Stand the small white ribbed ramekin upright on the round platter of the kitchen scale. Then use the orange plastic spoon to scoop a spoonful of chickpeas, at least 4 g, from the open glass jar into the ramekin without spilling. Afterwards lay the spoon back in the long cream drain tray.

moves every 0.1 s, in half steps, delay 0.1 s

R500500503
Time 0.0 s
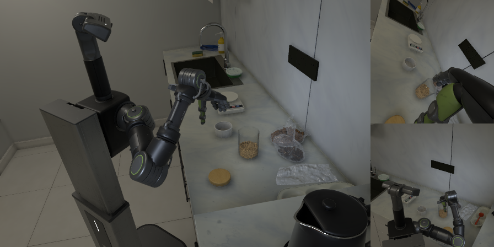C532 R509632476500600500562500579084t516498613i525600610m507602614r489602610l471598591e457636410

Rt500499500i500501500
Rt500496499i500506498m500503499r500502499
Rt500490496i500511494m500508495r500506497l499503498
R497498503t500487494i500513492m500511493r500510495l498507495
Rt500488494i500510493m500512492r500511493l498510493
Ri500506495l497511491
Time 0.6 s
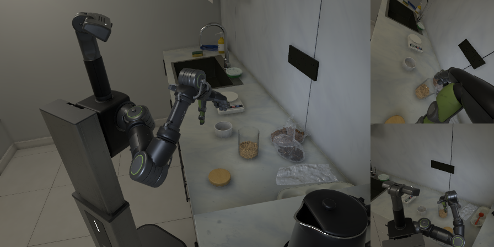C532 R509632476500600500562500579084t516490610i525609605m507609610r488607607l470599590e457636410

Rt500497499r500505496
Rt500499500r500504497
Rl500502498
R500504503
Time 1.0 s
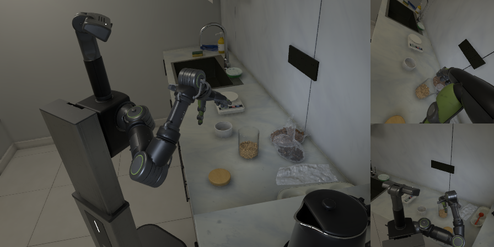C532 R509632476500600500562500579084t516483607i525615600m507617605r488615602l467610581e457636410

R500514503e500514500
R499528501e501530501
R499540501e497540500
R500546503e493540499
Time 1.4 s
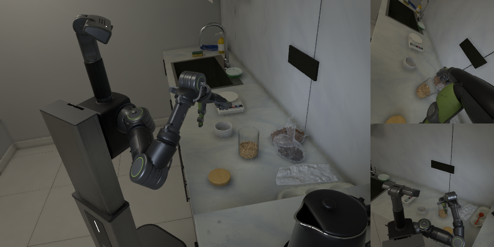C532 R509635476500600500562500579084t516483607i525615600m507617605r488617601l467610580e457639410

R500546503e496540499
R497544503e499542499
R497540503e503544500
R499542501e503546500
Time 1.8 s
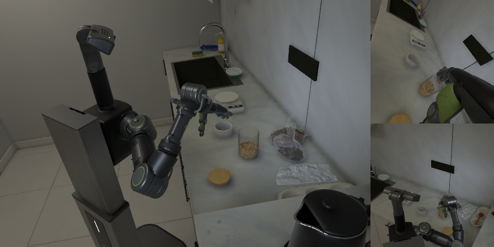C532 R509645476500600500562500579084t516483607i525615600m507617605r488617601l467610580e456648410

R500546503e500546500
R500544503e500546500
R500538503e501540501
R499532501e500534500
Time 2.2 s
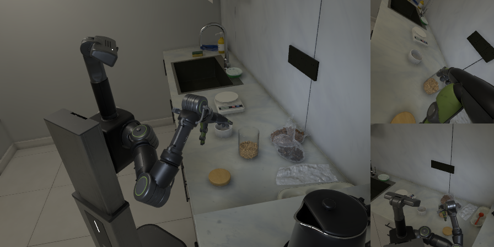C532 R509655476500600500562500579084t516483607i525615600m507617605r488617601l467611580e456658410

R499532501e501534499
R499528501e510536501
R500516503
hold
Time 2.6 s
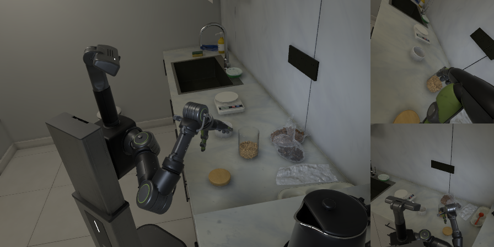C532 R509662475500600500562500579084t516483607i525615600m507617605r488617601l467611580e457665410

hold
R497500503
hold
hold
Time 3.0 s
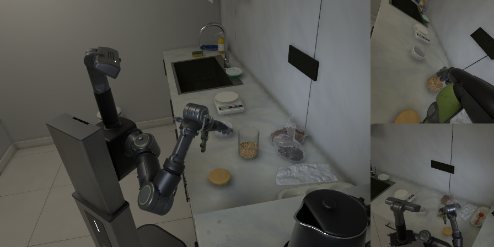C532 R509662476500600500562500579084t516483607i525615600m507617605r488617601l467611580e457666410

R502502513501502501500
R506504529507504504500
R512508552513506506500
R520512573519508509500
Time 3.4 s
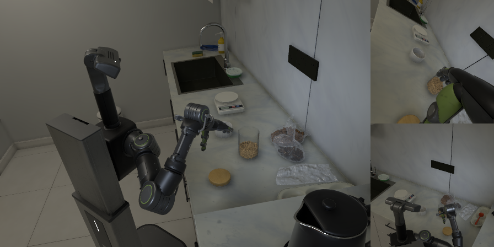C532 R510663480498600504563498577084t516483607i525615600m507617605r488617601l467611580e458666410

R524514587522510512500
R524516595525510512500
R523518597525512512500
R524516595526512513500
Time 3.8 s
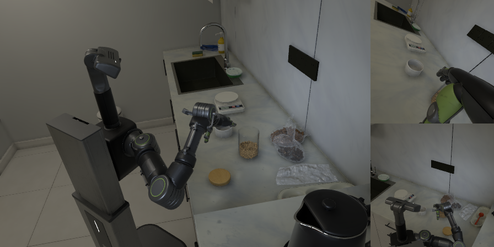C532 R515666498490597520569492572084t516483607i525615600m507617605r488617601l467611580e466663412

R524516595527512511500
R524518595527512511500
R523518594525512512500
R523518597526512513500
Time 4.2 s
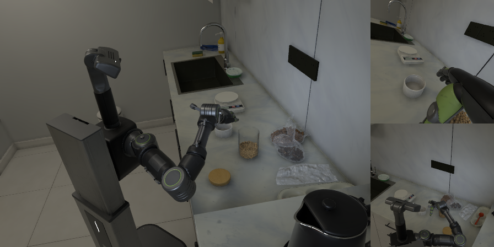C532 R520670519483591538576487564084t516483607i525615600m507617605r488617601l467611580e476660417

R524520598527514511500
R524522595526514510500
R519532583523510510500
R513548563517508508500
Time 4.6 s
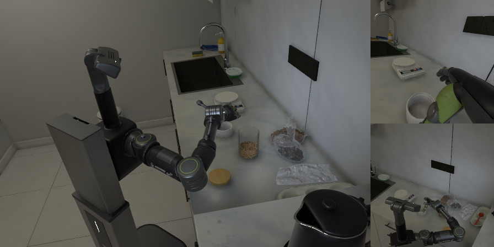C532 R525674540479580556582484554084t516483607i525615600m507617605r488617601l467611580e488658426

R509552538512506505500
R504542517507504501500
R500526503
R497510500
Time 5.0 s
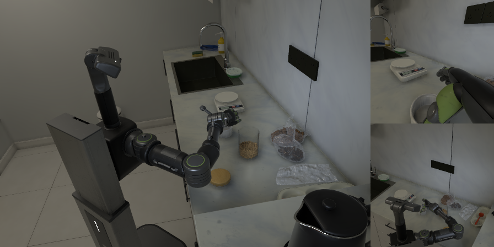C532 R527684547478575562585483551084t516483607i525615600m507617605r488617601l467611580e492659431

hold
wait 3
R499498501
R499496501
hold
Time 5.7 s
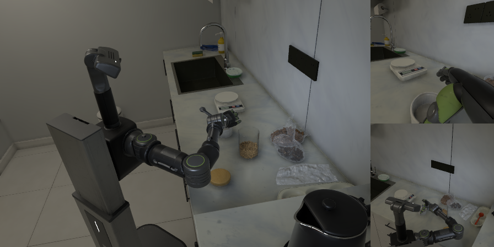C532 R527685547479575562585483550084t516483607i525615600m507617605r488617601l467611580e492659430

hold
R497502500r500498501l500499501
R497512500t500502500r500496503l501497503
R497526500t500506503i500497502m500498501
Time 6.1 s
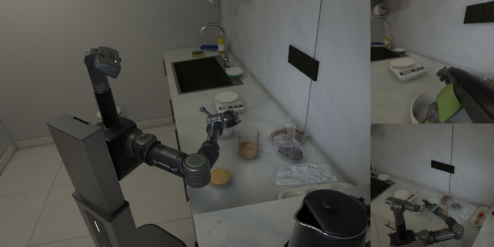C532 R527685547479575562585483550084t516483607i525615600m507617605r488616601l468610581e492659430

R496536502t500502500i500498502m500498502r500498501
R496540502t500503501i500499501m500499500r500499500
R497534500t500510503i500497502m500498501
R497526500t500500499i500499500m500499500
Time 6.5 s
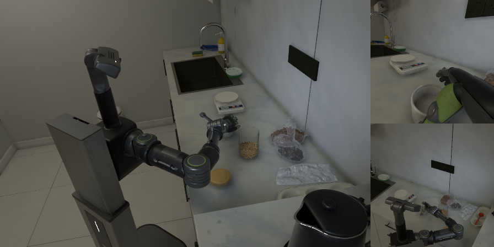C532 R526693547479575562585483550084t516487608i525614602m507615606r488613603l468608583e492659430

R497512500t500504501i500496502m500498501
Rt500495497i500499500m500499501
Rt500501500i500499501
Rt500508502i500497502m500498501r500496503l501496503
Rt500503502m500496503r500497502
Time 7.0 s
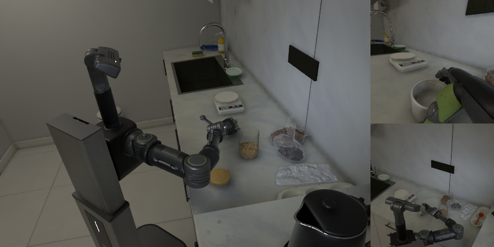C532 R526695547479575562585483550084t516489608i525611603m507614607r488613603l468608583e492659430

Rt500506504i500492505m500491506r500492505l502492506
R499500501t500507503i500490506m500489506r500489506l502490507
Rt500502501i500490505m500488504r500490505l502491506
Ri500498501m500488502r500489503l501491505
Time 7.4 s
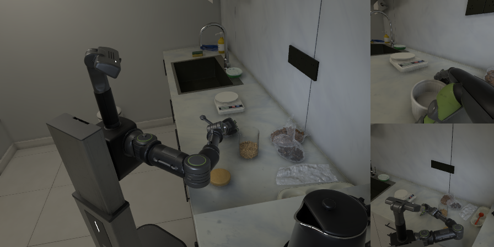C532 R526695547479575562585483550084t516496612i525605608m507606612r489606608l470600589e492659431

Rt500502501i500502499m500501500r500491502l501497502
Rt500508501m500505499l500497501
Rt500510501
Rt500504500i499495502m500494501r500502500l500502499
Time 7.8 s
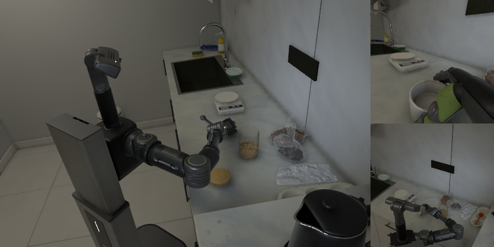C532 R526695547479575562585483550084t516499613i525604608m507602614r489594611l472591594e492659431

Rt500510500i499491503m500490501r501500500
Rt501518501i499488504m500489502r500497501
R499494501t501520501m500492501r500497501
R497478500t502525501i499487504m500488501l500498501
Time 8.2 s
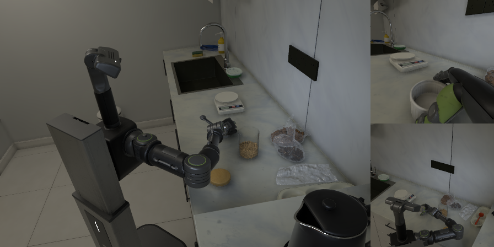C532 R526695547479575562585482550084t516501613i525602609m506600614r489594612l472592594e492659431

R499462501r500499500
R497456500m500489500r500501500
R497460500i499493502r500499500
R497474500i499499500m502486501
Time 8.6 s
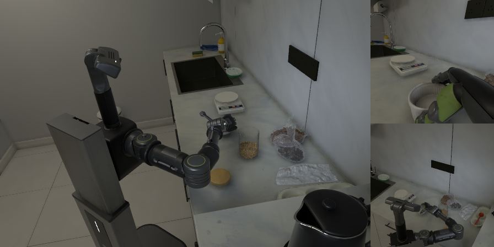C532 R526689547479575562585483550077t516504614i525593612m505600614r489594612l472590595e491659430

Rt501522499i500499500m502483501r500496501l500499501
hold
R499498501
R500496503t500522499i499502499
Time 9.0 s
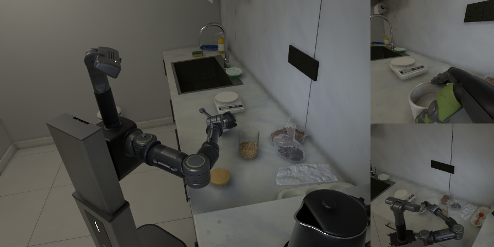C532 R526686547479575562585483550075t516505614i526590612m505601613r488595612l472589595e491659430

R501482514
R503466527
R507456552500502500500
R509454573500504500500
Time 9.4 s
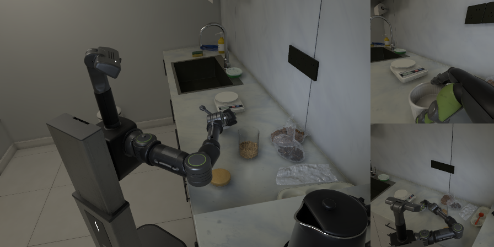C532 R527683549479575562585483550075t516505614i526590612m505601613r488594612l472589595e493659433

R513466593499506499500
R515482603500510500500t500522499i499504499m503482501e544498597
R515492606501510499500e536504603
R515496603501512499500
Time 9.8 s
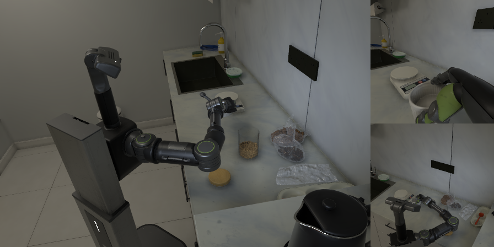C532 R530676568481576562587483547075t516505614i526590612m505601613r488595612l472589595e503658450

R515498603501512499500
R513498604501512499500
R513498604501512499500
R513496604501512499500
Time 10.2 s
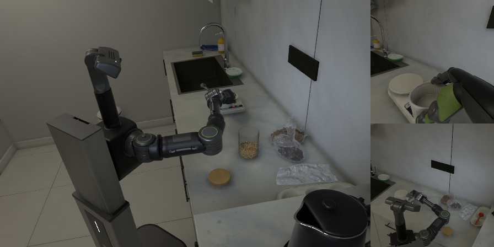C532 R534676590486576564590483540075t516505614i526591612m505601613r488595612l472589595e506657473

R516498604500512497500i498502499r501496501e468500615
R514498600501512499500e456504617
R511500589501510499500
R509502573501508499500
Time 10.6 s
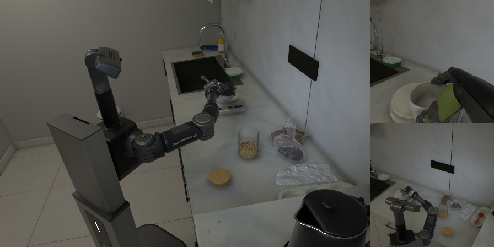C532 R537676613491576564593484533075t516505614i526591612m505601613r489595612l472589595e500657498

R508510553503506497500
R504526531
R502536513500504497500
R500530503
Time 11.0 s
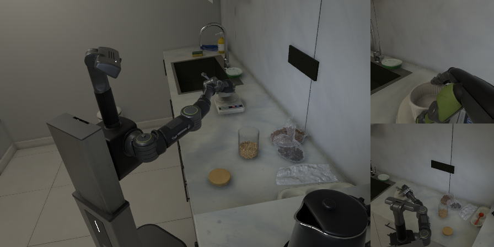C532 R539679625493575565594483530075t516504614i526591612m505601613r489595612l472589595e488657514

R500516500
R499510499
hold
hold
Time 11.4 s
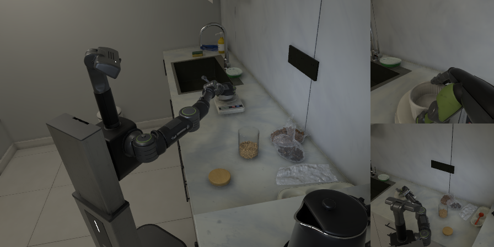C532 R539683626495575566594482528075t516505614i526591612m505601613r489595612l472589595e487659516

Rt499512500i499501500m502490501r500497501
Rt500501500i500501500m500499500r500499500
Rt500499500m500501500r500501500l500501500
R497506500t500499500i499501500m500501500r500502500l500502499
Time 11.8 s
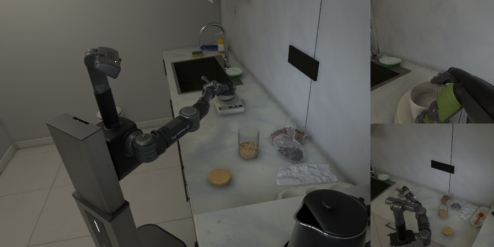C532 R539683626495575566594482528077t516504614i526592612m505602613r488595612l472589595e487659516

Rt500498500i500502499m500502500l500502499
Rt500497500i499503499m500502500r500502499l500502499
Rt500492497i499512496m501507497r500508497l499508496
Rt500487495i499521490m501510494r500517491l497515491
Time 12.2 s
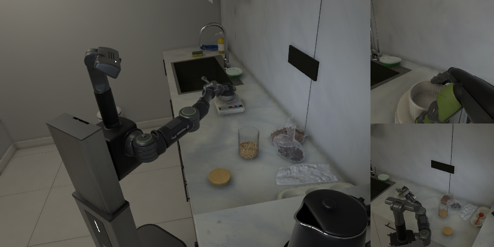C532 R539684626495576565594482528081t516501614i526592612m505604613r488596612l472589595e487659516

Rt500487495i498522489m501508495r501519489l497514491
Rt500493496i498517488r500512492
Rt500497498i500508494m501500500r500503497
Ri501500499
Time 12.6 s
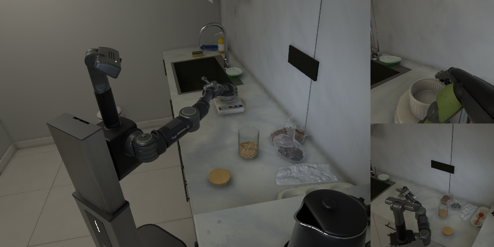C532 R539684626495576565594482528084t516489609i524613603m506613608r489613604l470601588e487659516

Ri501495503r500499501
Rl500503498
hold
Rl500503498
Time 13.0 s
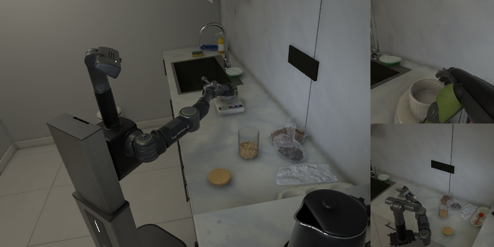C532 R539684626495576565594482528084t516488608i525611603m507613608r489612604l469603587e487659516

Rl499502498
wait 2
Rl500503498
hold
R496498499l500502498
hold
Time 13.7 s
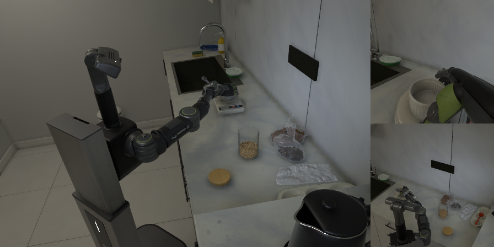C532 R539684626495576565594482528084t516488608i525610604m507613608r489612604l469606585e487659516

R497496497
hold
hold
hold
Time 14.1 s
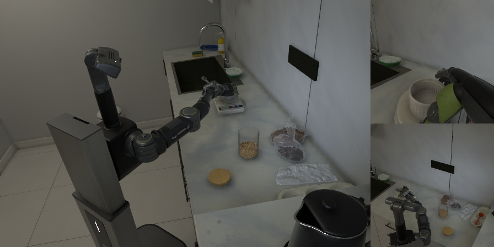C532 R539684625495576565594482528084t516488608i525610604m507613608r489612604l469606584e487659515

R496492499
R496482499e500484500
R497466500e497476503
R497458500e497468503
R496458499e500462500
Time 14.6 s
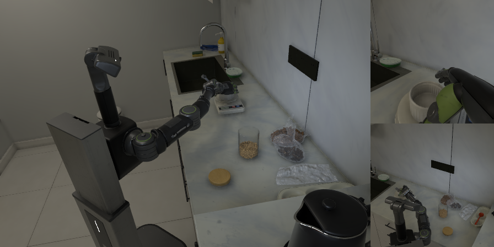C532 R539680626495576565594482528084t516488608i525610604m507613608r489612604l469606584e487656515

R499460499e500458500
R499456499e499456501
R497458500e499460501
R496456499e500460500
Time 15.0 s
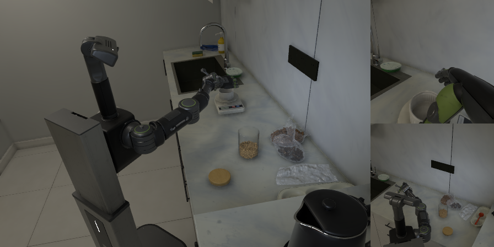C532 R539671625495576565594482528084t516488608i525610604m507613608r489612604l469606584e487647515

R497458500e499462501
R499454499e499458501
R496458499e500456500
R496460499e501458499
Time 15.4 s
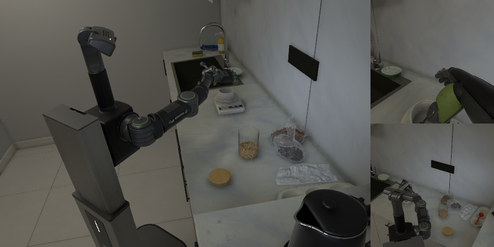C532 R539662626494576565594483528084t516488608i525610604m507613608r489612604l469606584e487638515

R497460500e499462501
R499454499e499458501
R496456499e500456500
R496462499e500460500
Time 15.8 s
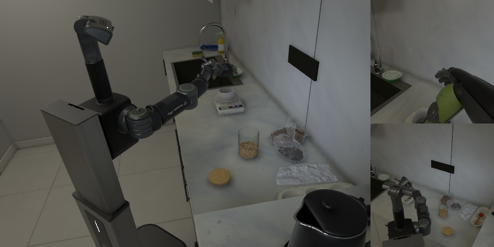C532 R539653626495576565594482528084t516488608i525610604m507613608r489612604l469606584e487629515

R497474500e499472501
R499488499e500486503
hold
hold
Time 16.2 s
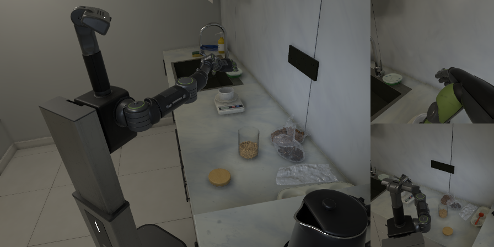C532 R539648626495576565594482528084t516488608i525610604m507613608r489612604l469606584e487623515

hold
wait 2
Rt500501501i500499501m500499500r500499501
Rt500504503i500496503m500497502r499480505l500493505
Rt500508504i500491505m500493504r498449496l502468511
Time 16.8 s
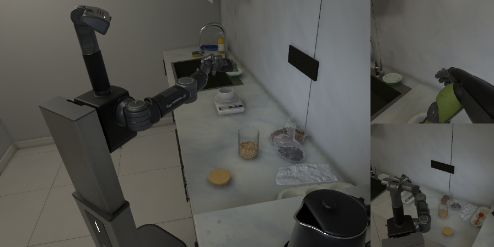C532 R539648626495576565594482528084t516488608i525610604m507612608r489612604l469606584e488623515

Rt501510504i501490505m500491505r499440472l504444496
Rt500507503i501494503r500458457l505447471
Rm500496502r501483465l505470466
Rt500501501
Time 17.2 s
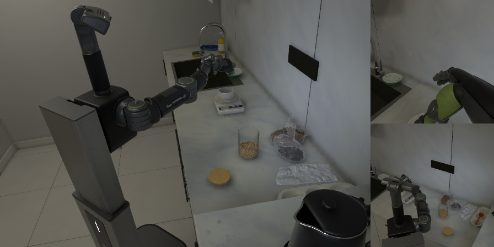C532 R539648626495576565594482528084t516497612i526601609m507604613r487549581l472551582e488623515

Rr501500494l500499493
Rl500500496
R496494499l500501497
R492490500500498500500
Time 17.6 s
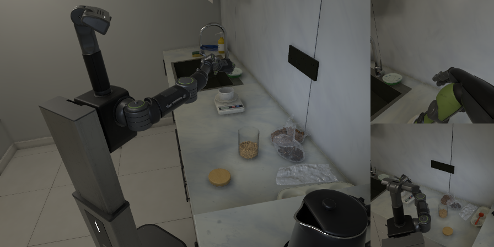C532 R539648626495576565594482528084t516498613i526601610m507602614r488546564l474543560e488623515

R487482505500496497500
R482476505500496494500
R476472505498496493500e503476497
R475468504497494492500e503468494
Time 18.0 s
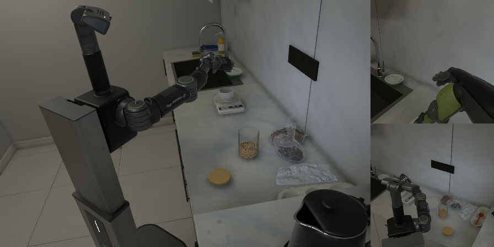C532 R537645626495576565593481530084t516498613i526601610m507602614r488546564l474544558e488622515

R475466501494494492500e500466497
R476472497491496492500e498466493
R478476491491496492500e502462489
R484482482490498491500e505458486
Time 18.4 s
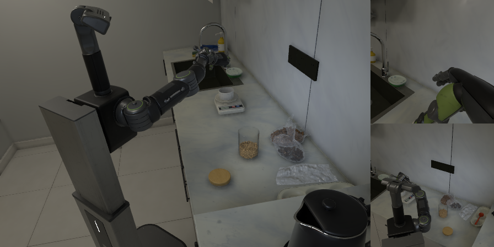C532 R533639627497579562591477534084t516498613i526601610m507602614r488546564l474544558e488615514

R494490471485502492500e502456483
R507498457483506492500e502454480
R521504444481510494500e500450476
R538510429481516497500e497448473
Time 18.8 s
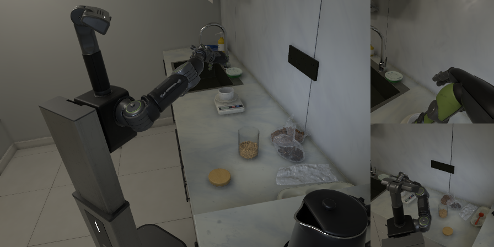C532 R532638621503584554590474536084t516498613i526601610m507602614r488546564l474544558e489605510

R554514411480522498500e497448470
R567514394480528501500e496450466
R578512373480534504500e494450462
R581510358483540506500e492452458
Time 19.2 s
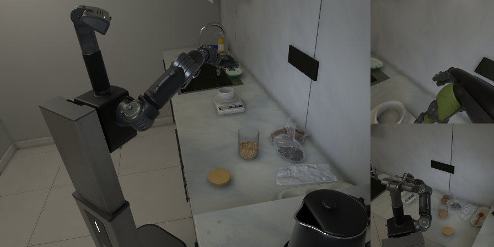C532 R544641602511591541594477525084t516498613i526601610m507602614r488546564l474544558e488594503

R582506342486544506500e491454457
R577504329489548509500e489458455
R568502321493552510500e488462454
R558500318498554511500e487466452
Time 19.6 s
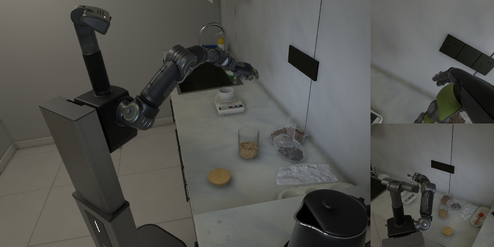C532 R562643569517595527599484495084t516498613i526601610m507602614r488546564l474544558e487583493

R545502317499554513500e487468452
R530504322502552513500e485472454
R516506334505550513500e485476457
R503506348506546511500e485482460
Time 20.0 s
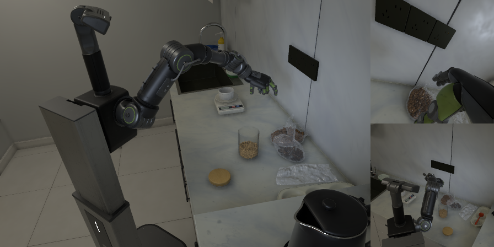C532 R573644530517596522590493458084t516498613i526601610m507602614r488546564l474544558e484576482

R495508366506542511500e487484464
R488510386506538511500e489488471
R484510404508532510500e490492475
R484510423506526508500
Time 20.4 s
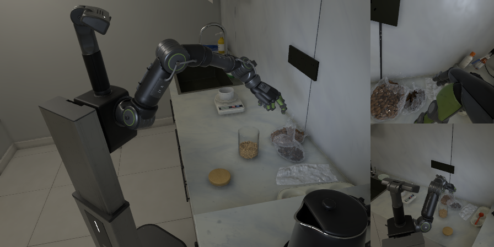C532 R573646500516596522573504431084t516498613i526601610m507602614r488546564l474544558e481573474

R486508444503520506500
R488506465502514504500
R494502483
R496500496500502500500
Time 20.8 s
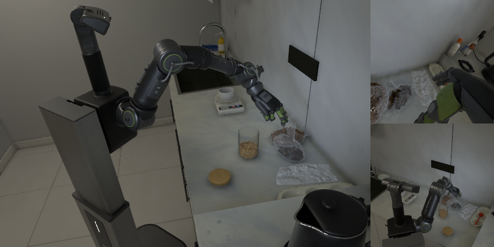C532 R570649487515596524561510421084t516498613i526601610m507602614r488546564l474544558e479572470

hold
hold
R499496501
hold
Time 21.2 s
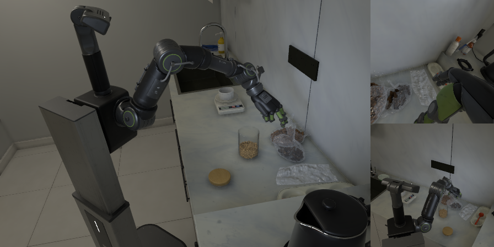C532 R570649486515596524560510421084t516498613i526601610m507602614r488546564l474544558e479571470

R500500494500502500500t500505500i500496501m500495500
R499504477499506501500t500510500i500491503m500489500e503500508
R501510457496510504500t500511500i500490503m500487500e502502518
R503516435495516506500t500511500m500487500e508506518
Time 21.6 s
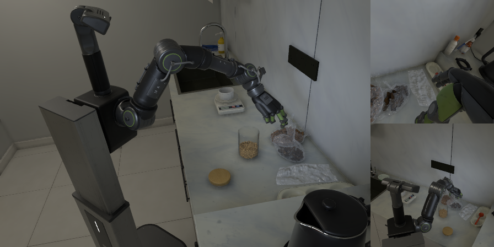C532 R571650483515596523557510419074t516505614i526595611m507595614r488546564l474544558e479571470

R502520418495520509500t500511500i500491502m500487500e516512504
R503520408493524507500t500510499i500489501m500488500e522516490
R503524402493524507500t500509500i500489501m500488500
R505524402493524507500t500509500i500491501m500489500
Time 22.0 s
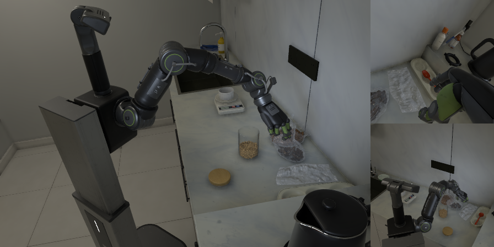C532 R572654465513598517544510410048t516517613i526583613m507579614r488546564l474544558e482573471

R506524405492524509500t500509500i500493500m500495500
R504526406493524507500t500509500i500491500m500496500
R503532411493522507500t500504499i500499500m500496499
R503544419493518505500t500499500i500498500m500499500
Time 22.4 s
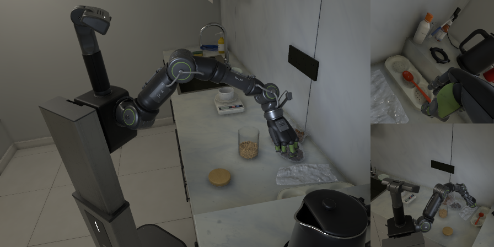C532 R573660444509599510527508404028t516527613i526571614m507571614r488546564l474544558e488579467

R501556431493516505500t500501500
R500566446496512504500t501508498i499494499m500498499r500500499l500500499e533550479
R501570460t500501500i500499500m500501500r499500500l501500500e529548480
R500572473499502499500t500502500i500499500m500499500e525544488
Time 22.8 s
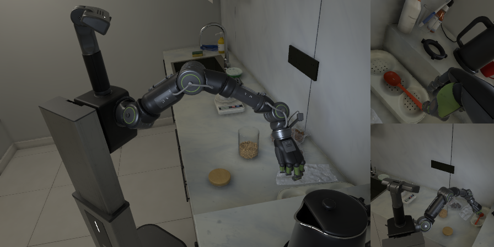C532 R574673430505600507516506402022t517531612i525568613m507569613r488547563l474544557e496589463

R498566482t500507499i500497500m500497500r500500499l500500499
R498550490t500499500i500501500m500501500r500500501l500500501
R498530496t500498500
R499512499t499496501m500502501r500500501l500500501
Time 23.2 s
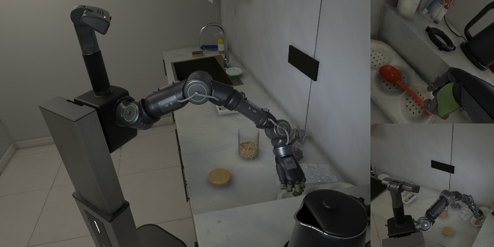C532 R574686426506600506516505401020t517532612i525568613m507569614r488546563l474544558e500597462

hold
hold
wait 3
R497498503
hold
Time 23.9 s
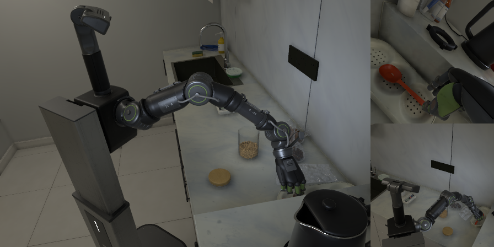C532 R574687426506600506516505401025t516529613i526570614m507570615r488546564l474544558e500598461

R497498503
hold
R499498501
hold
R499510501
R500526503503500500500
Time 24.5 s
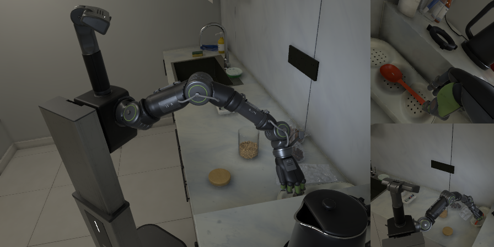C532 R574687426506600506516505401025t516529613i526570614m507570615r488546564l474544558e501598462

R503534503
R501534501503500500500
R499530501
R499524501
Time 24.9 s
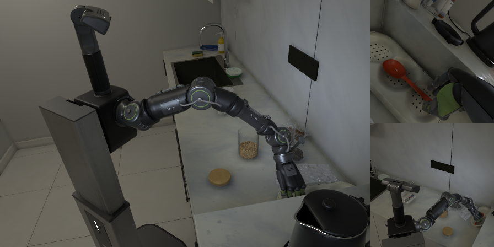C532 R575694426506600507516506401025t516529613i526570614m507570615r488546564l474544558e502603461

R499512501
hold
R497498500
Rt500502500i500501500m500497500
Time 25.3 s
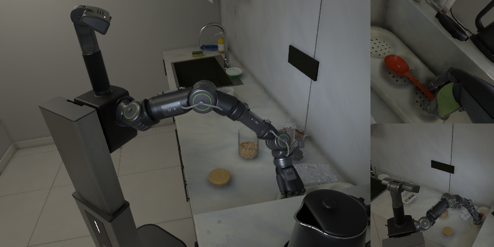C532 R575698426506600508516507402025t516529613i526570614m507570615r488546564l474544558e503606461

Rt500505500i500498500m500494500
hold
Rt500505500m500494500
Rt500505500i500496500m500494500
Rt500504500i500495499m500494499
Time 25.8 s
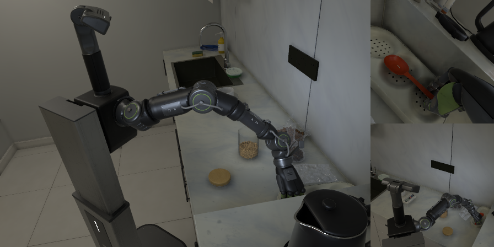C532 R575698426506600508516507402016t516534613i526569614m507564615r488546564l474544558e503606461

Rt500505500m500493499
Rt501500500m500499499
hold
Rt500500499i500501500
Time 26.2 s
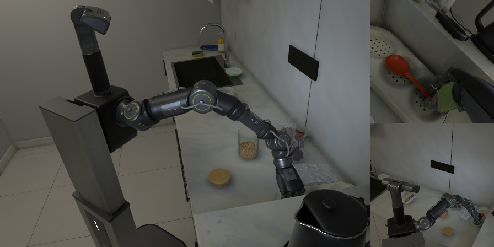C532 R575698426506600508516507402010t516536614i526564613m507560615r488546564l474544558e503606461

hold
Rt500504499i500505501
Rt501508498i500503501m500497499r500500499l500500499
Rt501510497i500501500r500500497l500500498
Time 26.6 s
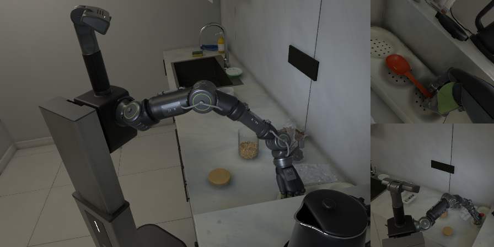C532 R575698426506600508516507402012t516535613i526566613m507561614r488546564l474544558e503606461

Rt501508498m500496498
Rt500506498m500495498l500500498
Ri500499500m499494498r500500498l500500498
Rt500503499m500499500r500500498
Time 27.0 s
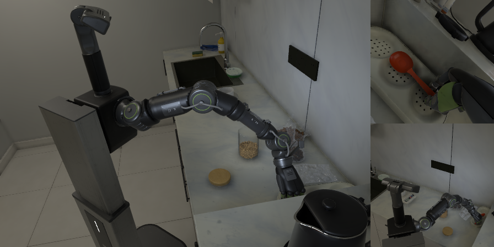C532 R575698426506600508516507402005t517542612i526567613m507558613r488546561l474544556e503606461

Rr500500498l500500498
R499488501r500500498
R497476503r500500498l500500498
R497464503r500500498
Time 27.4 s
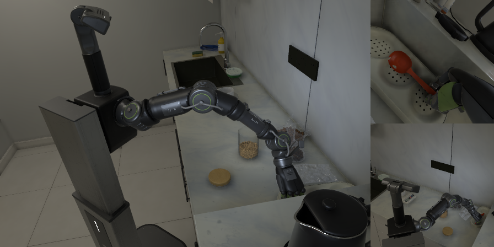C532 R575697426506600508516507402003t517543612i526567613m507557613r488546559l474544554e503605461

R497456500l500501499
R497460500r500501499l500501499
R497470500r500501499e492486490
R497484500
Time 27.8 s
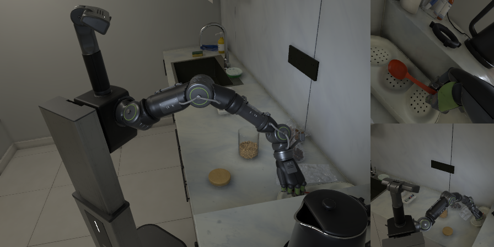C532 R575689426506599508516507402002t517544611i526566613m507557613r488547557l474545552e501600461

R499494501
hold
hold
R497480506t500501500m500499500
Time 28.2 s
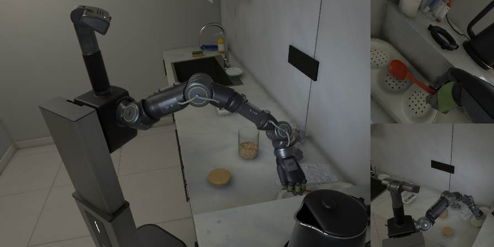C532 R575687426506600508516507402002t517544611i526566613m507557613r488547557l474545552e500599460

R496458510
R492440520499498501500
R487430529499494504500t500502500i500499500
R482424540499490504500
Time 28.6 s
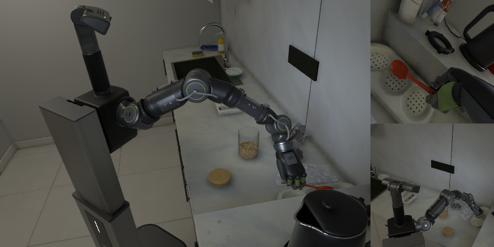C532 R575680428505600508517507402001t517544611i526566613m507557613r488547557l474545552e498594462

R477422549499488507500i500498500m500499500
R470426554498486509500t500503499m500498500e462450512
R466430558498484511500i500498499e463454520
R459440560496484516500t500503499m499497499e465460533
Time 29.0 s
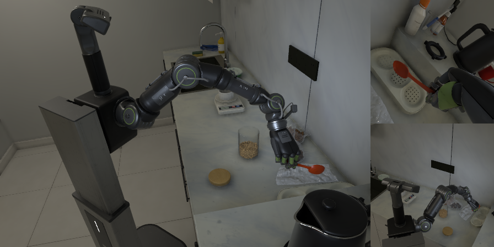C532 R570664438501600507525506403000t517545612i526565613m507557614r488547556l474545552e491582465

R453446563495484517500t501504499e465466541
R452452564497486519500i500499500e465472541
R449458565497486521500t501503499e466476537
R446464565495486523500e468482541
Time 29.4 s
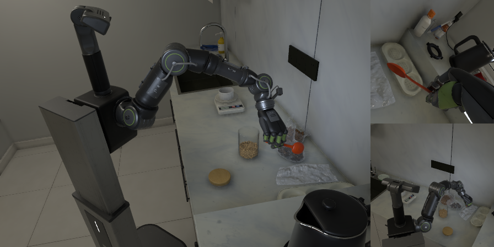C532 R560652451489599503535507406000t517546612i526565613m506556613r488547556l474545552e482574474

R446466565495488523500e471484538
R446468565495488523500
R448470566495488523500t500503499
R449470567495486523500
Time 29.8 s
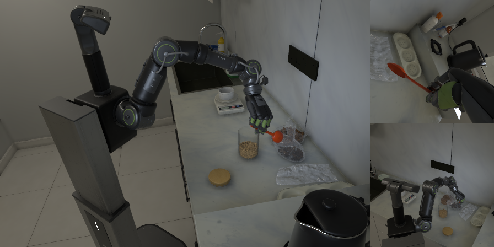C532 R549645464473596497542509410000t517546612i526564613m506556613r488547556l474545552e475570481

R449470567497486524500
R449470567497488524500
R454472569495488523500
R464480570493488526500
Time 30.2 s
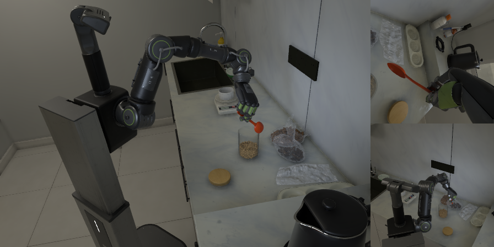C532 R538638478459591491549513414000t517546612i526564613m506556613r488547556l474545552e470568486

R476488565490488529500
R501504550487492529500
R521516533486494528500
R524518519488496522500
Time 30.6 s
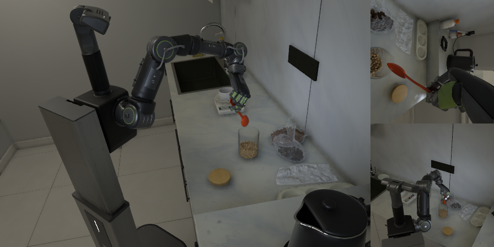C532 R533635490444580480553517417000t517546612i526564613m506556613r488547556l474545552e473573493

R515514511494498513500
R503506506497500506500
hold
R496496499
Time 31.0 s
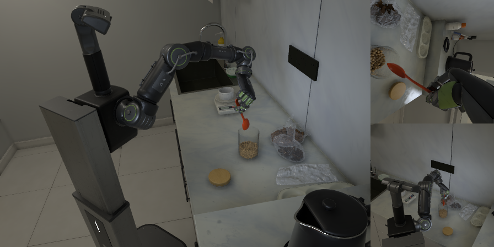C532 R537638493435572474552517417000t517546612i526564613m506556613r488547556l474545552e481580497

hold
hold
Rt501503499
hold
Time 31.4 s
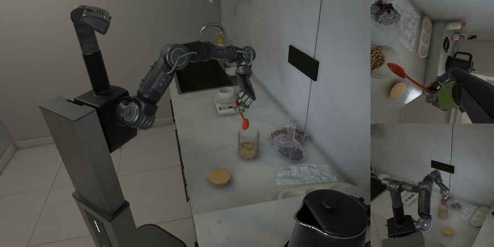C532 R537638493435572475552518416000t517546612i526564613m506556613r488547556l474545552e481580497

R496498499
hold
hold
hold
R499506501499506501500
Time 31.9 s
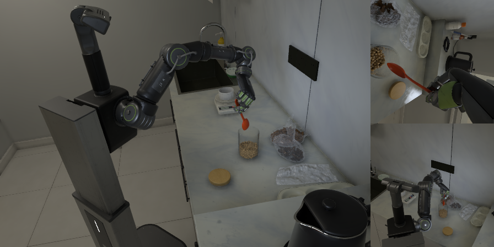C532 R537638493435572475552518416000t517546612i526564613m506556613r488547556l474545552e481580497

R503516503497512503500
R506528505497520506500
R507536507499526507500
R507546507498522509500
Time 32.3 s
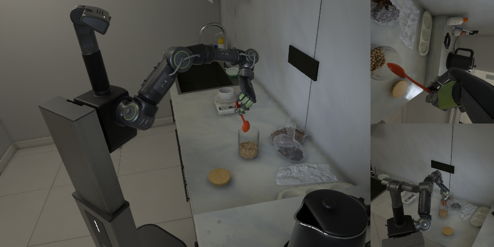C532 R537642493432570479544517412000t517546612i526564613m506556613r488547556l474545552e485585498

R506552505496512507500
R502548504497506506500
R500542503497502503500
R497534500
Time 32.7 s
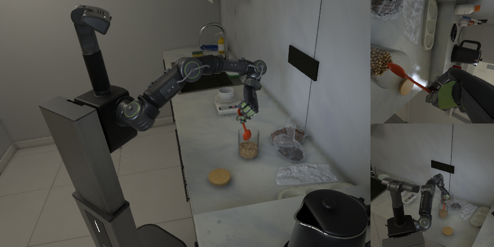C532 R539652495426565486533518407000t517546612i526564613m506556613r488547556l474545552e492596499

R497528500
R497526500
R496526499501500499500
R496524499
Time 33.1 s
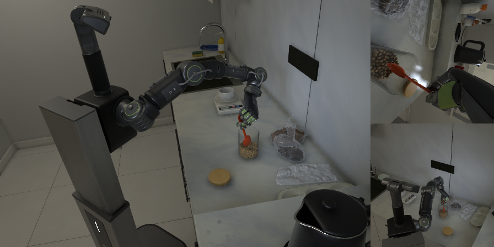C532 R539659495425565485533517407000t517546612i526564613m506556613r488547556l474545552e494599500

R496520499
R499512499
Rt500501500i499500500m500499500
Ri500501500
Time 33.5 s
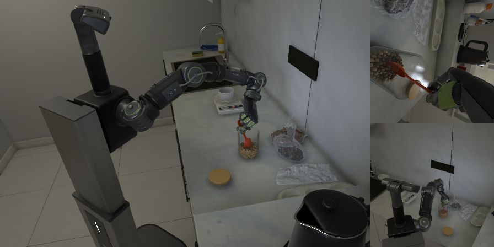C532 R539664495426565486533517407000t517546612i526564613m506556613r488547556l474545552e494601501

Rt500499500m500501500
Rt500496500i501503501m500503500r500500501l500500501
Rt499487501i500510501m500514501r500498503l500499502
Rt499483501i500514501m500514500l500498503
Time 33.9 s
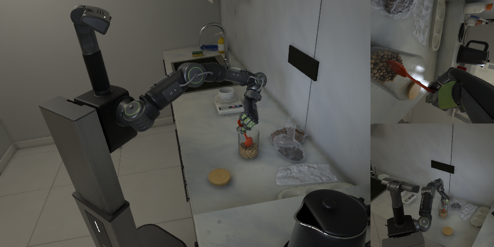C532 R539664495426565486533517407000t517545612i526566613m506557614r488547557l474545552e494601500

Ri500510500m500513500r500498503
Ri500504500r500500502l500499502
Rt500496500i500499500r500501504l500501503
Ri500497500m501501500l500501503
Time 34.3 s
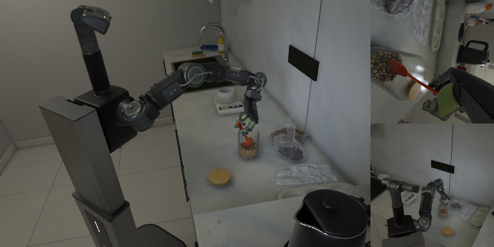C532 R539664495426565486533517407029t516529613i526577614m506572614r488545560l474543555e494601500

Ri500496500
hold
hold
hold
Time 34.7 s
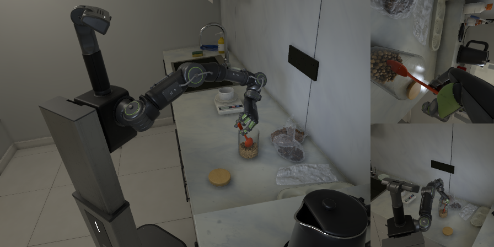C532 R539664495426565486533517407030t516527613i526574614m507573614r488546563l474544558e494601500

hold
hold
hold
hold
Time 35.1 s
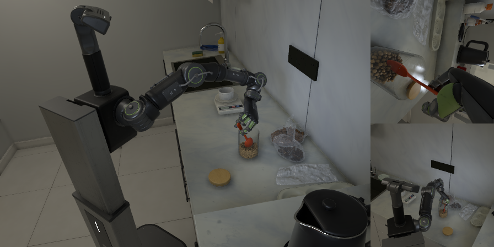C532 R539664495426565486533517407030t516527613i526573614m507573614r488546563l474544558e494601500

hold
hold
hold
hold
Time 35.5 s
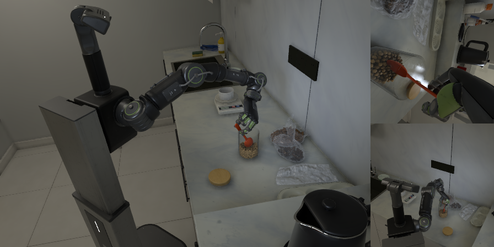C532 R539664495426565486533517407030t516527613i526573614m507573614r488546563l474544558e494601500

hold
hold
hold
hold
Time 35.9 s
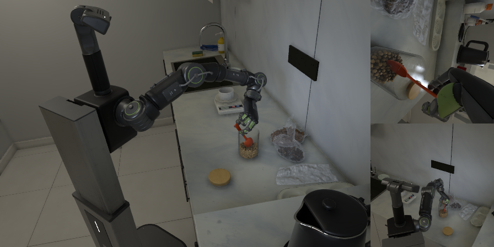C532 R539664495426565486533517407030t516527613i526573614m507573614r488546563l474544558e494601500

hold
hold
R496498499497494497500e496492499
R494496500494486495500e489484506
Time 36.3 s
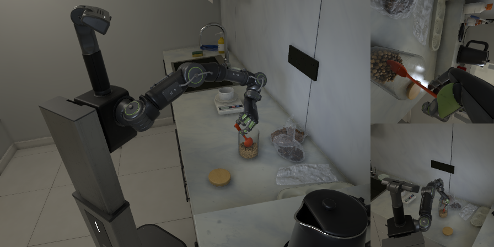C532 R539664495426565486533517407030t516527613i526573614m507573614r488546563l474544558e494601500

R494496500490478491500
R493496499485472489500
R491498498484470488500
R493498499484468488500
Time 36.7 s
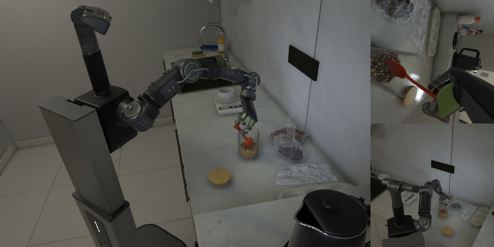C532 R539664494433568470547509412030t516527613i526573614m507573614r488546563l474544558e490597504

R494498497484468488500
R494498497484468488500
R491498498484468488500
R491498498484468488500
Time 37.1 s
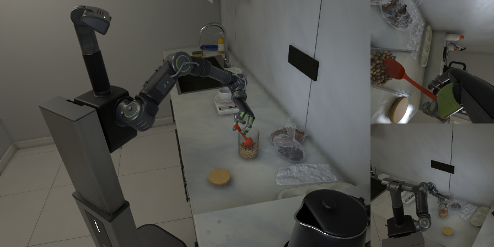C532 R538664493448568448567494426030t516527613i526573614m507573614r488546563l474544558e481592510

R491498498484468488500
R493498499484468488500e459490522
R493498499484468488500
R490498499484468488500e464494516
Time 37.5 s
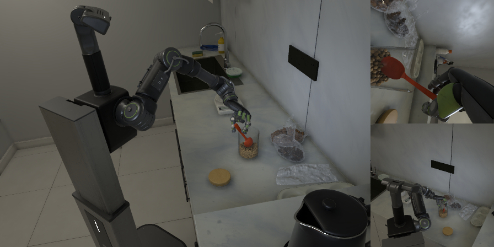C532 R538664492469564430582480446030t516527613i526573614m507573614r488546563l474544558e472590515

R491498498484468488500e473490505
R491500498484468488500e483488501
R493500496484468488500e487490499
R493498496484468488500e491492498
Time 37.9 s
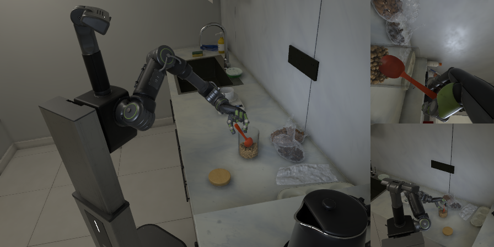C532 R537664491493556418589467470030t516527613i526573614m507573614r488546563l474544558e466588517

R493498496484468488500e496494496
R496498496484468488500e501496496
R494500495484468488500e507500495
R494500495484468488500e511502497
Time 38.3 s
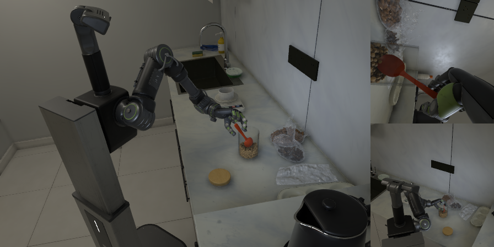C532 R537663490518546413590457496030t516527613i526573614m507573614r488546564l474544558e465586516

R497500494485470489500e511504499
R498500496487472491500e510508501
R498498496488478492500e510508501
R497498497493486493500
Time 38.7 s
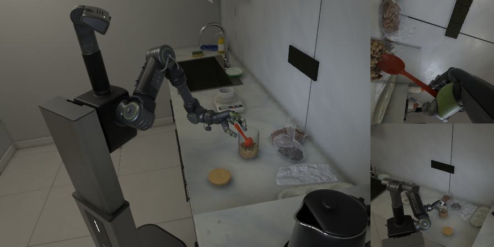C532 R537663489541534415584451521030t516527613i526573614m507573614r488546564l474544558e467587516

Re506504500
R497498500499498499500
hold
hold
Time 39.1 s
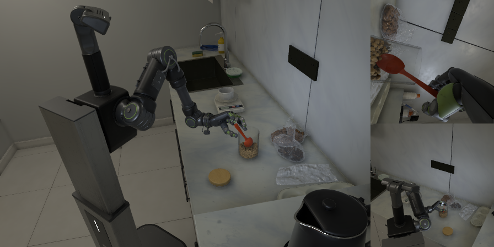C532 R538663489548530417581449529030t516527613i526573614m507573614r488546563l474544558e468588516

hold
hold
hold
hold
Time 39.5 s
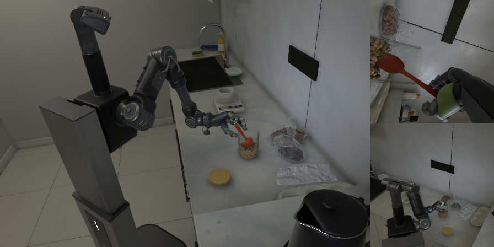C532 R538663489548530417581449529030t516527613i526573614m507573614r488546563l474544558e468588516

hold
hold
hold
hold
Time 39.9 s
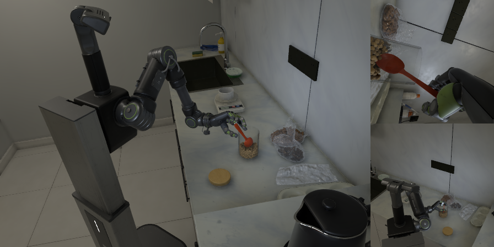C532 R538663489548530417581449529030t516527613i526573614m507573614r488546564l474544558e468588516

hold
hold
hold
R499498501497502500500t500501500m500498500
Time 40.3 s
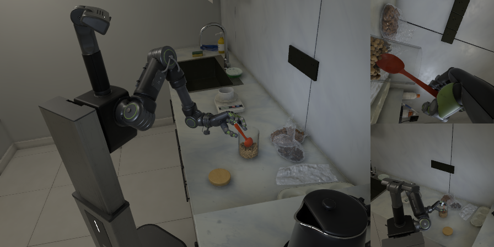C532 R538663489548530417581449529030t516527613i526573614m507573614r488546563l474544558e468588516

R499498501496504502500t500504500i500498500m500496500
R499498501497506500500
R499498501497504500500
Rt500499500m499500500
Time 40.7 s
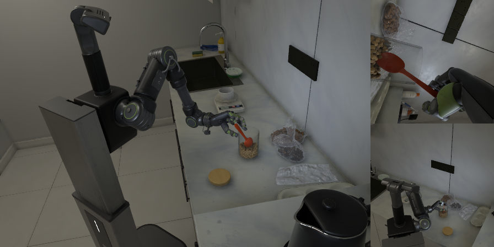C532 R538663489545528415582450528025t516530613i526572614m507570614r488546563l474544558e468588516

Rt501505499i500498500m499497500
Rt500500501i500499500m500498500
Rt500503500i500496499m500496500
Rt500502500i500495499m500496500
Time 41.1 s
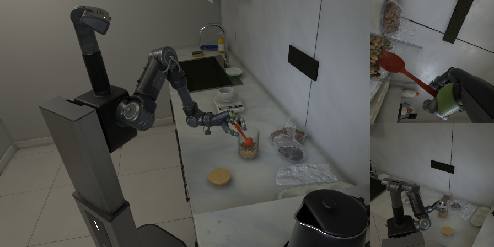C532 R538663489545527415583451527020t516533613i526571614m506568614r488546564l474544558e468588516

Rt500504500i500497500m500496500
Ri500501500m500495500
Rt500503500i500500501m500495500
Rt500504500i500498500m500495500
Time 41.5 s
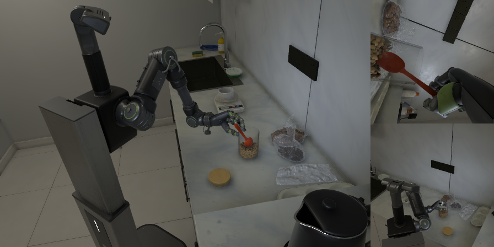C532 R538663489545528415583451528014t516535613i526567613m507563614r488546564l474544558e468588516

Rt500504500i500498500m500495500
Rt500504500i500495499m500495500
Rt500505500i500495499m500496500
hold
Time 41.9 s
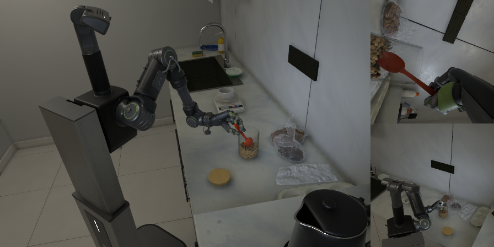C532 R538663489545528415583451528005t516539613i526565613m507557614r488546563l474544558e468588516

Rt500504500
Rt501505498i499500500m500497499
Rt502516493i499495499m499492496r500500498l500500498
Rt504525487i498490497m498488493
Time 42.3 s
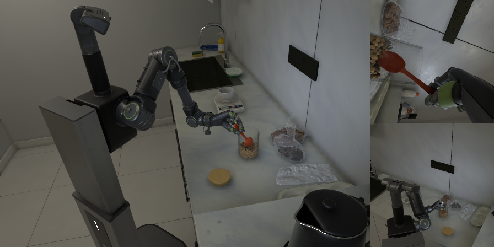C532 R538663489545528415583451528001t516542614i526562613m507555615r488546563l474544558e468588516

Rt504525486i498488496m498487492r500500498l501500498
Rt504523488i498487496m498488493r500500498l501500498
Ri499489497m497488494r500500498
Rt503522489r500500498l500500498
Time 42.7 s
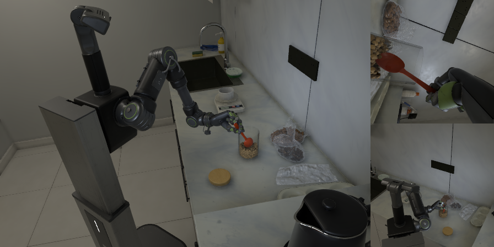C532 R538663489545528415583451528000t517546611i525561612m507553613r488546561l475544556e468588516

Rr500500498l500500498
hold
Rr500500498l500500498
hold
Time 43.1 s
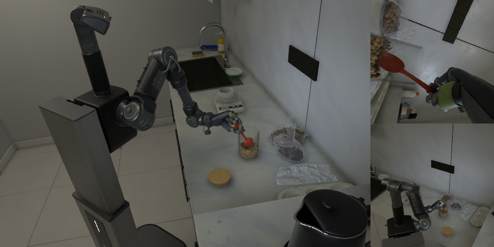C532 R538663489545528415583451527000t516545612i526562613m506553613r488546559l475544553e468588516

hold
Ri498487496r500500498l500501499
hold
hold
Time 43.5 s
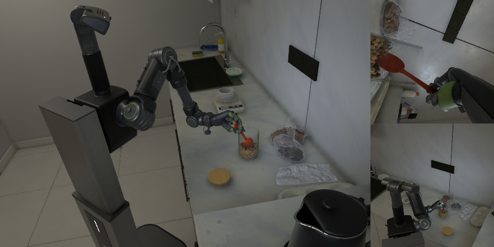C532 R538663489545528415583451527000t516545612i526562613m506553613r488546557l474544552e468588516

hold
hold
hold
hold
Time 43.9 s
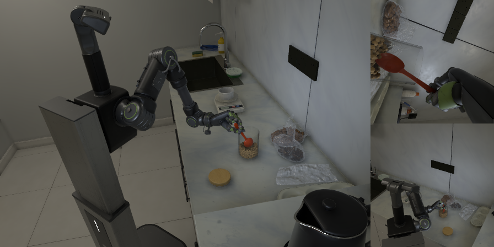C532 R538663489545528415583451527000t516545612i527562613m506553613r488546556l474545551e468588516

hold
hold
hold
hold
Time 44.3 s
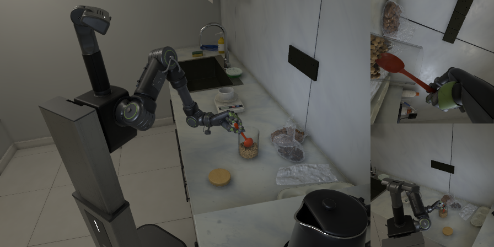C532 R538663489545528415583451527000t516545612i527562613m506553613r488546556l474545551e468588516

hold
hold
hold
hold
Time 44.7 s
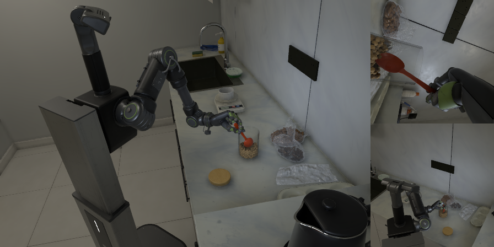C532 R538663489545528415583451527000t516545612i527562613m506553613r488546556l474545551e468588516

hold
hold
hold
hold
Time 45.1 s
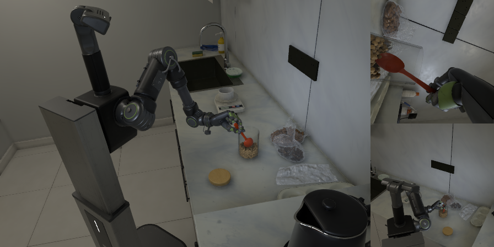C532 R538663489545528415583451527000t516545612i527562613m506553613r488546556l474545551e468588516

Rt504522489i497486495m499489494r500501499
hold
hold
hold
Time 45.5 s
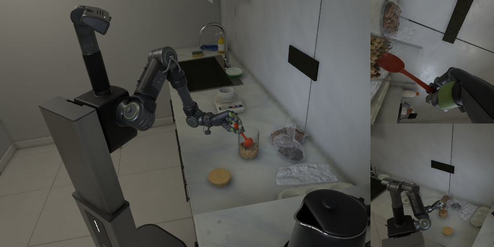C532 R538663489545528415583451527000t516545612i526560612m506552613r488547555l474545551e468588516

hold
hold
hold
hold
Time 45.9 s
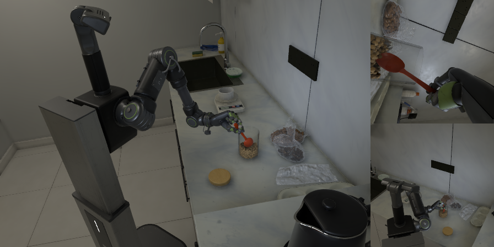C532 R538663489545528415583451527000t516545612i526560612m505552613r488547555l474545551e468588516

hold
hold
hold
hold
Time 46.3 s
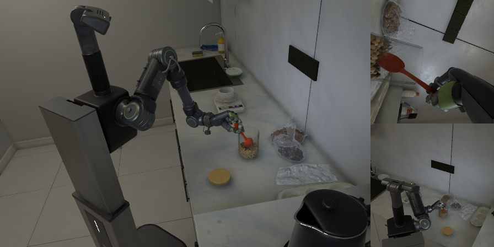C532 R538663489545528415583451527000t516545612i526560612m505552613r488547555l474545551e468588516

hold
hold
hold
hold
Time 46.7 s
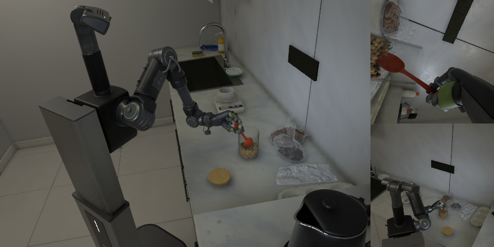C532 R538663489545528415583451527000t516545612i526560612m505552613r488547555l474545551e468588516

Rt503521490r500501500
hold
hold
hold
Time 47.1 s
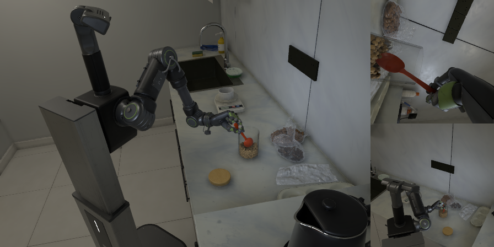C532 R538663489545528415583451527000t516545612i526560612m505552613r488548555l474545551e468588516

hold
hold
hold
hold
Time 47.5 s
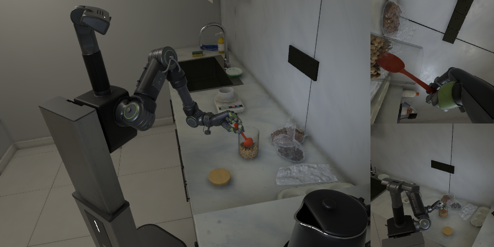C532 R538663489545528415583451527000t516545612i526560612m505552613r488548555l474545551e468588516

hold
hold
hold
hold
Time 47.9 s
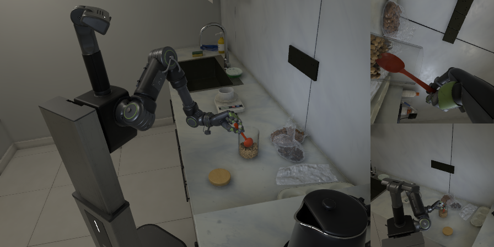C532 R538663489545528415583451527000t516545612i526560612m505552613r488548555l474545551e468588516

hold
hold
hold
hold
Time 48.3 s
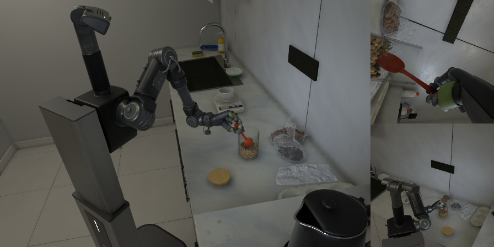C532 R538663489545528415583451527000t516545612i526560612m505552613r488548555l474545551e468588516

hold
hold
hold
hold
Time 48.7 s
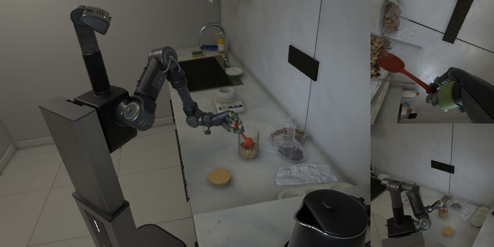C532 R538663489545528415583451527000t516545612i526560612m505552613r488548555l474545551e468588516

hold
hold
hold
hold
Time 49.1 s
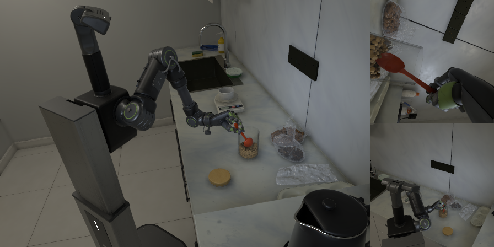C532 R538663489545528415583451527000t516545612i526560612m505552613r488548555l474545551e468588516

hold
hold
hold
hold
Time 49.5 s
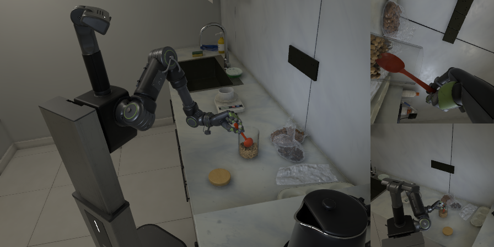C532 R538663489545528415583451527000t516545612i526560612m505552613r488548555l474545551e468588516

Rt503520490i497487495m500490495
hold
hold
hold
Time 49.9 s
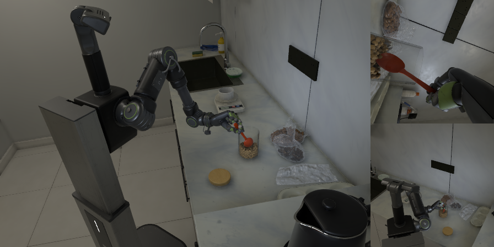C532 R538663489545528415583451527000t516545612i524559612m505552613r488548555l474545551e468588516

hold
hold
hold
hold
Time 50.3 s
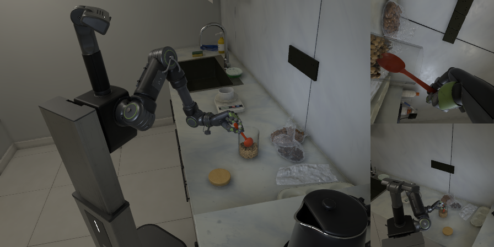C532 R538663489545528415583451528000t516545612i523559612m505552613r488548555l474545551e468588516

Rt502520491i500488496
hold
hold
hold
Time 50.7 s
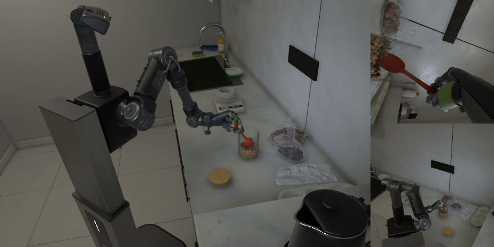C532 R538663489545528415583451528000t515545612i524560612m505552613r488548555l474545551e468588516

hold
hold
hold
hold
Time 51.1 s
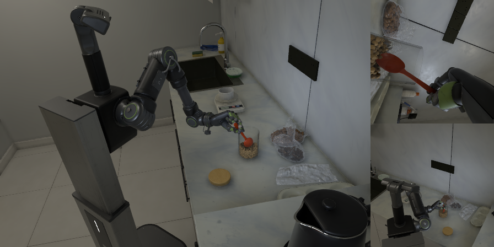C532 R538663489545528415583451527000t515545612i524560612m505553613r488548555l474545551e468588516

hold
hold
hold
hold
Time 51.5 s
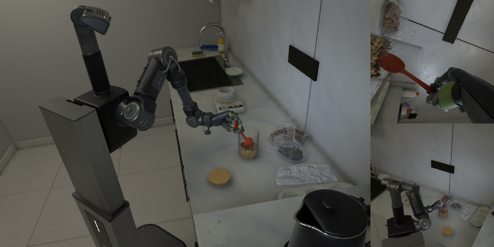C532 R538663489545528415583451527000t515545612i524560612m505553613r488548555l474545551e468588516

hold
hold
hold
hold
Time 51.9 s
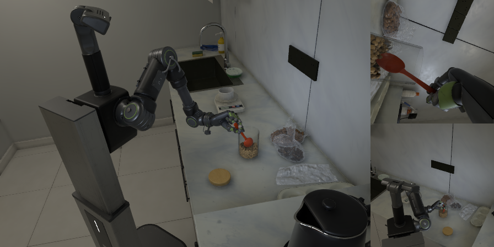C532 R538663489545528415583451527000t515545612i524560612m505553613r488548555l474545551e468588516

hold
hold
hold
hold
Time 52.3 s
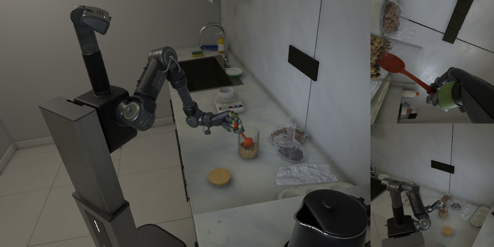C532 R538663489545528415583451527000t515545612i524560612m505553613r488548555l474545551e468588516

hold
hold
hold
hold
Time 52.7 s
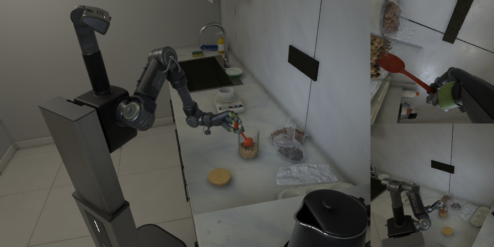C532 R538663489545528415583451527000t515545612i524560612m505553613r488548555l474545551e468588516

hold
hold
Rt502519491i499486495
hold
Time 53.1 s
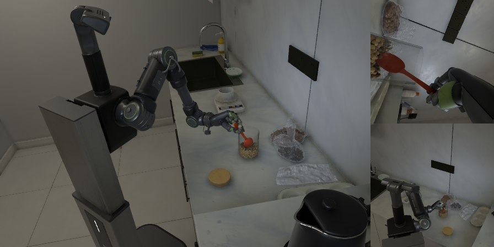C532 R538663489545528415583451527000t515545612i524560612m505553613r488548555l474545551e468588516

hold
hold
hold
hold
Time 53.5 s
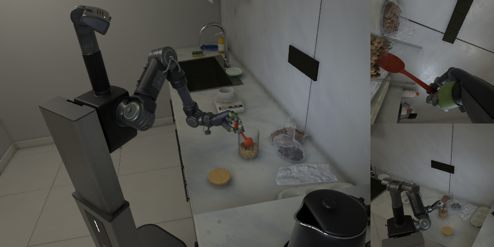C532 R538663489545528415583451527000t515545612i525560612m505553613r488548555l474545551e468588516

hold
hold
hold
hold
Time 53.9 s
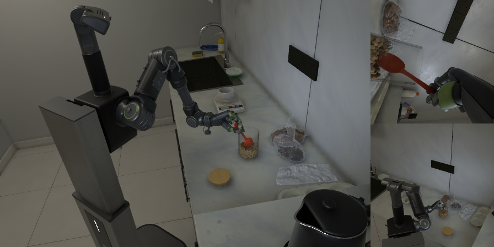C532 R538663489545528415583451527000t515545612i525560612m505553613r488548555l474545551e468588516

hold
hold
hold
hold
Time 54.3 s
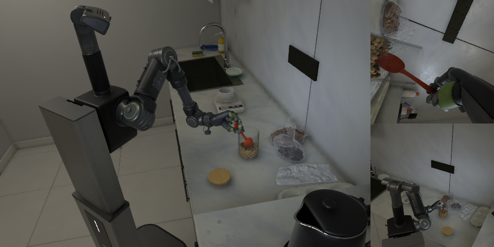C532 R538663489545528415583451527000t515545612i525560612m505553613r488548555l474545551e468588516

hold
hold
hold
hold
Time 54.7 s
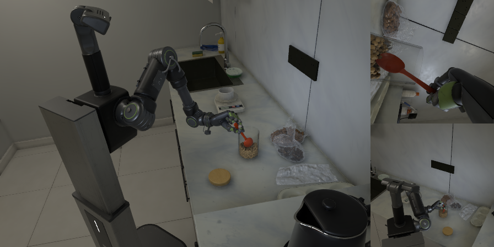C532 R538663489545528415583451527000t515545612i525560612m505553613r488548555l474545551e468588516

hold
hold
hold
hold
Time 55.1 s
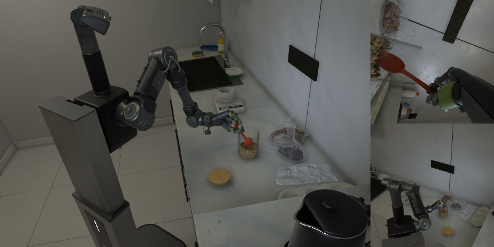C532 R538663489545528415583451527000t515545612i525560612m505553613r488548555l474545551e468588516

hold
hold
Rt503518492i498485495
hold
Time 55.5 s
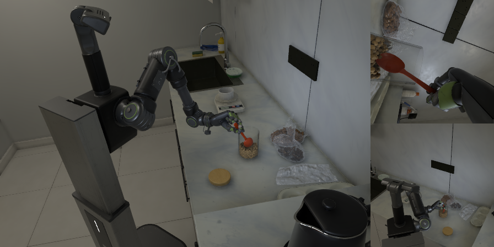C532 R538663489545528415583451527000t515545612i525560612m505553613r488548555l474545551e468588516

hold
hold
hold
hold
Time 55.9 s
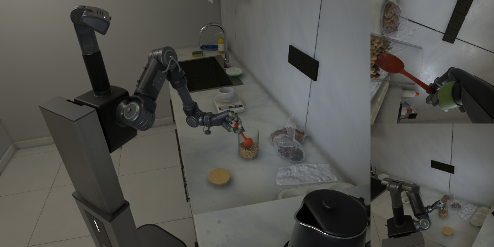C532 R538663489545528415582451527000t515544612i526561612m505552613r488548555l474545551e468588516

hold
hold
hold
hold
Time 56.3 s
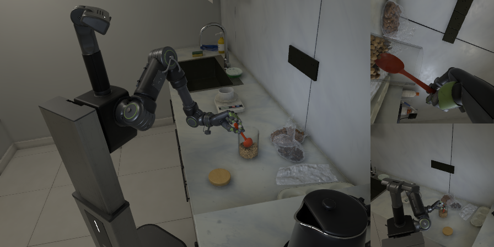C532 R538663489545528415582450527000t515544612i526561612m505552613r488548555l474545551e468588516

hold
hold
hold
hold
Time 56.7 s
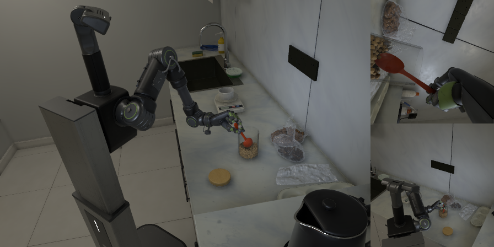C532 R538663489545528415582451527000t515544612i526561612m505552613r488548555l474545551e468588516

hold
hold
hold
hold
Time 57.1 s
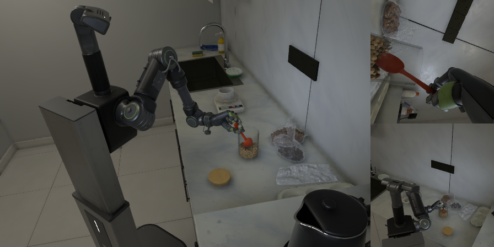C532 R538663489545528415582451527000t515544612i526561612m505552613r488548555l474545551e468588516

hold
hold
hold
hold
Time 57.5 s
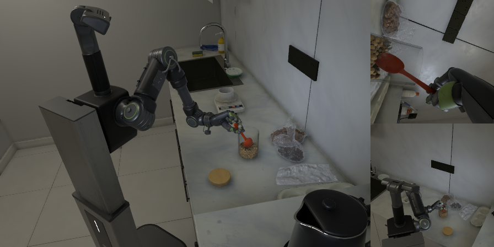C532 R538663489545528415582451527000t515544612i526561612m505552613r488548555l474545551e468588516

hold
hold
hold
hold
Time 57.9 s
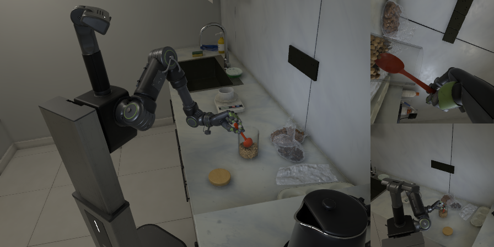C532 R538663489545528415582451527000t515544612i526561612m505552613r488548555l474545551e468588516

hold
hold
hold
hold
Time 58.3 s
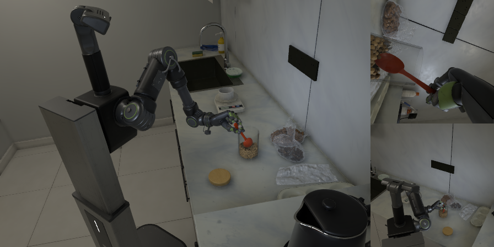C532 R538663489545528415582451527000t515544612i526561612m505552613r488548555l474545551e468588516

hold
hold
Rt504519491m500491495
hold
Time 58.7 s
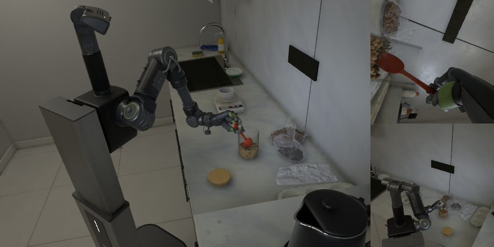C532 R538663489545528415582451527000t515544612i526561612m505552613r488548555l474545551e468588516

R497490497500502503500m500492496
R496476496502506507500m499495498
R494470497503512511500
R494476500505520513500
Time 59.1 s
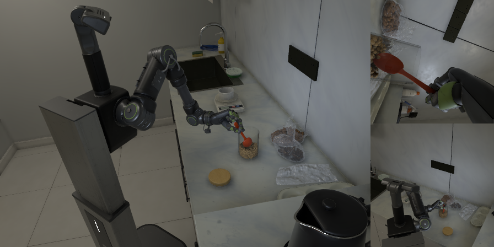C532 R538661489542529414584452525000t516544612i526560612m508552613r488548555l474545551e467586515

R499484501506526514500
R502490504506530514500
R502492504508534512500m499493497e529496477
R500494503508534512500e532500477
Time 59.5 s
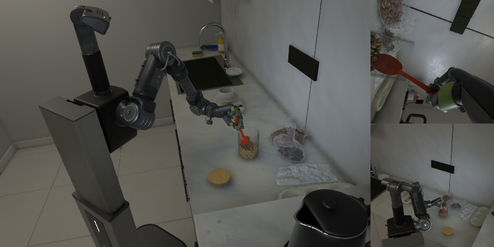C532 R537657489523536410592460507000t516544612i526559612m507553614r488548555l474545551e469581509

R500494503508534515500
R500494503508534515500
R500494503508534512500
R501494501508534512500
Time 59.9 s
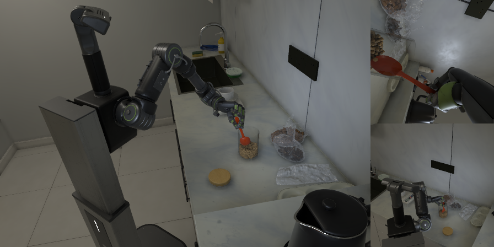C532 R537657490495543410594471481000t516544612i526559612m508553614r488548555l474545551e475582505

R501494501509534514500
R503494500509534514500
R503494500508532515500
R503494500506532514500t504520492e535526486
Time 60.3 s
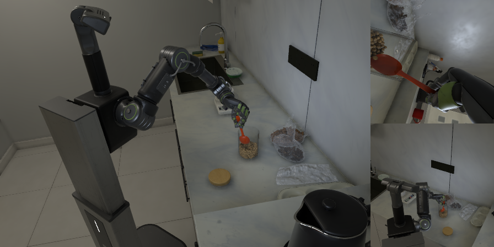C532 R537656490468546417588482456000t516544612i526559612m508553614r488548555l474545551e481585503

R501494499508534512500
R503496497508532512500
R503498497508528512500t505522491i497487495
R501502499505522510500
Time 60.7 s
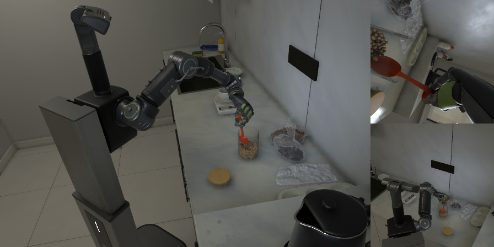C532 R538655490445546431576494435000t516543613i526559612m508553614r488548555l474545551e488591501

R500510500503514506500e510526509
R501520501500506503500e504526517
R502526504
R500528503
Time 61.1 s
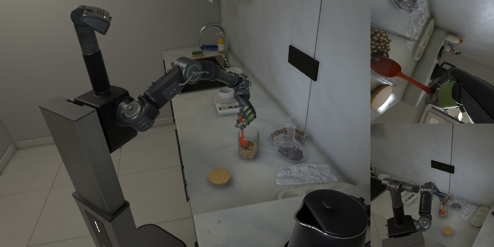C532 R538658491435545439568499427000t516543613i525560612m508553614r488548555l474545551e491597502

R499524501505500494500
R494518497512500487500
R491514495516500482500
R491512495519500479500
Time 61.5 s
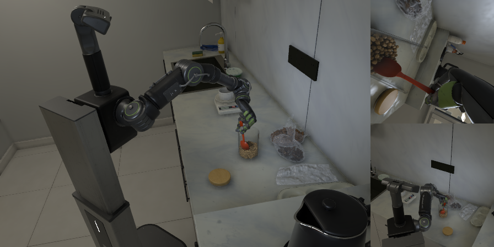C532 R539663491436549441568499427000t516543613i525560612m508553614r488548555l474545551e492598502

R493512496520500478500
R494508497519500479500
R493502496518500481500
R490500493519500479500
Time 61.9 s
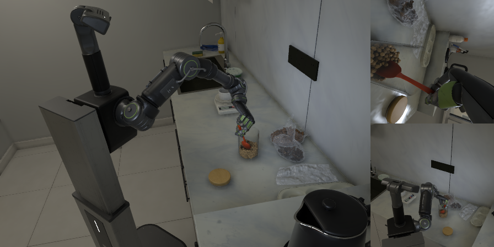C532 R538666490445566449568499426000t516543613i525560612m508553614r488548555l474545551e489590499

R488496489520500478500e480454466
R484492485522500479500
R479490481523500478500
R476492481522500476500
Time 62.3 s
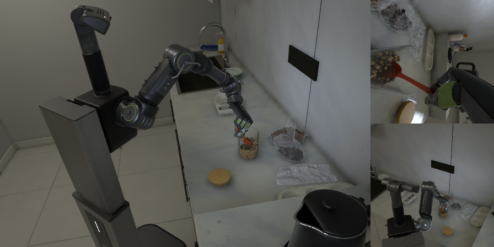C532 R536667488456581460568500426000t517542613i525560612m508552614r488548555l474545551e484580492

R476494481522500476500
R476496481520500478500
R476494481516500482500
R478488483511500488500
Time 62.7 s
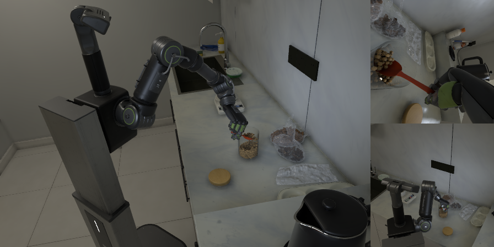C532 R532666485471592474568500426000t517542613i525560612m508553614r488548555l474545551e475571485

R479482484508500491500t504523489i499487495m498493496
R485478487508500491500
R488476489509500490500e460482488
R491474495511500488500e455484496
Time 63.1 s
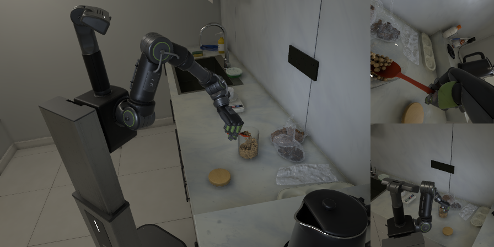C532 R528663481479596481568501427000t516543613i526560612m508553614r488548555l474545551e468566480

R493476499511500488500e452488508
R497478500511500488500e454492523
R499482501508500491500e464496524
hold
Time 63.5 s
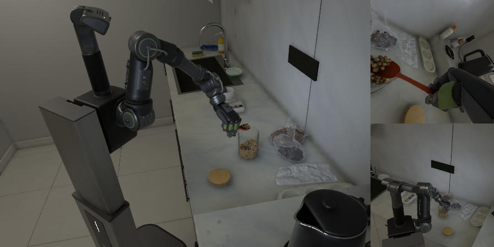C532 R528659480488599490568501427000t516543613i526560612m508553613r488548555l474545551e458563482

hold
hold
hold
Rt505522490m498492496
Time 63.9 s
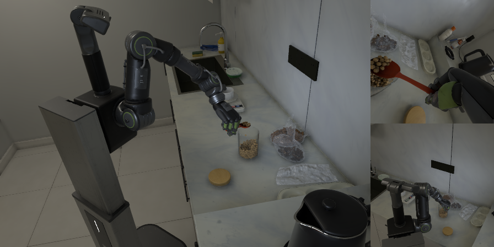C532 R528658481489599491568501427000t516543613i526560612m508553613r488548555l474545551e455563483

hold
hold
hold
hold
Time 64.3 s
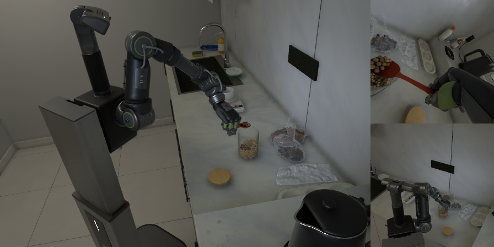C532 R528657481489599491568501427000t516543613i526560612m508553613r488548555l474545551e455563483

R499502510503498494500
R498508520505496491500e485502522
R497512530508492488500e479506535
R498512538509490487500e480506533
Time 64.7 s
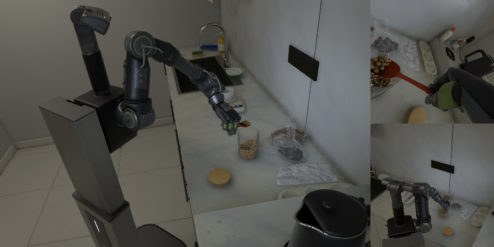C532 R528658482492599493569500428000t516543613i526560612m508553613r488548555l474545551e454563485

R501512544509490487500
R502512548509490490500
R506510559508486491500
R508510572507484493500e506508517
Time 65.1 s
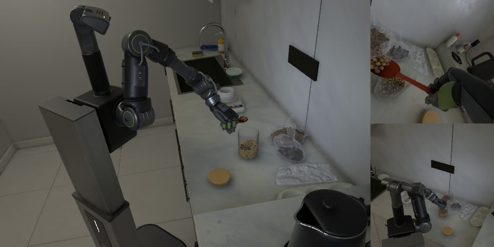C532 R528662492501600499574498433000t516543613i526560612m508553613r488548555l474545551e451565492

R509510582507482495500
R511508586507482495500t506522490
R513508590507482495500
R511508592506482497500
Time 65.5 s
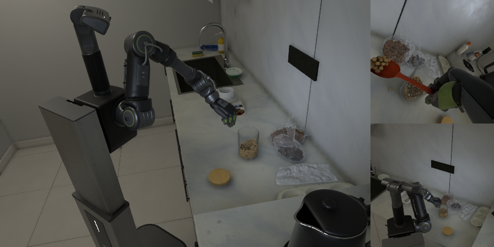C532 R531664509505600505582498443000t517543613i526559612m508553613r488548555l474545551e453567497

R511510592506480497500
R513510590507480495500e517520526
R511508592507480495500e520520526
R513508593507482495500e520524529
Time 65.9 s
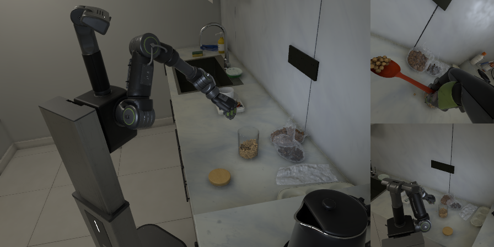C532 R534666528507599509589498455000t517543613i526559612m508553613r488548555l474545551e456571503

R514510591507482495500e518528530
R513512590505482494500e517532532
R511512580505484494500
R509512573507486495500
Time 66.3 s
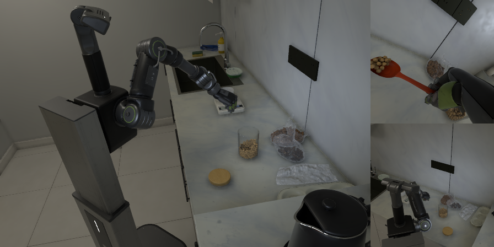C532 R537669548508599514594497467000t517543613i526559612m508553613r488548555l474545551e460577510

R509512568507486495500
R509512565505486494500
R510512563505486494500
R509512565504488496500
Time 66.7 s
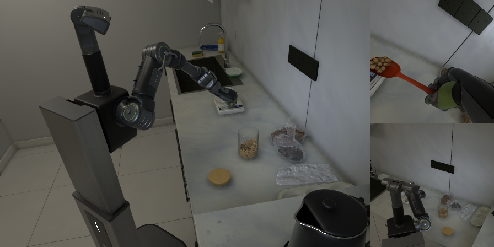C532 R540672564509598519597495477000t517543613i526559612m508553613r488548555l474545551e464584515

R509514565504488496500
R509514568505488494500
R509514568505488494500
R510514566505486494500
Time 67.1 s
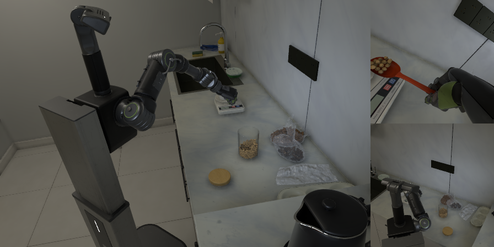C532 R542676578511597522599493486000t517543613i526559612m508553613r488548555l474545551e467593520

R510514566505486494500
R509514568507488495500
R510514569507488495500
R511512565504488493500
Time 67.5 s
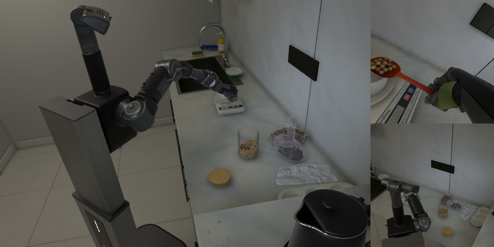C532 R544679593511596526599490495000t517543613i526559612m508553613r488548555l474545551e472605524

R513500542497486486500
R518488516490486478500
R518476501486488471500
R517472491482488470500
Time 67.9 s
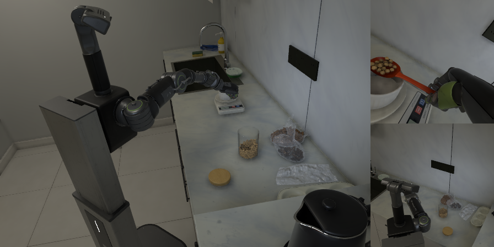C532 R548680602518595525598480505000t517543613i526559612m508553613r488548555l474545551e474618525

R515470489482488470500
R515472492482488470500
R515474498482484470500
R514478502486482471500
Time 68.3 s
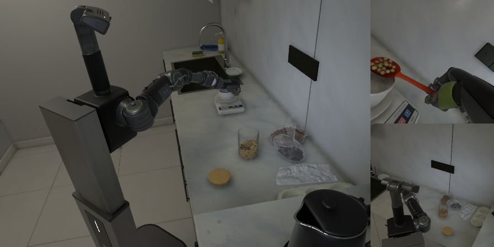C532 R553674601537592515590461518000t517543613i526559612m508553613r488548555l474545551e471616527

R513478506487480472500e492504506
R510478509487478472500e493504505
R512478511489476471500e500504503
R508480512489478471500e501506501
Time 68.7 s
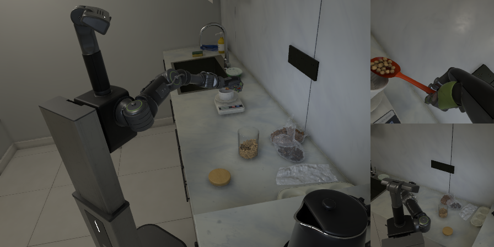C532 R556669602553584512576446536000t517543613i526559612m508553613r488548555l474545551e468617528

R505478515486478471500e499506499
R501476517486478471500e499506501
R498474517486480471500e504502498
R495476517483482471500e506502497
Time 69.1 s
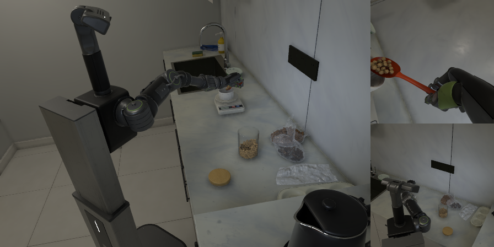C532 R558665605568572515556436553000t517543613i526559612m508553613r488548555l474545551e468618528

R492476517483482471500e506500497
R489476517483482471500e507498498
R488476519483482471500e508498497
R485476519484482470500e511496494
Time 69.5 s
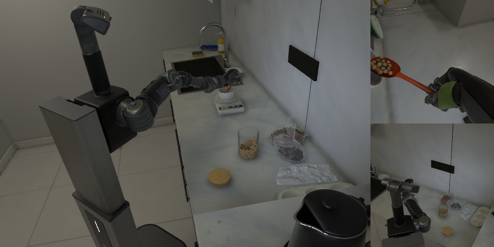C532 R557660609580558516534434567000t517543613i526559612m508553613r488548555l474545551e469617527

R481480518484482470500
R478480518483484468500
R471482520483488468500
R467484519483492468500
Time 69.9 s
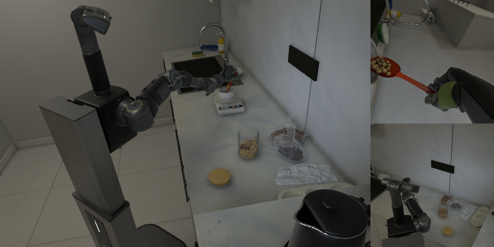C532 R555655613589541521510438578000t517543613i526559612m508553613r488548555l474545551e469617527

R465486517484492467500
R464488516484492467500e492502503
R464492516481492467500e494502503
R464492516483492468500e490504505
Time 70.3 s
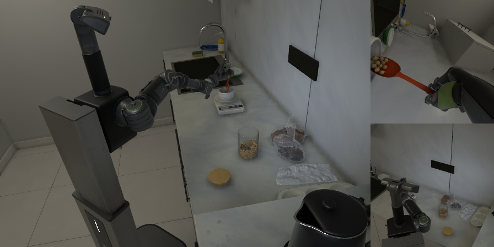C532 R548652618595521523491449585000t517543613i526559612m508553613r488548555l474545551e466618529

R460496517484492467500e489508503
R460500515486494465500e490514505
R457504509488496465500e486516506
R455506505493498464500e489518503
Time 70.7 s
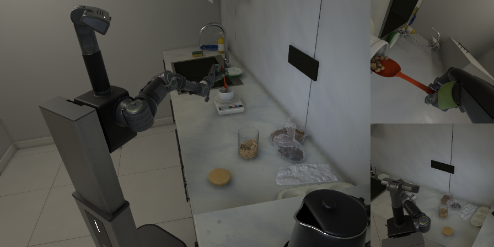C532 R540651621596500527475464590000t517543613i526559612m508553613r488548555l474545551e464619530

R456510503494500462500e497526503
R456512503497500462500e499534499
R459514503495498463500e503536500
R460516502495498463500
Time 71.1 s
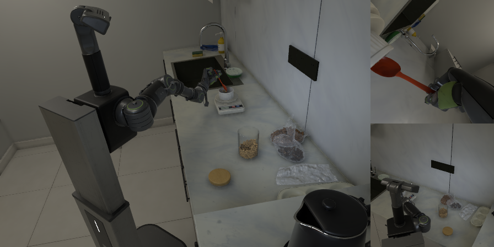C532 R531652622593475528466476591000t517543613i526559612m508553613r488548555l474545551e462624530

R469516501496500469500
R475512501497500476500
R482510499498500482500
R487506499498500487500
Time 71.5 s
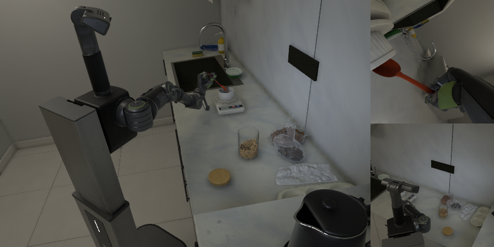C532 R524656623585456529462487591000t517543613i526559612m508553613r488548555l474545551e462632530

hold
hold
hold
hold
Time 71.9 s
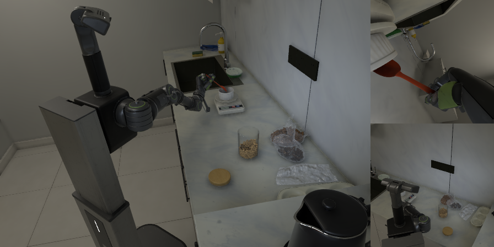C532 R522656623582451530461490592000t517543613i526559612m508553613r488548555l474545551e462634529

R499478499
R501456496e499452507
R506442484505506507500e502426504
R514440467509514514500
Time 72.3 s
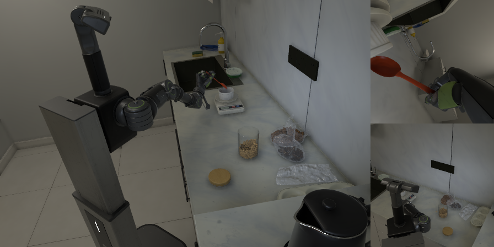C532 R523651623583452529461489592000t517543613i526559612m508553613r488548555l474545551e462629530

R519450452514520518500e494430500
R523466445515526519500e508442491
R528476442515528522500e512452490
R531478439515528522500e506454487
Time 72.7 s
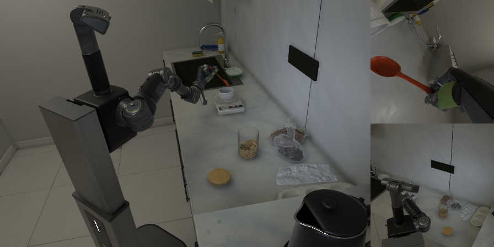C532 R528642612592462512478476595000t517543613i526559612m508553613r488548555l474545551e462614530

R530476438517526520500e498458490
R530476435517528523500
R529478432517528523500
R531480433515528522500
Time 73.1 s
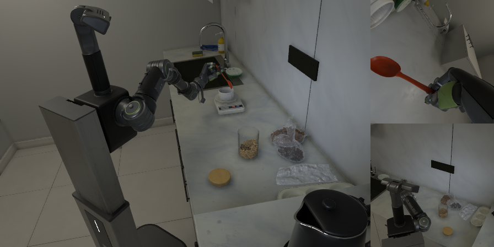C532 R534638599597478490501464593000t517543613i526559612m508553613r488548555l474545551e462604527

R532482432515528522500
R531482431518528522500
R531482431518528522500
R529482429515528522500e521464468
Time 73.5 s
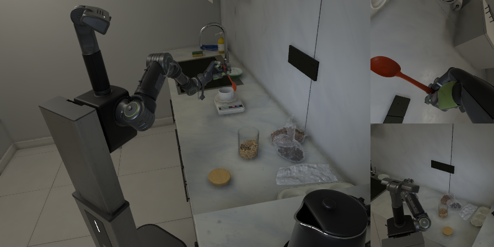C532 R542635584595496469526455586000t517543613i526559612m508553613r488548555l474545551e464595523

R531484428515528522500
R531484428515526522500
R528484428515526522500
R526486427515528522500
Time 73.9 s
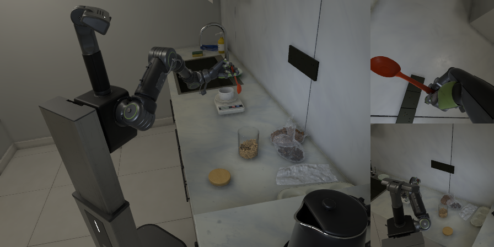C532 R548632568587516452549453573000t517543613i526559612m508553613r488548555l474545551e468588516

R526488427517528520500
R526488427517526520500e526476456
R525490425515526522500i497489496
R526492424515526522500
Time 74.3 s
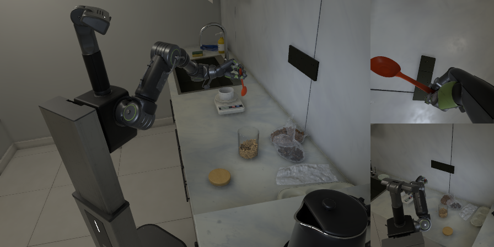C532 R554631552572535440569455556000t517543613i526559612m508553613r488548555l474545551e473581507

R523492424515526522500
R522492425515526522500
R521492424515526522500e525490449
R522492423517528520500e526494448
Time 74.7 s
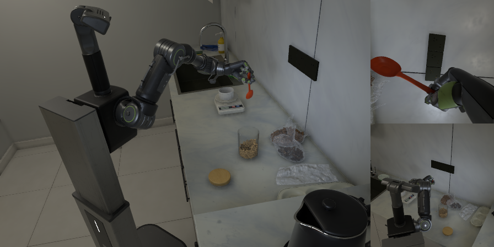C532 R560630535552553433585463537000t517543613i525560612m508552613r488548555l474545551e477577497

R519494420517528520500
R516498420515528519500
R513500417516528515500
R512502413518530513500
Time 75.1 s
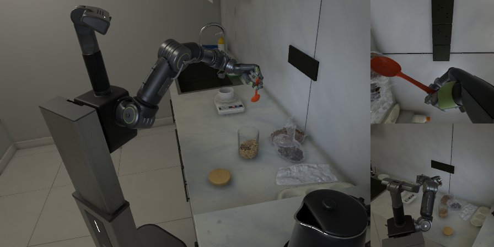C532 R564630518529567432595473514000t517543613i525560612m508552613r488548555l474545551e482576486

R509504410517530511500e516502447
R504506412517530508500e513504447
R502510412519532503500t504523489e509504451
R499512415518534501500e506504454
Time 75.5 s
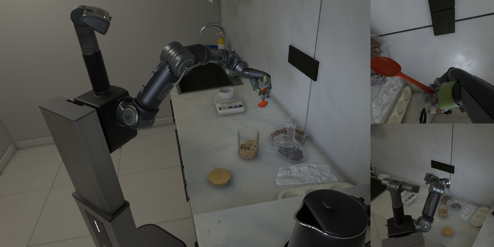C532 R565632499508578438597480489000t517543613i525560612m508552613r488548555l474545551e485576475

R496514418517534496500e504504457
R494516421515532495500e501504460
R494518424514532491500e500504462
R492520428514532488500e501506466
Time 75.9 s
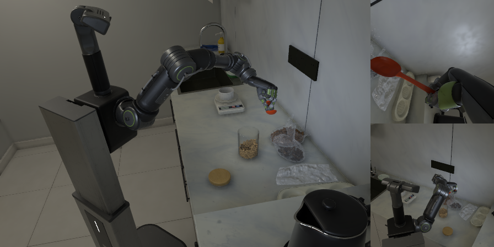C532 R565636481496585448591481463000t517543613i525560612m508552613r488548555l474545551e486577465

R491520435514532488500e497502476
R492522438514534488500e493494493
R495522444512532487500e491490510
R496524445512532487500e491490519
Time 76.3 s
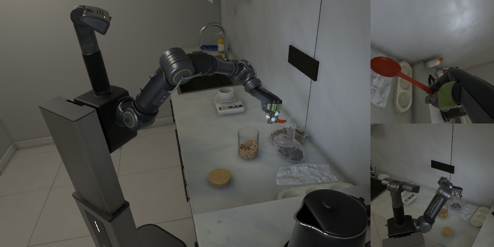C532 R564641467493591459577479440000t517543613i525560612m508552613r488548555l474545551e485577460

R496524448512532487500e495492523
R499524448512532487500e500494524
R501524449514532488500e504500525
R501524455515532487500e507504525
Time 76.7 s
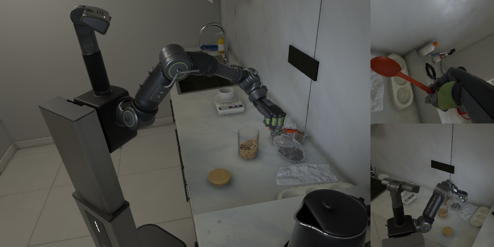C532 R564647456493595470558479421000t517543612i525560612m508552613r488548555l474545551e483575464

R502524456513532485500e511508526
R504524457512532487500m498491496e517512526
R507524460512532487500e522518517
R510524463512532487500m499493497e523522499
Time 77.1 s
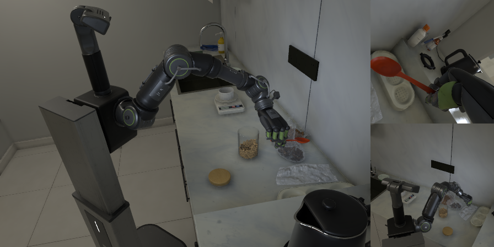C532 R565653446497598481535484408000t516544612i525560612m504552613r488548555l474545551e485576470

R512526463515532487500m503499500
R515526462515530487500
R518532462512530487500t504522490m501495497
R518542462512532487500t504521490m499491495
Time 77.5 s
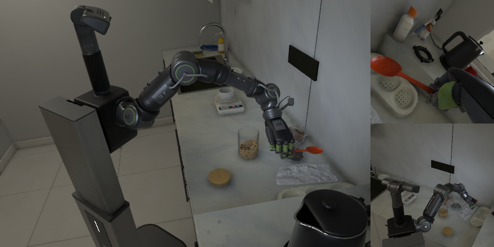C532 R569659439503600492511492401000t516544612i525560612m506554615r488548555l474545551e490582468

R517562464511526488500
R514578467508518491500m500494497
R507590471504510496500m502496499
R502592477501504499500e528560485
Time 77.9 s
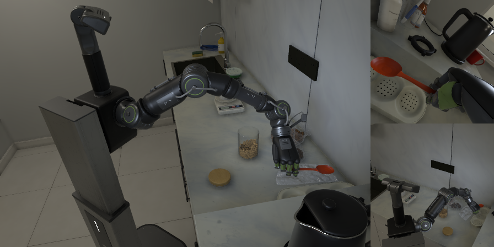C532 R573674431509600498493499400000t516544612i525560612m504552613r488548555l474545551e498592464

R499584480m501494497
R499572483t504520491m500492496
R498552490
R497538497
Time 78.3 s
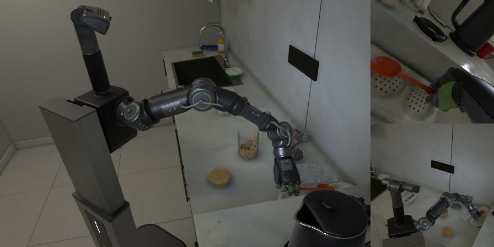C532 R573692427509600498492499400000t516544612i525560612m505553614r488548555l474545551e503604462

R497528503
R499522501
R497512500
hold
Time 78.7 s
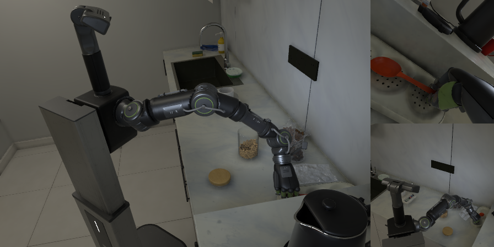C532 R573698427509600498492499400000t516544612i525560612m505553614r488548555l474545551e504609462

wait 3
R499498501
Rt502511496i499494498m501496498
Rt499500500i500501500m500499500
Rt500499500m500501500
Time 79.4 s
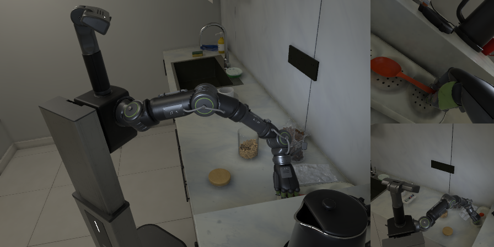C532 R573698427509600498492499400000t515544612i525560612m505553614r488548555l474545551e504610462

Rt500500499i500502500m500502500
Rt501500499m499502500
Rt501499499i500504501m499503500
Rt501492500i500511502m499513501r500498502l500500502
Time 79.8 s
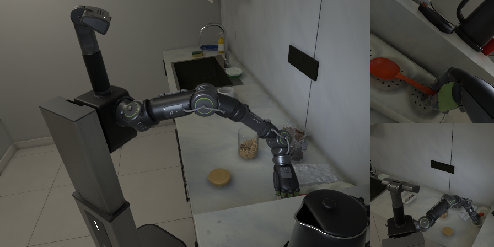C532 R573698427509600498492499400001t515540613i525561612m505555614r488548555l474545551e504610462

Rt501487500i500514501m501513500r500499503l500499503
Rt501491501i500508501m502511500r500499505l500498503
Rt501496501i501502500m502506500l500499504
hold
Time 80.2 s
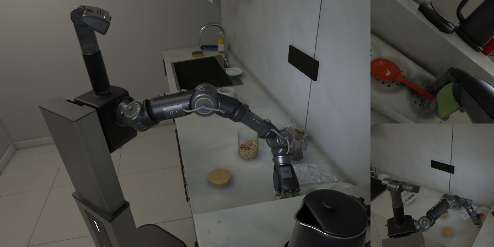C532 R573698427509600498492499400022t516530613i525570614m505567614r488547558l474544554e504610462

Rr500500503l500500503
R497490500
R497474500r500500502
R497452503
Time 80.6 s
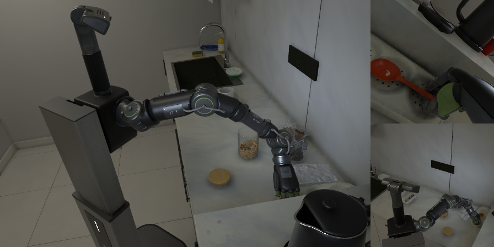C532 R573698427509600498492499400024t516530613i526570614m506570615r488547562l474544557e504609462

R497430506e484456496
R496418516t500493500i500506501m500507500e481450497
R496416531t500488500i500512500m500512500e480450507
R495416544t500488500i500511500m500512500e480452517
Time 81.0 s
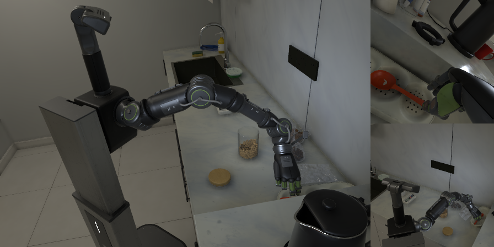C532 R573685428510600498493499400027t517529613i526572614m506572615r488547563l474544558e501600462

R495418553i500507500e480458519
R497422551e481466518
R496430545e484472515
R496444537
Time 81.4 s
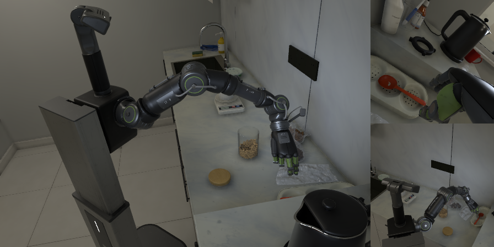C532 R572667438510600498492499400049t516518613i526583614m506583615r488547563l474544558e497590466

R497460527
R498478517
R499490507
hold
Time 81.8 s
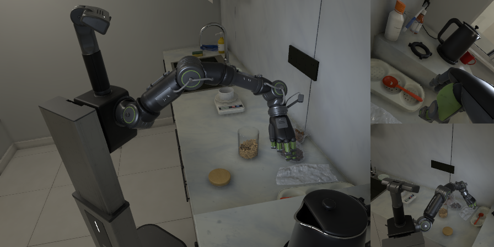C532 R572658444509600498492499400050t516517613i526583614m506583615r488547563l474544558e494586468

R497498500
hold
Ri500501500m500499500
Rt500495500i498506499m499489496
Rt500489501i496512498m499476484
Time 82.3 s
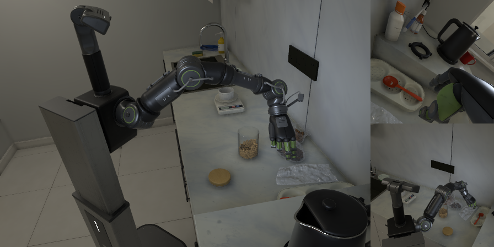C532 R572658444509600498492499400050t516517613i526583614m506583615r488547563l474544558e494586468

Rt500484500i493515496m500470468
Rt500485499i494513496m500480466
Rt500491499i495508497m501491476
Rm501499488
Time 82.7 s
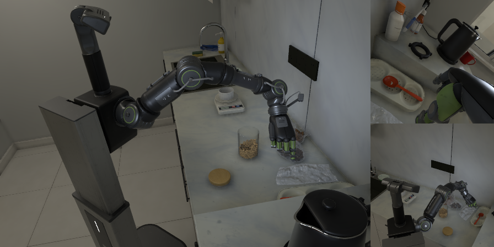C532 R572658444509600498492499400056t516503614i520597610m506552585r488547563l474544558e494586468

Rm500499493
hold
R496500507500498500500t500507500i500495501
R492500517497492503500t500510497i499491499
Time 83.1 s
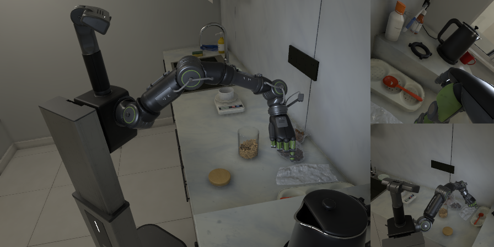C532 R572658444509600498492499400060t516498613i517599609m506550571r488547563l474544558e494586468

R489500533495482506500t501512492i501488493
R487500547492474509500t502513486i502490488
R484502556491470510500t502512487i502492489
R483504560489468512500t501511491i502491493
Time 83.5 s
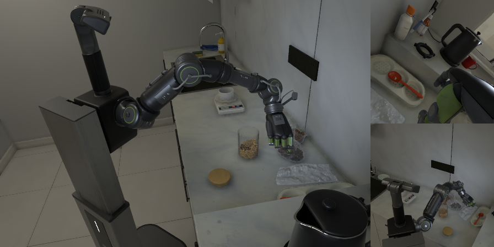C532 R570659450506600496504495400038t517513606i518585604m506550570r488547563l474544558e493584471

R483502560489468512500t500510496i501490497e488490522
R482502562492468512500t500510498i501491499
R480504560492468512500t500504500i500499500
R482504562491468513500t501504498i501496499m500500499r500500499l500500499
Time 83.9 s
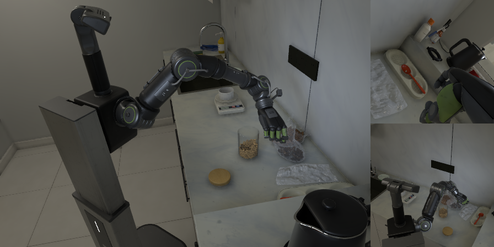C532 R567660463499599489529489405020t518526597i520574597m506550570r488547563l474544558e490581477

R482502562489468512500t500498500i500496500m501500500r500500501l500500501
R482502562489466512500t500501500m500500501
R480504560491468513500t500502501m500500501l500500501e492496517
R480504560491468513500t500503500i500499500e494498516
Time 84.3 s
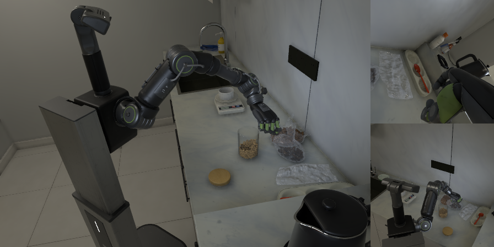C532 R563661476494598479552486416016t519528597i520570597m506550570r488547564l474543558e487580483

R483504560492468512500i500498500e491498519
R482504562492468512500t500506497i501493498m500500498r500500498l500500498e491500519
R482502562489468512500t500501500i500501500m500501500r500499500l500500499e491500519
R480504560489466512500t500500501i500502501
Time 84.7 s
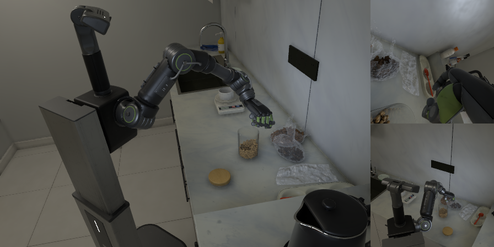C532 R559662489491595471572486432011t519531597i521567597m506550570r488547564l474544558e485579487

R480504560492466512500m500500501r500500501l500500501
R480504560492468512500i500501500
R480504560491468513500
R480504560489468512500
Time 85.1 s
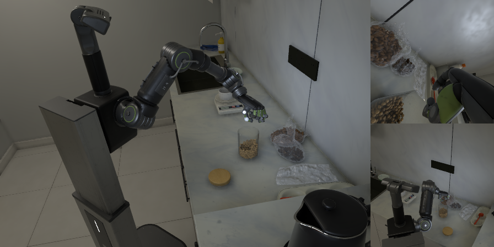C532 R556663502491592461588489453012t519532597i521569598m506550571r488546564l474543558e483579492

R482504562491468510500
R480504560492468512500
R480514558492468512500e503510514
R482532549492472512500
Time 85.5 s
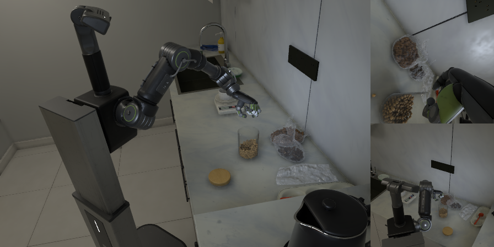C532 R552664515493588453597495476012t519532598i521569597m506550571r488546564l474544558e481581497

R487552532493480507500
R491566516497488503500
R494570503
R497570494
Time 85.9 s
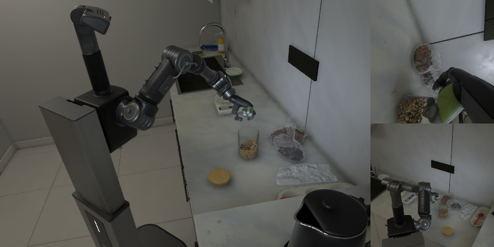C532 R549674522496585447600500492012t519532598i521569597m506550571r488546564l474544558e483586502

R498572493e518540516
R498572493
R497562494
R496546496
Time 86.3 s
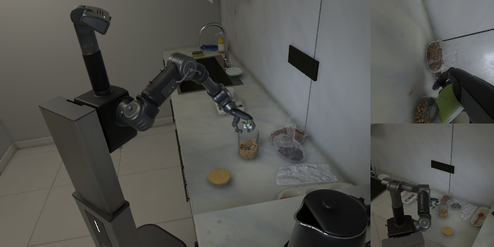C532 R549690521496585447600500492012t519532598i521569597m506550571r488546564l474544558e487595506

R497528497
hold
hold
hold
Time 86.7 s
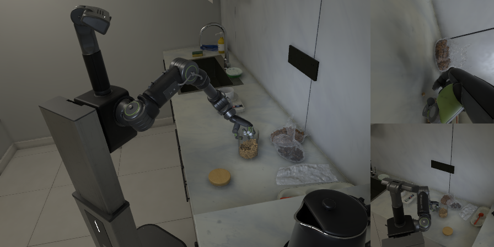C532 R549698520496585448600500492012t519532598i521569597m506550571r488546564l474544558e488599508

R497500500500494500500
R497502500500486500500
R497504497497476500500
R498504496497470500500
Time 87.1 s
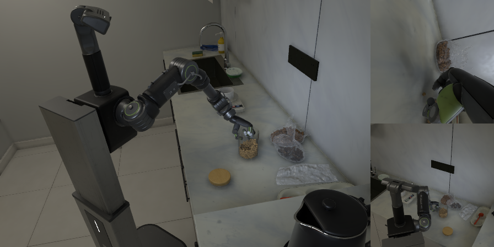C532 R549698520499585447600500497012t519532598i521569597m506550571r488546564l474544558e487599508

R497506497499466499500e492486500
R497506497500466500500
R497506497500468500500
R498504496499474499500
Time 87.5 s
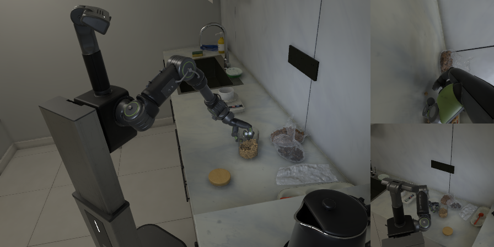C532 R550700520511584447598500521012t519532598i521569597m506550571r488546564l474544558e485596509

R497508497499482499500
R499512499500490500500
R497514497
R497514497
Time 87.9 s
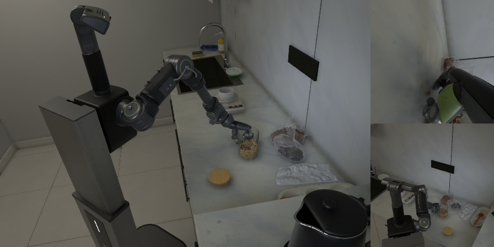C532 R550702519519584449594500535012t519532598i521569597m506550571r488546564l474544558e483596511

hold
R497504500
hold
Rt500503500i500498500
Rt500505500i500496500
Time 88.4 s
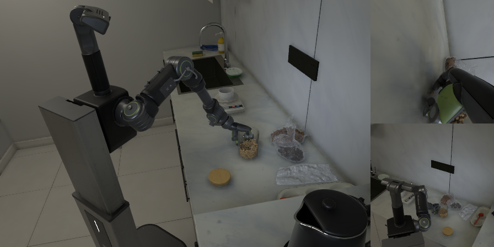C532 R550703519519584449594500535011t518532597i521569597m506550571r488546564l474544558e484597511

hold
Ri501496500
Ri501496500
Ri501496499
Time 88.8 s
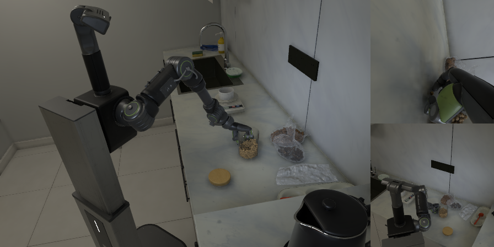C532 R550703519519584449594500535005t518536597i521566597m506550571r488546564l474544558e484597511

Rt500501500i500495499
Rt500501500
Rt501503501i501496500
Ri501496500
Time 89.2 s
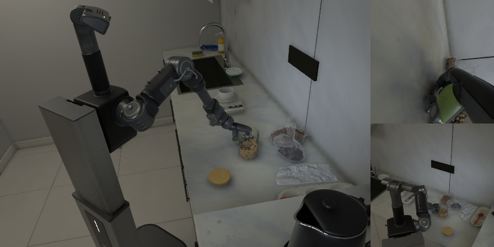C532 R550703519519584449594500535002t518538596i522561596m506550571r488546564l474544558e484597511

Rt501503501i501496499
Rt500504501i500495499
Ri500496498
Rt501504500i501496498
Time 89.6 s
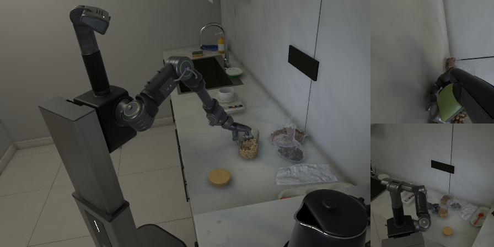C532 R550703519519584449594500535000t517541597i522556595m506550571r488546564l474544558e484597511

Rt502504500i501497499
Rt501504500
Rt502504499i500498499
R500496500t502505499
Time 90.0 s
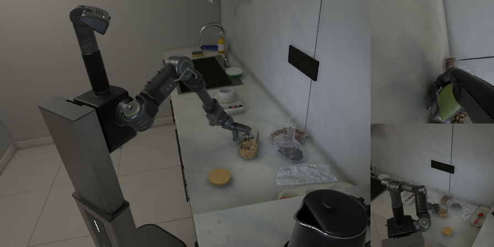C532 R550703519519584449594500535000t517543597i523555595m506550571r488546564l474544558e484597511

R500490500
R499486499
R499482499t501505498
R497476503
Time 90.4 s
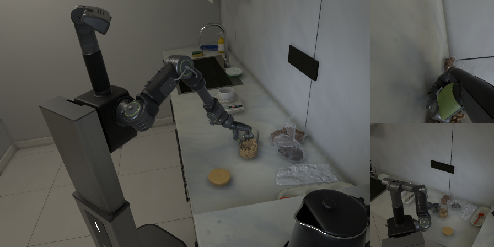C532 R550702519519584449594500535000t518544598i523556596m506550571r488546564l474544558e483596511

R497472506i500499499
R497470506
R496474504
R497484503t501500499
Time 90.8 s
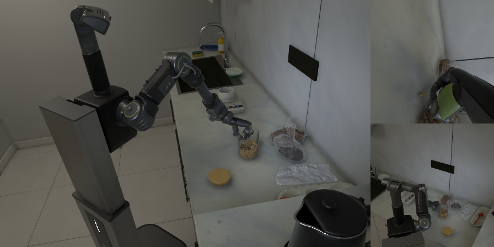C532 R550696520519584449594500535000t517545598i522557596m506550571r488546564l474544558e482592509

Rt501502498i500497498m500500499r500500498l500500499
Rm500500497l500500498
Rr500500498
Rr500500498
R496506499t501499499i500501499r500500499
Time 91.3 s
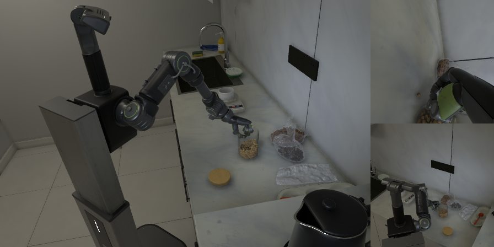C532 R550695520519584449594500535000t518544598i522557596m506550568r488546562l474544557e481591509

R496516499t501493500i499507501m500500502r500500501l500500501
R497522497t501489500i499511502r500500502l500500502
R496524496t500489501i498510502r500500502
R496522496t500493500i499506501m500500502
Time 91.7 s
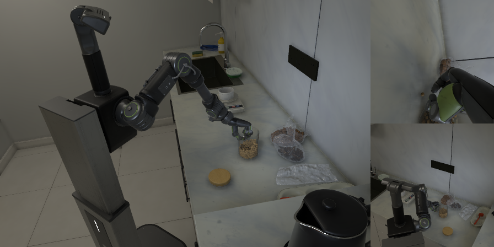C532 R550698520519584449594500535001t518539597i522563597m506550569r488546562l474543557e482593510

R496518499m500500501
R497516500
R497514500
R499506499
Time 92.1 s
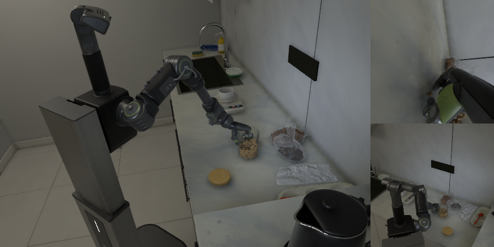C532 R549703519519584449594500535011t518532597i521569598m506550571r488546563l474544558e483596512

R496504499500498500500
hold
hold
R497506500497500506500
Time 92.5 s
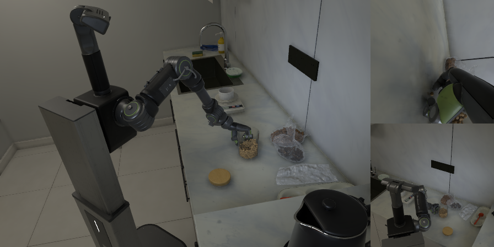C532 R549703519520584449593499536011t518532597i521569597m506550571r488546563l474544558e482597512

R499506501496500507500t500502501i500498500
R496506502497500506500t500505501i501496500
R496508502
Ri500496500
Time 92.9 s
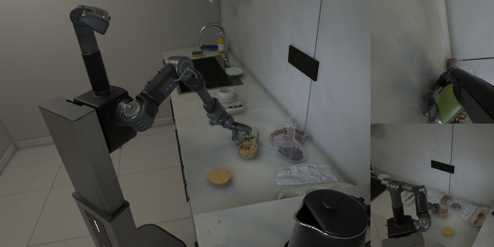C532 R550703519517584448593503536009t518534597i521568597m506550571r488546563l474544558e483597511

Rt501502500i501496500
Ri501496500
Rt501502500i501496500
Ri500496500
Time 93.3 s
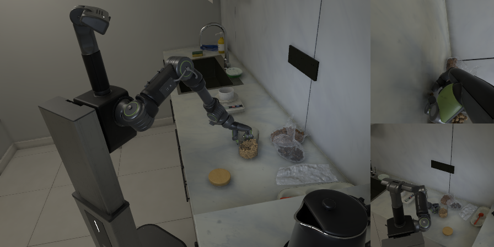C532 R550703520517584448593503536004t517537598i522564597m506550571r488546563l474544558e484597511

Rt501504500i500496499
Ri501495499
Rt502505500
Rt502504500i501496499
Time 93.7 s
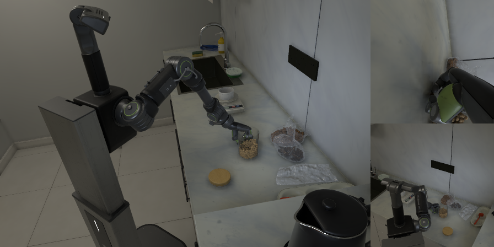C532 R549703520517584448593503536000t517539597i522560596m506550571r488546563l474544558e484597511

R499506499t501505500i500496499
Ri500496499
Rt502505500i501496499
hold
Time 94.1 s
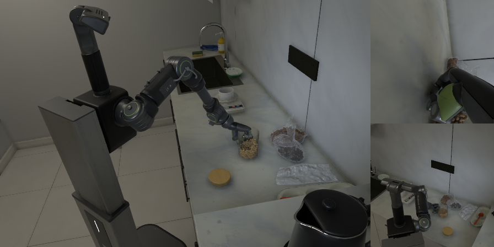C532 R549704520517584448593503536000t517542597i522556595m506550571r488546563l474544558e484597511

Rt502504499
Rt502505499
hold
hold
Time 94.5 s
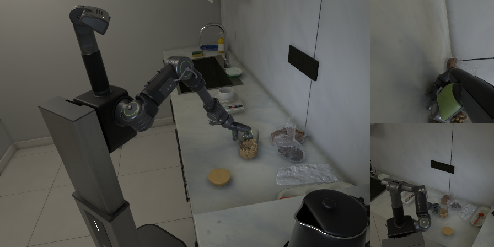C532 R549703520517584448593503536000t517543597i523555595m506550571r488546563l474544558e484597511

hold
hold
Ri499499499
Rt502502499
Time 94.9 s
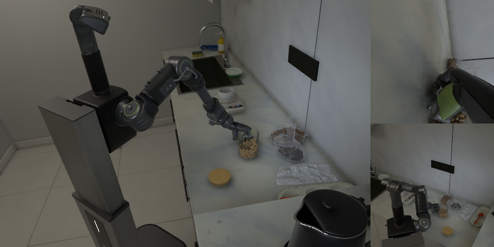C532 R549703520517584448593503536000t517544598i523555595m506550571r488546563l474544558e484597511

Rt502504498i500496498m500500498r500500499l500500498
Rt502504497m500500497r500500498l501500498
Ri501496497l501500498
Rm500500497r500500498l501500498
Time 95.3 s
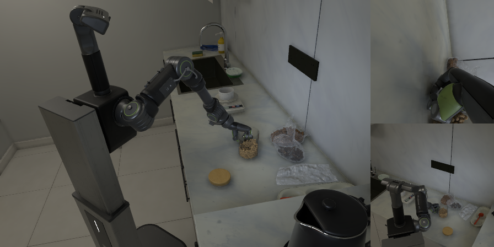C532 R549703520517584448593503536000t517543597i522555595m506550568r488546562l474544556e484597511

Rr500500498
Rm500500497r500500498l500500498
Rr500500498l500500498
Rm500500498r500500498
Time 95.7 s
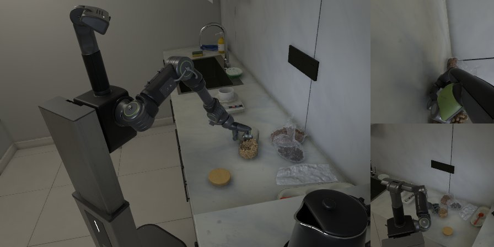C532 R549704520517584448593503536000t517543597i523555595m506550565r488546560l475544554e484597511

Rm500500498r500500498
Rm500500498r500500498l500501499
Rr500501498
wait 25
R497498500
R497492500499500501500
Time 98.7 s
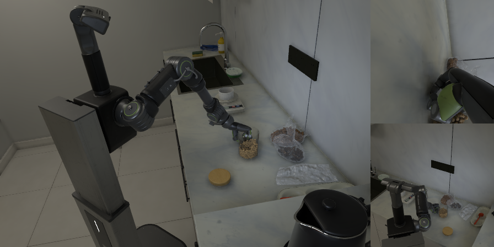C532 R549704520517584448593503536000t517543597i523556595m506550563r488547556l475545552e484597511

R497484500
R497478500
R497474503
R497476503
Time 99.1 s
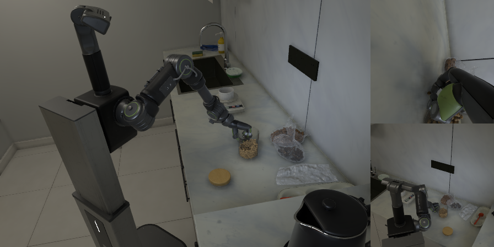C532 R549700520516584448593504536000t517543597i523556595m506550563r488547556l475545552e483595510

R497484503
Ri500497498
Rt502503499i500498499m500500501
Rm500500502r500500501l500500501
R499496501r500500502
R498490511
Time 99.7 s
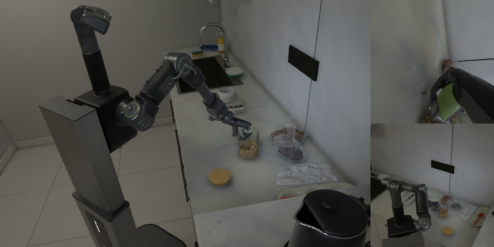C532 R549698520516584448593504536000t517543597i522556595m506550563r488547557l475545553e482593509

R495482520m500500501l500500501
R495480523
R495482520m500500501
R495488512
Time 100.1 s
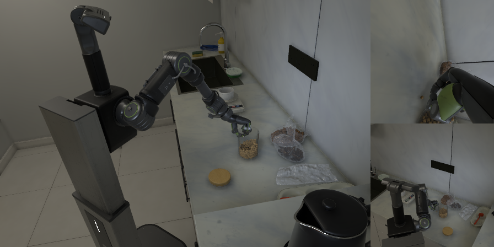C532 R549695524517584448593504536000t517543597i522556596m506550565r488547558l475545554e482591509

hold
R497498500
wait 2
Rt501500502i499502504r500499501
Rt499488511i496516513m500500502
Rt498469516i495533515r500499502l500500501
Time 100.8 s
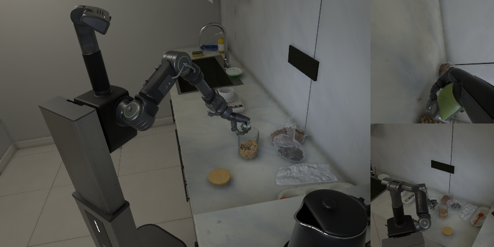C532 R549694525516584448593504536000t518543598i522557596m506550565r488547559l475545554e481591509

Rt499463513i496537508m500501503r500500504l500499502
Rt500466506i499528500m500501503l500499504
Rm500500503r500500503
Rt500490499
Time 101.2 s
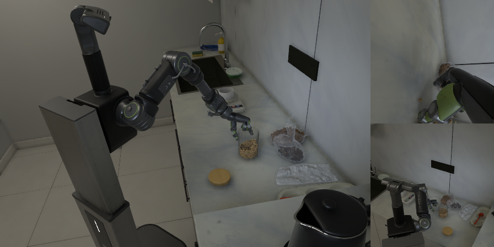C532 R549694525516584448593504536049t516508614i517595610m506550569r488546562l475544556e482591509

hold
Rt500502500i500498501e505500494
R498502496501500499500t500508500i499493502
R499508489t500512500i499490503
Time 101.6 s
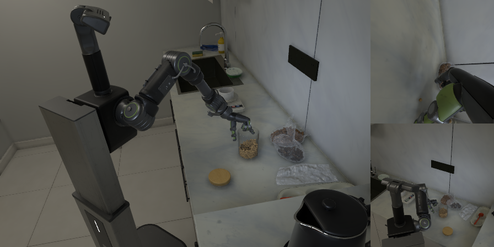C532 R549694525516584448593504536060t516499613i517600609m506550570r488546564l474543558e482591508

R499510486501500496500t500511500i499490503
R498510487t500510500i500489502
R497510489501500496500t500510500i500489502
R499508489t500509500i501491501
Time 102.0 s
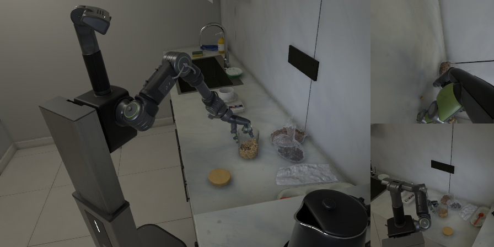C532 R549696523518584449593502535041t516512614i517588612m506550570r488546564l474543558e482592509

R498504493501500499500t500508500i501490501
Rt500507500i501489500
Rt500508500i501490500
Rt500511500i501496500
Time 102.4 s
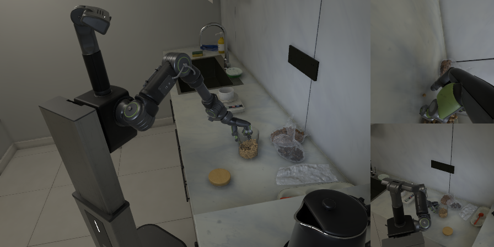C532 R549698521519584449594500535025t516521614i518574613m506550570r488546564l474543558e481593510

Rt500510500i501496500
Rt500503499i500496500r500500499l500500499
Rt500502500i500498500r499500500l500501500
R497500500t500504499i500498500
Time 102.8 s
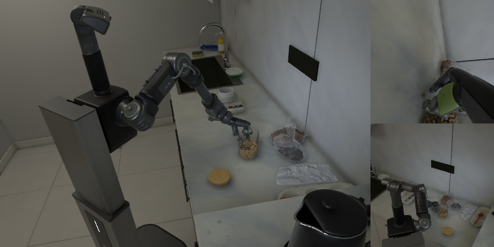C532 R549698521519584449593500535011t516532614i519567613m506550570r488546564l474544558e481593510

R497504500t500503500i500501500
R497506500
R499508499r501500500
R499508499
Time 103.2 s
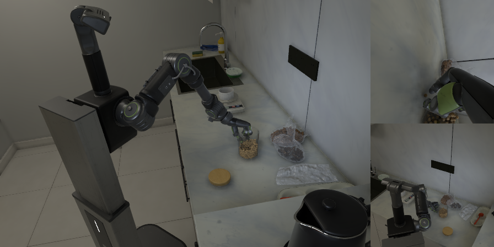C532 R549699521519584449594500535008t517534613i519566613m506550570r487546564l474544558e481593511

R497508500l500499500
R499504501
hold
hold
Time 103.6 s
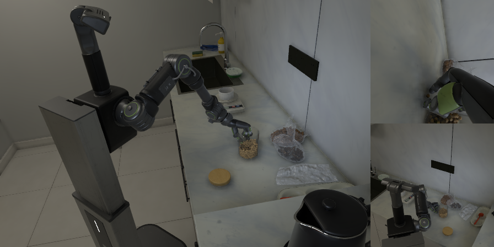C532 R549700521519584449593500536008t515534613i519566613m506550570r488546564l474544558e482595511

R499500499497500506500
R501498499494500513500t501503500i500501500
Rt501505500i500499500
Rt500505500
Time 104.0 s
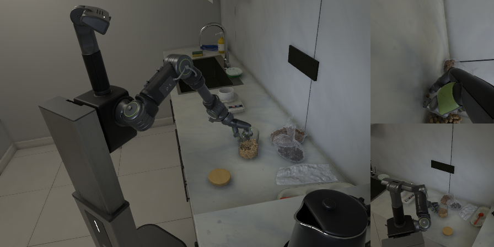C532 R549700521515584447593505535008t516534613i519566613m506550570r488546564l474543558e484595510

Rt500505500
Rt500505500i501497500
Rt500505500i501496500
Rt500505499i501495499
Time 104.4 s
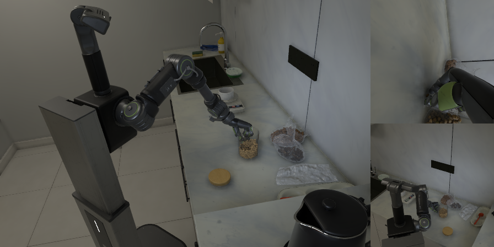C532 R550700521514583447593507535001t516540614i519565613m506550570r488546564l474543558e484595509

Rt500505499i500495499
Rt500505499i500498500
Rt500504499i500498500
Rt500504499i501496499
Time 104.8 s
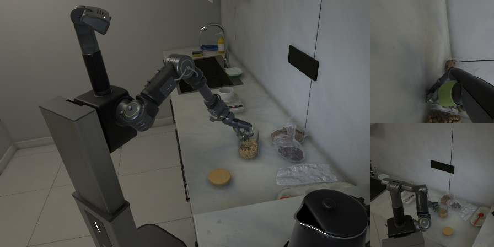C532 R550700521514583447593507535000t516545613i519561612m506550570r488546564l474543558e484595509

Ri501495499
Ri500497499
Ri500497499
Ri501495499
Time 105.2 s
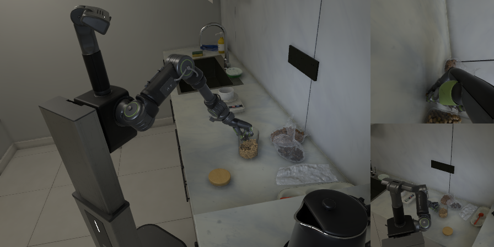C532 R550700521514583447593507535000t516547612i520559611m506550570r488546564l474543558e484595509

Rt501500500i501497499
Rt501504499i501496499m500500499r500500498l500500499
Rm500500497l500500498
Ri500496499r500500498
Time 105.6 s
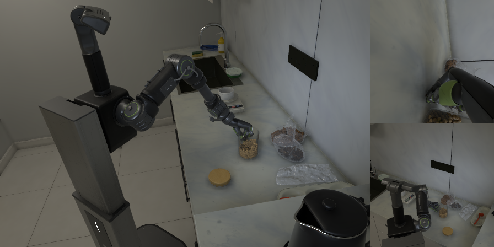C532 R550700521514583447593507535000t516546613i521556611m506550570r488546563l474543558e484595509

Rm500500497r500500498l500500498
Rr500500498
Rl500501499
Rm500500499r500500499l500501499
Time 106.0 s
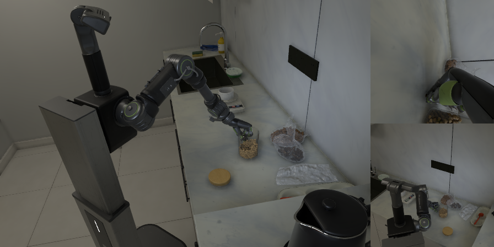C532 R550700521514583447593507535000t515546613i520556611m506550567r488546560l474544555e484595509

hold
hold
hold
hold
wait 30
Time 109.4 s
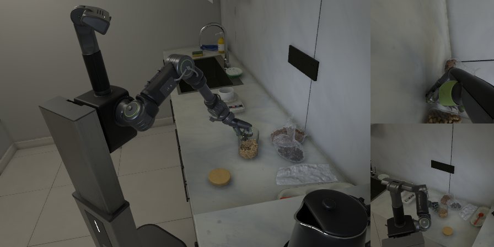C532 R550700521514583447593507535000t515546613i520556611m506550566r488546560l474544555e484595509

hold
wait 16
R497494500
R497490500
R499488499
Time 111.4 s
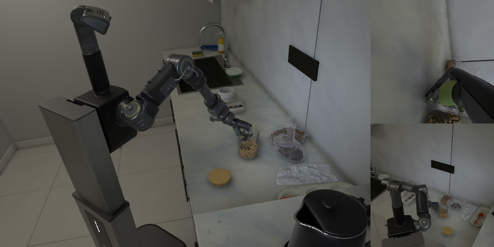C532 R550700521514583447593507535000t515546613i520556611m506550566r488546560l474544555e484594509

R499486499
R497484500
R497488500
hold
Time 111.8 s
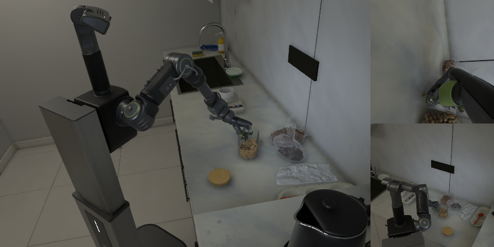C532 R550697521514583447593507535000t515545613i520556611m506550566r488546560l474544555e483592508

hold
R496480504
R492460512t501499500i500502500m500500501
R488438519t501489501i499511502m500500503r500500502l500500502
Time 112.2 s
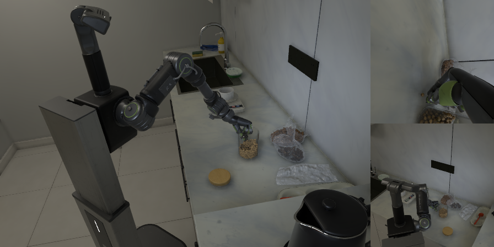C532 R550696521514583447593507535000t515545613i520556611m506550566r488546560l474544555e483591508

R484422523501500501500t501492501i500504501m500500504r500500504l500499503
R477410525509498502500t501494500i499508502m500500504e481444453
R470408521516496504500t500492500i498510502l500500502e475438439
R463408517523494505500t500487500i498515501e470438429
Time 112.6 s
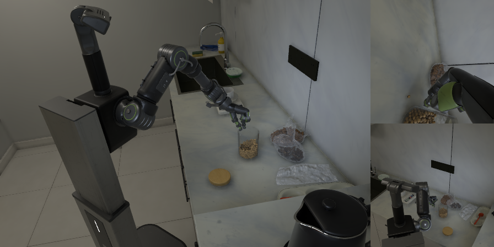C532 R546680526514585449593506536002t516537614i520560612m506550570r488546563l474544557e479581501

R457408515526492507500t500484500i498517501e467442418
R457414512526492507500t500482500i498517500e469454415
R461424510524494506500t500482499i499517498e474466419
R471444508520496505500t500481499i500516497e483480438
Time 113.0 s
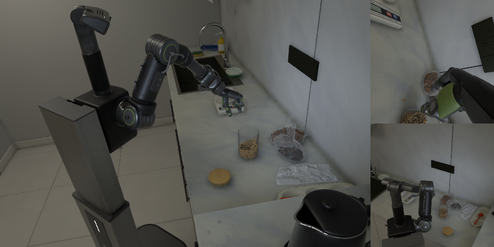C532 R538661530513593466591503542027t516522614i517580613m506550571r488546563l474544558e472569485

R480464507513496504500t500482499i500516496e490490458
R490482505t500487500e498496479
Rt500493500
hold
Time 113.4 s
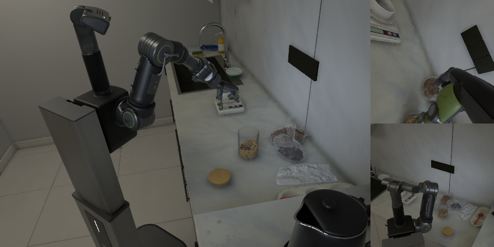C532 R534653531512596476589500545056t516500613i517595611m506550571r488546563l474544558e469566475

hold
hold
hold
hold
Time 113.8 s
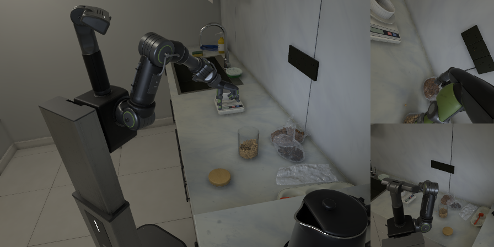C532 R534653531511596476589501545060t516498613i517597610m506550571r488546563l474544558e469566475

hold
hold
hold
hold
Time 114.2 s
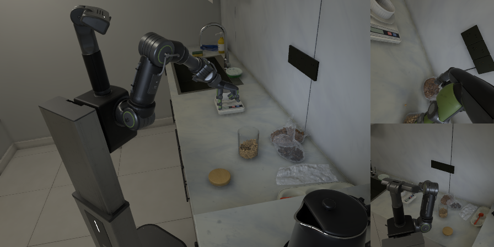C532 R534653531511596476589501545060t516498613i517597610m506550571r488546563l474544558e469566475

done
